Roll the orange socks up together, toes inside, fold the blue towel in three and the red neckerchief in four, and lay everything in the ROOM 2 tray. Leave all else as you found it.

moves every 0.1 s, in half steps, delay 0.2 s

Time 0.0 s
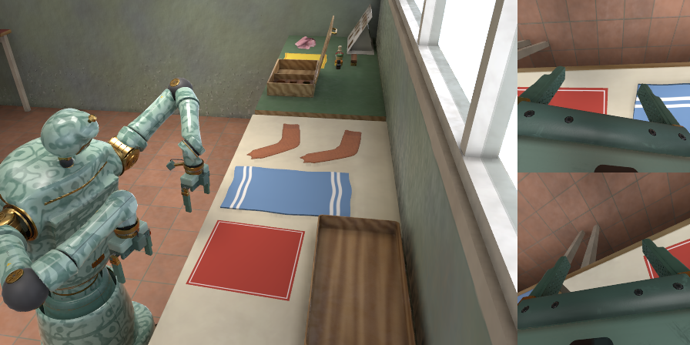C532 R412725480499600500544501590110e374681421 L444733570500600500543500590110e428653636

hold
R497492501e495480502 L497492501e494482495
R497476501e482444505 L497476501e483452488
R496458500499500497500e475420511 L497458501499500497500e477430483
R495450502e475416513 L497452501e477424483
R499456502500500500500e478424514 L500456500e481432483
R503468499e484440512 L503468499e490444483
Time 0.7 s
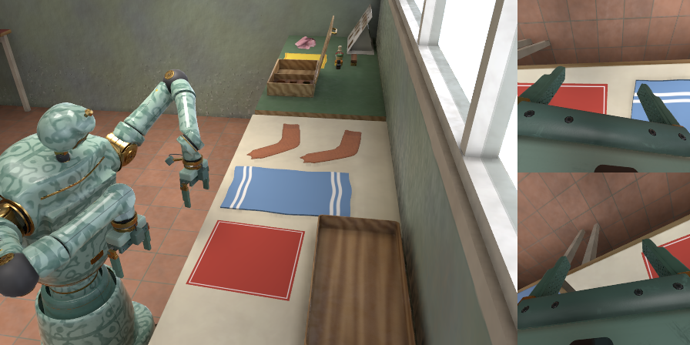C532 R412720480500600499543501590110e371671422 L444728570501600500543500590110e425644634

Re490462509 L503484499e496464485
R500498500502500501500
hold
R502498501500500500500
L497498501500500500500
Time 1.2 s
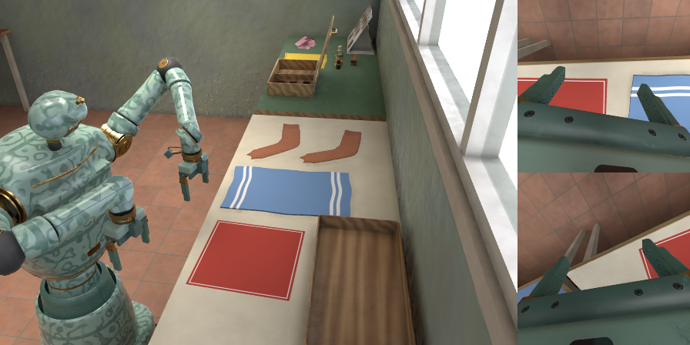C532 R412713480500600500543500590110e367657424 L444721570501600500543500590110e422632630

R497496501
B500502500
B500505500
B500510501
B501516502
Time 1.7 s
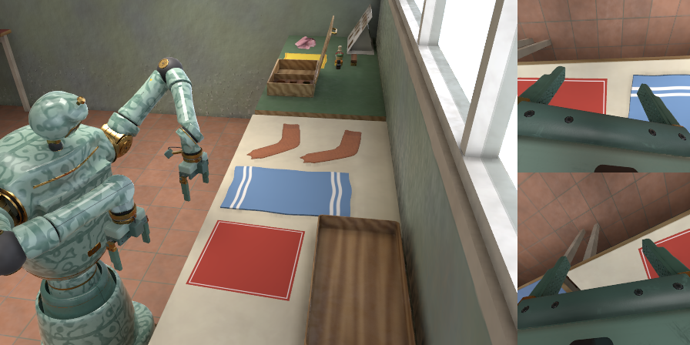C532 R412713480500600500543500590110e367657425 L444721570501600500543500590110e422632631

B501521502
B501526502
B502530503
B502535503
B502539503
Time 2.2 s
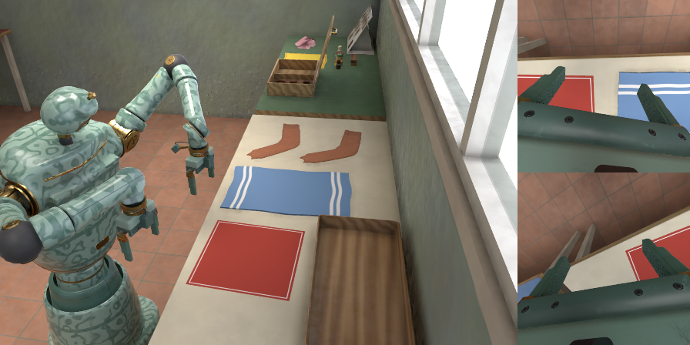C532 R418713490500600500543500590110e372657433 L449721581501600500542500591110e426632639

B502543504
B502547504
B502551504
B502554505
B502556505
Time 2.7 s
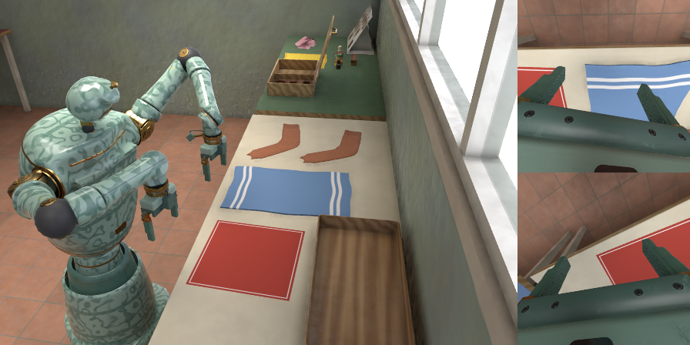C532 R429713512500600500542500591110e384657453 L459721603501600500541500591110e435632660

B503559505
B503562505
B503563506
B502564506
B503566506
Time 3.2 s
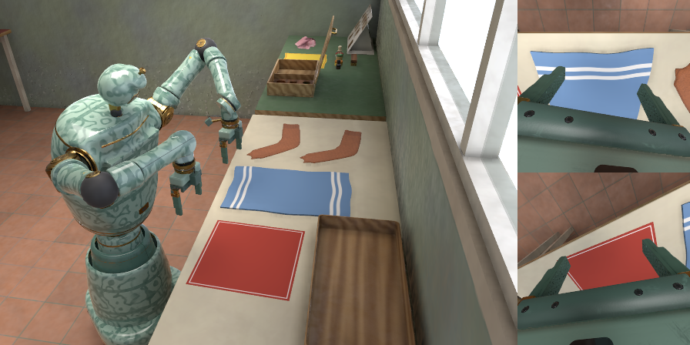C532 R445713543499600500540500592110e400657482 L473721634501600500539500592110e448632690

B503566506
B503567506
B503567506
B503566506
B503565506
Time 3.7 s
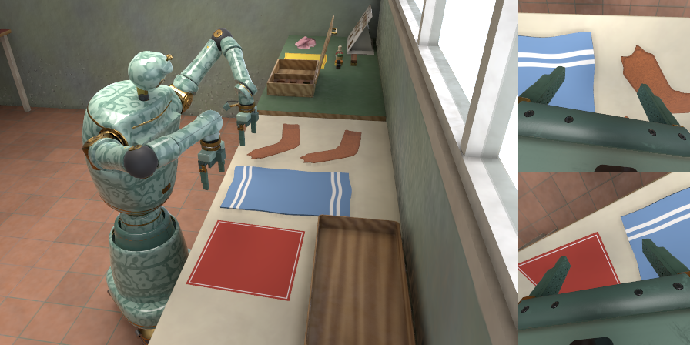C532 R462713577500600500538500593110e418657516 L488721669501600500537500593110e461632725

B503564505
B503562505
B502560505
B502558505
L498498499 B502555505
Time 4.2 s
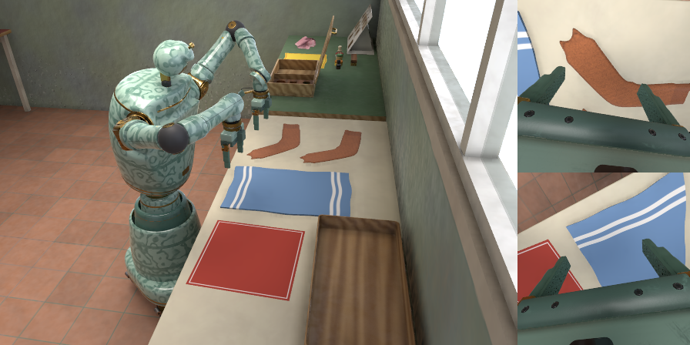C532 R478713611499600500536501593110e435657549 L502721704501600500535500594110e474632759

B502552505
B502548504
B502544504
B502541504
B502537503
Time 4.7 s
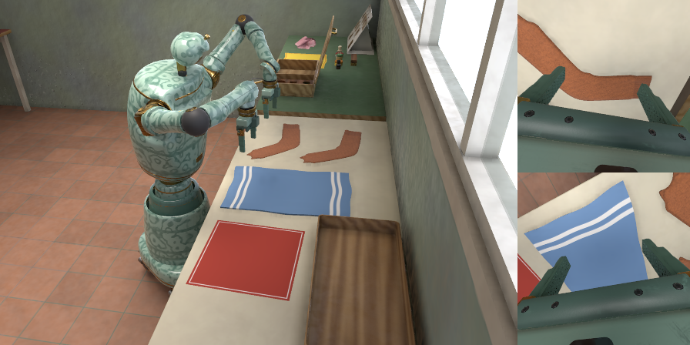C532 R488713637499600500534501594110e449657577 L511721730501600500533500594110e483632787

B502532503
B501527503
B501523502
B501518501
B501513501
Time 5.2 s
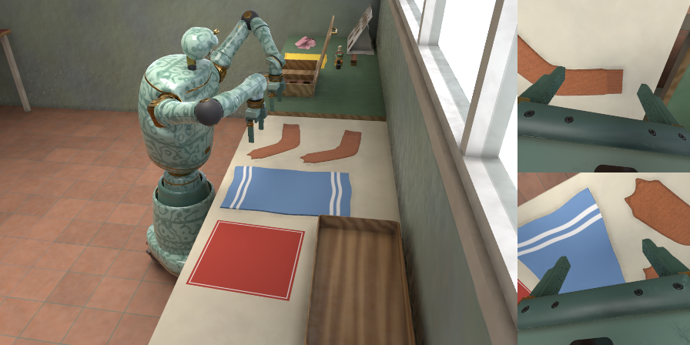C532 R497713657499600500533501594110e458657595 L518721750501600500532500595110e489632806

R499500497 B500508501
hold
hold
hold
hold
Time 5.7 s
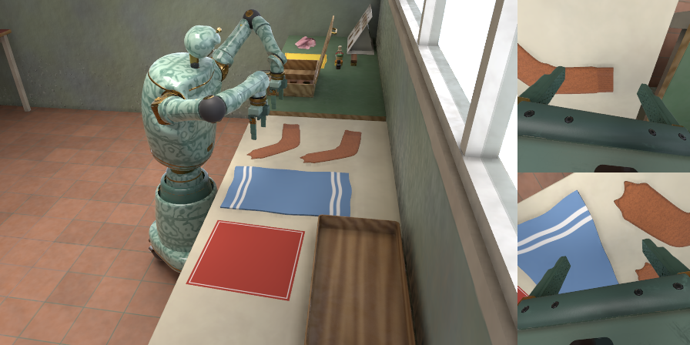C532 R499713662500600500533501594110e460657601 L520721755501600500532500595110e491632812

hold
hold
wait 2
L503498503498496499500
L510494507497488497500
L520490513495478496500
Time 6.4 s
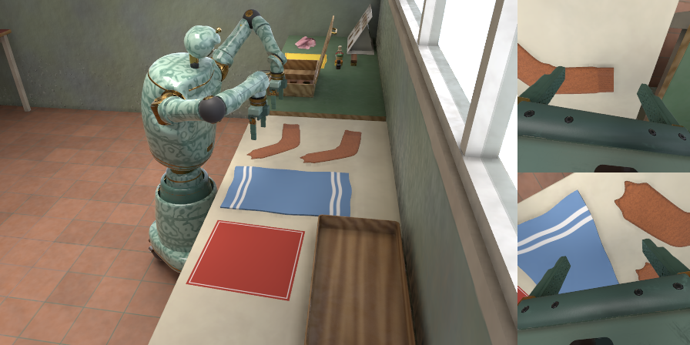C532 R499713662500600500533500594110e460657601 L520721755501600500532500595110e491632812

L528486521492468494500
L537484530488458492500
L544480539484448493500e469516541
L550480546479438493500e462522547
L553482552475430493500e462532551
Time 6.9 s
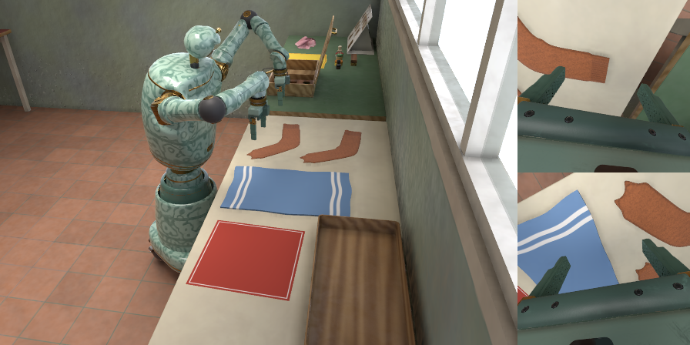C532 R499713662500600500533500594110e460657601 L525719758505600495513504599110e487635818

L555486557471424496500
L556490562466420498500
L554500561462416503500
L553510558457414507500e473576547
L552522550455414513500e482588540
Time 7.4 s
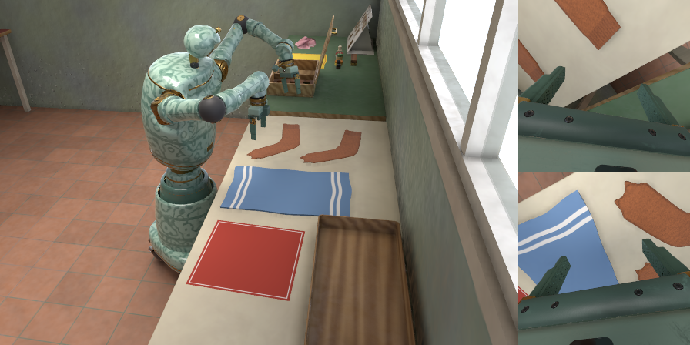C532 R499713662500600500533500594110e460657601 L541714773519595477447530579110e477645832

L553534534451418517500e495596531
L552544516448420523500e506600520
L552550497448426529500e521598507
L553556473450432535500
L556556448452438538500e551584479
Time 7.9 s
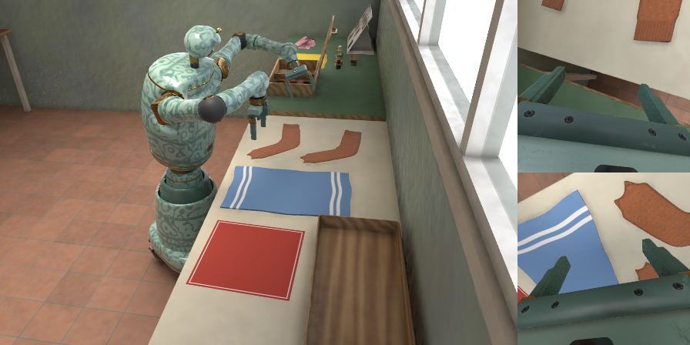C532 R499713662500600500533500594110e460657601 L555721784532584456407536501110e474669842

L556552429457444538500e564572465
L555540411463452538500e570556455
L554530399470458537500e577540445
L553520390476462535500e579524436
L550506389481464533500e577506431
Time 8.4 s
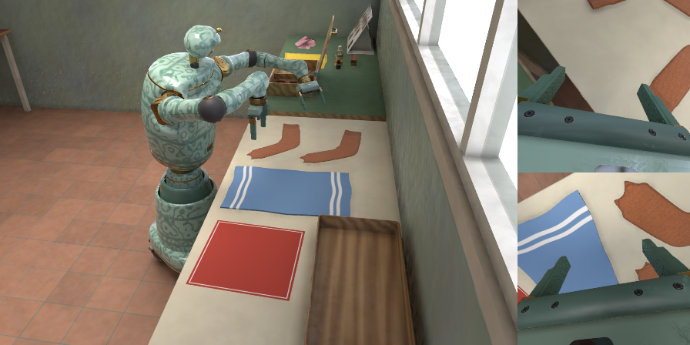C532 R499713662500600500533501594110e460657601 L570735768532574441418491444110e489690835

L546494396488468527500e574488428
L543486403495470522500e567474429
L543480418502472516500e558464429
L540478439509474510500e549456434
L539476462515478505500e537450442
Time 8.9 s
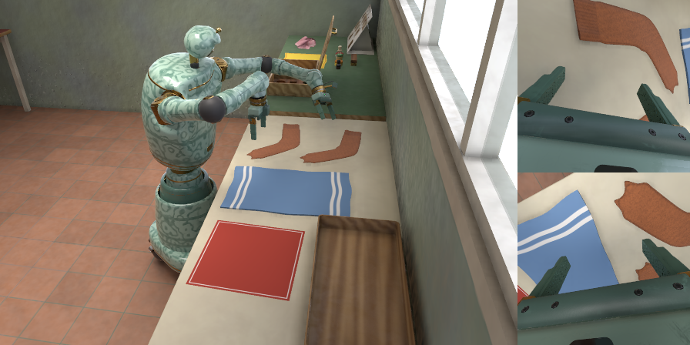C532 R499713662500600500533501594110e460657601 L584737740530574440446461425110e509691816

L539480487523480497500e529450449
L541480507527482492500e522452455
L537480521528486491500e514456464
L533478530526488490500e507460475
L528480530524490491500e505468478
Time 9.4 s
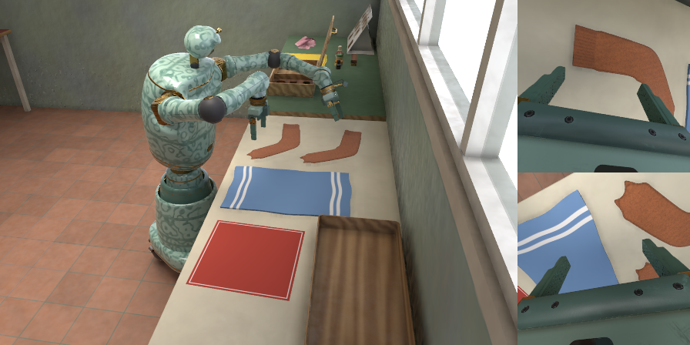C532 R499713662500600500533501594110e460657601 L595732732539583460464473411110e519678801

L521484527518492493500e503474484
L513486519513494495500
L506490511506496496500
L503496503
hold
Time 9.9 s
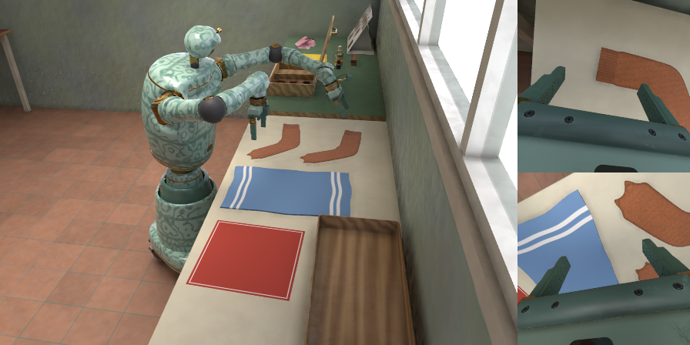C532 R499713662500600500533501594110e460657601 L602727739548585480471494405110e520670796

hold
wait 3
L497498501
hold
hold
R505502502500504500487 L498500499501500498487
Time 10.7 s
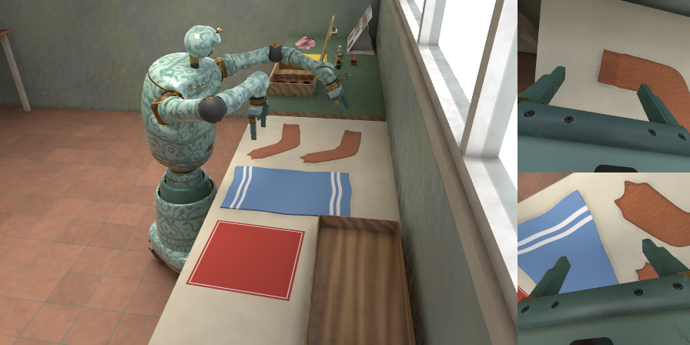C532 R499713662500600500533500594110e460657601 L603727739549585481472494404110e520670795

R537516510501522498500 L498504499
R572530519501540498481 L499508502502500501487
R592536524503548499500 L501510503
R594538524503550497487 L500510500500500500487
R592538524502552496500 L498510499
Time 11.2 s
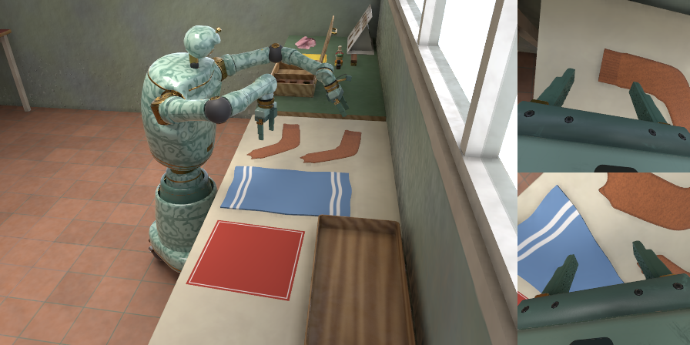C532 R509717664500600500551500586084e465660605 L603728739549585481472495404083e520670795

R592538524502552496487 L497510501500500500487
R594538524502550495500 L499510502
R594538524502550495487 L500510500500502500487
R592538524502552496500 L498510499
R587536521502548496500 L497508501501500498500
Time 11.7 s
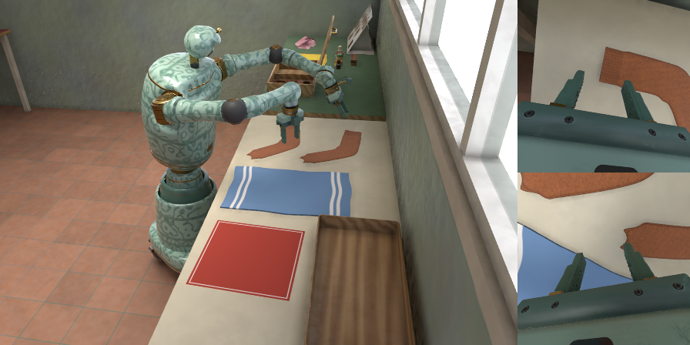C532 R535728670502600501585497553046e478668621 L603731739549585481471495404046e520672795

R555522514502530496500 L497504501
L498500499500500500500
R502498501
hold
hold
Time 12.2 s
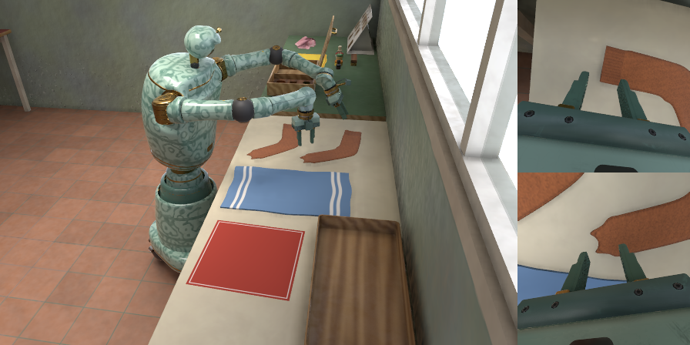C532 R549734674504600502596496528045e484675637 L603733739549585481471496404044e520673795

hold
hold
R496498498
hold
R497498501
hold
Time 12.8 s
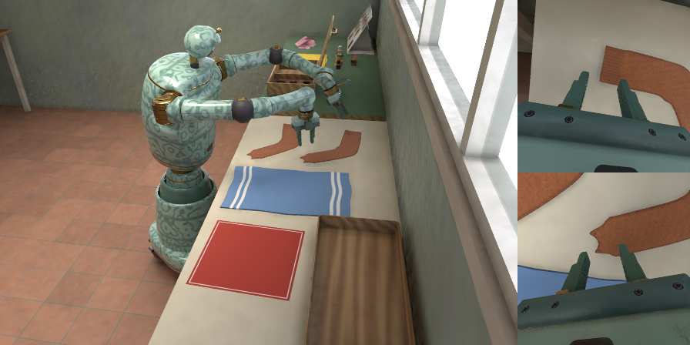C532 R549734674505600502596495528045e484675637 L603733739549585481471496404044e521673795

hold
hold
R498528495 L519528491
R497556488 L538558479
R499568487 L541570477
R499560488 L532560482
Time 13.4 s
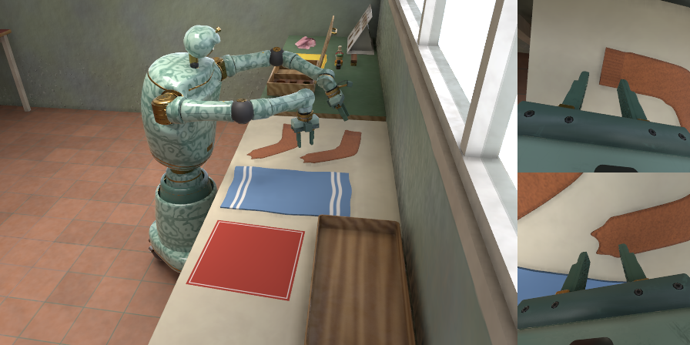C532 R549738673505600501596495528045e484676636 L605737738549585481471496404044e521674793

R496548494 L517548490
R498534499 L506536496
R499518502 L502520501
hold
R498500499
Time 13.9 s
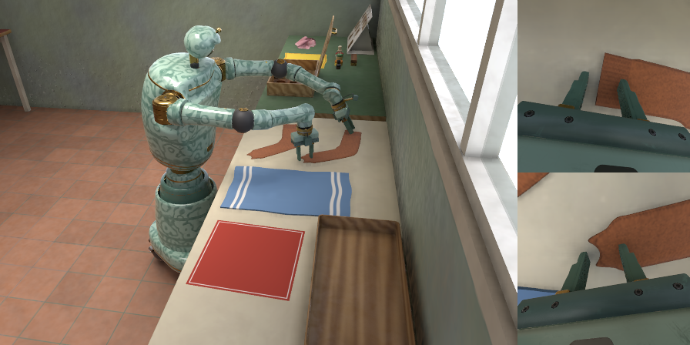C532 R549751671505600501596495528045e484685635 L611750735549585481471495404044e524685781

L500502500500498500500
hold
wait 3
R502498501
hold
hold
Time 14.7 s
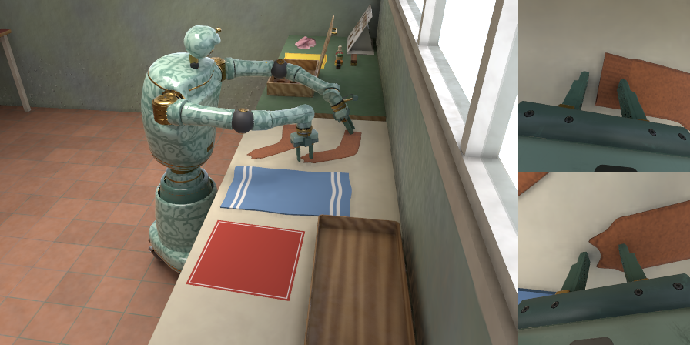C532 R549752671505600501596495528045e484685635 L611750735549585482472496404044e524685781

R500500500
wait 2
R505500502501500498489 L498502495497500501489
R509502504502500496477 L496504489497500501478
R512502503501500494500 L496504485495502502500
R512500503501500494489 L495504487495502502490
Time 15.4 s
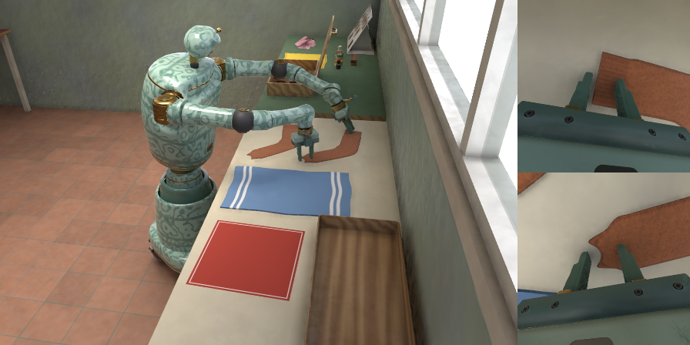C532 R549752671505600502596495528042e484685636 L611750735549585481472495404034e524685781

R513500506502500495500 L495504487495500502500
R513500506502500495494 L495504487495500502494
R512500503502500495494 L494504484495500502494
R512500503502500495500 L494506489495500502500
R508500501501500494500 L495506491495500502500
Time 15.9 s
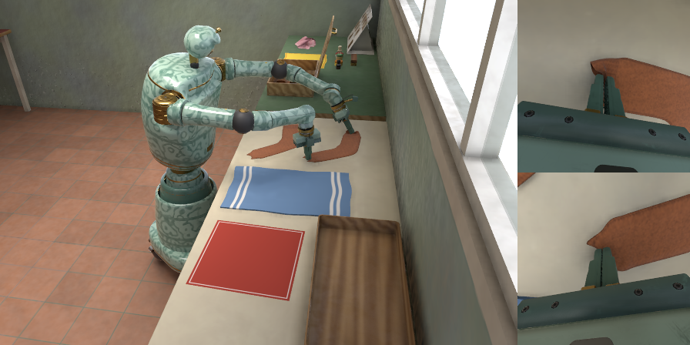C532 R553752672511599503595489528000e484686637 L611750731548584476471490405004e524686781

R502498501500500496500 L497506497497500503500
hold
R500500500501500498500 L498506499499500502500
hold
hold
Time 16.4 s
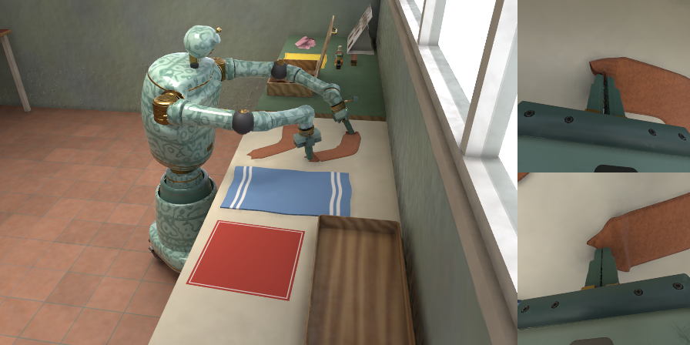C532 R554752673514599504595485528000e484687636 L610750729547584474472486405004e524687781

R498482499500500500528
R496466498500500500540
R496464498500500500540
R496470500500500500518
R497482501
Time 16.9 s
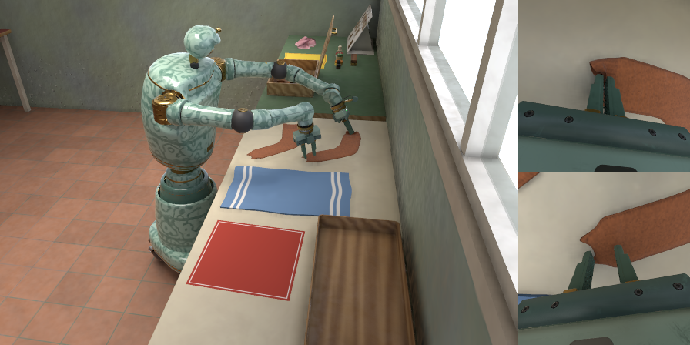C532 R554749673515599504595484528032e484685635 L610750729547584473472486405004e524687781

hold
hold
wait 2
R495520498497500512497
R489538495494500519497
R490540498495500515500
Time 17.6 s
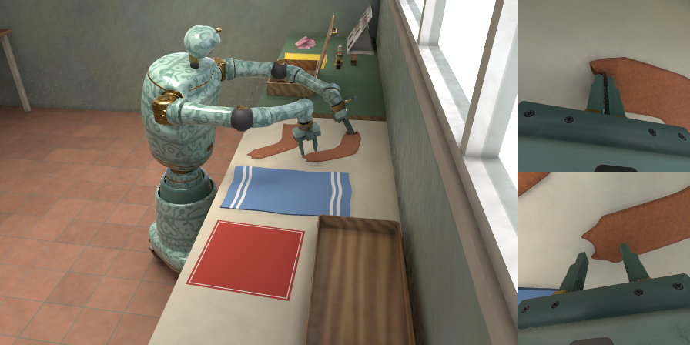C532 R553745673515599504595484528050e484682634 L610750729547584474472486405004e524687781

R496532500
R500520500
R500506500
hold
hold
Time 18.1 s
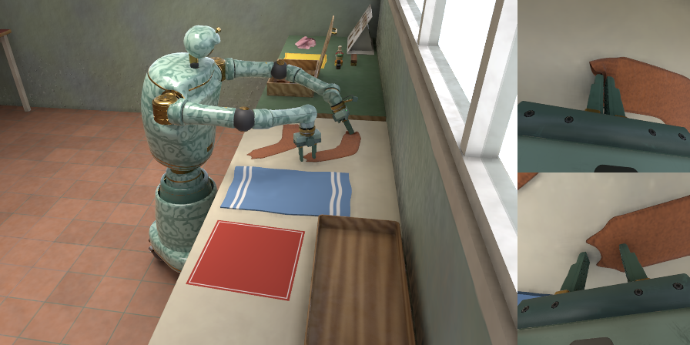C532 R552752672505600501596495528047e485686640 L610750729547584474472486405004e524687781

R505506502502500496489
R512506503502500495477
R515506505502500495500
R517506505502500495490
R517506505503500493490
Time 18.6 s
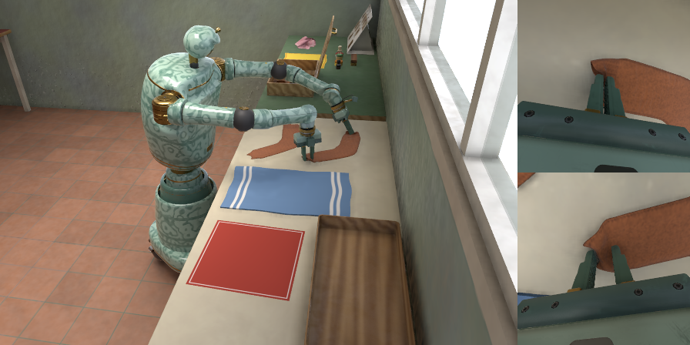C532 R553752672506600502596494528025e485686641 L610750729547584474472486405004e524687781

R515506505503500493492
R517506505503500493492
R516506507503500493495
R511506505
R505506502501500494500
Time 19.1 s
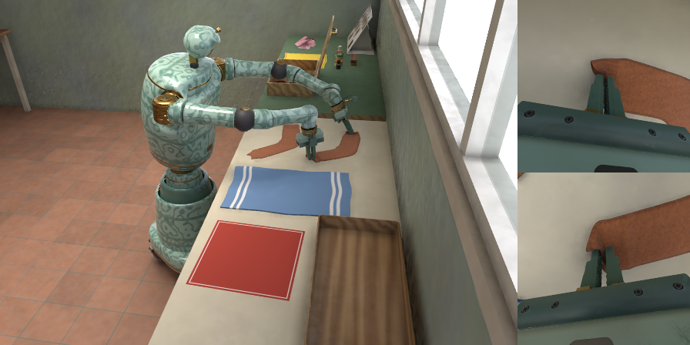C532 R556752673511599503595488527006e485687642 L610750729547584473472486405004e524687781

hold
hold
hold
R502474501e499492493 L498472499
R502440501 L498438499
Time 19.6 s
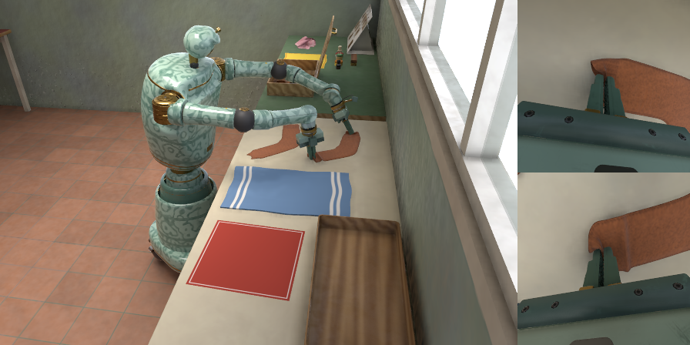C532 R557752674514599504595485527004e485687641 L610750729547584473472486405004e524687781

R496418498500498500500 L496416498500500500495
R487416499 L487416501499500502500
R473426497500496500500 L469426506500498504500
R456436496500494500500 L449436510501496507500
R437452494500492500500 L428450514502492510500
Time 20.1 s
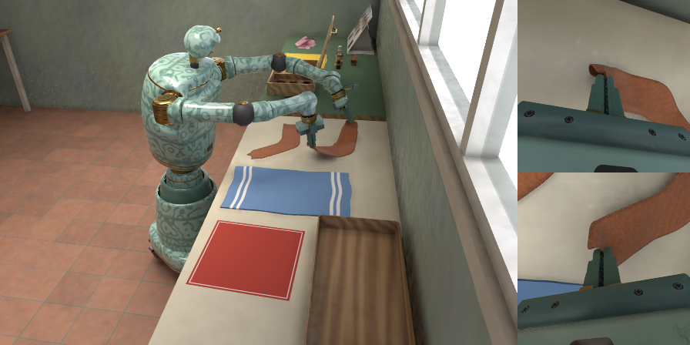C532 R556735674515599504595485529004e485679638 L608733729546585474472485405002e524678784

R424466493502490501500 L411466517503490512500
R420478493501488503500 L403482521502490514500
R418486492499486502500 L403488521502490516500e472470553
R416490491499488502500 L401490522502490516500
R415490490499488502500 L399490521502490516500
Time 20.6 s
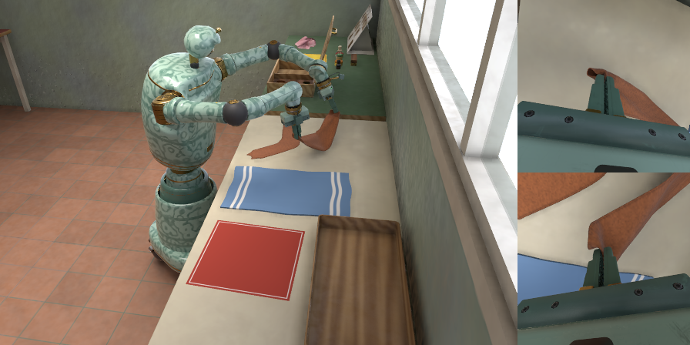C532 R539725672515599506592484537004e478671621 L587724734540589479481485403002e518667799

R416490491499488502500 L402492520502490514500
R419496495501488503500 L407498522504490515500
R435514499501492503500 L423516521502492514500
R451534507500494500500 L442536518501496512500
R458544516e499534493 L455546522500498509500
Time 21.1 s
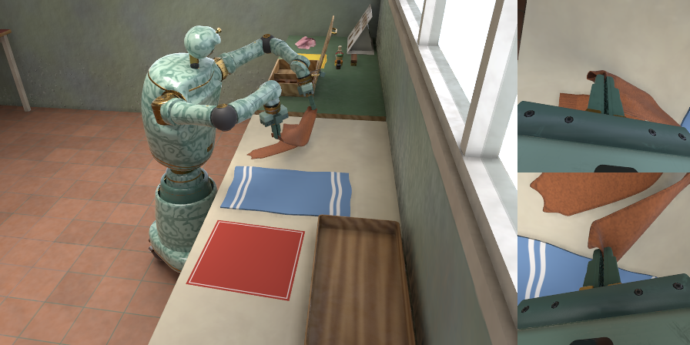C532 R517724670514599507587485547004e469668608 L562722740531594484492485401002e511663811

R459544523 L458546525501500507500
R455538528 L455540528501500507500
R452534529501500503500 L454534530500500509500
R453534527 L454534530501502512500
R457536527 L457536527502502510500
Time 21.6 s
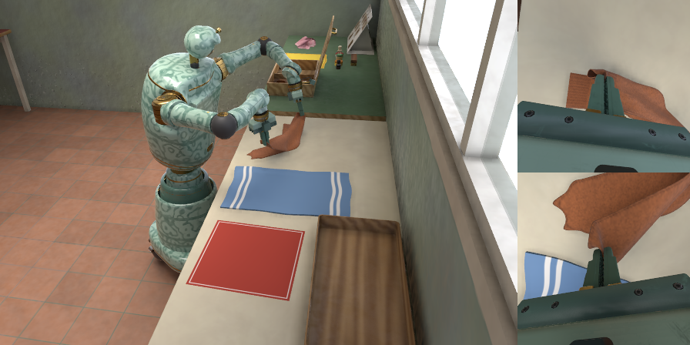C532 R505734675514599507586485548004e469675605 L549733746524596485494485401002e506668819

R463538523 L464540521500502509500e486512516
R470542517 L472544518500500509500
R476544515 L476546515500500509500
R479542513 L478544514500502509500
R486526507 L487526510
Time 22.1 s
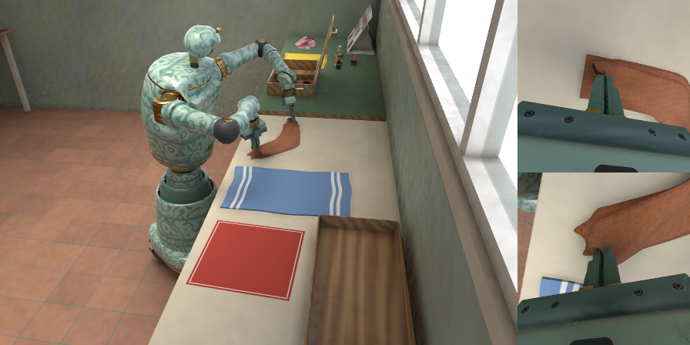C532 R495745682513599507587485548004e471682608 L539744752515598485495486401002e502672824

L494508504501500503500
R497500501
L500498500
hold
hold
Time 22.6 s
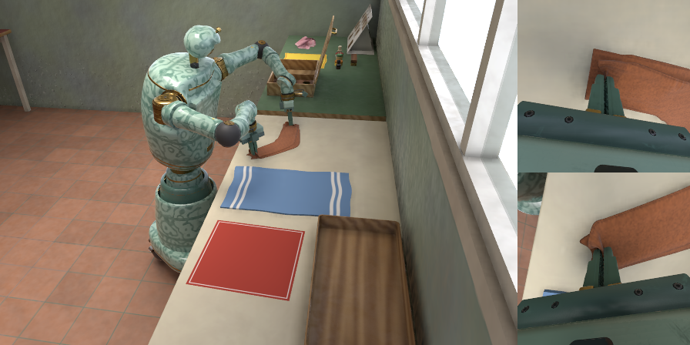C532 R493750683513599507586485548004e471685609 L537749754511598485494486401002e502674825

R490496493500500500519 L500496511500500500520
R481494489501500498540 L499494522500500500540
R477494488501500498528 L499494526500500500529
R477490488 L499490522
R487464485499502502500 L498462510500502500500
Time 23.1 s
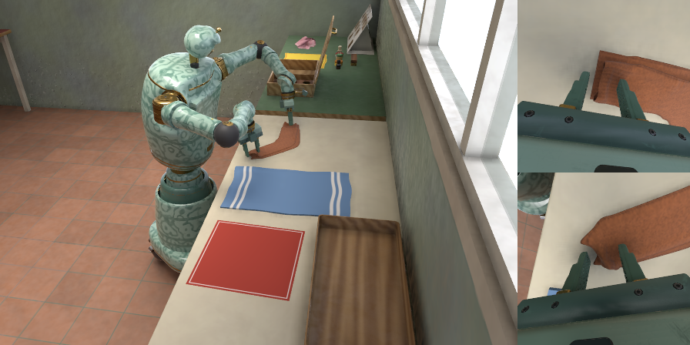C532 R491749682513599508586485548044e470685608 L537748756511598485494486401043e500675827

R495436482499506502503 L490436489501506498500
R496438455499514502500 L471446452505518498500e525468474
R497458424498524504503 L452468420509530500504e550462448
R496472406499530506500 L443484402511536500500e562460425
R497476404499530506503 L438490398510536498500
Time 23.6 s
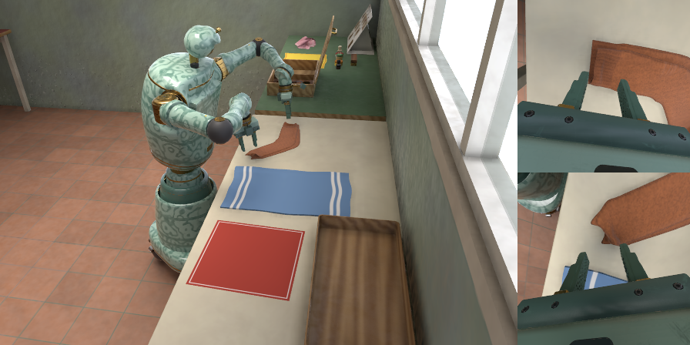C532 R488738674513599506590486541051e466679602 L533738753511598486485488402049e499671827

R494478405498530505500 L437492400510538498500
R494482405499532508500 L437496400509538500505
R497480403499532506500 L440498399508538501500
R497478404498532505505 L437500400508538501500e539480373
R494478405498532505500 L437500400508538501500e529482371
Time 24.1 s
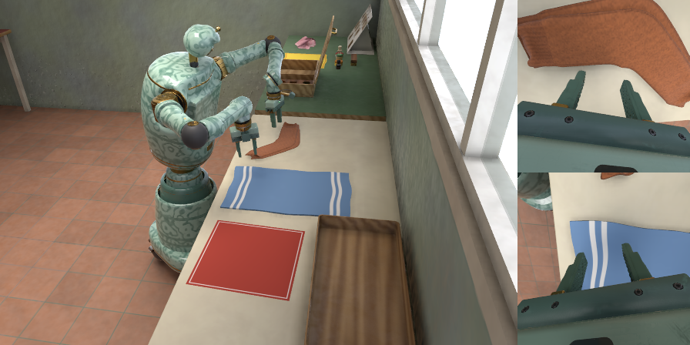C532 R487732648508600503599492513054e445674586 L517736726509599494452498412054e516662802

R497478404498530505503 L438502398508538501504e517488368
R497476404498530505500 L438504398508538501500
R494478405499532506503 L437506400507538503500
R494478405499532506500 L439506401507538503500
R497480413498528505500 L444506405505534502500
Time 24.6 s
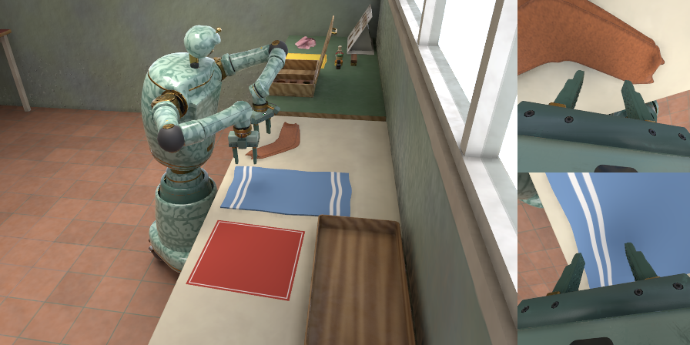C532 R486726621504600501599497484065e427673579 L501737699507600501424505435058e522658767

R498486446497518503500 L463504440504522502500
R499494482 L487500479499508502503
hold
hold
L498500499500500500500
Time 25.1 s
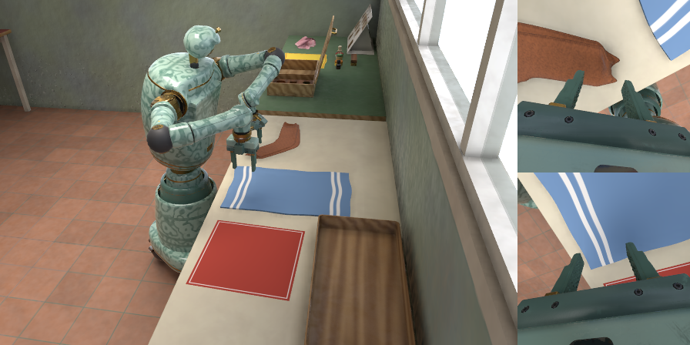C532 R485723607500600500595500467065e419672578 L491738684505600504413507452058e518659743

hold
hold
hold
hold
L503538499
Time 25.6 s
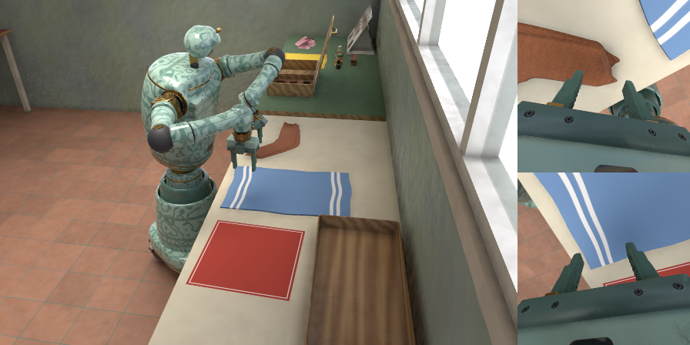C532 R485723607500600500595500468065e419672578 L491738684505600504413506452061e518659744

L503572497
L501570498
L502546501501500498484
L505522504502500496500
L510506507502500495470
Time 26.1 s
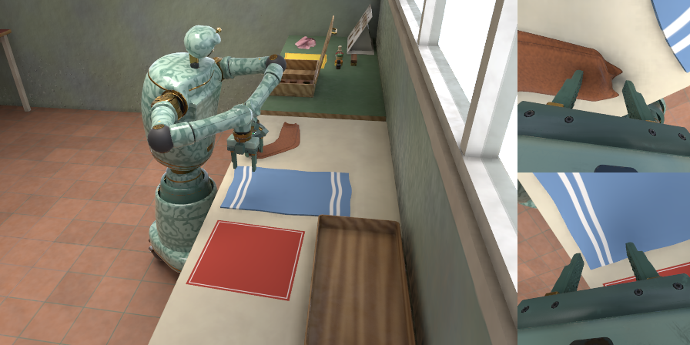C532 R485723607500600500595500468065e419672578 L492749683505600504412506452061e519667741

L514502508503500493500
L516502509503500493490
L517502512503500493490
L515502511502500495490
L515504511505500494490
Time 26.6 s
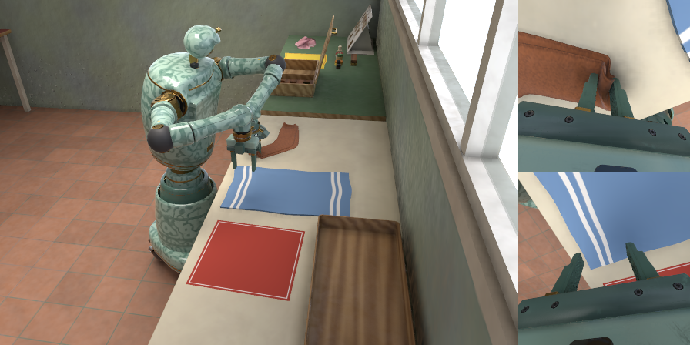C532 R485723607500600500595500468065e419672578 L495752685511599506413512452020e518667740

L516504509505500494493
L510504507503500493495
L505504504502500495500
hold
L501504503501500498500
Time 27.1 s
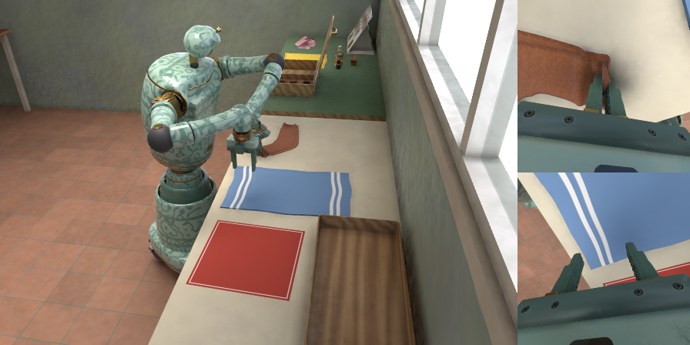C532 R485723607500600500595500468065e419672578 L498752687516598509414518453006e518665740

hold
hold
hold
L503474503497500507500
L506444505492500518500
L519436511485500528490
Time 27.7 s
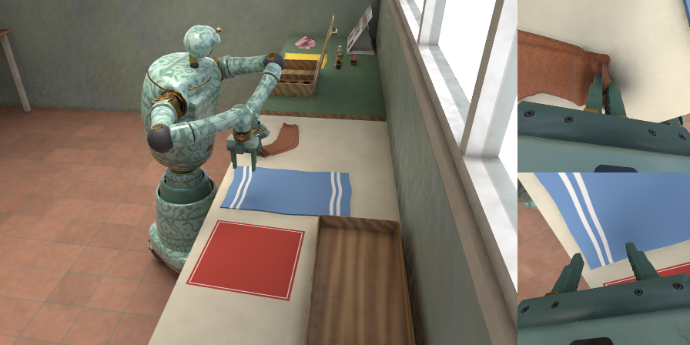C532 R485723607500600500595500468065e419672578 L498752687518598510414520453006e517664739

L531448518480500535500
L541468525476500540500
L547486527474498543500
L544504524475498546500
L539516522475500546500
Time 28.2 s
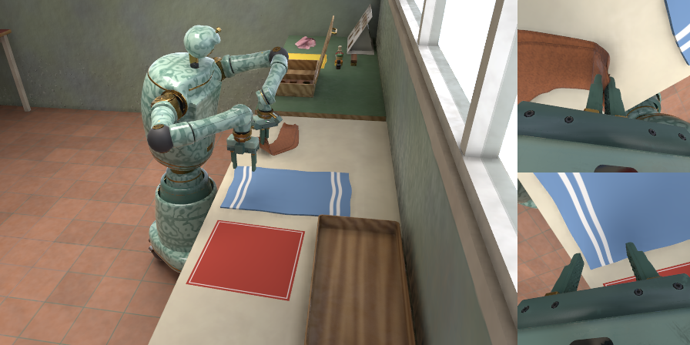C532 R485723607500600500595500468065e419672578 L504739690491599495413490452005e523665761

L533524519474500543500
L529526517476500540517
L520512513485500524500
L512496508494500508510
L506486505500500500500
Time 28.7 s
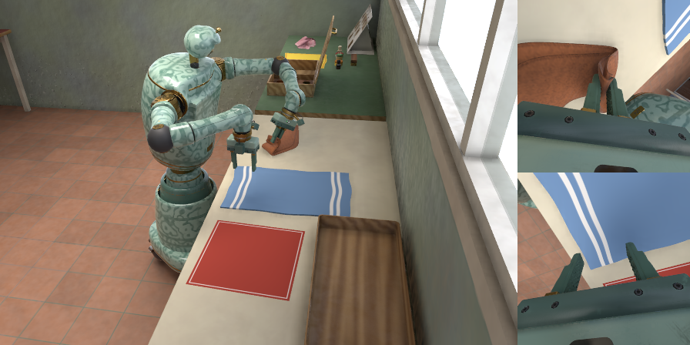C532 R485723607500600500595500468065e419672578 L514743696452584474427446459022e525682779

L508478506501500498508
L508464506505500494500
L506454505508500486506
L493468497517502471500
L481494489527502455506
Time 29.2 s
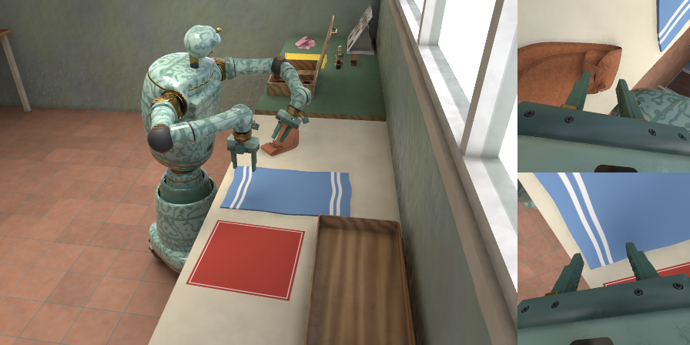C532 R485723607500600500595500468065e419672578 L517740697450582472428443460040e524681781

L474508484531500444500
L473510486533500440505
L472508485534500438500
L470508484534500438506
L470506484533500440500
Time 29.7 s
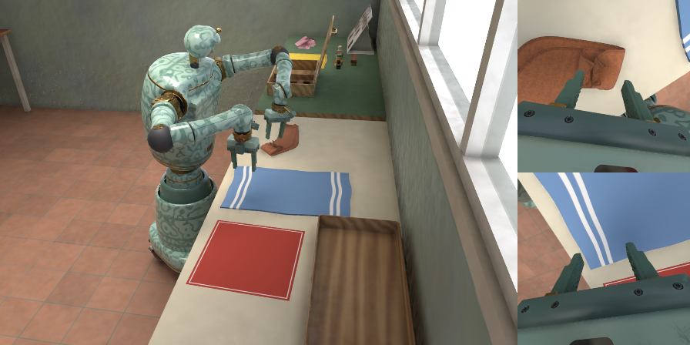C532 R485723607500600500595500468065e419672578 L513736695490599495413488452057e524664768

L473502486531500444500
L482500492520500465500
hold
hold
hold
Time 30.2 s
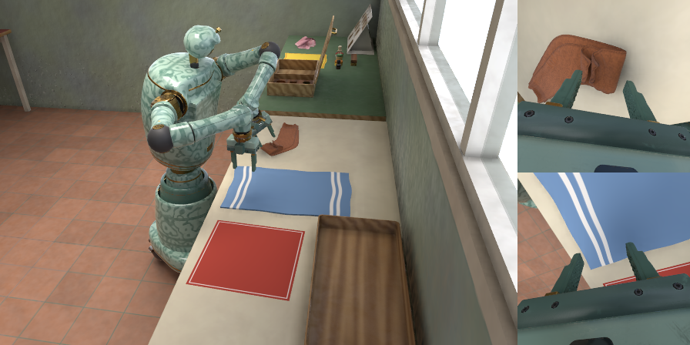C532 R485723607500600500595500468065e419672578 L507738692538590521421544457063e512651737

L504524502502500496500
L506548505502500495500
L508548506503500497500
L508534506501500498481
L501522503
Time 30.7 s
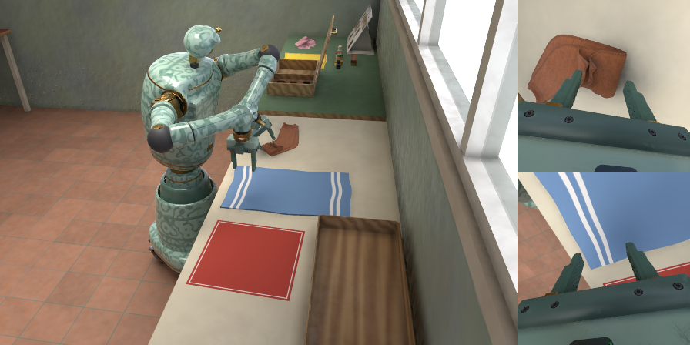C532 R485723607500600500595500468065e419672578 L508743692540589522422546457063e512654734

L494514499500500500469
L493508497
L495506498500500500490
L496506498500500500490
L496506498500500500491
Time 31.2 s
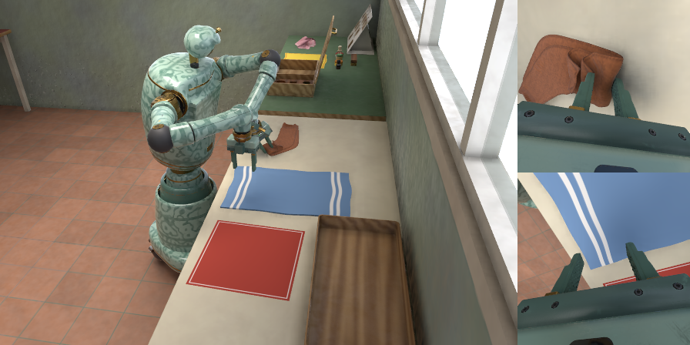C532 R485723607500600500595500468065e419672578 L508749692541588523422547457028e512658732

L499504502500500500491
L505500504500500500495
L505498504500500500495
L502500501
hold
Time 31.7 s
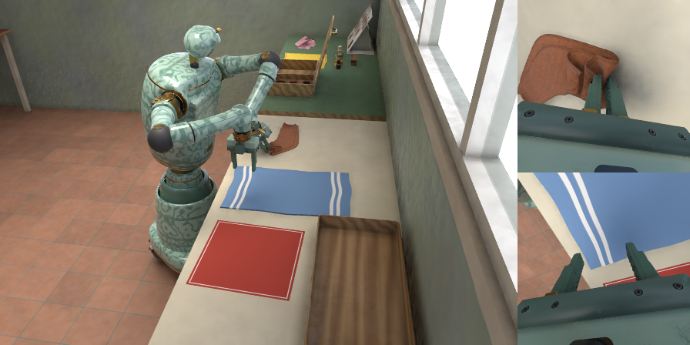C532 R485723607500600500595500468065e419672578 L508750692541588523423547458006e512659732

hold
L499500502500500500490
hold
hold
hold
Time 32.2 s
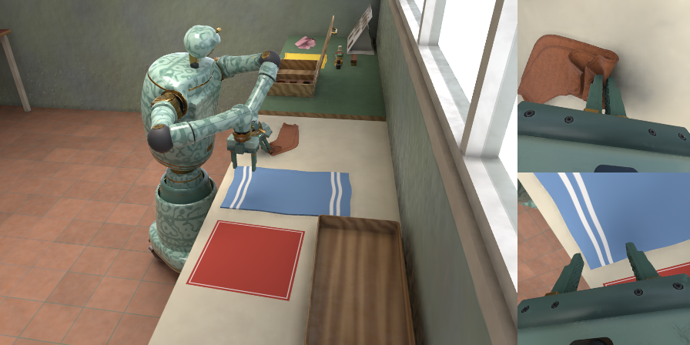C532 R485723607500600500595500468065e419672578 L508750692541588523423547458005e512659732

hold
L506474505493500510500
L514450508486498522500
L524446515479492532500
L534456522474486539500
L541468525471482542500
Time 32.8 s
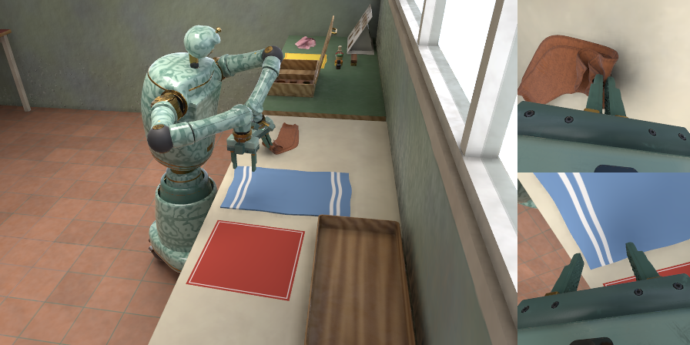C532 R485723607500600500595500468065e419672578 L510744694531594517419535454005e515656740

L544480528470478543500
L546488529465476544500
L548498530463476543500
L546506529462478540500
L541514525463480538500
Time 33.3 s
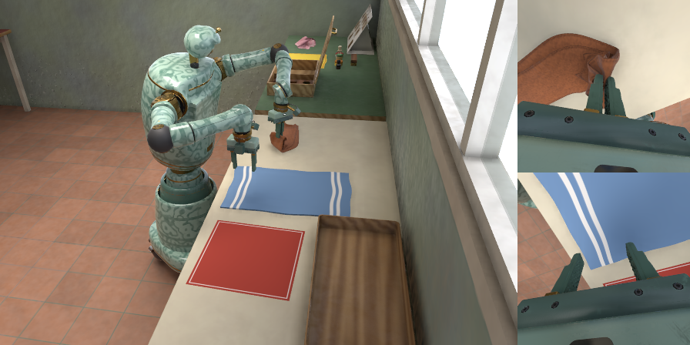C532 R485723607500600500595500468065e419672578 L522737700490599490425486435005e523664773

L534524522464486537500
L525528518466492531517
L517514512478496519500
L508496508491500505524
L504484506
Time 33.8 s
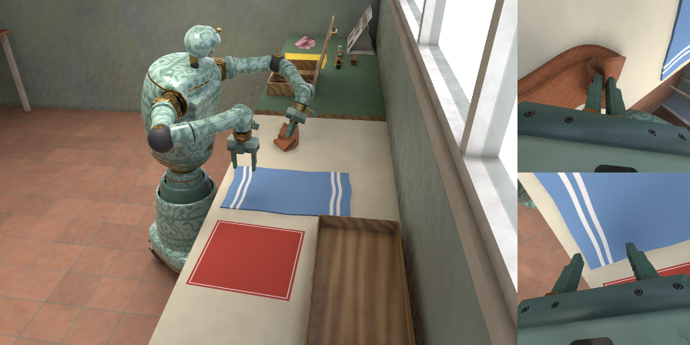C532 R485723607500600500595500468065e419672578 L530742706464584460444446437007e522682793

L505478509501500498509
L507464510504500495500
L503454508511504490506e502456496
L490468498525508474500e506442476
L478492486538512460505e509436451
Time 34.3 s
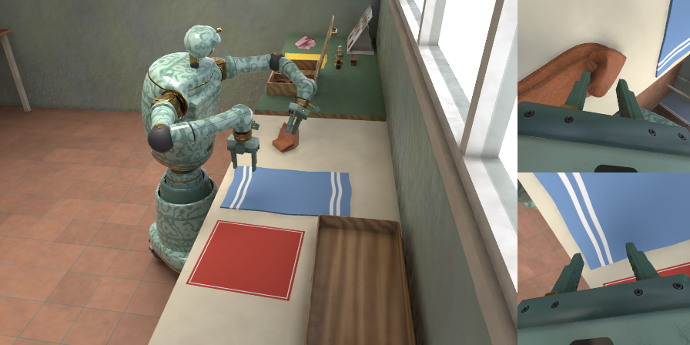C532 R485723607500600500595500468065e419672578 L533736708464584459444445438047e521681795

L473506482543514451500e509430425
L472510479544516450506
L472512479544516450500
L472508479545514448505
L472504479545514448500
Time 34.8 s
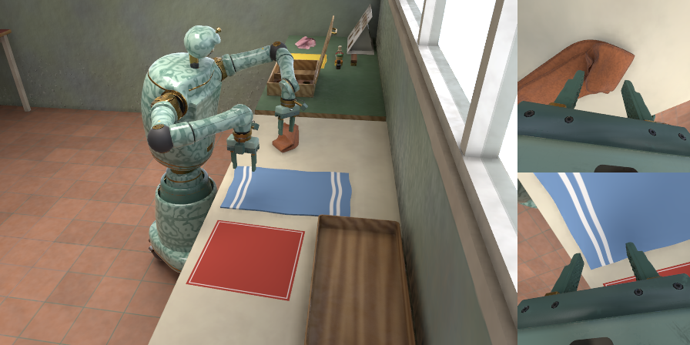C532 R485723607500600500595500468065e419672578 L527736705498600495424495436057e523664780

L474502480543514451500
L483502488526508470500
L493500497509502489500
hold
hold
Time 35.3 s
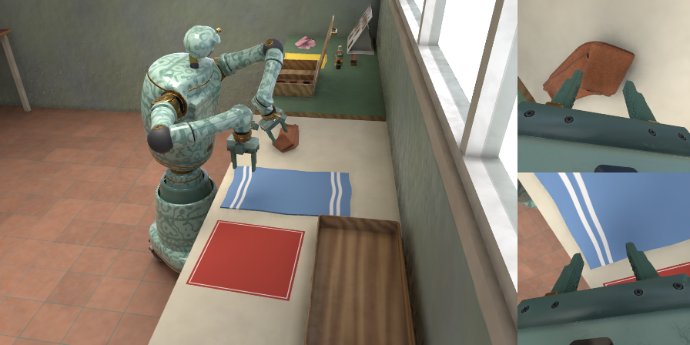C532 R485723606500600500595500468065e419672578 L522737700536590524425544450062e516651748

L493526497503500499500
L492552494503500497500
L496554498
L501538503501502498482
L499522502
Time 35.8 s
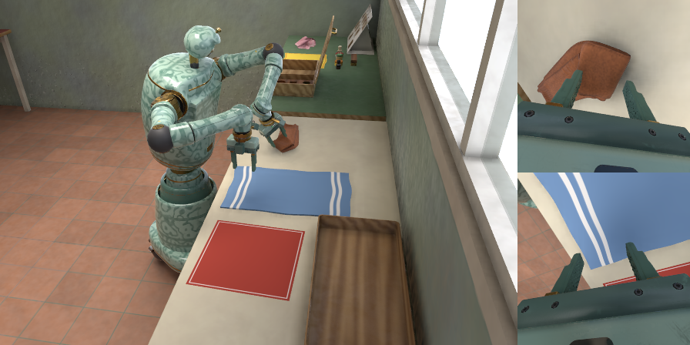C532 R485723607500600500595500468065e419672578 L521744700538589526426546451062e516654744

L495514498500500500469
L495510498
L496508498498500499490
L496506498498500499490
L495506498500500500491
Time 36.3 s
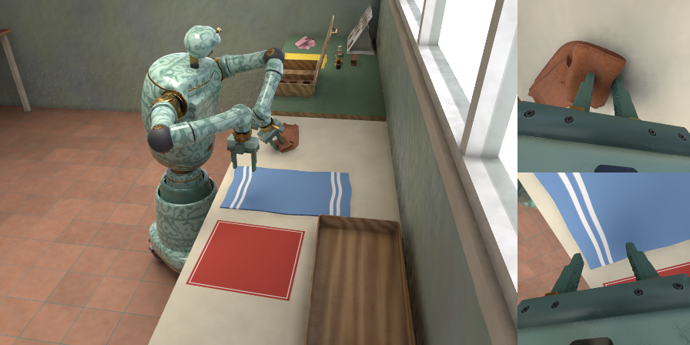C532 R485723607500600500595500468065e419672578 L521749699539588526426547451018e517659742

L500504500500500500491
L503500503500500500495
L505500504500500500495
hold
hold
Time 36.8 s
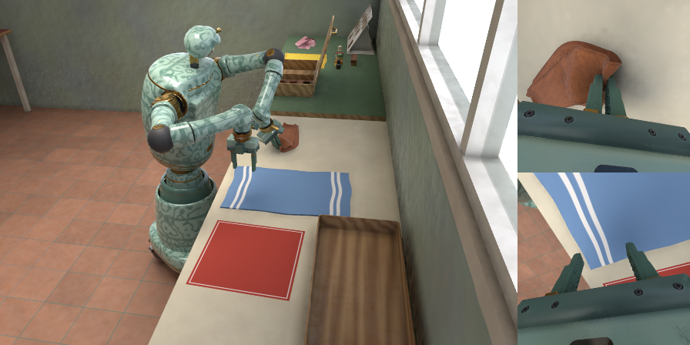C532 R485723607500600500595500468065e419672578 L521750699539588526427547451006e517659741

L499500502
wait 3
L503474508493498510500
L508446517485496519500
L514440528478484525500
L518452539472468529500
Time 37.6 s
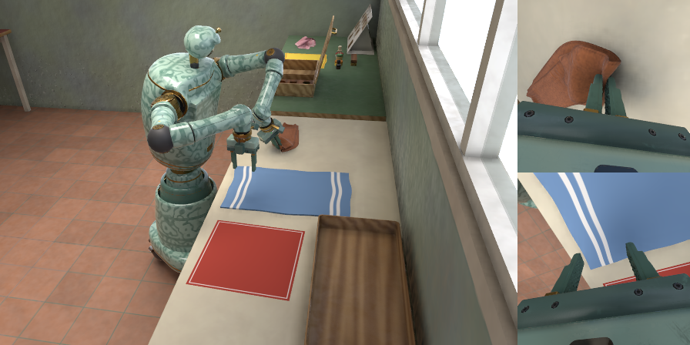C532 R485723607500600500595500468065e419672578 L521748700537590525426544450006e518658744

L521464542469458530500
L524474544467454529500
L524482544466452527500
L524488545464450521500
L522496545463450519500
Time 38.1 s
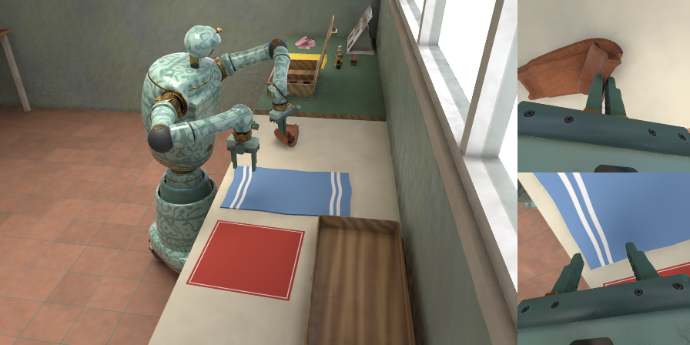C532 R485723607500600500595500468065e419672578 L526736709508600506437509423006e522659775

L522502545462450516490
L524510545459452513500
L523514543456456511500
L519522537454470510500
L517526531456486506517
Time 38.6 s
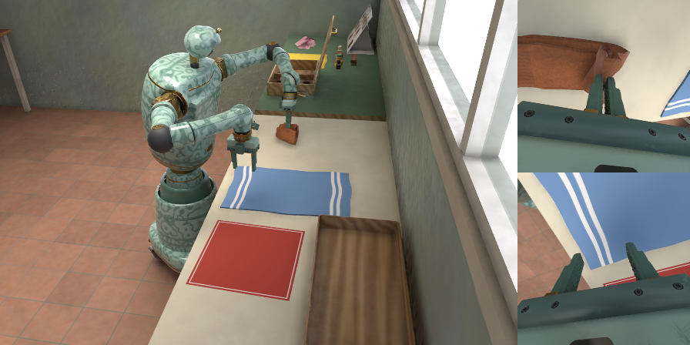C532 R485723607500600500595500468065e419672578 L532735720496596474475474407005e515672807

L510514522471494500500
L502498514489498500527
L498486510
L500478511503500499508
L500464511508504497500
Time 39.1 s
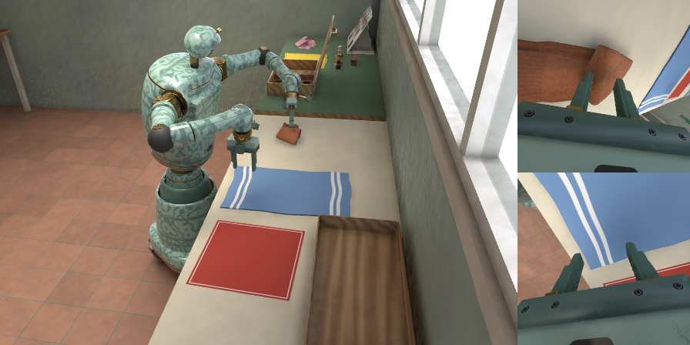C532 R485723607500600500595500468065e419672578 L536740728497581442495442419032e504682823

L498454504517508497506
L494470484535514491500e542456449
L495494467552520486506e565438408
L495506458563524482500e572436377
L494508456565526481505e565436354
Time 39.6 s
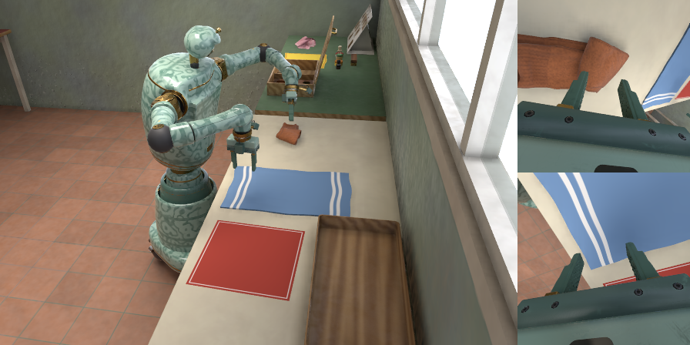C532 R485723607500600500595499468065e419673578 L535732729497589454488454412046e507676820

L494512456567526482500e550436334
L496506455565526481506
L496504455565526481500
L495504456560524483500
L496502470538516488500
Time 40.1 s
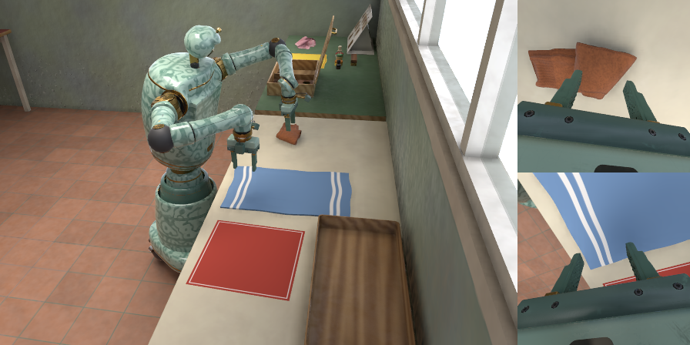C532 R485723607500600500595500468065e419672578 L535734718510599512464515408063e522659780

hold
L499498502
hold
R498500499 L498504499500500500500
L499534502503500499500
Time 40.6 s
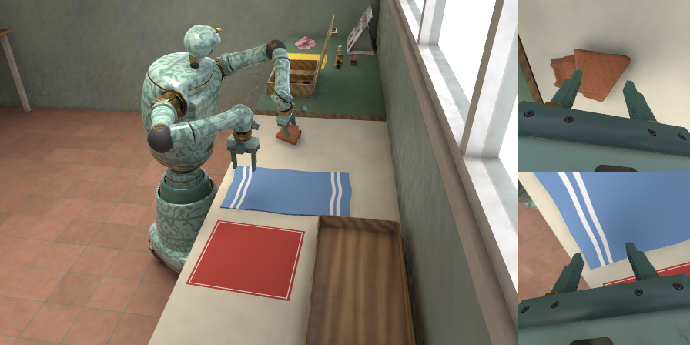C532 R485723607500600500595500468065e419672578 L535735712522590538456544421063e520654756

L500562504505500498500
L503560508
L503544508501500498481
L500526504
L497514497500500500466
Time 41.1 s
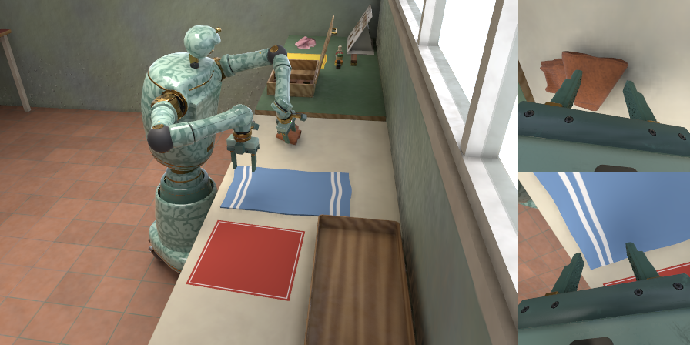C532 R485723607500600500595500468065e419672578 L535745712522589541457546423063e521660753

L496510494
L495508496500500500490
L497506497500500500490
L499506497500500500491
L499504502500500500491
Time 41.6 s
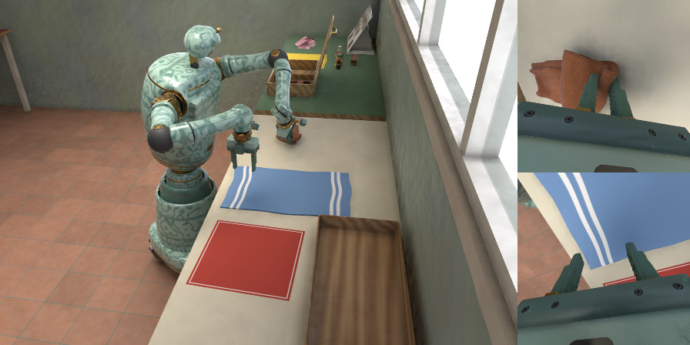C532 R485723607500600500595500468065e419672578 L535749712522588541457547423018e521664752

L502500505500500500493
L502498505500500500495
hold
hold
hold
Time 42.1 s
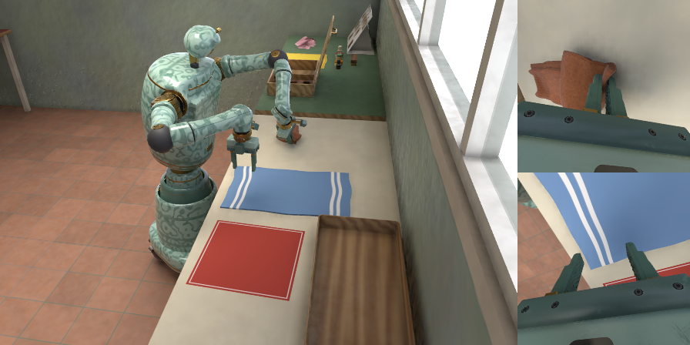C532 R485723607500600500595500468065e419672578 L535750712522588541457547423007e522664752

hold
L498496504497500501500
L499470513489500504500
L501444522481498509500
L503440538470492513500
L501450551465486515500
L504462561462480516500
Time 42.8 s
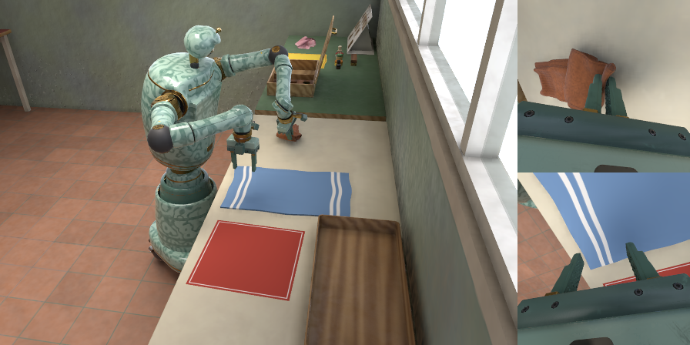C532 R485723607500600500595500468065e419672578 L535746714520591537456542421007e522660760

L504472565460476517500
L502482569458474516500
L504488570457474514500
L504496570458474512500
L503502571457474509500
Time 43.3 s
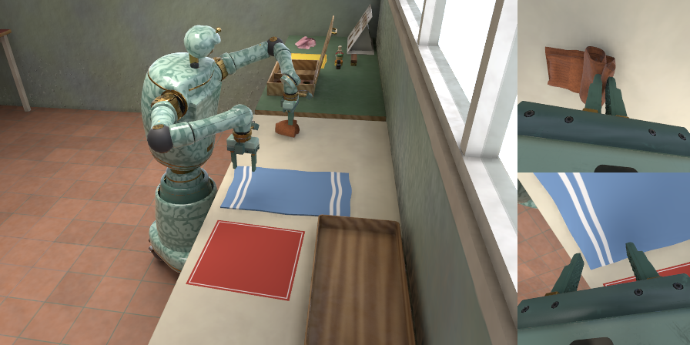C532 R485723607500600500595500468065e419672578 L536735730502600501469501405007e518663799

L503510567457476507500
L503516563457480507500
L503524552456488506500
L504526541457494503515
L503514528473496501500
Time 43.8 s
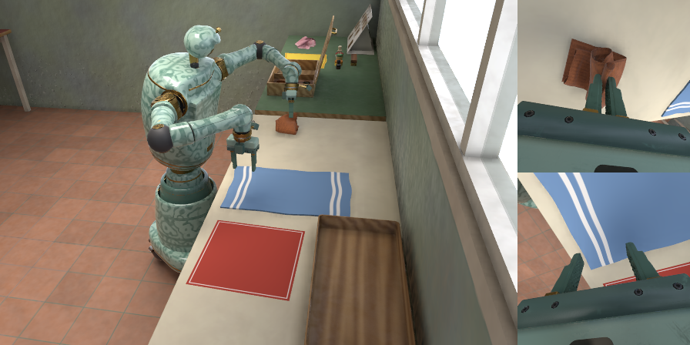C532 R485723607500600500595500468065e419672578 L537736748497592460492460409007e497676829

L500496515491498500520
L500486511
R500500500 L500478511502502501508
R508500506 L504460506503508497500
R521502512 L511446496504516491504
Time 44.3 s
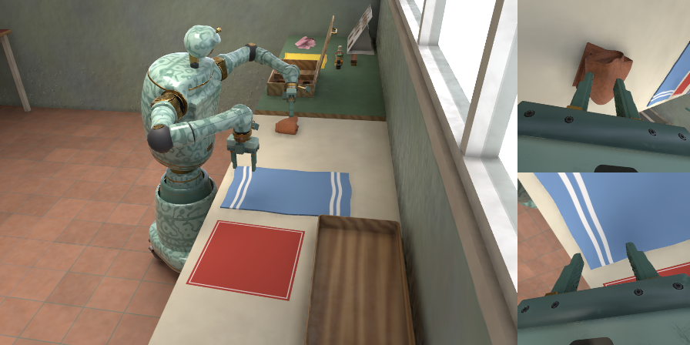C532 R485723607500600500595500468065e419672578 L537738755497582442495442419032e487681836

R546506520 L521462468510532483500
R567510532 L532484438518550475504e578472443
R580512538 L541498422519560471500e588466425
R581512538 L540500419520562470503e585468413
R581510540 L538500420517562471500e573468410
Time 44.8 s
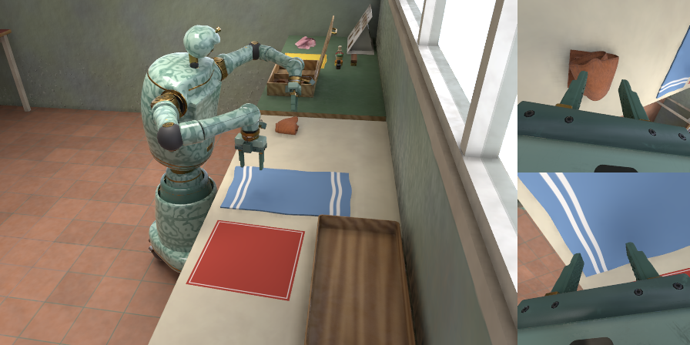C532 R494724611500600500595500468065e429672580 L542729749494586450469451419048e496677830

R581512540501500498500 L539502421517562472504
R583512539 L541504422518562475500
R583512539 L539504421519564478503
R582512541501500498500 L538504420518566479500
R581512540 L539504421517566481504
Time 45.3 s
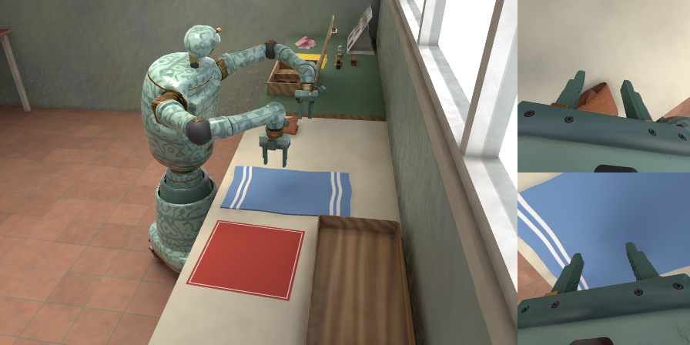C532 R516728622500600500595500468065e452672590 L553730728494595470418478447055e516668804

R580512538 L539506421518566484500
R581510538 L539506421519566487503
R581512538 L541506422518566488500
R576510536 L538506429518562488500
R547506523 L522502455512538492500
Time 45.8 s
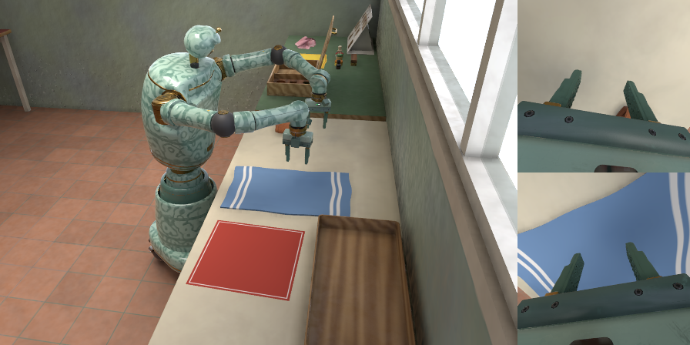C532 R539731632500600500595500468065e471674608 L564731706496600491400496504065e524666769

R516500509 L507498484
L500500500499502497500
L499500502
R499500497500500500500
hold
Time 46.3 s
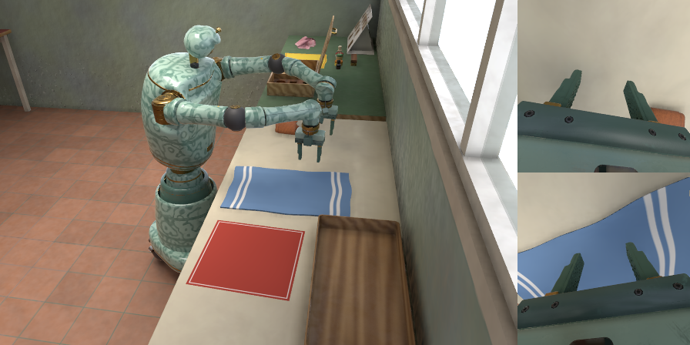C532 R549733637500600500595500468065e479675621 L569732696500600501406500533065e522668750

R497498501
hold
B500495502
R500498500 B500485504
B501474507
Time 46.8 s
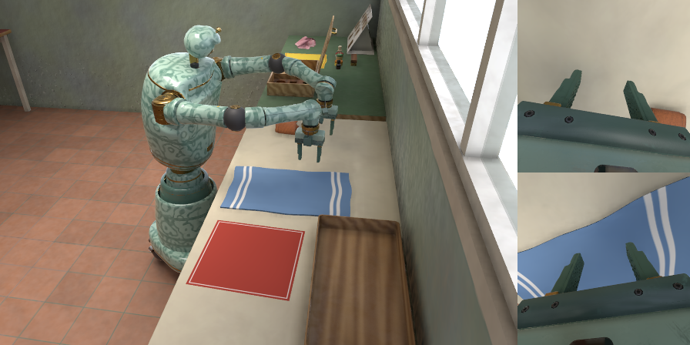C532 R549733637500600500595500468065e479675621 L570732696500600500406500533065e522668750

B501464510
B502455513
B502448515
B502442516
B502437517
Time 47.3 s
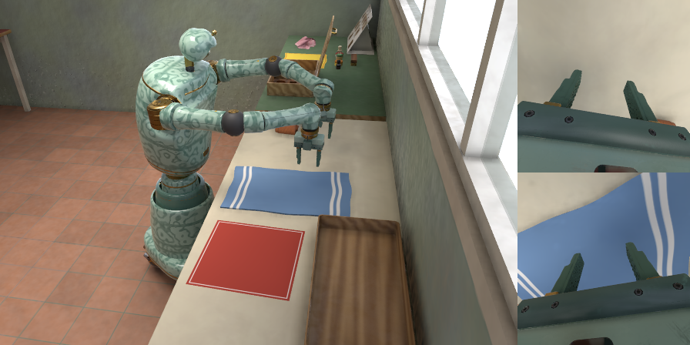C532 R547733627500600500596500471065e477675609 L566732687500600500405500530065e517668739

B503435518
B503433519
B503434519
B502437518
B502442516
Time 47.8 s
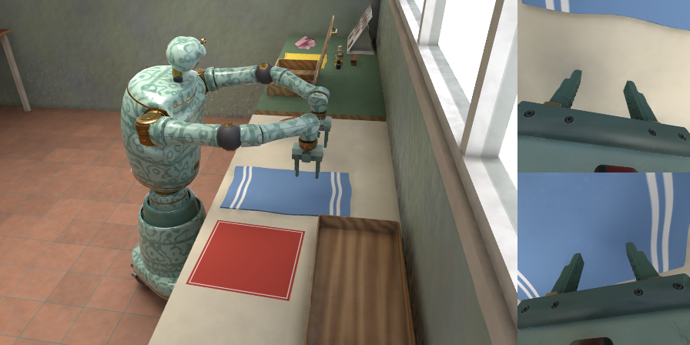C532 R544733604500600500597500477065e475675581 L559732665500600500403500524065e506668714

B502447515
B502454513
B501463510
B500473507
B500484505
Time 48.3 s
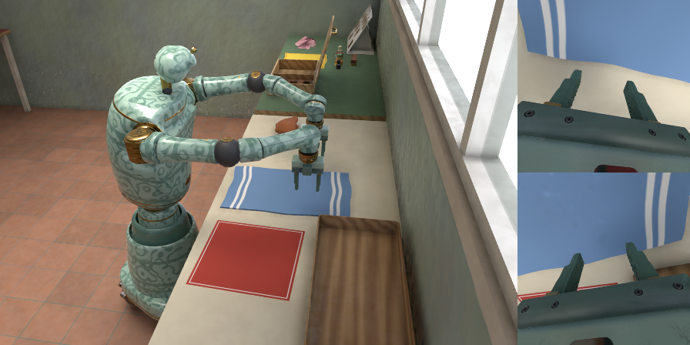C532 R543733583500600500599500483065e475675557 L553732645500600501402500518065e498668691

hold
hold
hold
hold
hold
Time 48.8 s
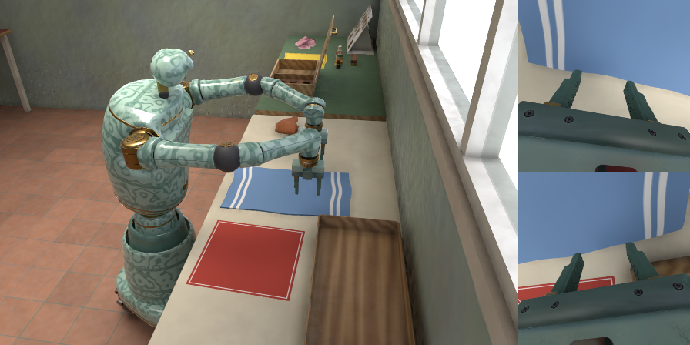C532 R543733578500600500599500484065e476675550 L552732640500600500401500516065e496668685

hold
hold
R499534497 L498534505
R500568496500502500500 L496566509
R502578495 L498578510
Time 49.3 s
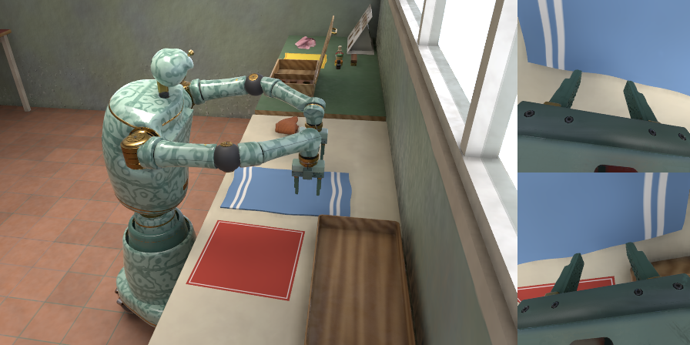C532 R543733578500600500599500484065e476675551 L552732640500600500401500516065e496668685

R502566496 L499566508
R499550497 L498550505
R497536501500500500484 L497534503500500500484
R490518502 L490518502
R483506503500500500490 L483504503500500500474
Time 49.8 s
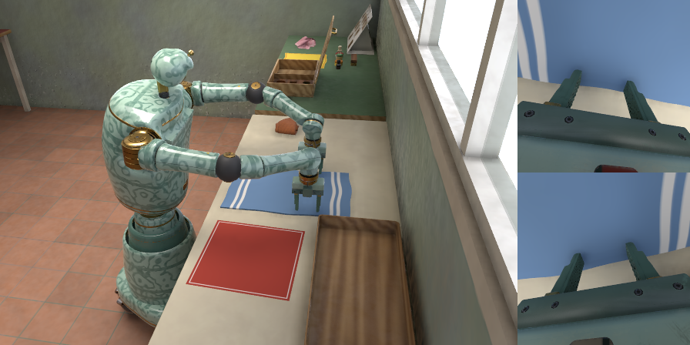C532 R543751577500600500599500484065e476685552 L552750642500600500401500517065e497678686

R479506502500500500490 L479502502
R479506504500500500490 L481504503500500500490
R479506504500500500490 L481502504500500500490
R479506504502500501490 L479502504499500502490
R479506504501500503490 L479502504499500502490
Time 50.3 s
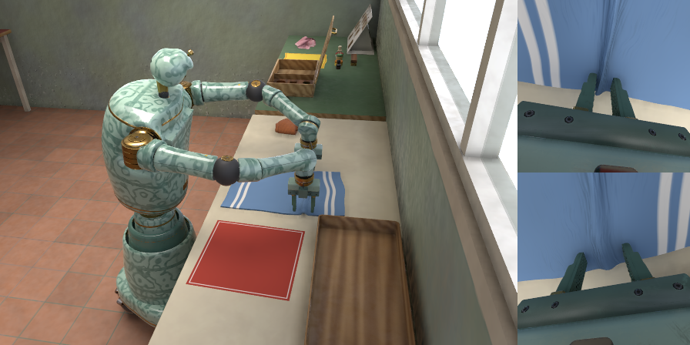C532 R539752578501600500599499484054e475686547 L548751643501600500401501517023e497677690

R479506502499500502490 L481502503502500501492
R485504500499500502490 L488502503502500501493
R494504499500500500490 L495500502
R496502500500500500490 L497500501
R497502501499500502490
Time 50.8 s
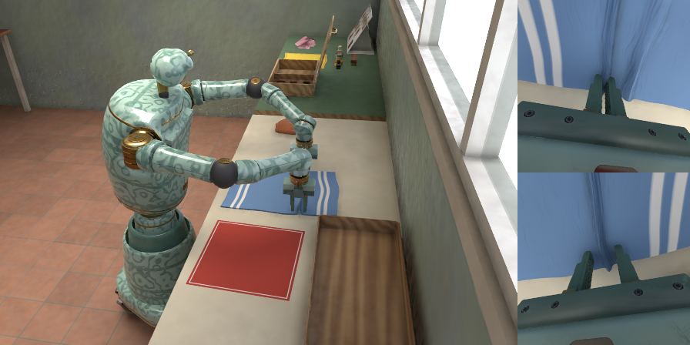C532 R535752578500600500599500484025e473686543 L544751643501600500401500516006e497675695

R498504499499500502490
R498504499500500500492
R498504499500500500493
hold
hold
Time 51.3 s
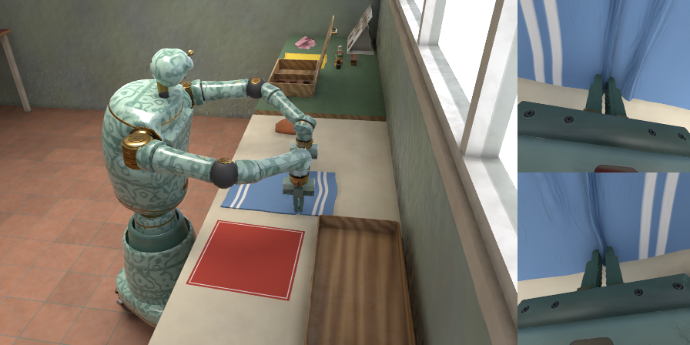C532 R535752578501600500599499484008e473686543 L544751643500600500401500516006e497675695

R481466503 L481462503
R463428505 L464424506
R447410507 L450408509
R436418511 L439418510498500499500
R427432511501500498500 L430432510499500497500
R418442512 L420442513
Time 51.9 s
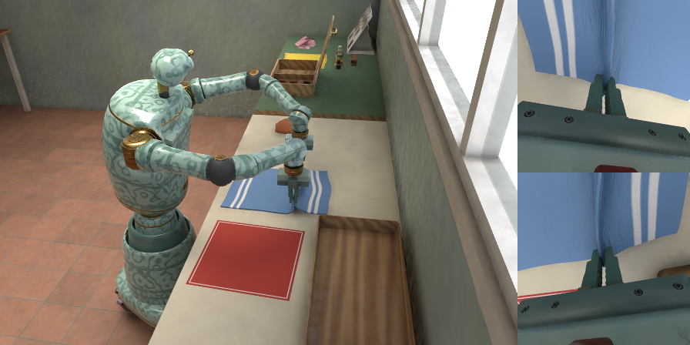C532 R528740579501600500599499483007e470679537 L537739644500600500401500517006e495666701

R411454513499500497500e470482458 L411454513501500498500
R406466515e471490461 L408466514499500497500
R404486514499500497500e474500464 L406486515499500497500
R404504514498500495500 L405504517500500496500
R406522515498500495500 L408520514500500496500
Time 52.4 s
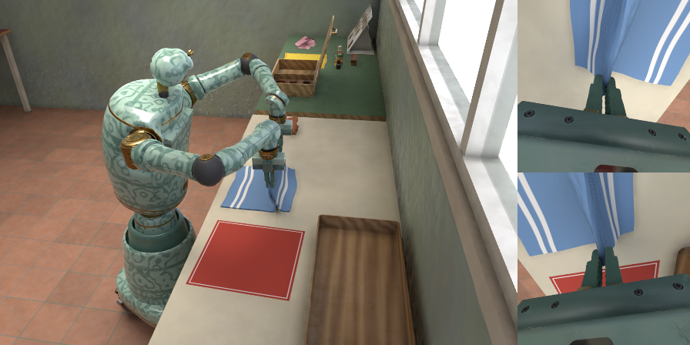C532 R509727583504600500599496484007e463672525 L518726648503600500401503517006e489655715

R411532513500500496500 L413532514500500496500
R421540511500500496500 L422542513500500496500
R430546510499500497500 L432548511500500496500
R443552510499500497500 L443550510500500496500
R453554508500500496500 L453554508500500496500
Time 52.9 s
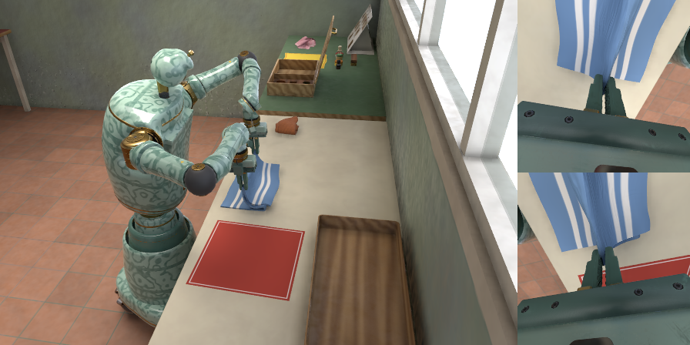C532 R485732587509600499598491484007e458676519 L494731652508600499402508517006e487657722

R460556506 L460558506500500496500
R467552505499500497500 L467554505
R481532504 L481532503
hold
hold
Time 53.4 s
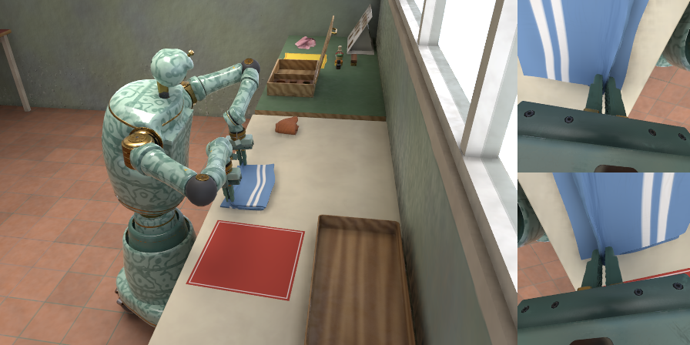C532 R472746589512599498598488484007e458685519 L481745654513599498402513517006e490665720

hold
hold
L499500502
R498498499500500500508 L499498502500500500509
R498496499 L498496499
R499494502500500500515 L498494499500500500520
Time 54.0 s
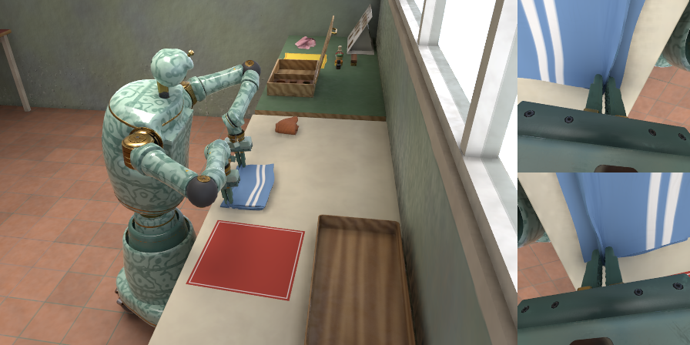C532 R470749589513599498598487484009e458686519 L479748654512599498402513517006e490665720

R499494502 L497494501
R503478499 L502478501
R508450497 L510448498
R523434493500500500512 L526432496500500500515e481452513
R545436487 L550438496499500502500
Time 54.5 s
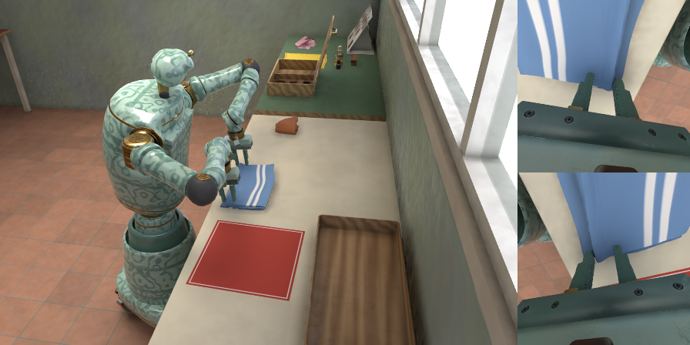C532 R471746589513599498598487484030e458685519 L480745654512599498402513517030e490664720

R570454481500500500520 L579458496500498504526
R588482475500498500500 L598484496501498507500
R595504472501498498519 L607502495501498507524
R595518472 L609512496499500506500
R573518478 L584512498500500504500
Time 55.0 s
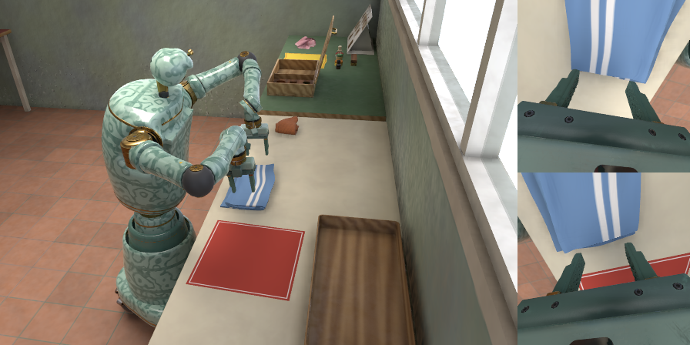C532 R488733584512599498598487484076e457676517 L499733653508600499402509516085e486657723

R535512489 L540508498
L507502499
L497498501
hold
hold
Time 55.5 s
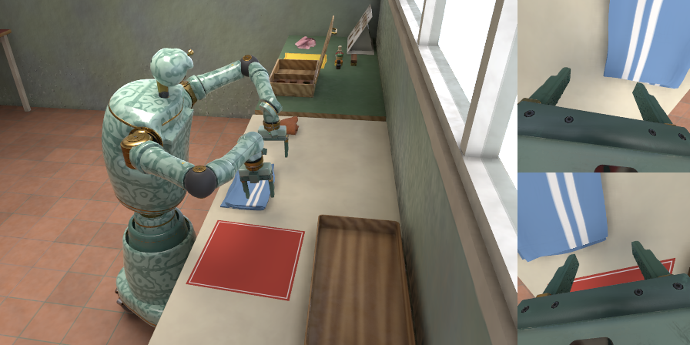C532 R500736580513599498598487484081e458677519 L513735652505600499401505515095e489660719

hold
R498498499 B499497500
B496491499
B492485499
B490479499
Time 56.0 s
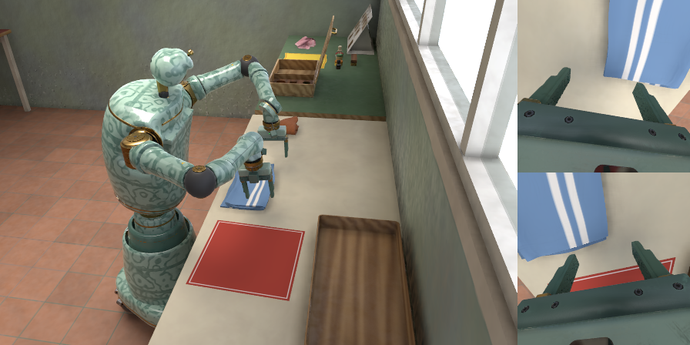C532 R500737580513599498598487484081e458677518 L513735652506600499401506515095e489660719

B487473499
B485468499
B482463499
B480459498
B479455498
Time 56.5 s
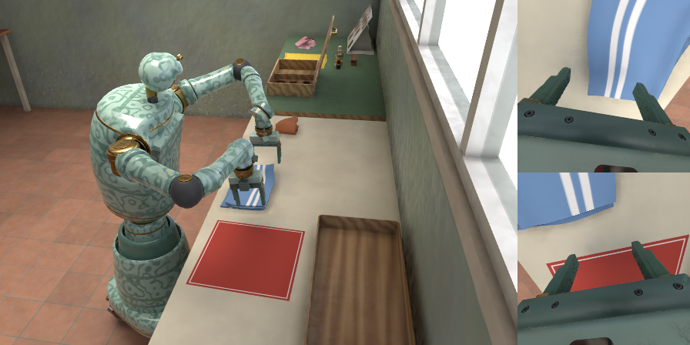C532 R491737566513599498598487484081e449677507 L504735638506600499401506516095e481660707

B478452498
B477450498
B476449498
B475449498
B475449498
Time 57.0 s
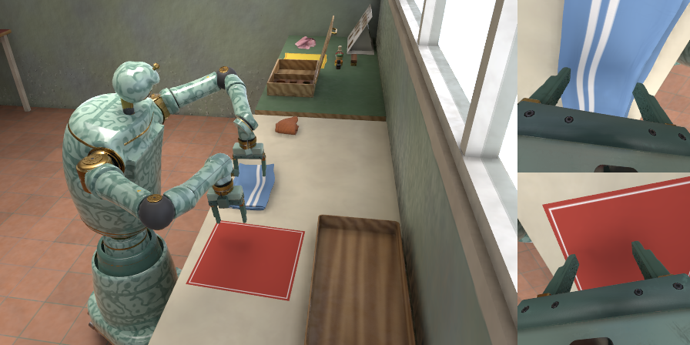C532 R474737542513599498598486483081e433677483 L488735614506600499402506517095e466660684

B476449498
B477450498
B478453498
B479457498
B481460498
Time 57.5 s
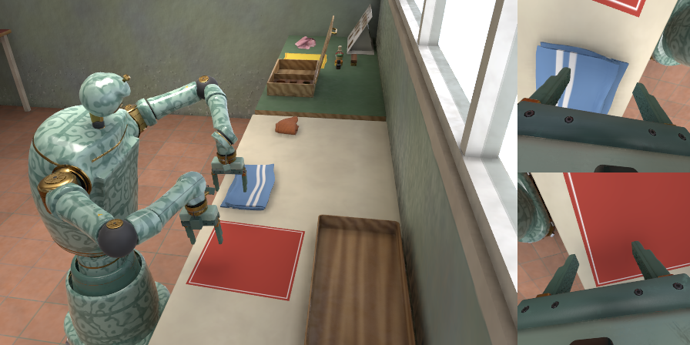C532 R456737516513599498598486483081e414677458 L471735588506600499402506517095e449660658

B483465498
B486470499
B488476499
B491481499
B494487499
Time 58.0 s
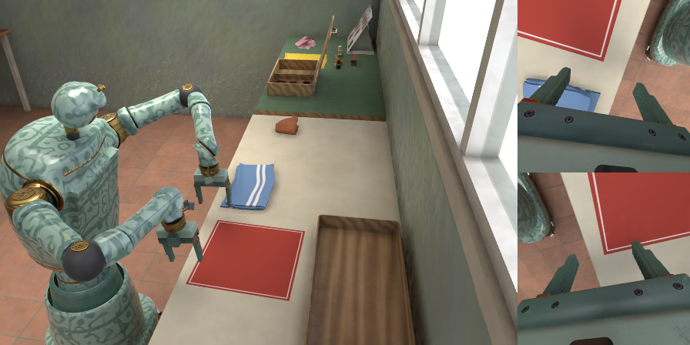C532 R443737498513599498597486482081e400677439 L458735570506600499402506518095e437660639

B497494500
hold
hold
hold
hold
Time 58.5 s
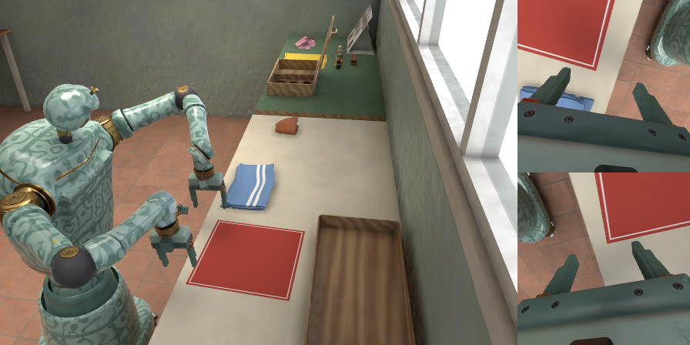C532 R440737494513599498597486482081e396677433 L455735566506600499402506518095e433660633

R502530496 L500532500
R505562494500498500500 L500562500500498500500
R508570492 L500570500
R505558494 L500558500501498498500
R501544498 L500546500
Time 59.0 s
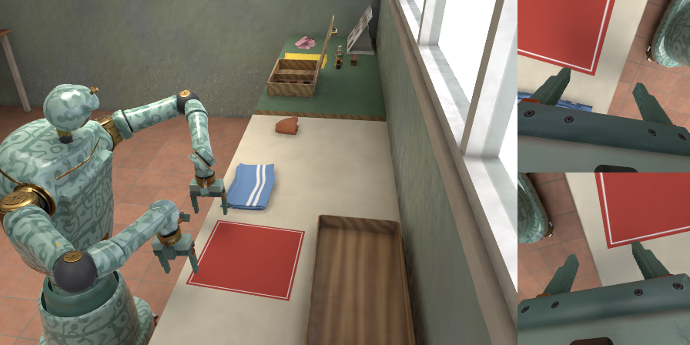C532 R441745493513599498598487483081e396681433 L455744566505600499402506517095e434663632

R498532499 L500532500
R498516499 L499516502
hold
L498500499
hold
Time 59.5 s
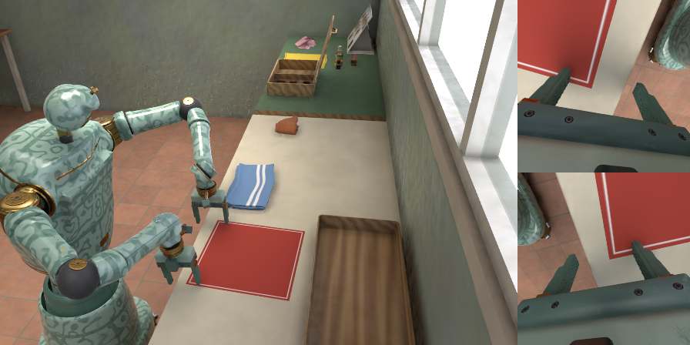C532 R442754493514599498598486483082e396687434 L456753566506600499402506517095e436670631

R499502502 L500500500
L500502500
R498504499 L500506500
hold
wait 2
R496504500494500499492 L492506503505500494488
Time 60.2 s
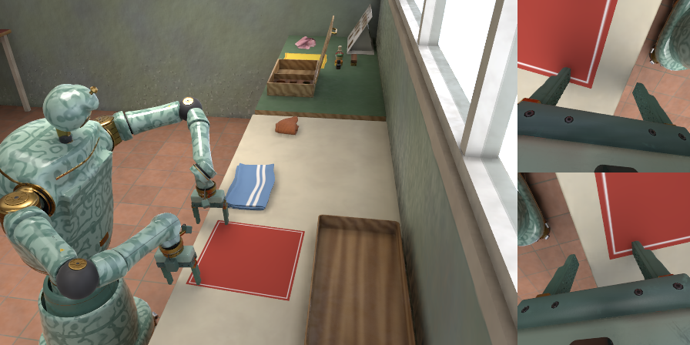C532 R442754493514599498597486483082e396687434 L456753565507600499402507517095e436670631

R491506500485502495484 L487508505511498485475
R487506501482504492500 L482508505514498482500
R484508502482504492492 L482508505514498482489
R487508501483504490500 L483508503513496480500
R487508501483504488492 L482510505512496477491
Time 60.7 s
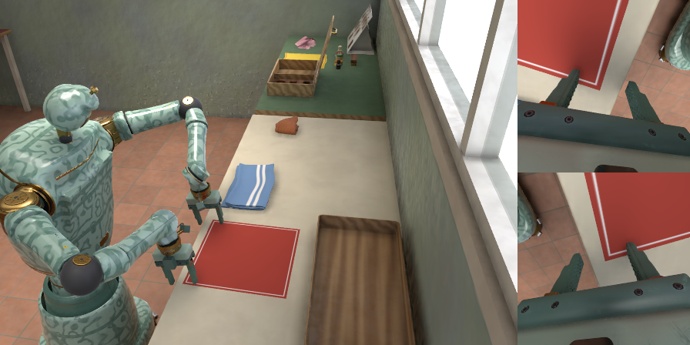C532 R441754493518598491597480483067e398685436 L454753566515599503402515516071e436668628

R487508501484504486500 L485510504511496476500
R488510501486502483492e517488521 L487510505509496475492
R491508500489502480500e517480521 L489510504505498474500
R488510501490502478491e520474524 L489510504502498475491
R488510501491504476500e526462540 L489508504501498474500
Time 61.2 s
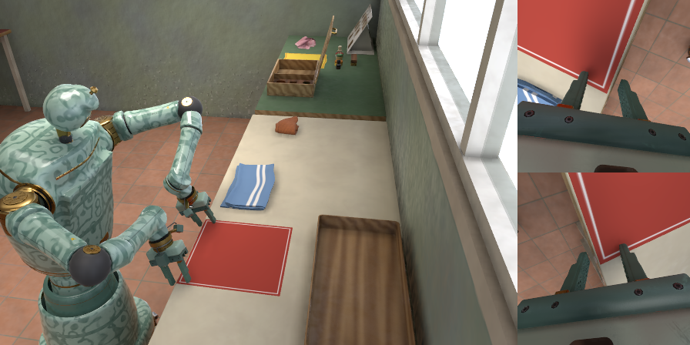C532 R438754493534591474591462484047e403682441 L451754566540591514409538515046e438665619

R488512501491504476492e536438566 L491510505501498474492
R488510501493502477500e540414597 L492508503501498474500
R488510497493502482500e534418611 L492508503500498476500e500498441
R492508494495502491500e518452578 L493506501499500487500e497494457
R494508495
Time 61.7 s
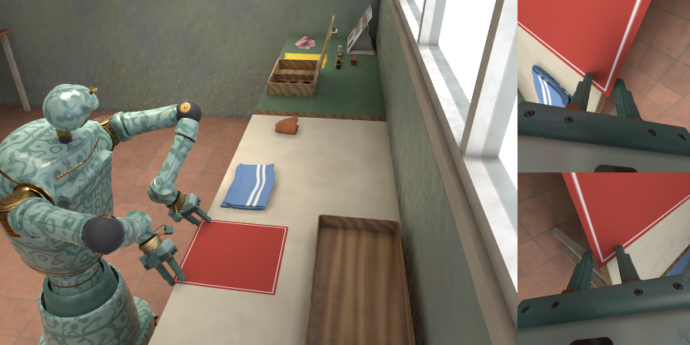C532 R437755494555576467577438486035e411668456 L449754567563577514422561513033e439664608

hold
L499506502
hold
R497504497498500504487 L499502502501500503488
R495498498 L497496503
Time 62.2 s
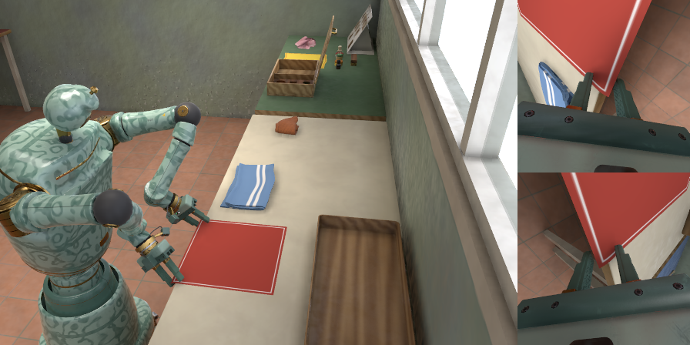C532 R436755494560572465573433487034e413661466 L448754567568572513426567513033e438663603

R490496498500500504490 L492494503501500503490
R495490498501502503490 L495488502501500503490
R496490498500502504492 L497486501500500504493
R498490499501500507494 L500488500501500507494
R499494502502500510500 L500494500501500507500
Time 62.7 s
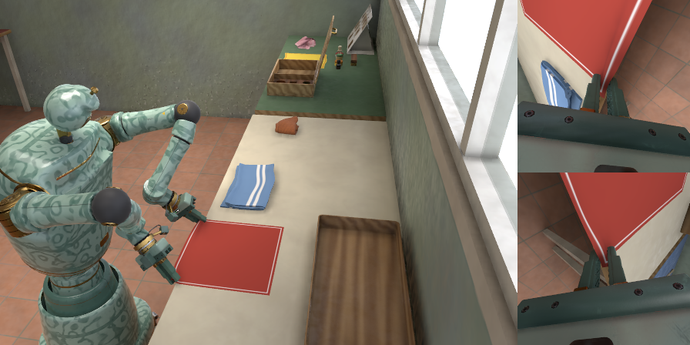C532 R435752493559572465573433487006e412659466 L447752567567573513426566513005e438662603

R499496502502500505495
R500498500 L500498500501500503500
hold
hold
hold
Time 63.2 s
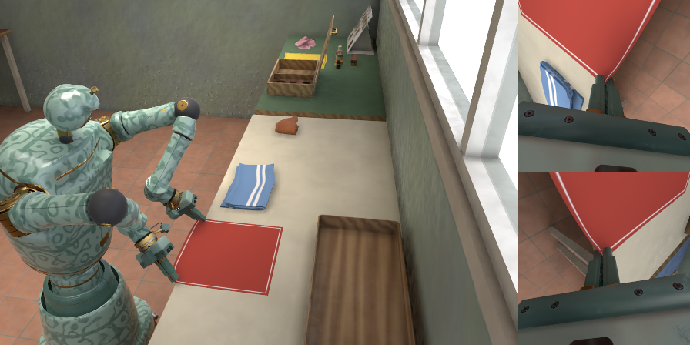C532 R435751494556575466576437486002e411657463 L448750567564575514423563513002e438660606

R503480497501500527500 L504480502504498526500
R508462497505500553500 L508462501510498552500
R511462500512500567500 L510462498510500566500
R511476500513500569500 L509476495509502569500
R512484499513500569500 L509486495509500569500
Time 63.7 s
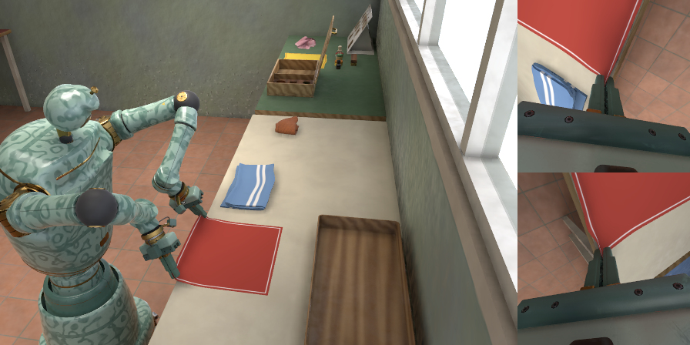C532 R436746493535588467590458485002e407653457 L449746568544588519410541515002e437657614

R510486498513500569500 L507488499510500570500
R507486499513500569500 L507486499510502570500
R506488501511498564500 L506486496508502567500
R505492502508498541500 L503490497504500541500
L501496498502500514500
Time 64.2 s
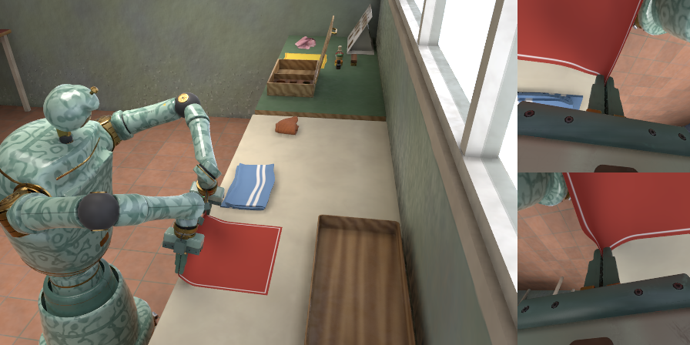C532 R439742492480595478597517483002e408656457 L451742567489595528403484516002e437659614

hold
hold
hold
L499500502
hold
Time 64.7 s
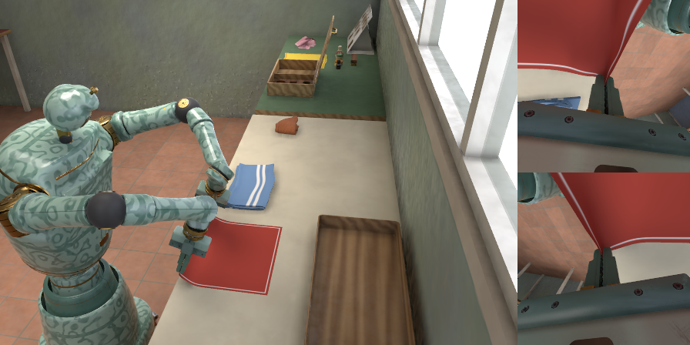C532 R440741493463591481593534484002e411659462 L452741566471591531407465515002e438661609

hold
hold
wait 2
B502500500
B504500500
B506500500
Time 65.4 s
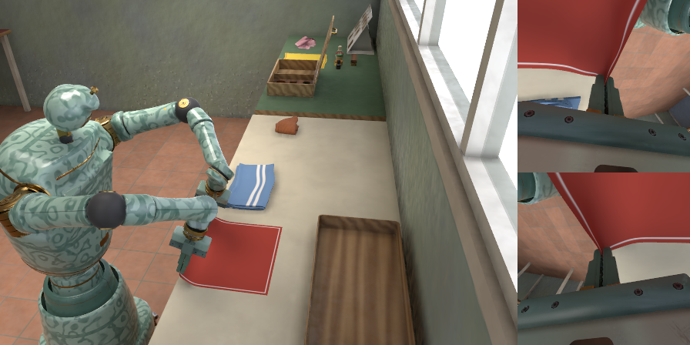C532 R440741493463591481593534484002e411659461 L452741567471591531407466515002e438661609

B508500500
B510500500
B511500500
B512500500
B514501500
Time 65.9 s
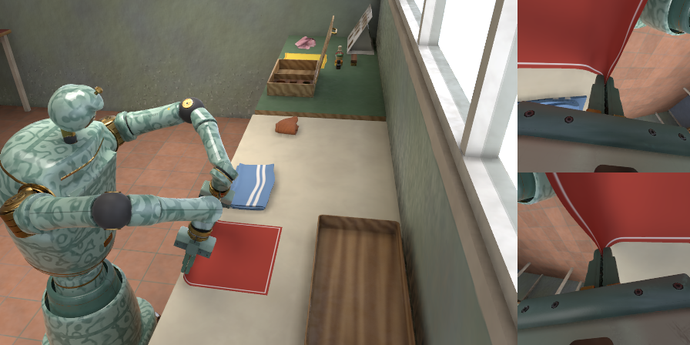C532 R444741492463591481593534484002e414659461 L456741566472591531407466515002e442661608

B515501500
B516500500
B517500500
R498498499 B519500500
B520500500
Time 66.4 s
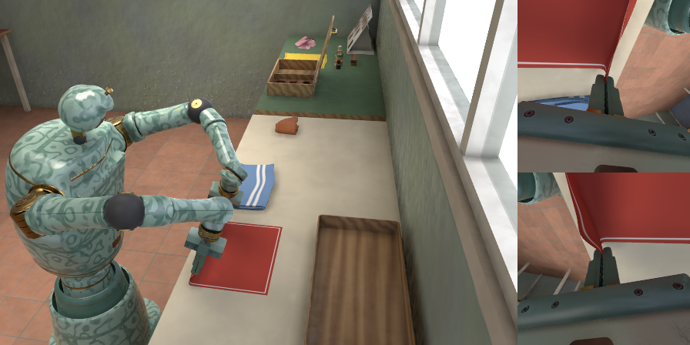C532 R452741491463591481593534484002e422659460 L464741565471591531407466515002e449661607

B520500500
B520501500
B520501500
B521500500
B521500500
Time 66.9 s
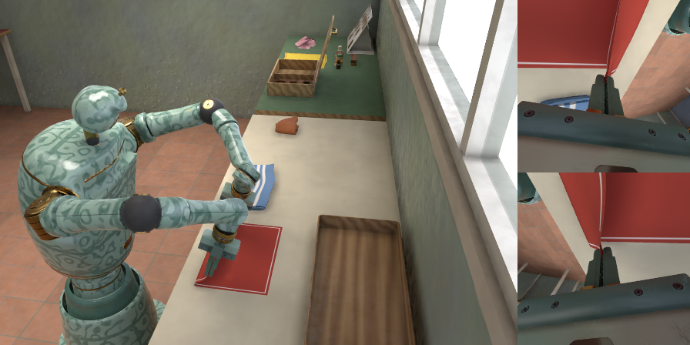C532 R462741489463591481593534484002e432659458 L475741563471591531407466515002e460661605

B520500500
B520500500
B520501500
B519501500
B518500500
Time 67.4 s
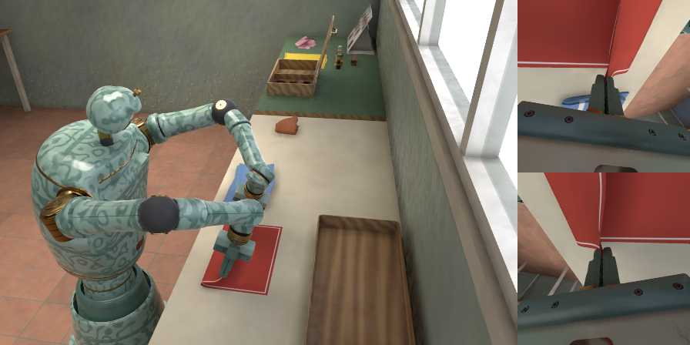C532 R473741487463591481593534484002e443659456 L485741561472591531407466515002e470661603

B517500500
B516500500
B514500500
B513500500
B512501500
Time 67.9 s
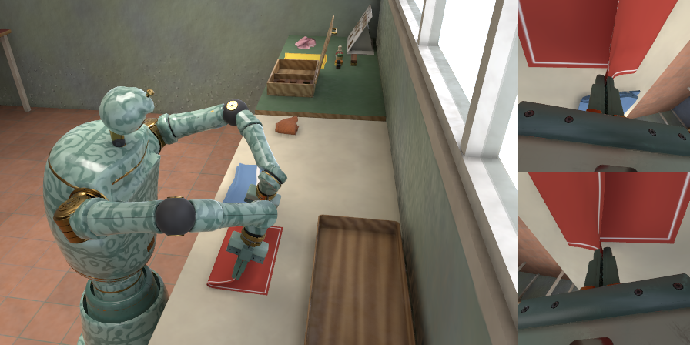C532 R483741485463591481593534484002e453659454 L495741559471591531407466515002e480661602

B511500500
B509500500
B507500500
B505500500
hold
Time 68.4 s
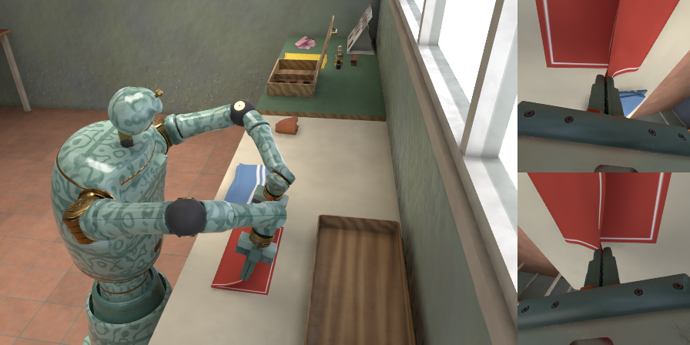C532 R488741485463591481593534484002e459659453 L500741558471591531407466515002e486661601

B501500500
hold
hold
R507510499502502505500 L510510498499500506500
R517522497504502511500 L517522497500500511500
R522528495505502513500 L522530495499500513500
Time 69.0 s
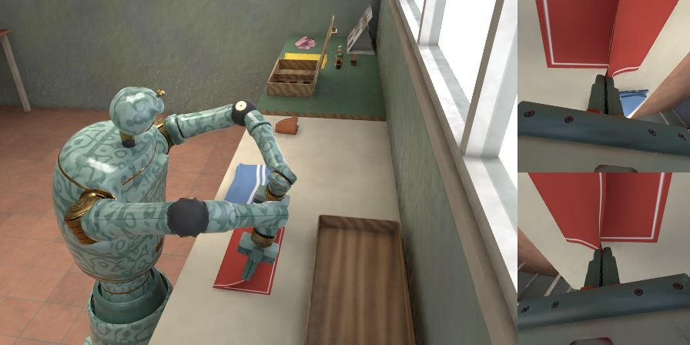C532 R489741484463591481593534484002e460659453 L502741558471591531407466515002e488661601

R521526496506502511500 L522528495499500513500
R519526496506504511500e516550518 L521526496499500513500
R519524496504502511500e513550519 L519524496497500512500
R512516497503502508500 L512514497
L504504500499502502500
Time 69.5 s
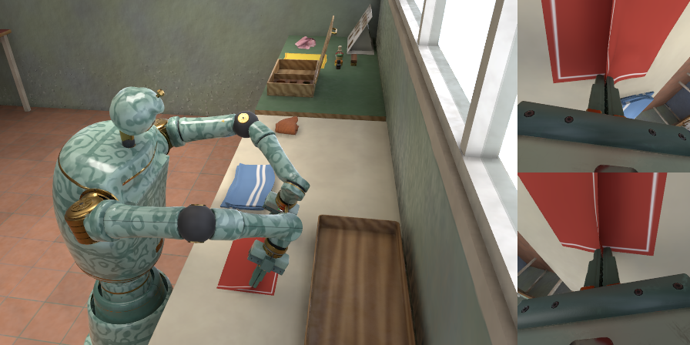C532 R495748483453587487588545484002e464669458 L507748557461587530412455515002e489670593

R497498501
hold
hold
hold
hold
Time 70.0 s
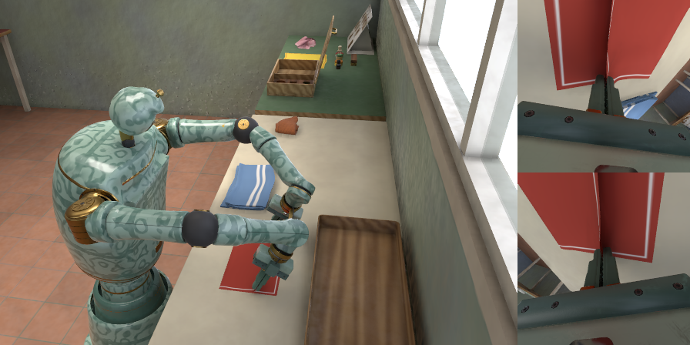C532 R496750483450586488586548484002e465673460 L509750556458586529414452517002e489672590

R496496500500500500510 L495496502500498500508
R491494500500500500518 L490494502500498500518
R488494501 L488494501500500500500
R493494501500500500504 L494492499500502500504
R514476498499500497500 L514476498499500497500
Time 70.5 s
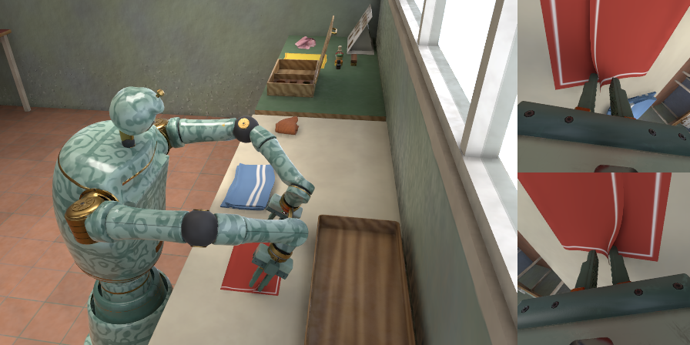C532 R496749483450586488586548484020e465672459 L508749557458586529414452516020e489672591

R536460494501500494505 L536458494496498494504
R537446495504504482500 L538444493491496485500
R523440497506510472503 L527440492488490477504
R495446506500526470500e466456433 L513448490492474474500
R470462519497544472504e463470426 L501462487499458478504
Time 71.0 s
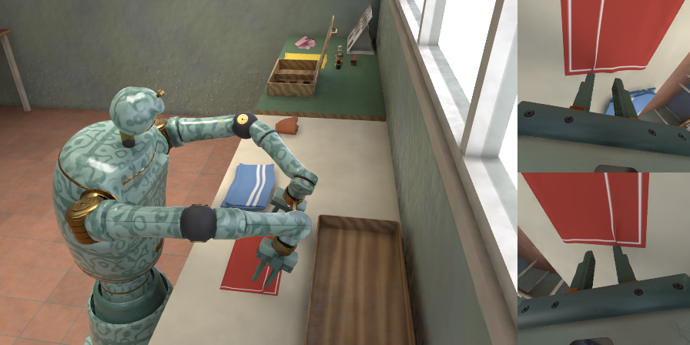C532 R501742482455589489589543483029e464667459 L514741556462589526411458517028e489667592

R449480530495556478500e460484428 L494480484506446485500
R434492534494564484503e467494442 L487492481513438490503
R427498536493570486500 L483498479514432493500
R426500537492572488503 L481498478514432493500
R430500539492570488500 L482498477514432493500
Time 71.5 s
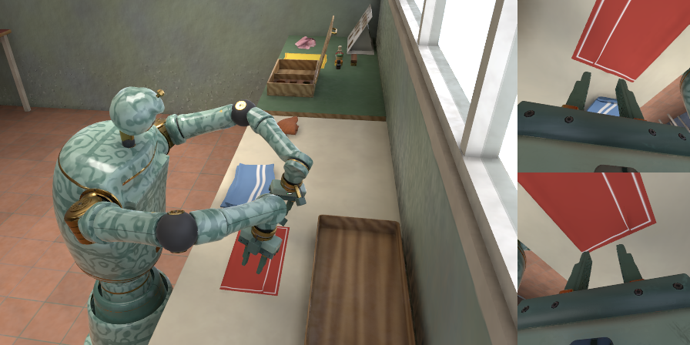C532 R492734488476597500582520446039e455660441 L514733552472595515406475478039e487660599

R433500542492570488500 L482500472514434493505
R436502550492570488500 L481502463514434493500
R440504561492570488503 L480504452515434491500
R454506578494564489500 L477506433512438492500
R472510593496558489500 L476508415511444494500
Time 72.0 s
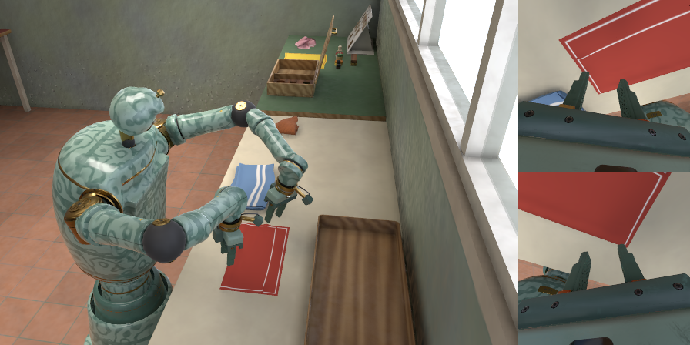C532 R474734499491600503534506406042e450659434 L509733544472595509436488424044e488661599

R486512601495550491500 L478510403509452495500
R495512594496540494500 L479510405507462494500
R499506561499522497500 L485506441503478497500
R500502520501508498500 L494502480
hold
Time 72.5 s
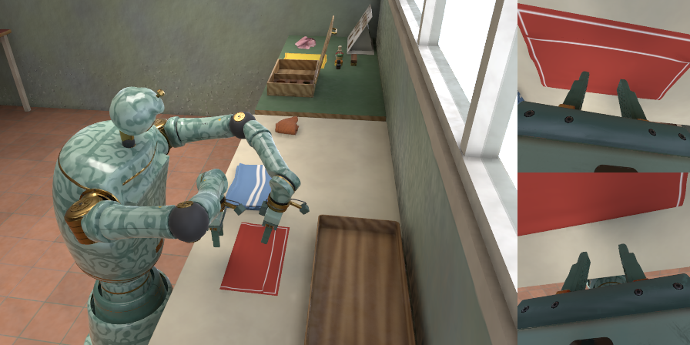C532 R467737523501600500485500401045e461661455 L504736522475597505479500402044e487665582

hold
R500498500
hold
hold
L499498502
hold
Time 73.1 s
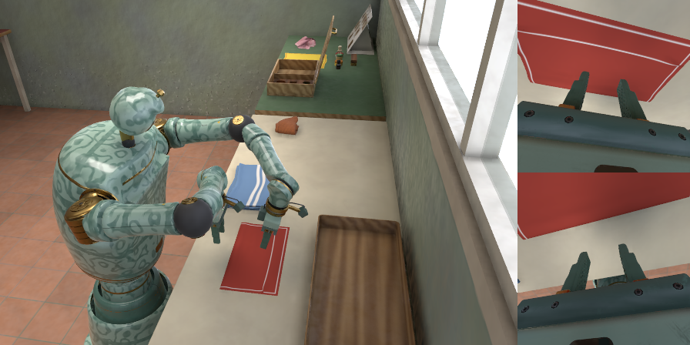C532 R467737526502600500481500402045e462662457 L503736519475597504482500402044e486666580

L500498500
hold
hold
B501500500
B505500500
B510500500
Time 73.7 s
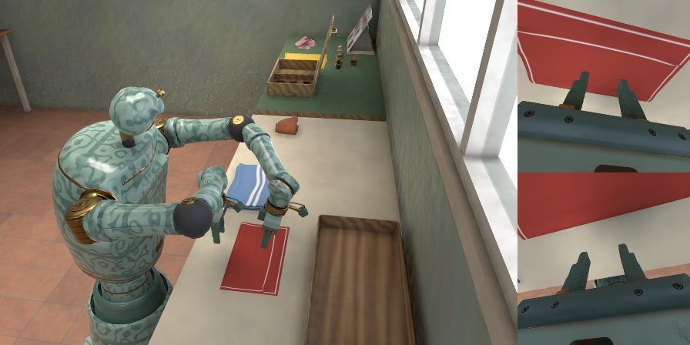C532 R467737526502600500481500402045e462662457 L503736519475597504482500402044e486666580

B513500500
B515500500
B516500500
B515500500
B512500500
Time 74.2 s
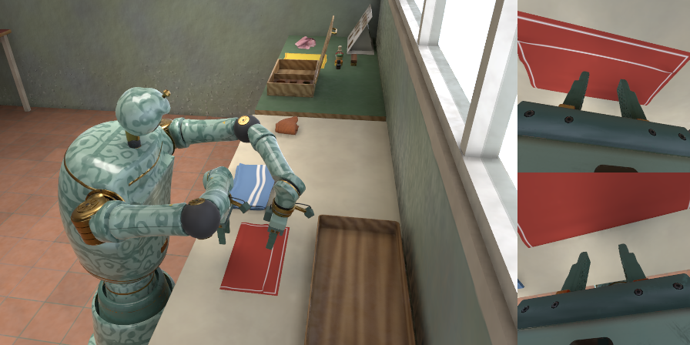C532 R473737525502600500481500402045e468662456 L508736518475597504482500402044e492666579

B508500500
hold
hold
R501530503500498500504 L500500504500498500508
R505560504500498500505 L505504509500498500511
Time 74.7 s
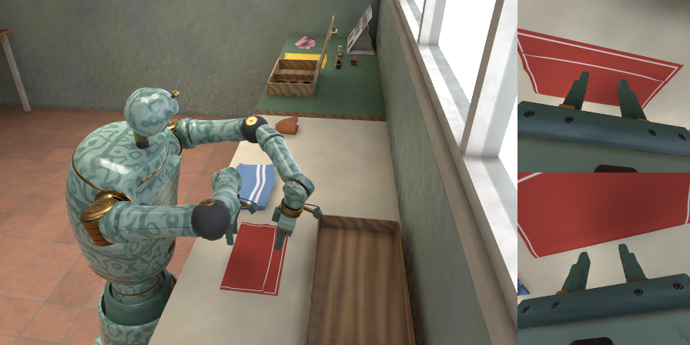C532 R478737524502600500481500402045e473662455 L514736517474597504482500402044e497666578

R507566503500498500500 L507508510500498500500
R504554502 L503504508
R499540502 L500500504
R499528502
R500516500
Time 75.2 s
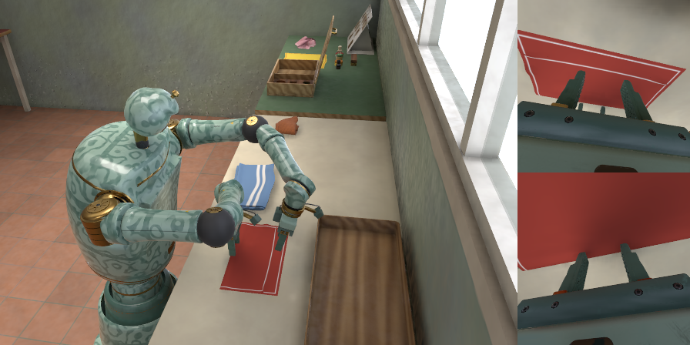C532 R479748524502600500483500401050e475670457 L515737519474597504483500401055e497666580

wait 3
L500498500
hold
L501498498
hold
hold
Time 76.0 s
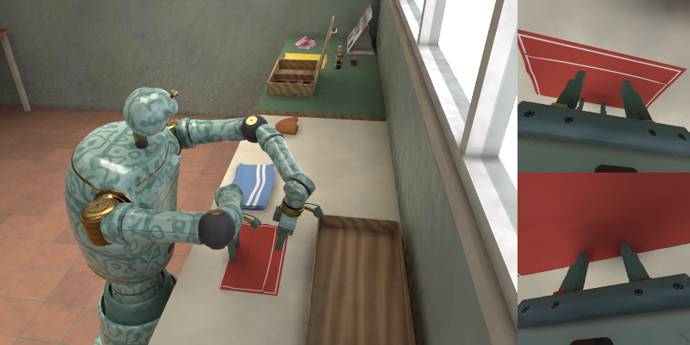C532 R479752525502600499483499401050e475672458 L514737519475597504483500401055e497666580

hold
R499510497502500501495
R499510497502500501490
R500510496
R499510497501500498490
R500510496
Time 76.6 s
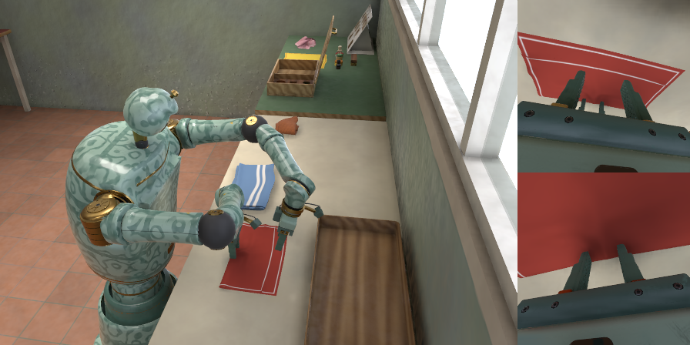C532 R479752524502600499483500401041e475672458 L515737519475597504483500401055e497666580

R497510497502500501490
R498510495
R498510495500500500490
hold
R499510497500500500494
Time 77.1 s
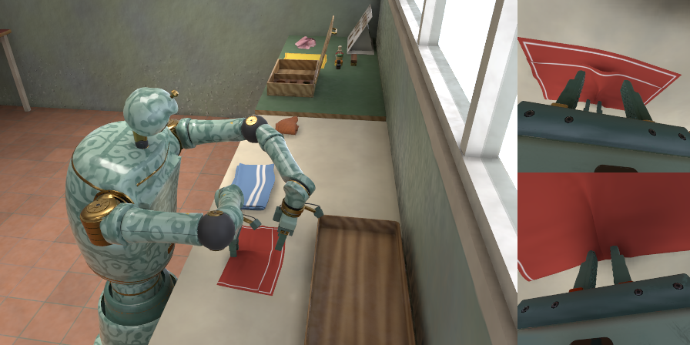C532 R479752524502600500483500401021e475672457 L515737519475597504483500401055e497666580

R498510495500500500494
hold
R498508495500500500495
R500504496501500503500
R503488499502500510500
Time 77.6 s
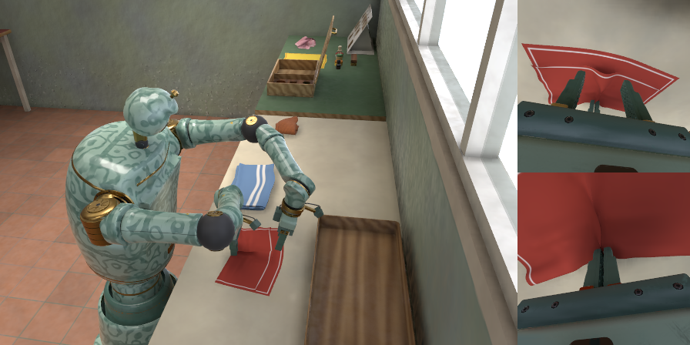C532 R479752523502600500483500401003e475672456 L515737519475597504483500401055e497666580

R504466500503500519500
R505452502503500523500
R506452505504500521500 L499498502
R505468504502500514500
hold
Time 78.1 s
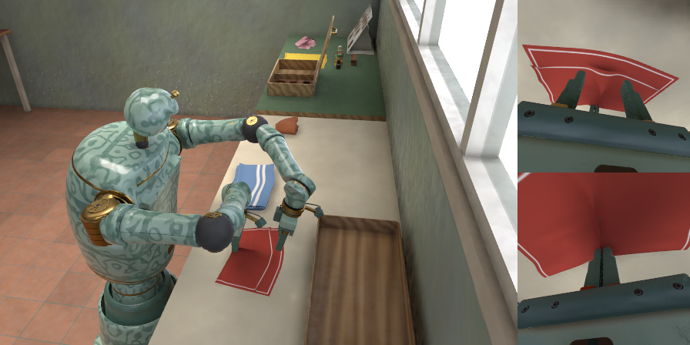C532 R480747523490600502483500401002e474670454 L515737519474597504483500401055e497666580

hold
hold
hold
hold
L492530494500500500505
L484558491501500498507
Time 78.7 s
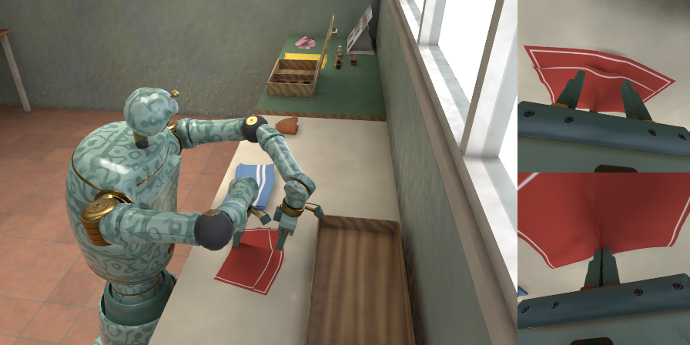C532 R481743523484599503483500401002e474669454 L515737519474597504483500401055e497666580

L486562492
L491548496500500500500
L495538498
L497528501
L499516502
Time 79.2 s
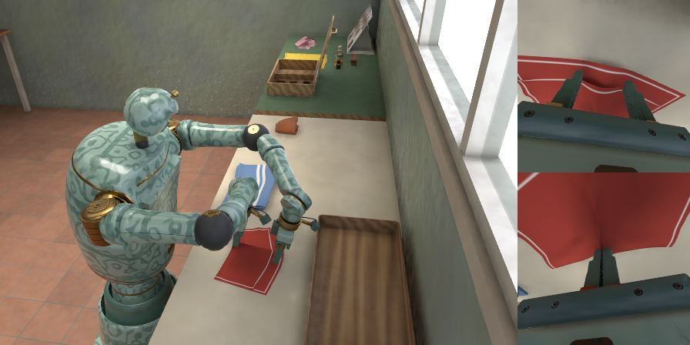C532 R481743523484599503483500401002e474669454 L512750518475597504483500401062e498673578

hold
hold
R500500500
hold
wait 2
L499506502500500500494
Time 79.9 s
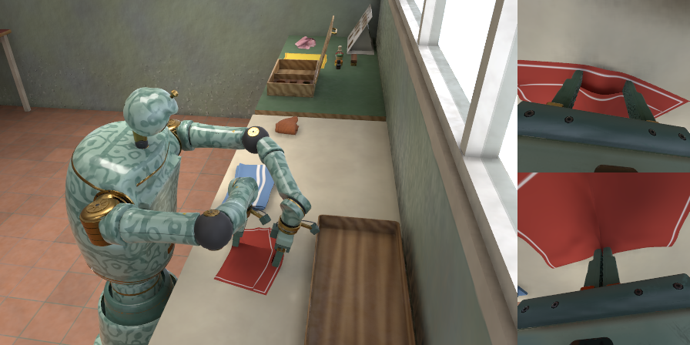C532 R480743523484599503483500401002e474669454 L512752517475597505483501401061e498675577

L499506502499500502490
L498506504497500501490
L498506504498500499490
L498506504500500500490
L499506502499500502490
L499506502497500501490
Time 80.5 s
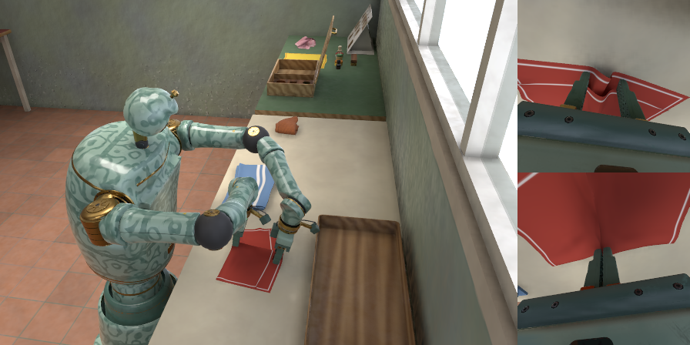C532 R481743523484599503483500401002e474669454 L512752518475597505483501401042e498675578

L498506504497500501490
L498506504500500500490
L499506502500500500490
L499506502500500500491
L498506504499500502494
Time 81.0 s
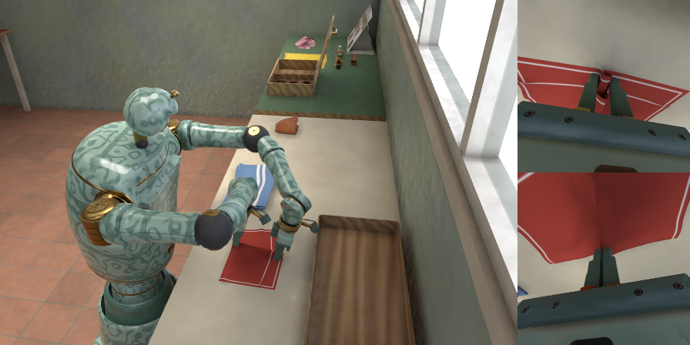C532 R481743523484599503483500401002e474669454 L513752519475597504483500401019e498675579

L498506504499500502495
L498504504500500500500
L498502504
L498498504
L499488502
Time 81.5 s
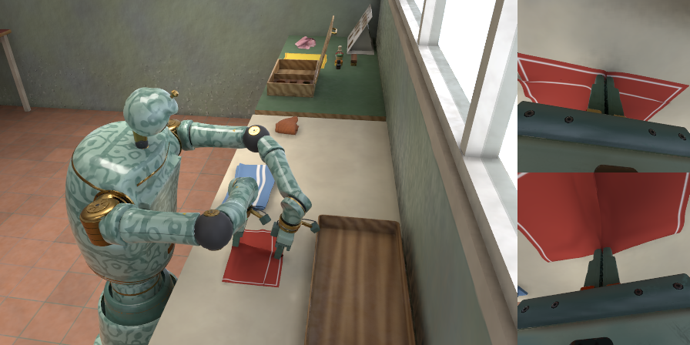C532 R480743523484599503483500401002e474669454 L513752519475597504483500401002e498675579

L500478500
L500470500
L502472501
L500482500
hold
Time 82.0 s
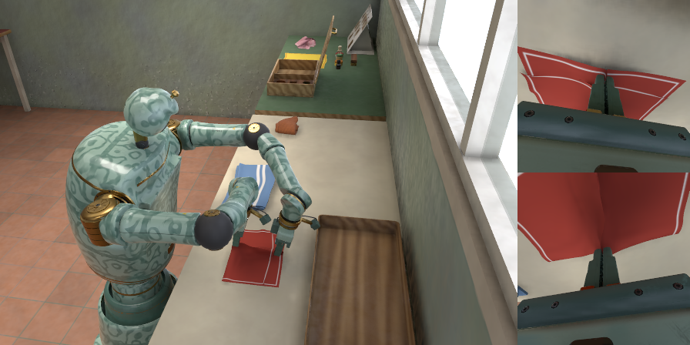C532 R481743523484599503483500401002e474669454 L513749519475597504483500401002e498672580

L500498500
L500500500
hold
hold
R501478498499500493500 L503470499
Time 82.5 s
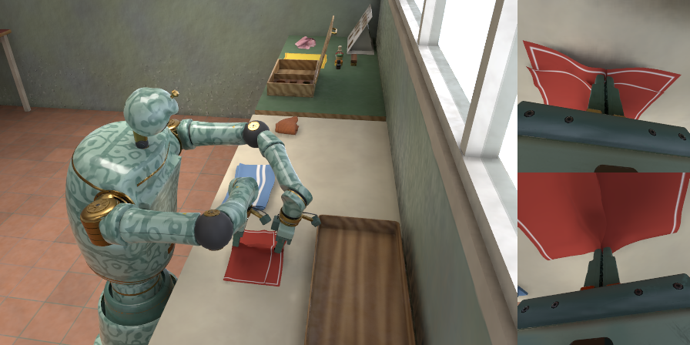C532 R481743523484599503483500401002e474669454 L513746519475597504483500401002e498671580

R503458497497500483500 L508442497
R503446497497498481500 L510428498499500497500
R505444494498496486500 L509428500499496497500
R509440489499490488500 L512428503499488497500
R509436484498482490500 L514428508500482500500
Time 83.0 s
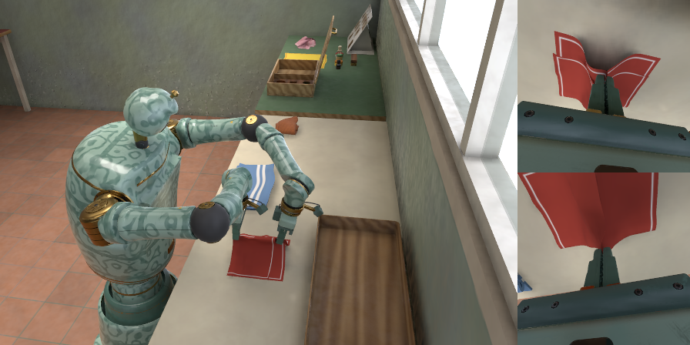C532 R481734523495600501484500401002e473663453 L515734519476597504484500401002e497666580

R512432479498470495500 L513426515500472500500
R517430472498460499500 L512428518500462500500
R522440466497452501500 L510440522500452500500
R525452463498446499500 L506452525499446502500
R527464464496442498500 L503464528497442501500
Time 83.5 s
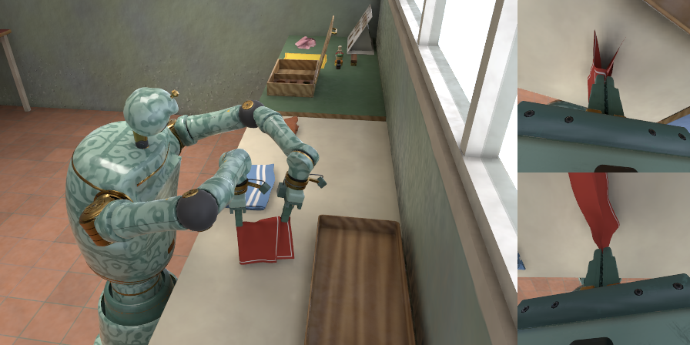C532 R485716517500600500510500401002e467651449 L519715522477597497510499401002e495655585

R529474465496440498500 L501474527498442499500
R532482466495442496500 L500482524497442497500
R539488467496442494500 L498486519497442497500
R542492469496442494500 L497492516497442497500
R548496471494442493500 L498496514495442496500
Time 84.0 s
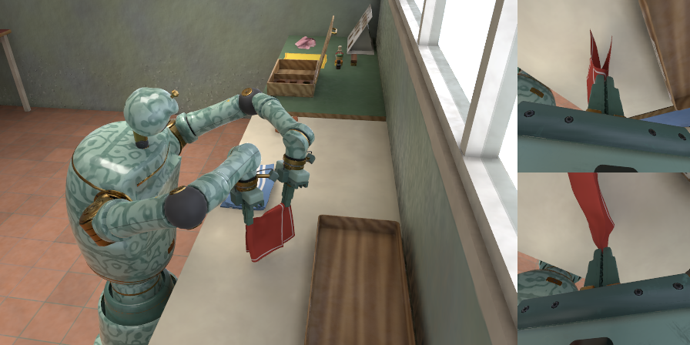C532 R494708507503600498559497420002e462645444 L519707529484597483560496420002e495651601

R552500473495442491500 L499500513496442494500
R553504473493442490500 L498502510496442494500
R556504472493442490500 L498504510495444491500
R552504477495446491500 L498504510495448491500e488486521
R530502487498466495500 L498504505497466497500e491486511
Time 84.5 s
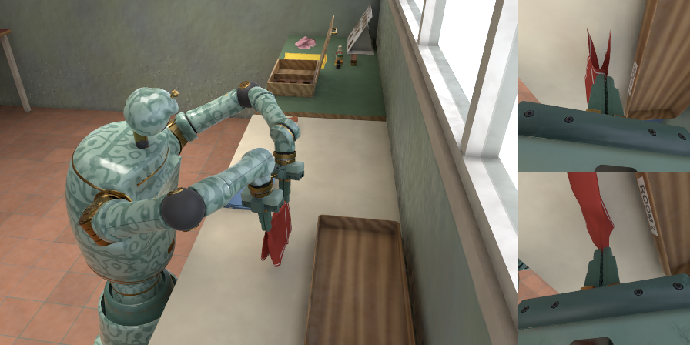C532 R508708499511599496592488462002e461645443 L519707532502597475592489463002e492649613

R510502493499488497500
R501500498
hold
hold
hold
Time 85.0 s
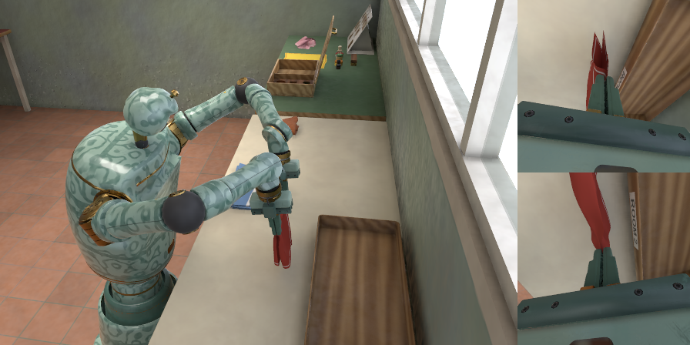C532 R513709496515599497597485482002e461646442 L519708533510596474597485482002e490647616

hold
hold
L497500501
hold
L497498501501498498500
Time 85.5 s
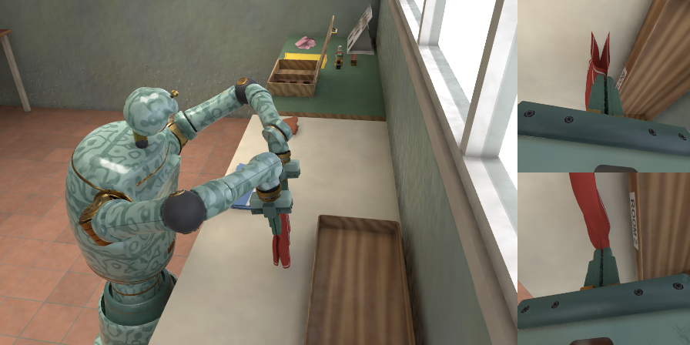C532 R513709496515599497597485482002e461646442 L519708533510596474597485482002e490647616

hold
L500498500500500500500
hold
hold
hold
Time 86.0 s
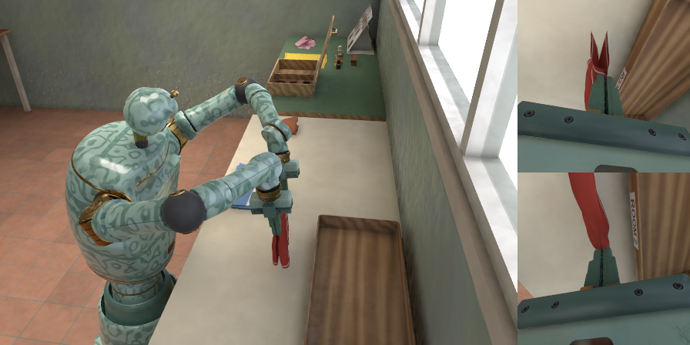C532 R513709496515599497597485482002e461646442 L519708533510596474597485482002e490647616

hold
hold
R534512489498500486500 L534512489498500486500
R569524478494500469500 L569526478496500470500
R584530474494500464500 L584532474494498464500
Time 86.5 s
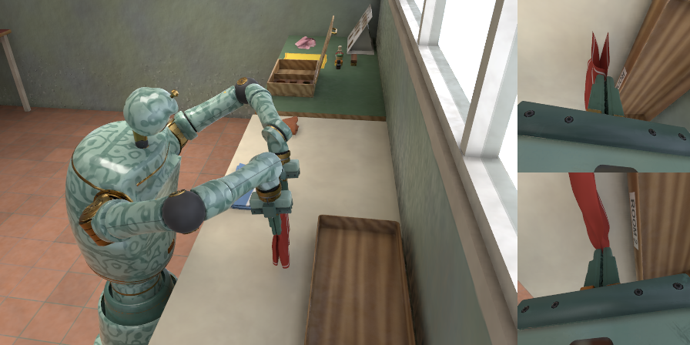C532 R513709497515599497597485482002e461646442 L519708533510596474597485482002e490647616

R581528475494500464500 L582530473494498464500
R580526477496500465500 L580526478493500466500
R577526479495500467500 L577526479495500467500
R576526481496500470500 L575526483494500469500
R575524485495500472500 L575526485495500472500
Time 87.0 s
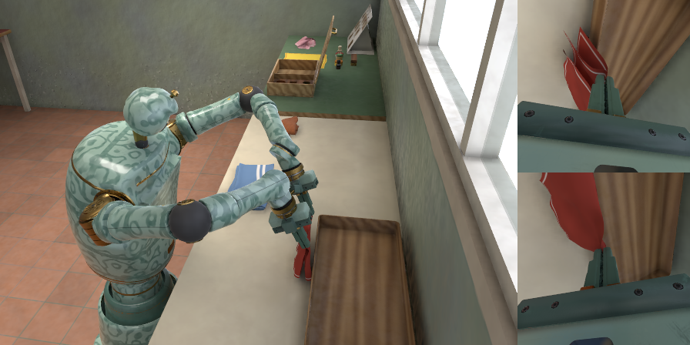C532 R536717489545589492588455484002e464652441 L541716526539587469588454484002e494652610

R572524486494500473500 L571526488496498474500
R567526488495500476500 L568526489495498476500
R562528488497500477500 L563528491495500478500e511536481
R559530489498500479500e516536518 L559532491496500481500e513546482
R552534490497500481500 L552536492497500481500e512558483
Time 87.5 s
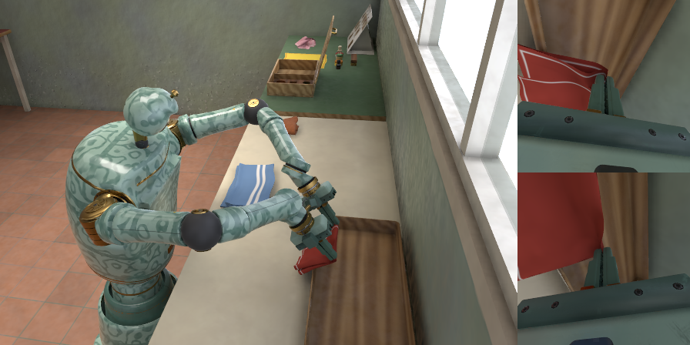C532 R555724485564576488575435487002e469661445 L561724522558574465575435486002e498662604

R548536491498500484500 L549538493498498484500
R543538493499500488500 L542538495497498488500
R538540493499500488500 L538538493499500488500
R536542494499500488500 L537540497499500488500
R534542493498502490500 L535542496498500490500
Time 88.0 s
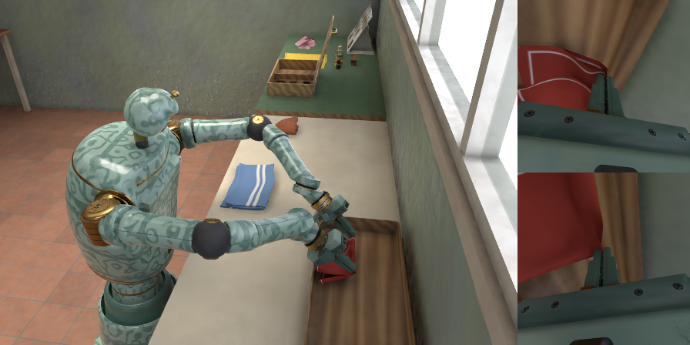C532 R568734483573567487565425488002e473672450 L574734519567564463565425488002e500675599

R534542493498502490500 L533544495497500492500e497560477
R531538494500500491500 L530540496499500493500
R519524496 L520524500501498494500
hold
hold
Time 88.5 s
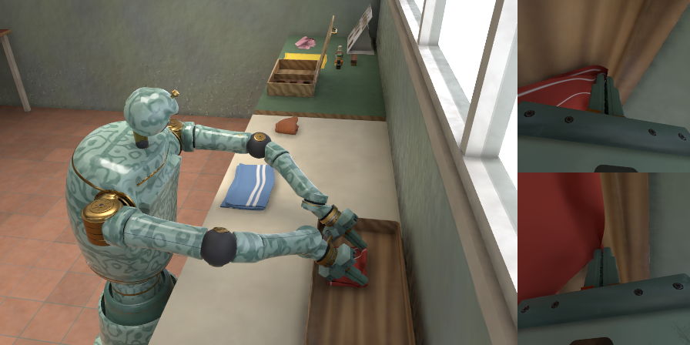C532 R577746481579560486559420489002e475684456 L583745518572559463560420489002e500688592

hold
L500500500
hold
L498498499
hold
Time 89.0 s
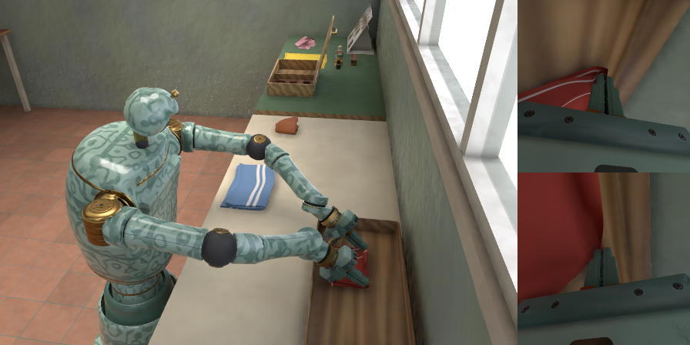C532 R578746481579560486559420489002e475686457 L583745518573558463559420489002e500690591

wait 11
R500498500498500499513 L500498500500500500513
R504492500 L503492499
R507486499500500500515 L505486498498500499528
R509484500 L507484499
R510486498 L512486499
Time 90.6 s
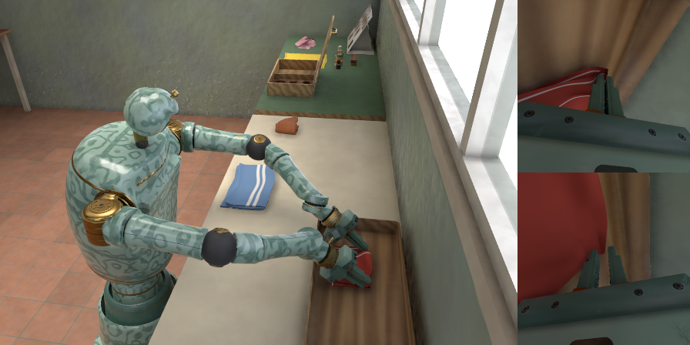C532 R578745481579560485559420490015e476685458 L584745518572558463559420489002e500689591

R521490496 L521490496
R534494493 L533496495
R540498494 L538498493
R537490495 L537490495500500500500
R524468495500500500500 L523468497501500503500
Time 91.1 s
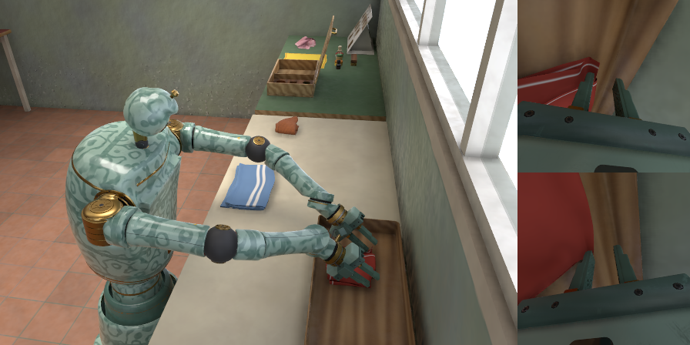C532 R584743480579560486559420489030e477687462 L589742517573558463559420490030e499690586

R507444499501500503500 L507444499501500503500
R484432502501500507500 L485430500501502507500
R462430507502500514500 L463430505502502514500
R438436512504500521500 L439436510504500521500e511420559
R419442514504500526500 L420442513503500528500
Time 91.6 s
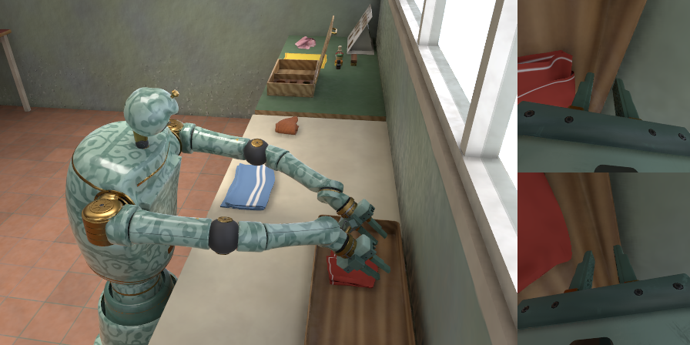C532 R588733479577562486561422489030e478684467 L593732516570560463561422489030e498686580

R410448515504500530500 L410446515506500531500
R416452513504500530500 L415450515507502529500
R446470509504500519500 L445470511503502519500
R479490504 L479490504
L497500501501500503500
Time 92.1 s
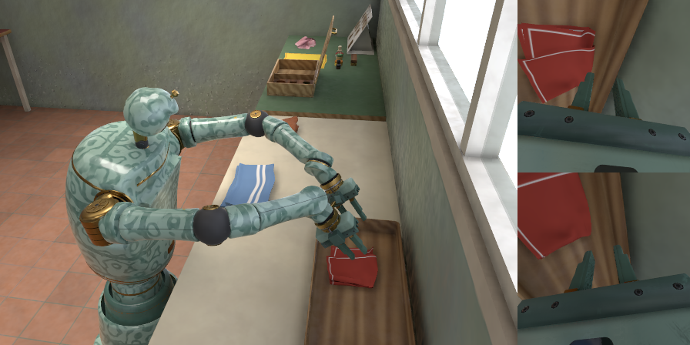C532 R569718483561578489577438486030e473664454 L574717519555576466577438486030e499667595

R500500500499500502500
hold
hold
R473506532498484504504 L474500543504498506504
R447512564497466507507 L447502584509498515507
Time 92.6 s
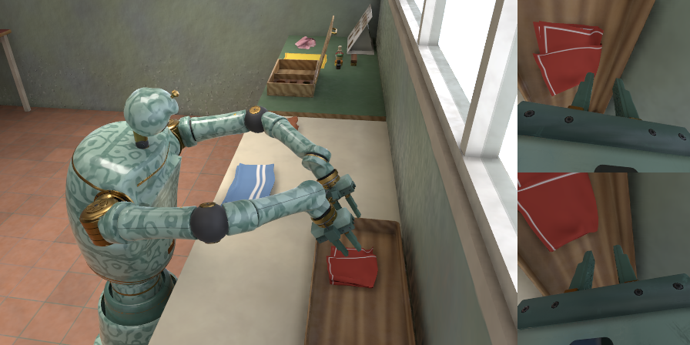C532 R566717483558581489580441485030e472663453 L571716520552578466579441485030e499665596

R436510579496460509500 L435500607510498517500
R436512579498460510504 L435502607510498517504
R437514577498460510500 L436504605510498517500
R437514577498460510504 L437502603511498520503e465476583
R435514578499460508500 L434500604511498520500
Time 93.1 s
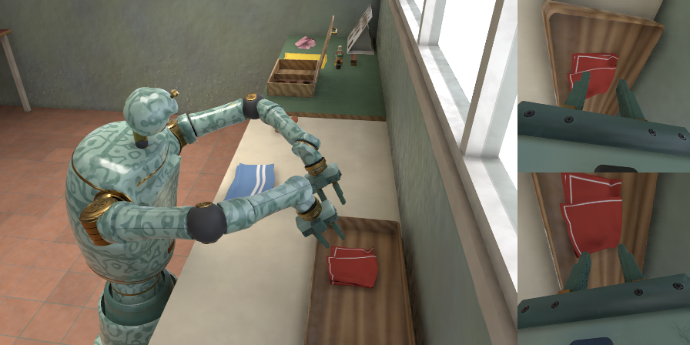C532 R554720499554584502584446509041e471661451 L559716540544585472585451483041e495660615

R435514576499460506503 L433502606512498518504
R436514575500458504500 L435502607512498518500
R437514577500458504504 L436502605511498520503
R437514577501460503500 L434502604511498520500
R437514577502460501504 L436502605512498518504
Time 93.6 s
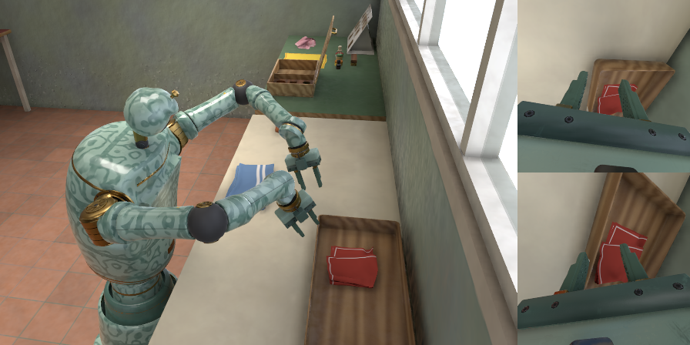C532 R538724519544588520578452541048e472661452 L543717568530594481592466481048e485656637

R436514575504460502500 L435500607512498518500e442504562
R436514575504460500503 L434502604512498518503
R436514575505460498500 L434502604512498518500e441530559
R435514576505458498504 L433500606511498520504e440542556
R437512577505458498500 L433502606511498520500e438544551
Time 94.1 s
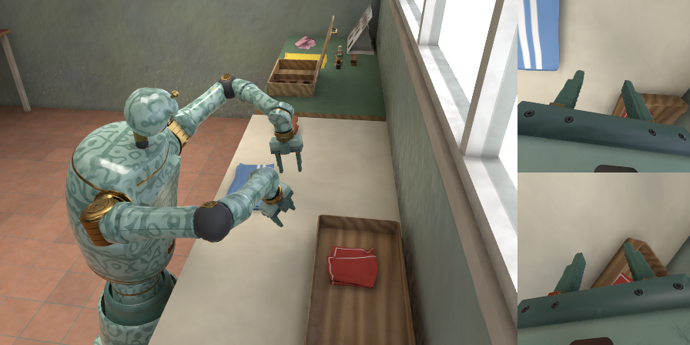C532 R521728540532588536557452566059e474665456 L526717596515598491597484481058e469658655

R441512570505462498500 L438502600512498518500e441544544
R464506541504478500500 L462500562
R485502513502492501500 L484500521
hold
hold
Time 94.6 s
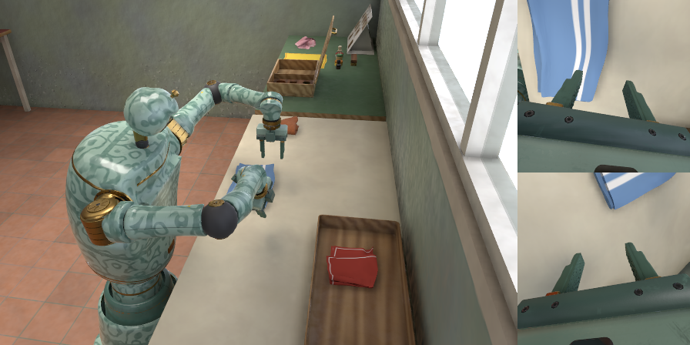C532 R506731558520585548532448579063e476669464 L511718620501600499598498482062e455668667

hold
L497498501
B500501500
B500504500
B500508500
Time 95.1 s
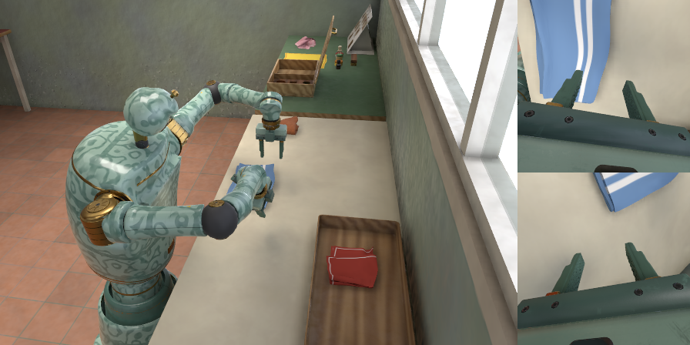C532 R506731558519585548532448579063e476669464 L511718621501600500598499482062e455668667

B499512500
B499516500
B499521500
B498525500
B498528500
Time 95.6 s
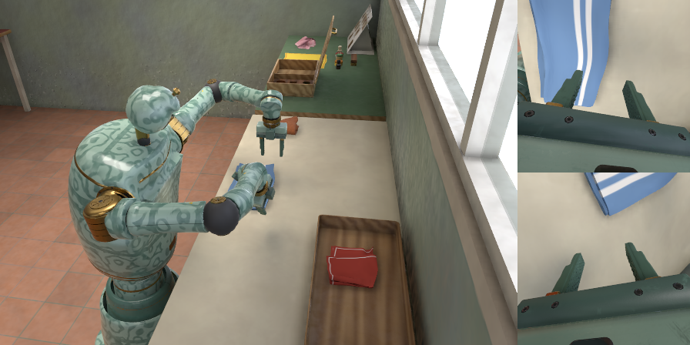C532 R507731563519585548532448579063e477669469 L511718626501600500598499482062e455668672

B498532500
B498536500
B497539500
B497542500
B497545500
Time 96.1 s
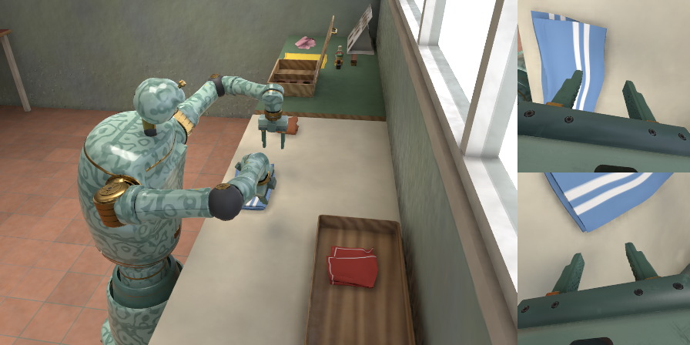C532 R509731579519585548532448579063e479669485 L513718641501600500598499482062e457668688

B497547500
B496549500
B496552499
B496553500
B496555500
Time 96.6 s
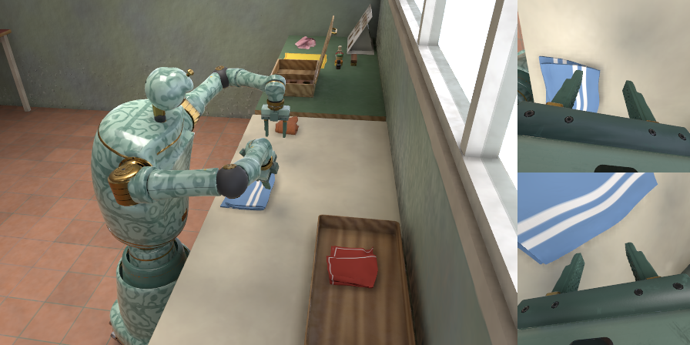C532 R511731604519585548532448579063e482669510 L516718666501600500598499482062e460668713

B496556500
B496557500
B496558500
B496558500
B496558500
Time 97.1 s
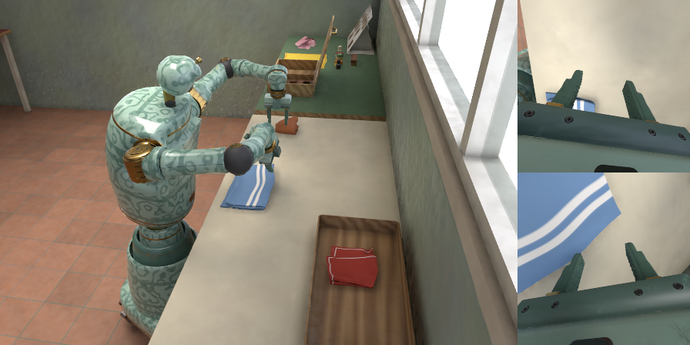C532 R514731631519585548532448579063e485669539 L519718693501600500598499481062e463668742

B496557500
B496556499
B496556500
B496554500
B496552500
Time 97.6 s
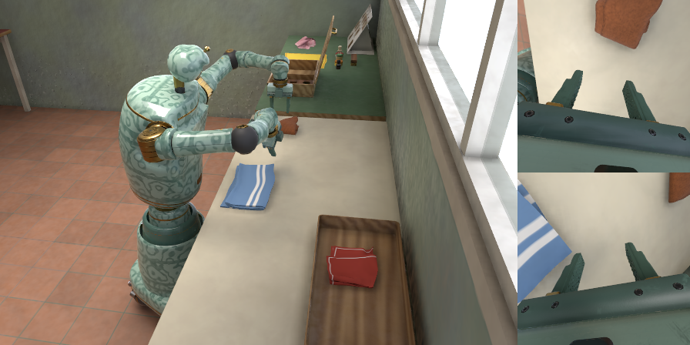C532 R518731665519585548532448579063e488669570 L523718727501600500598499481062e467668774

B497550500
B497548500
B497546500
B497543500
B497540500
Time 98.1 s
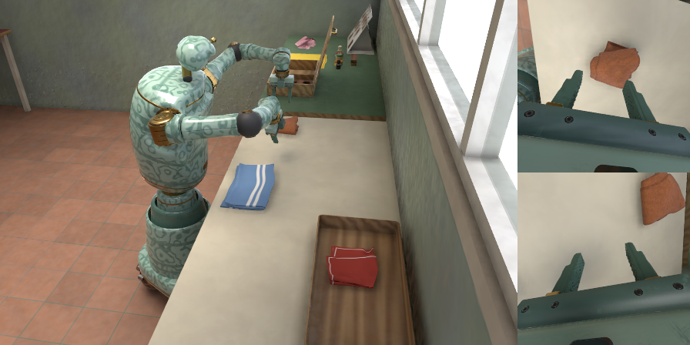C532 R521731693519585548532448579063e492669598 L526718755501600500598499481062e470668802

B497537500
B497534500
B498530500
B498526500
B499522500
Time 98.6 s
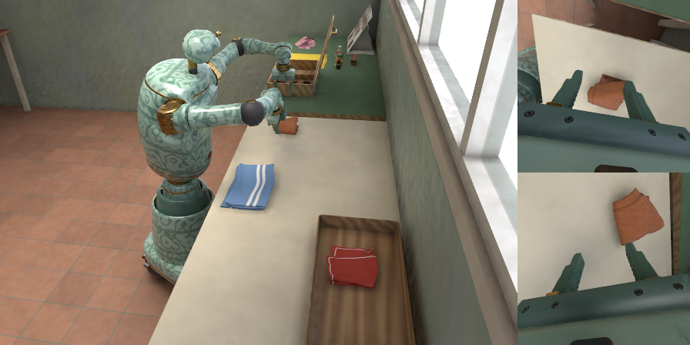C532 R524731714519585548532448579063e494669620 L529718777501600500598499481062e473668823

B499518500
B499514500
B499510500
B499506500
hold
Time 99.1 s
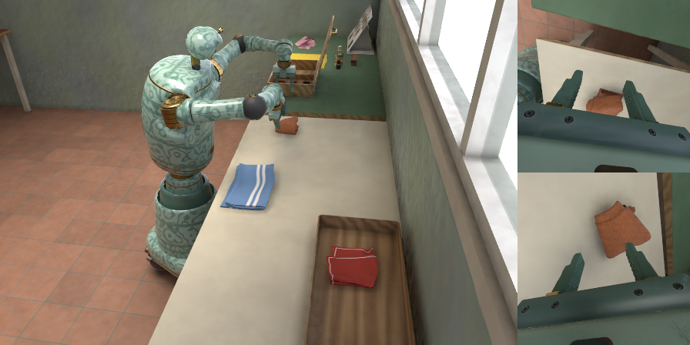C532 R525731726519585548532448579063e495669631 L530718788501600500598499481062e474668834

hold
hold
hold
hold
R512526516497496501500
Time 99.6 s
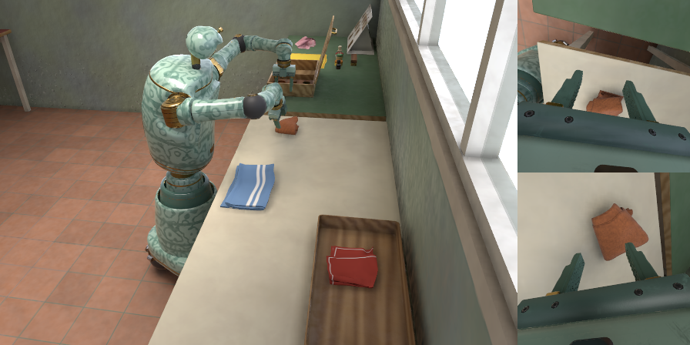C532 R525731727519585548532448579063e495669633 L530718789501600500598499481062e474668836

R527552534495494502500
R530562542495494502500
R525558537496494500500
R515546524
R507536514500498500481
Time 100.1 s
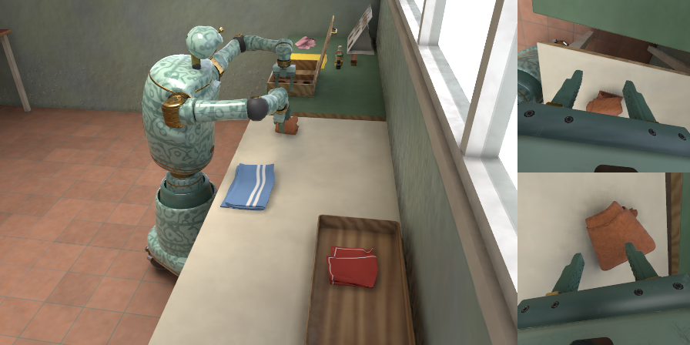C532 R530742734516587546529451582063e497675641 L530718789501600500598499481062e474668836

R501526503
R499514497500500500476
R498508495
R498508495500500500490
R498508495500500500490
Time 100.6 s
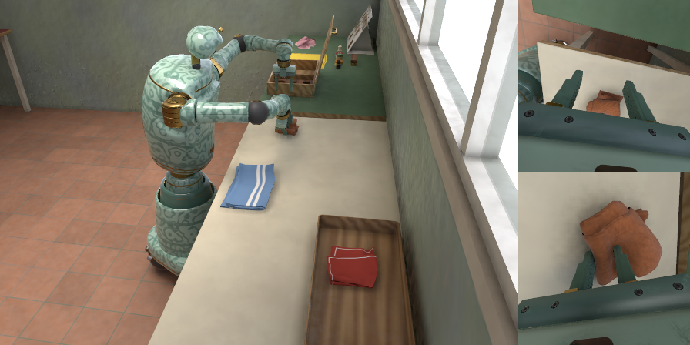C532 R532750736515588546528452583029e497682646 L530718789501600500598499481062e474668836

R497508497500500500490
R500506500498500499490
R500504504498500499494
R500504504499500502494
R499504502499500502495
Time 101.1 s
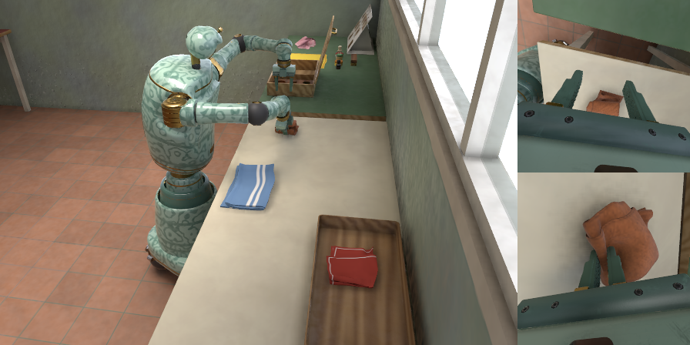C532 R532751735515587546528451583012e497682646 L530718789501600500598499481062e474668836

R499506502498500499495
hold
hold
hold
hold
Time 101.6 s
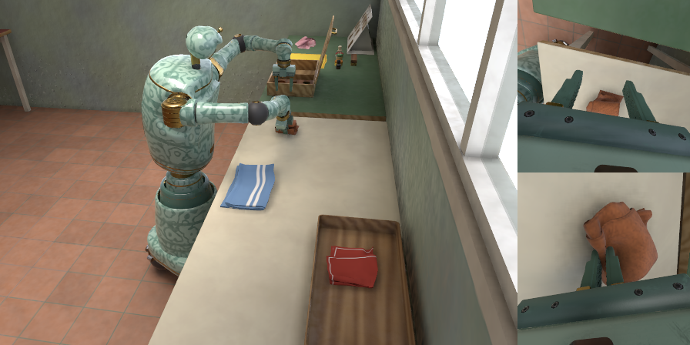C532 R532751736516587546527452583009e497682646 L530718789501600500598499481062e474668836

hold
R502472505497502503500
R502438510492500503500
R501420512490500502500
R500418504490500502500
R502416490492500503500
R502418475492500503500
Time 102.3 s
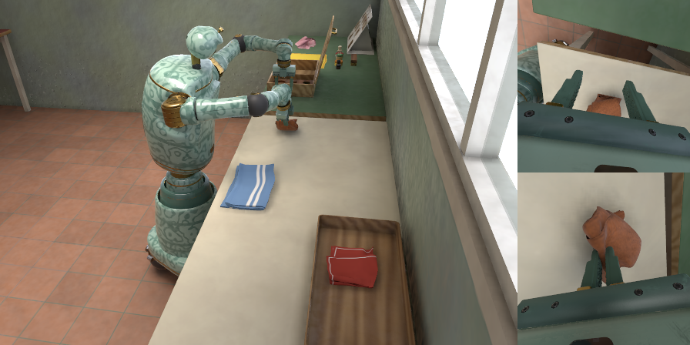C532 R532738737514590541529457585008e497675649 L530718789501600500598499481062e474668836

R500420461494500504500
R499424449494500504500 L497500497500502500500
R499430434495504502500 L494500489500508500500
R500440421493512501500 L491502481498514499500
R502452407495520502500 L486506468499524497500
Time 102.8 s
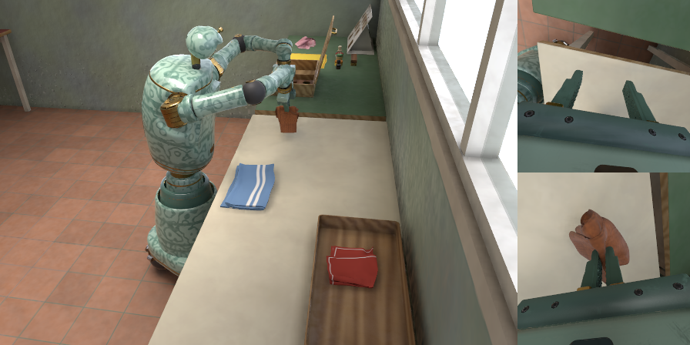C532 R533716728512593535530463588008e495660645 L530718789501600500598499480062e474668836

R504464397497526503500 L481510454497532497500
R507476385497532503500 L478510442496540498500
R508484379497536503500 L475512434496546498500
R506490378497540503500 L472514431495550496500
R508492379499542502500 L470514430495552496500
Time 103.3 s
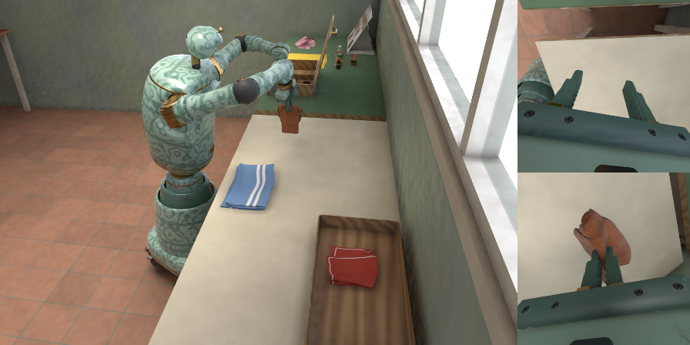C532 R534706704517594530547466581008e489651625 L526720779501600498590498457062e476668834

R509492377499542502500 L470514430495552496500e530482476
R508494374497540501500 L473514429495550496500
R507494376497540503500 L473514429495550496500
R506490378499542502500 L472514431495550496500
R506492378497542501500 L472514431495550496500
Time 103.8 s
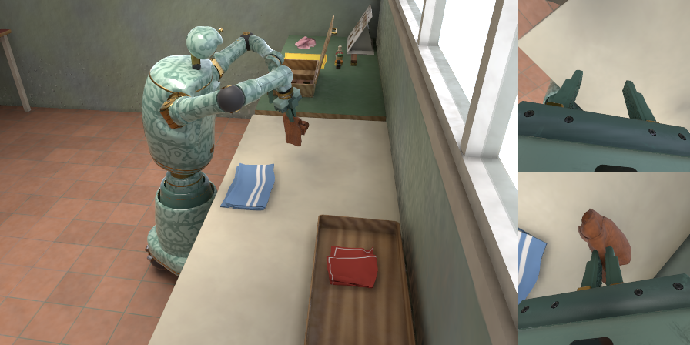C532 R536704668526595520576468556008e477649604 L518725758503600493556493418062e485664828

R507492376497540501500e451496457 L470514430496550494500
R507492376497542503500 L471514428494552493500
R506490378499542502500 L471514428494552493500
R506492378499540502500 L472514431496550494500
R505492384497538501500 L474514436496546494500
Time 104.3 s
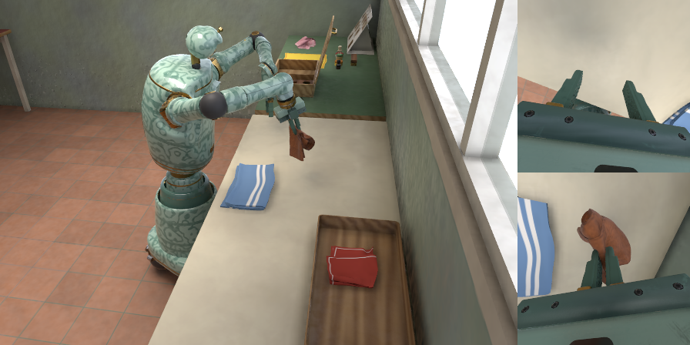C532 R537701635529595508592470524008e463649590 L509729739503599488511488401062e496660817

R503494429497524501500 L483508460497528497500
R500496476 L495502487498510499500
hold
L499498502
hold
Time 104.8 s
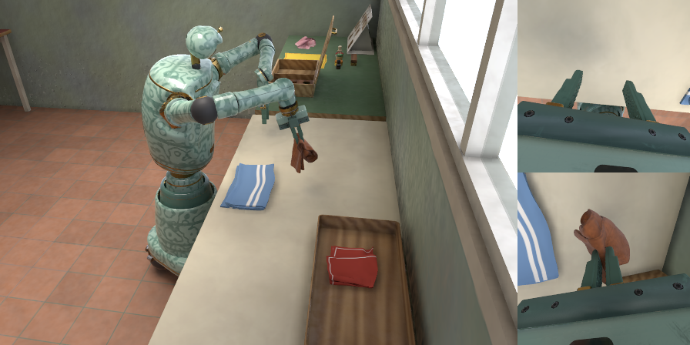C532 R538700616529596501595471504008e456650584 L505731728503599486483487402062e505660806

hold
hold
hold
hold
hold
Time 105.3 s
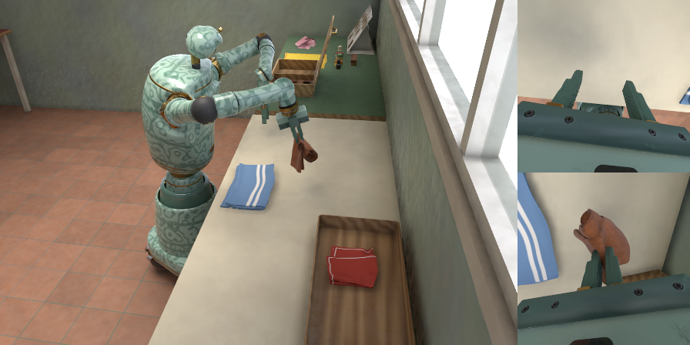C532 R538700616529596501595471504008e457650585 L505731728503599486484486402062e505660807

hold
hold
hold
hold
hold
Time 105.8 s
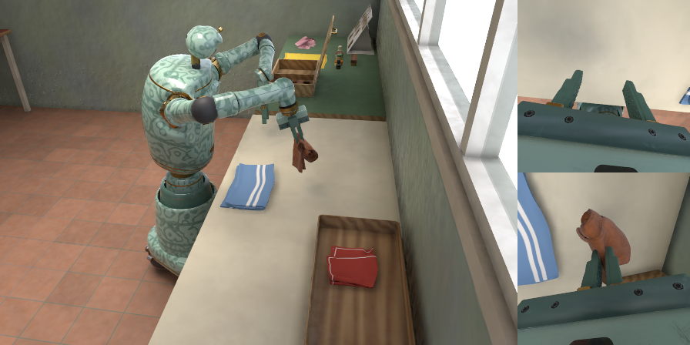C532 R538700616529596501595471504008e457650585 L505731728503599486484486402062e505660807

B500496500
B500488500
B500477500
B500467499
B500458499
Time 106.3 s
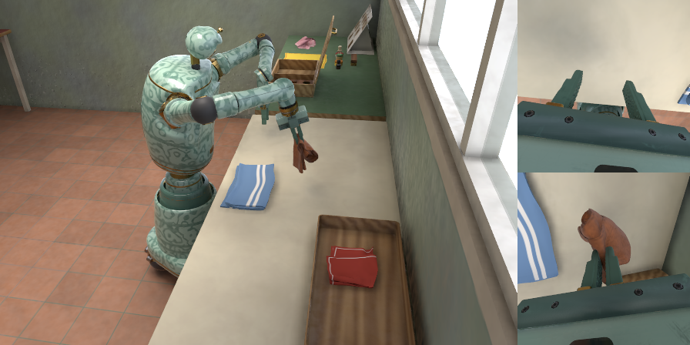C532 R538700613529596501596471504008e456650583 L505731725502599485484486402062e504660805

B500451500
B500446500
B500443499
B501441499
B501440500
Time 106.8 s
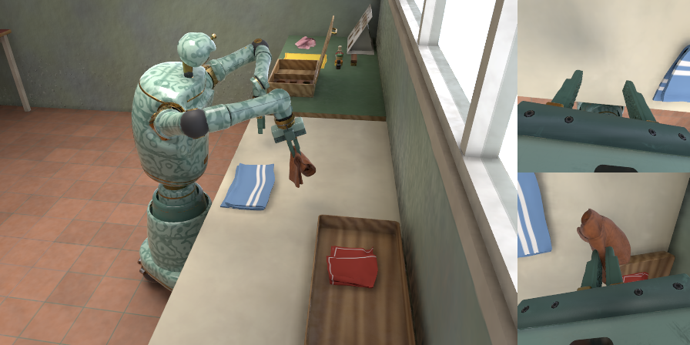C532 R533700587529596501595471504008e452650559 L500731700502599486484486402062e500660782

L500500500 B500442500
B500447499
B500453499
B500459499
B500468500
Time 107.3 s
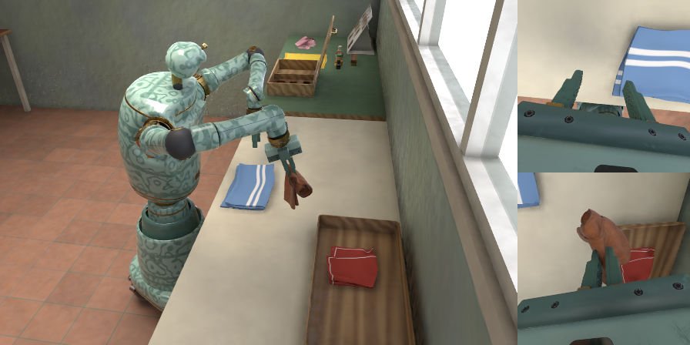C532 R527700556530596501595470504008e446650528 L495731669503599486483487402062e495660750

B500478500
B500488500
hold
hold
R499498502500502500500
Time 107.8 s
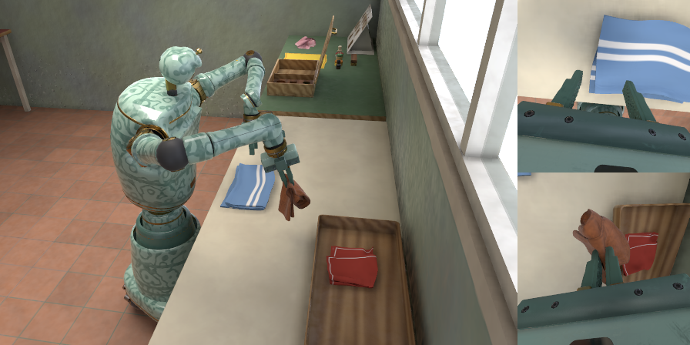C532 R524700544529596501595471504008e443650513 L492731656502599486483487402062e492660735

hold
hold
hold
R545496492499506487500
R590496481499514473500
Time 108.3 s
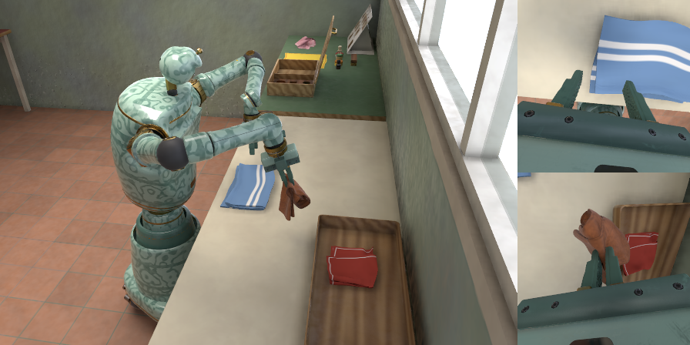C532 R525700544529596501596471503008e443650513 L492731657502599486483486402062e492660735

R609496476499516469500
R612494475497516468500
R607494475498516466500
R604500478498514466500
R601510479497510468500
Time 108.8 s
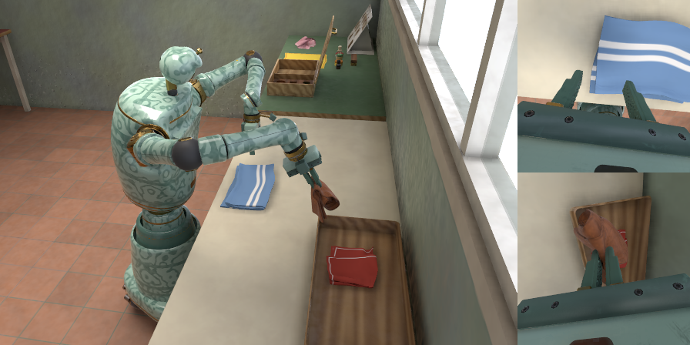C532 R549699539550587495586450493007e452654518 L492731657503599486483486402062e492660735

R597518479496508470500
R589526483498506471500
R582534484497504472500
R576540486496502474500
R568544489496500479500
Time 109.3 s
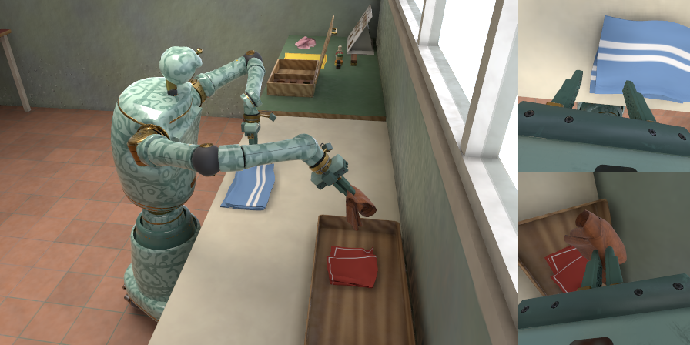C532 R574704533570571488570429488007e464663526 L492731657503599486483486402062e492660735

R540552494498500490500
R507558499499500502500
R477556503502500514500
R460552506504500521500
R450550509504500526500
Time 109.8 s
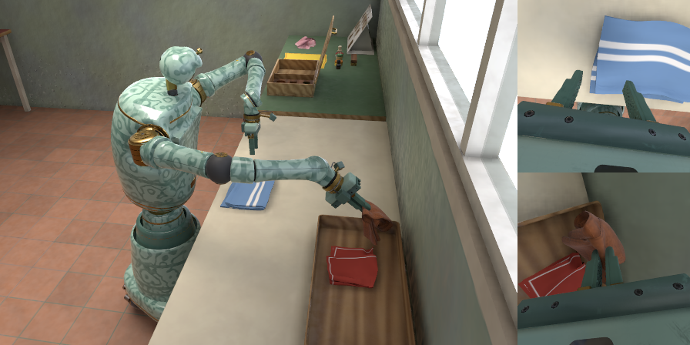C532 R585719531575565487564424489007e472675534 L492731657502599486483486402062e492660735

R448550510505500528500
R450548509506500527500
R455548508504500526500
R462552507505500524500
R469554506505500524500
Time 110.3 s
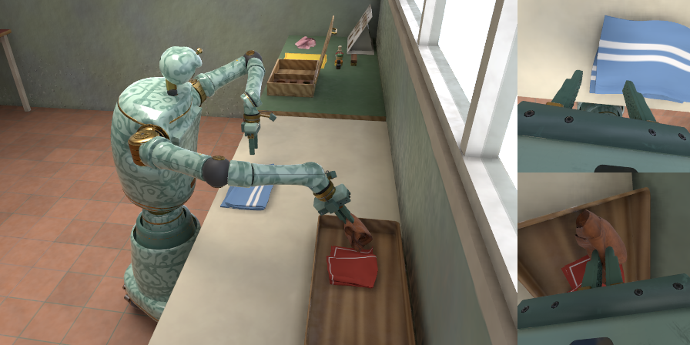C532 R572732533558581490580442486007e470676531 L492731657502599486483486402062e492660735

R472554505504500521500
R476548505503500519500
R486530502501500512500
hold
hold
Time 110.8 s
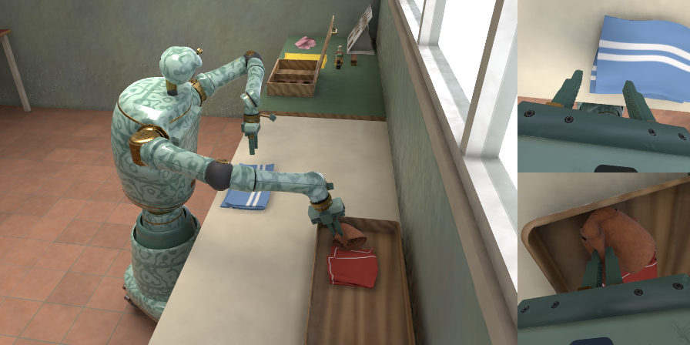C532 R565745535542591493589457484007e471681533 L492731657502599486483486402062e492660735

R498500499
hold
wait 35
R497494501500500500515
R494488499500500500525
R491482500
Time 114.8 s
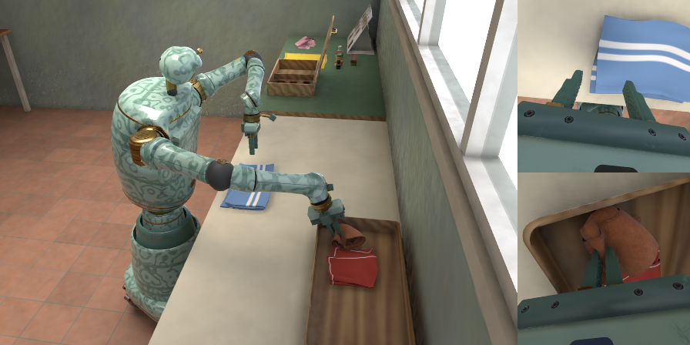C532 R564746535540591493590459484007e472681533 L492731657502599486483486402062e492660735

R490474502500500500506
R488454501
R487438494500500500486
R487450466498500499500
R487476435496502498475
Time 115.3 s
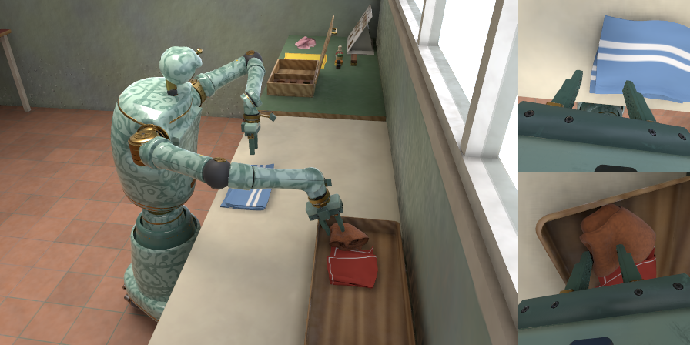C532 R562740535540591493590459484038e469677530 L492731657502599486483486402062e492660735

R488496418497502497500
R491506417497502497491
R495522428495502496500
R500538441495502496500
R505550465497500497500
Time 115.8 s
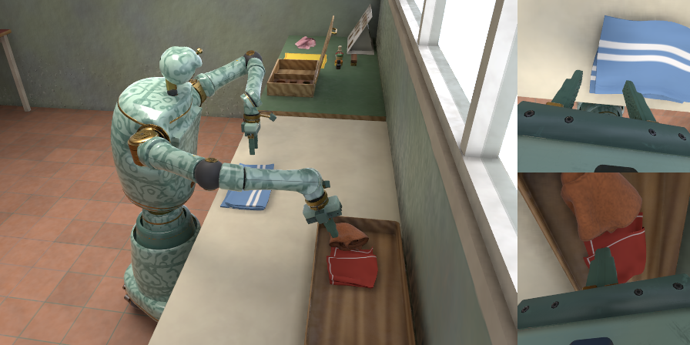C532 R559734519542590490589457484000e464675524 L492731657502599486483486402062e492660735

R507552484500500496500
R504542495
R501528498
R500514500
hold
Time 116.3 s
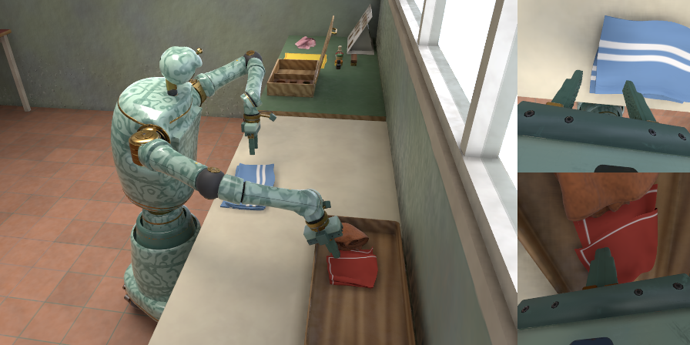C532 R560746510545589488587454485000e465683525 L492731657502599486483486402062e492660735

R499498502
hold
hold
R499504497
R499508497
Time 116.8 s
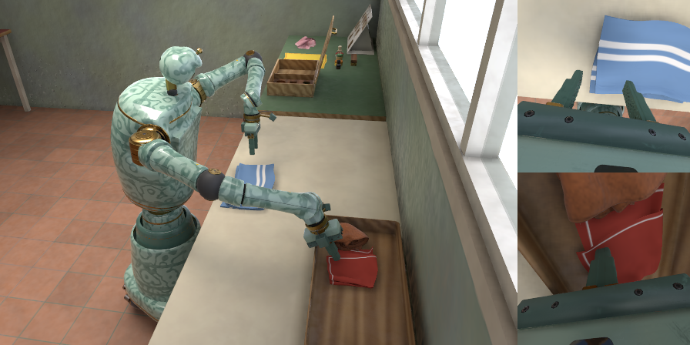C532 R560748510545589488587454485000e465684525 L492731657502599486483486402062e492660735

R498506499
hold
hold
R499500502
R500502504501500503500
R504502511503498503500
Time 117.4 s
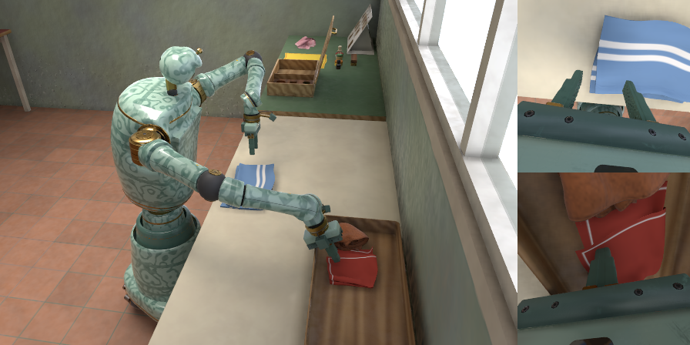C532 R560750510545589488587454485000e465685525 L492731657502599486483486402062e492660735

R505502518504498502500
R505502518
R504502519502500501500
R504502519504498502500
R505502518
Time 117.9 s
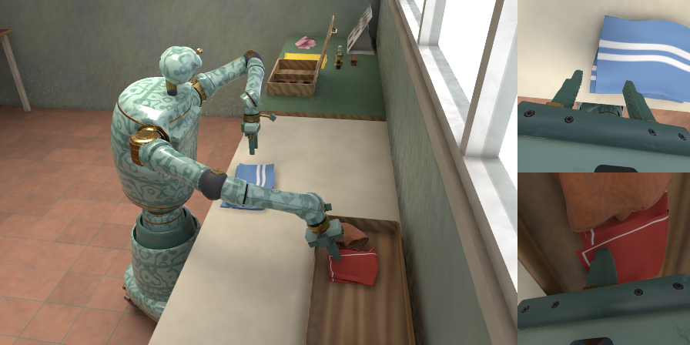C532 R561750513544589490588455485000e467685527 L492731657502599486483486402062e492660735

R502502510
R500502504
hold
R499502502
hold
R497492501
R496470500
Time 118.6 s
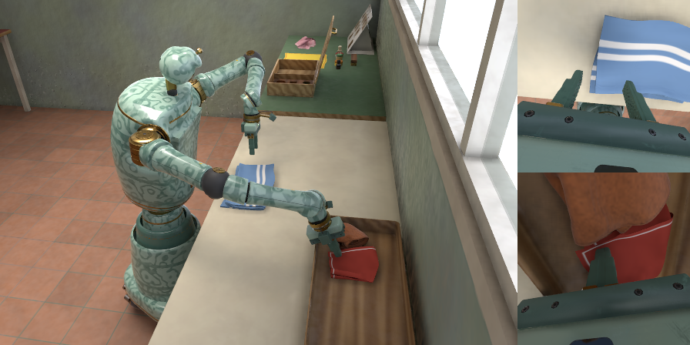C532 R562750516543590492588456485000e468686529 L492731657502599486483486402062e492660735

R493442501500500500512
R488418501
R480408506502502501512
R469408515505508502500e472434474 L500496500
R454422530508516506508 L500492500
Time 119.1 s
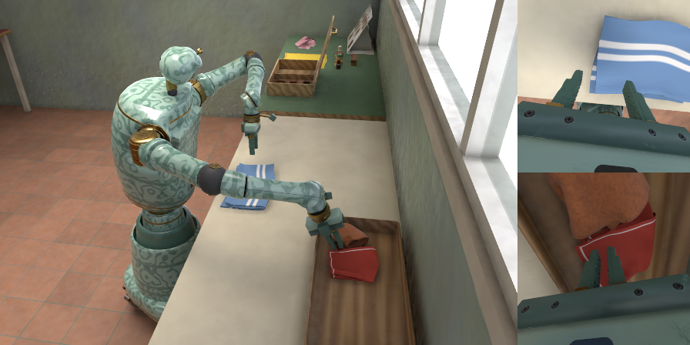C532 R561739516543590492588456485012e466679526 L492731657502599486483486402062e492660735

R434446550514528508500 L499486502
R420470567520540509504 L497482501
R412488575524546511500 L498480499
R410500578525546513505 L500480500
R410504578525546513500 L500484500
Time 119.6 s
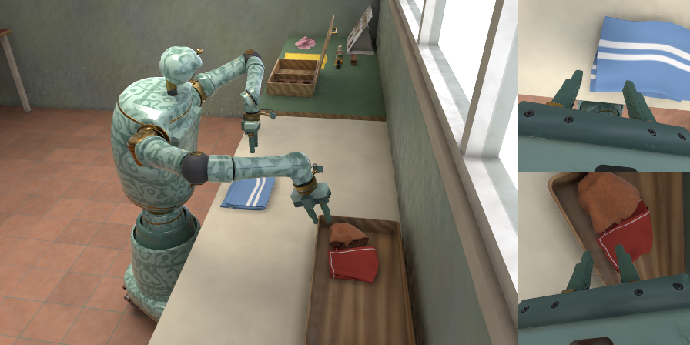C532 R547722527538592493585462463035e456664517 L492729657502599486483486402062e491659736

R410506580523548512504 L500486500
R410508580523548512500 L500490500
R410510580522548514505
R412514579519548515500 L500502500
R412516579519550515504 L499506502
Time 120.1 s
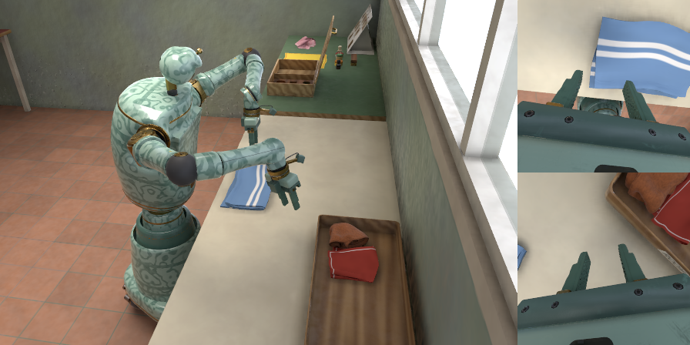C532 R524723548527596499562482423044e447662512 L492725657502599486483486402062e491657736

R412518579519550515500 L501510503
R410520580517548516505 L500514500
R412520579516548518500e515512506 L500516500500498500500
R412522579516548518504e518514508 L499518502
R412522579516548518500e523518512 L499518502
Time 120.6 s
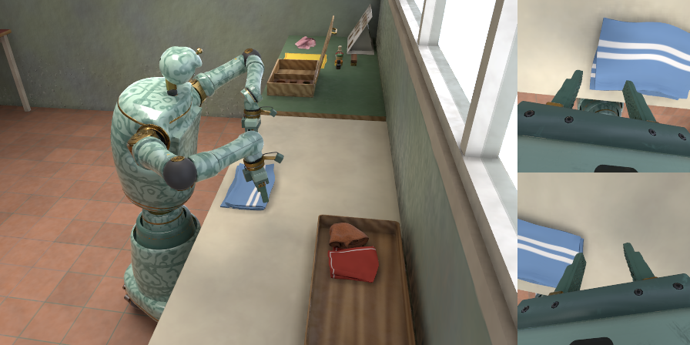C532 R503726567517598505526500404058e446665510 L493726657503599486483486402062e491658736

R424518567513542515500 L500516500
R457510538509524509500
hold
R499500502
hold
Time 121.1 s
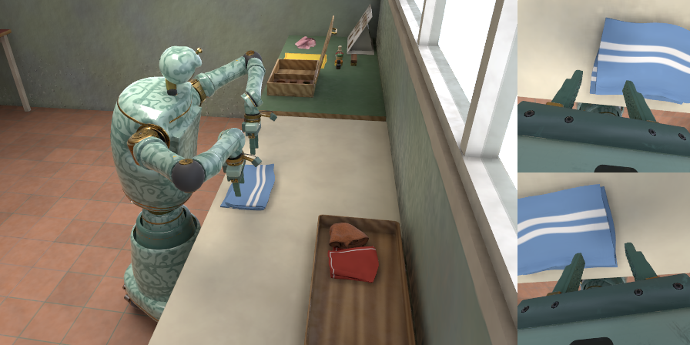C532 R481731586508599512484513402062e451668513 L493731657502599486484486402062e492660735

hold
R505536502 L505536494
R510570502500502500500 L513572486500502500500
R513578501 L516580483
R509568500500502500500 L511570485501502498500
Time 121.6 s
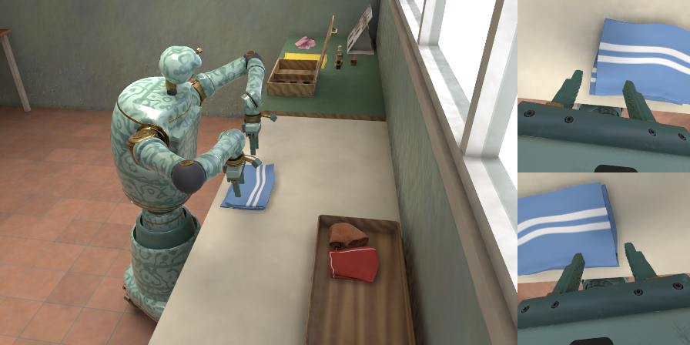C532 R482732586507599513484514402062e452670513 L493732657503599486484486402062e493662735

R504552502 L505554494
R501538503501500498485 L501538498498500499485e507518490
R501520507503500497500 L499520493496500500500
R501506513507500499484 L498506486493500501472
R502506516509500500500e503504503 L495506482491500500500
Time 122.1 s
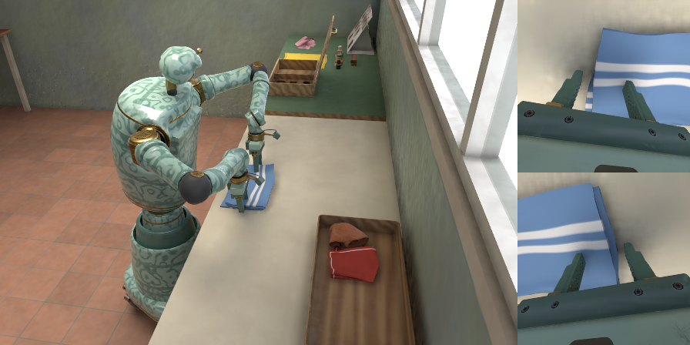C532 R484751587507599513483514403048e454680514 L496751653502599486483486402059e498671729

R503506517507500499490 L497508483491500500490
R504506521507500499490 L497508483490500502490
R503508519509500500490 L497510483492500503490
R503510519509500500490 L496510481493500501490
R503510519509500500490 L497512483493500501491
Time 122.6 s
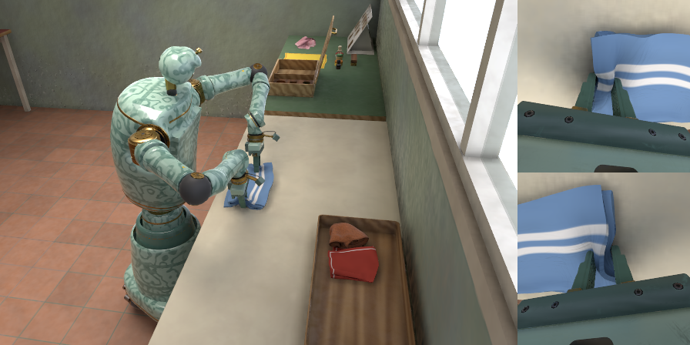C532 R484751590509598519483520404025e455681515 L495751650502598479483480404024e498673730

R501510512509500500491 L499512488492500503491
R501510503507500499494 L500512496492500503492
R501510503504500500495 L499512497497500503492
R502510501502500501495 L499512497499500502492
R500510500500500500495
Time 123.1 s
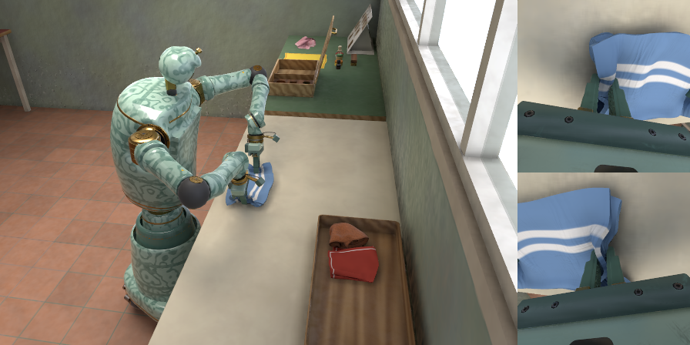C532 R485751594510596528483529406010e453684514 L495751646500596470483471406015e497676731

R500510500499500502495
R500510500499500502500
hold
hold
R500480500 L499480497
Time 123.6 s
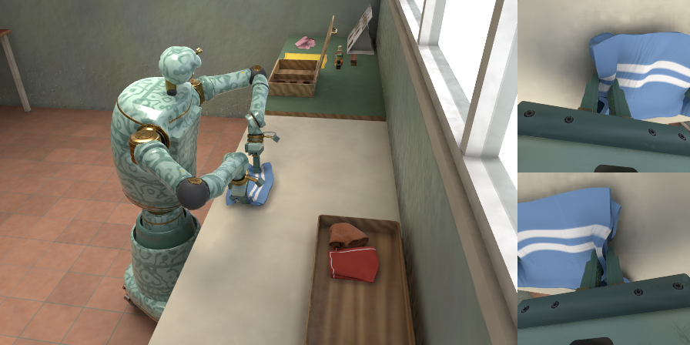C532 R485751594511595529484530406009e453684513 L495751646500595470483470406015e497676732

R500448500 L499448497
R503426499 L502426496
R505420498498500499500 L505420498501502498500e491450500
R519422496496502498500 L519420496
R534428493495502498500 L535424491503500497500
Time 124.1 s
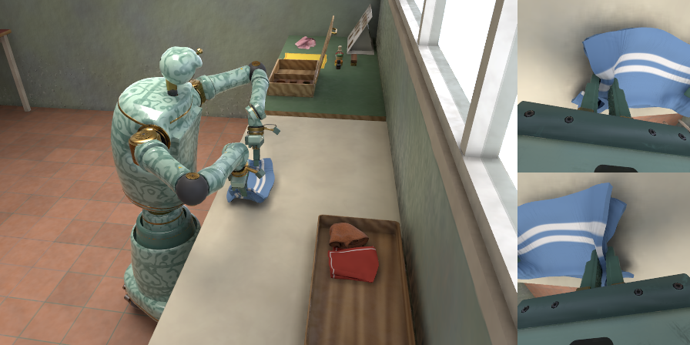C532 R486740594510595528483530406009e452679513 L495740646500595470483471406014e496671733

R548432491495502498500 L549432489504498495500
R558436488494502495500 L558436487503498493500
R567442486492502494500 L566440485506500492500
R570444485492502494500e517456525 L571444483506500492500
R573444484492502494500 L574446482506498492500
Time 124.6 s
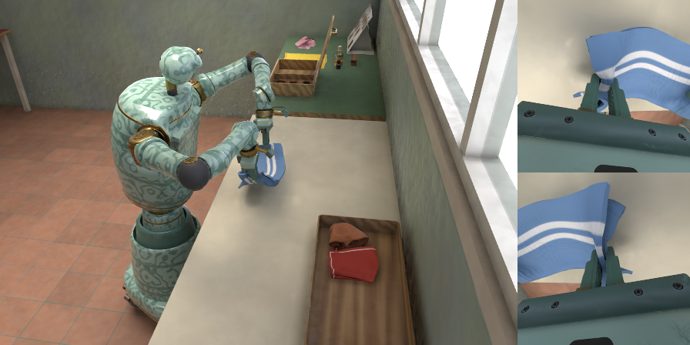C532 R498721591514596523483525405009e454668515 L507721643505596473482475405014e495660730

R567450486492502492500 L567450486504498491500
R541470492494502495500 L541468492503500493500
R514488498 L514488498
hold
hold
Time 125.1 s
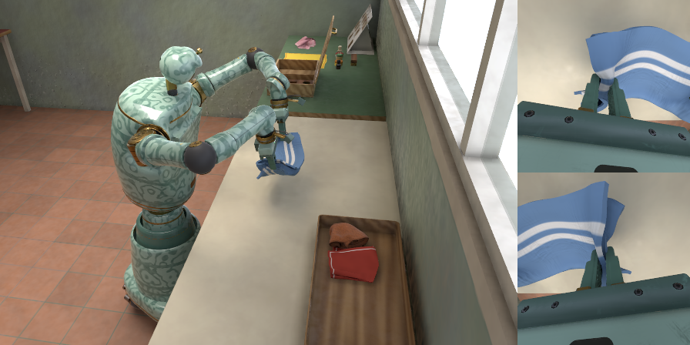C532 R513710588518597517482520404009e459659522 L523709640511597478481480404014e496652721

hold
hold
R498502499
L497500501
R497500501
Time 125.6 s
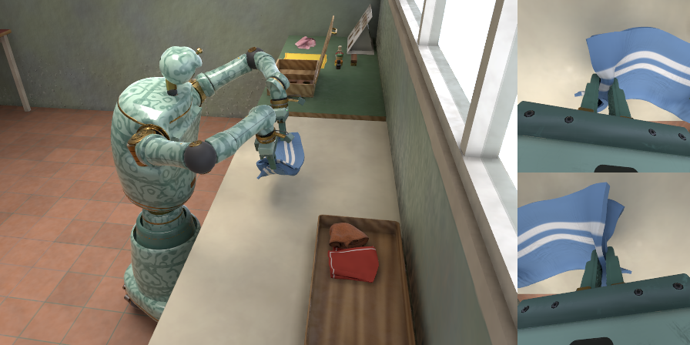C532 R513710588518597516482520404009e459659522 L523709640511597478481480404014e496652721

L499500502
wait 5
B500497500
B501491500
B501484501
B502477501
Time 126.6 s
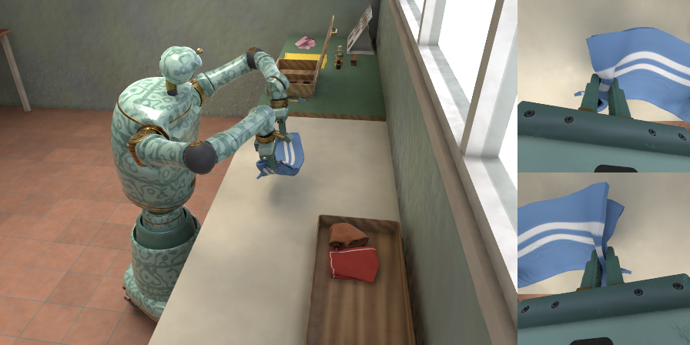C532 R513710588518597516482520404009e459659522 L523709640511597478481480404014e496652721

B502470500
B503463500
B504457501
B504451502
B504446501
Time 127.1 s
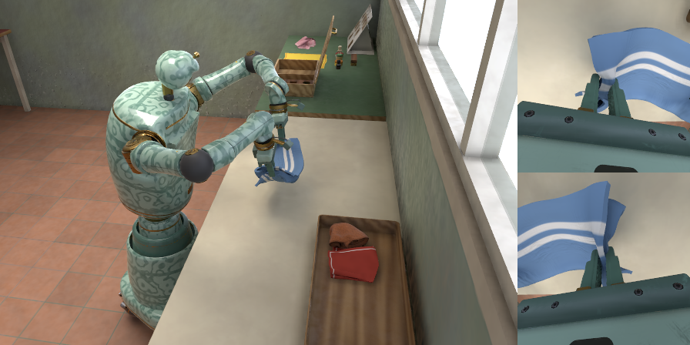C532 R512710575518597516482520404009e458659508 L521709626511597478482480404014e495652708

B504442501
B505438501
B506435502
B506432502
B505430502
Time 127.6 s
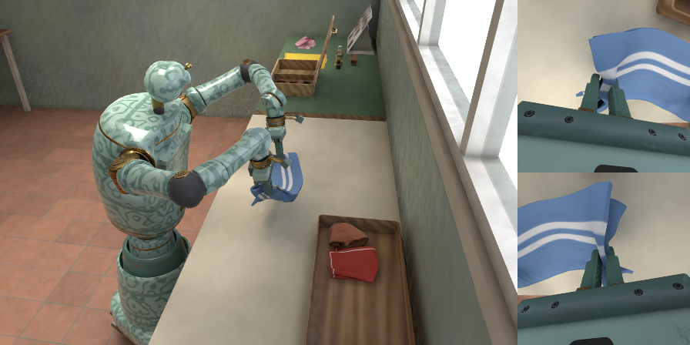C532 R509710549518597517483520403009e455659479 L518709600511597478482480404014e491652678

B505430501
B506430501
B506431501
L500500500 B505432502
B505435502
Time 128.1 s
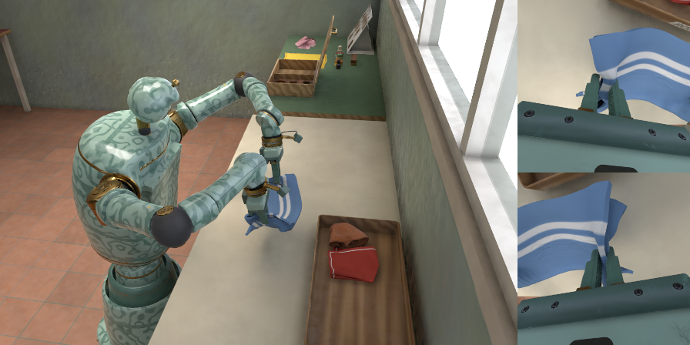C532 R505710508518597517483520403009e452659442 L514709560511597478483480404014e487652641

B505438501
B505442501
B504446501
B504450501
B504456501
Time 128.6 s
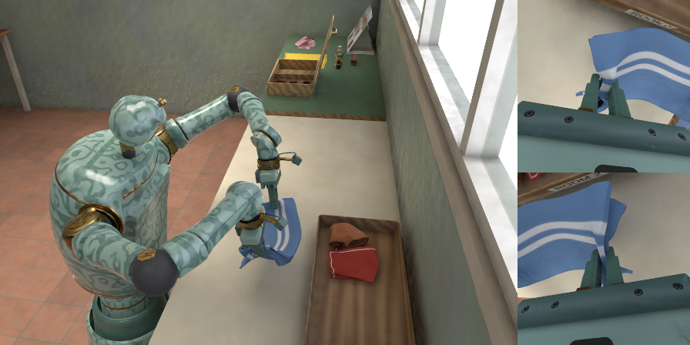C532 R502710477518597517484520403009e449659407 L511709529511597478483480403014e483652607

B503463501
B502469501
B502475501
B502483500
B501491500
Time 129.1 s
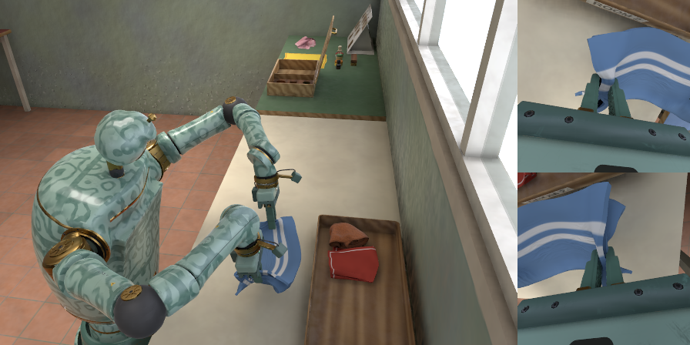C532 R500710452518597517484520403009e448659385 L509710504511597478484480403014e481652585

hold
hold
hold
hold
hold
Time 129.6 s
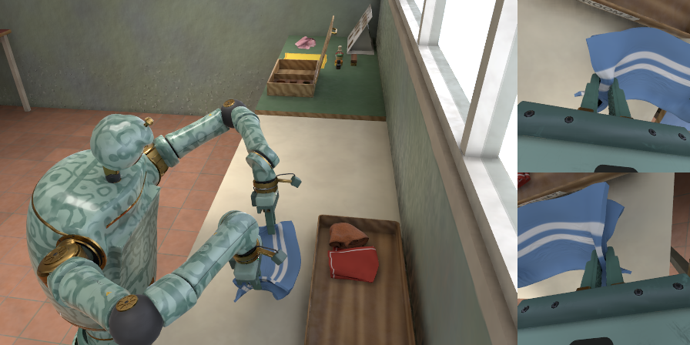C532 R500710448518597517484520403009e448659380 L509709499511597478484480403014e480652580

hold
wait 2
R537486490496500498500 L537486490502500496500
R576472481494502495500 L576472481502500495500
R595474479494502493500 L594474476505498494500
R595482479493502490500 L593484478504498491500
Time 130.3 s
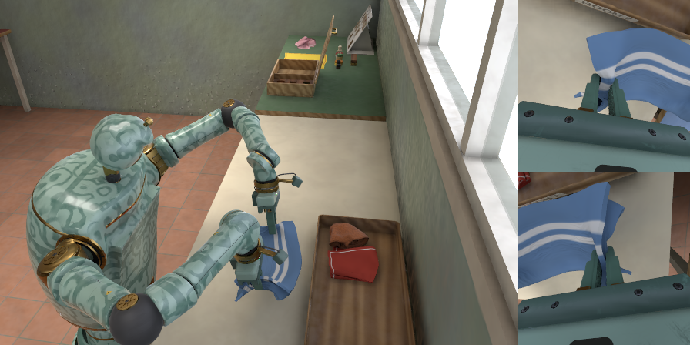C532 R501710447518597517484519403009e448658382 L509709499512597478484481403014e481652579

R592494480493502490500 L590496479503498488500
R591508482494502489500 L590508481501498487500
R589522483495504487500 L588524484502498486500
R585532485495502487500 L585534485502498486500
R580540487495502487500 L578542487501498487500
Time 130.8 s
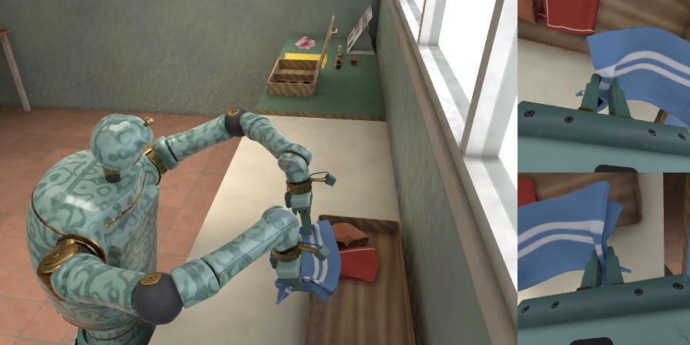C532 R528706441524596511484515402008e457658393 L537706493519597482484485402014e485653563

R573546489494502489500 L570546490499498487500
R563552491496502489500 L563552491499500487500
R554558491496502489500 L556558492500500489500
R545562492496502489500 L545564492502498490500
R540564494495500491500 L538564493502498490500
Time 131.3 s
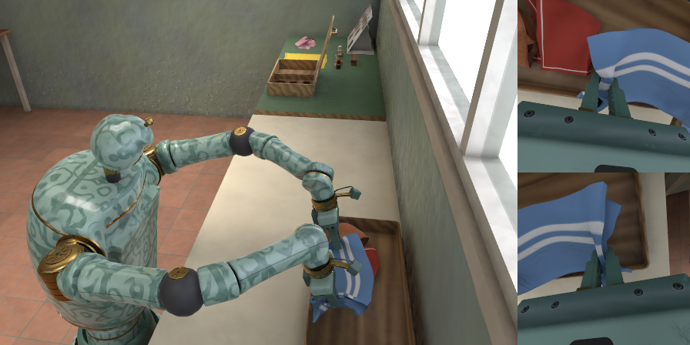C532 R548718438533594506483512402008e465666404 L557717489530594483483488402014e489663550

R530564496497500492500 L530562496501500492500
R523562497 L522560499501500494500
R514558498500502496500 L512554499
R504556500 L504546500500498496500
R499554502499500497500 L500544500
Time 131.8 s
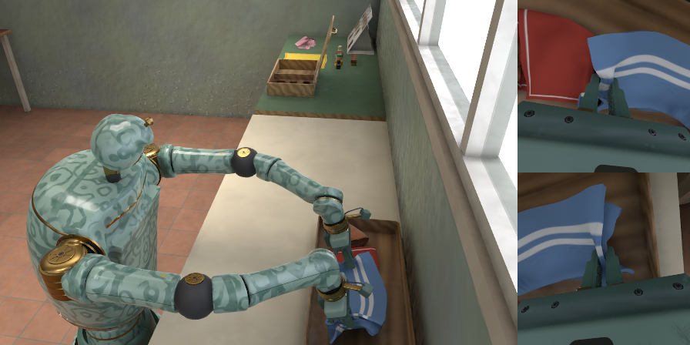C532 R558735436539592503484510402008e468678412 L567734488536592485483490402014e490676540

R497548501499500497500 L497540501
R498530499 L498524499
hold
hold
hold
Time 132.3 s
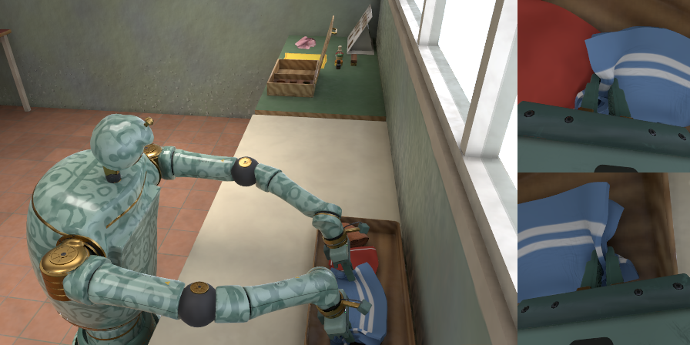C532 R559748436541591503483510402008e468686413 L568745487538591485484490402014e490682539

hold
hold
R498500495497500501510 L499496506501500498508
R497498488496500500519 L501496513503500499512
R497496483496500500500 L502494516504500500500
R496494485496500500513 L502492516504500500525
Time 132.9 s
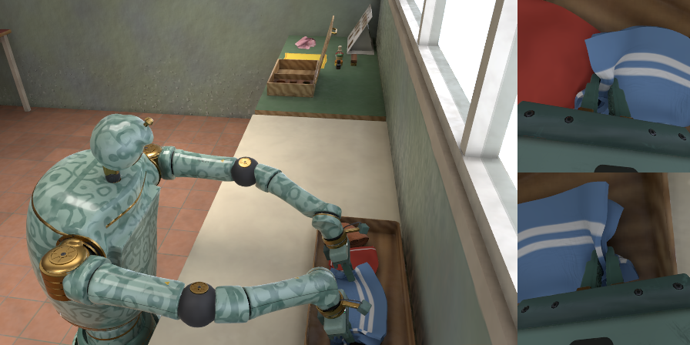C532 R559748435541591502483510402011e468685413 L568745488538591485484491402014e490682540

R496492485495500502500 L502492516504500500500
R495486487495500502500 L500488515504500500500
R492460492 L496462509
R490432498 L490432502
R481414503500500496500 L482414501500500496500
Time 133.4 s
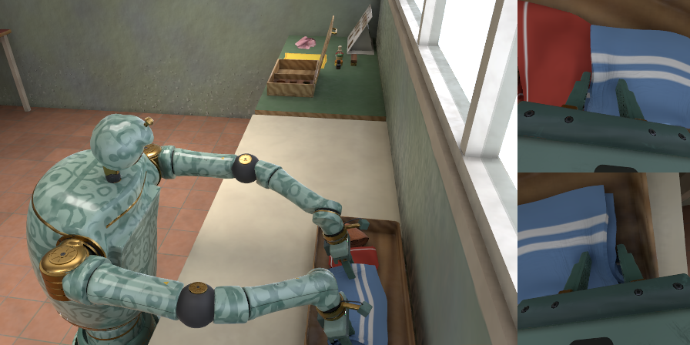C532 R558747432540592499483506402040e468684411 L568744492538592488484494402039e490680542

R476412505498500490500 L477410503498500490500
R467410505497500483500 L469408506497500483500
R460408506496502479500 L462406507496500479500
R451404507495502472500 L453404508495498472500
R446402509495502467500 L448402508495498467500
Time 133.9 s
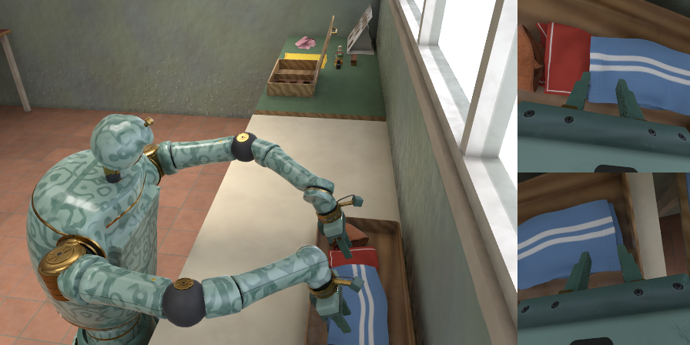C532 R553725432547588497483505401040e464670400 L564722493545588488483495402039e490665553

R444404508494502464500 L446402509494498464500
R448410508495500467500 L448410508495498467500e464438545
R469444506498500479500 L467444505496498479500
R490480502 L488480501
R502500501
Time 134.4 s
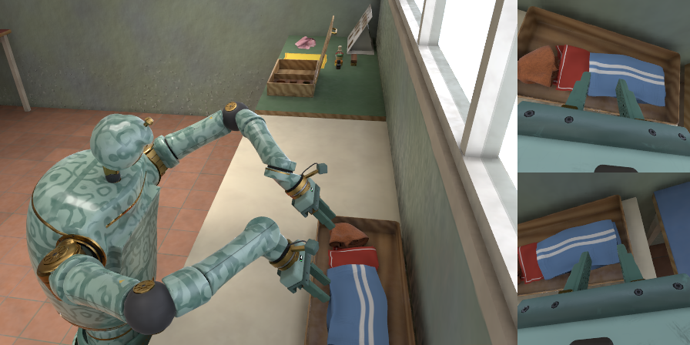C532 R540700434571570492483505402040e451657386 L550697495569570484483495402039e482647569

hold
hold
hold
R498498499 L500498500
R498498499498500499500 L500496500
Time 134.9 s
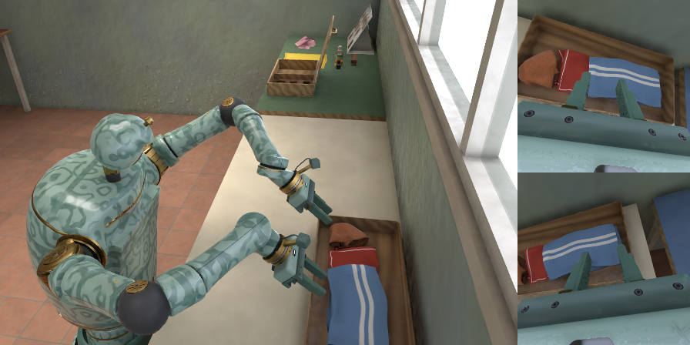C532 R538697434573568492483506402040e450656385 L549694496572568484483495402039e481646570

hold
R497496501500500500500
hold
L498500499
hold
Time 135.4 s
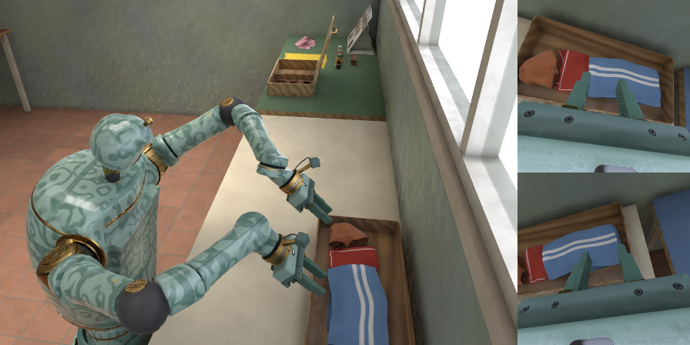C532 R538697434573568491483505401040e450655385 L549694496572568484483495402039e481645570

hold
hold
hold
hold
hold
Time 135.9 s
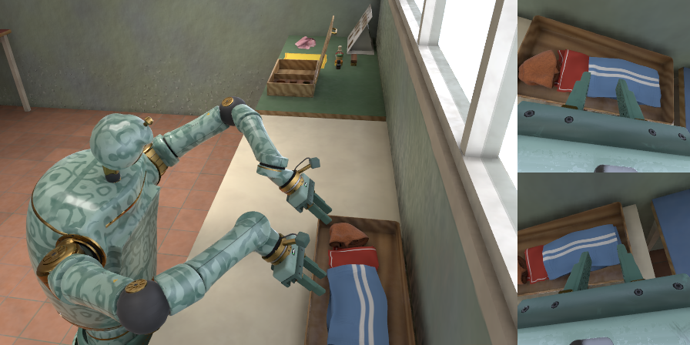C532 R538697434573568491483505402040e450655385 L548694495572568484483495402039e481645570

hold
hold
hold
hold
hold
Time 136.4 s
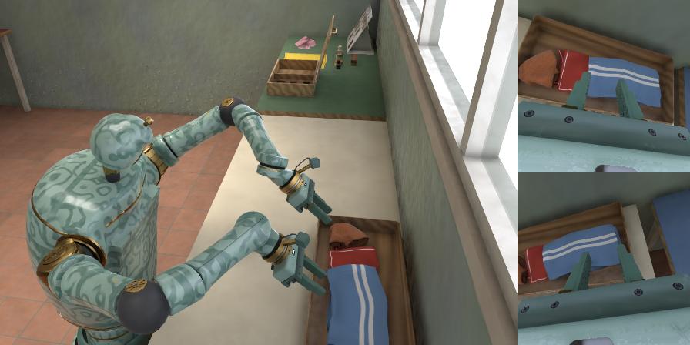C532 R538697434573568491483505402040e450655385 L548694495572568484483495402039e481645570

done
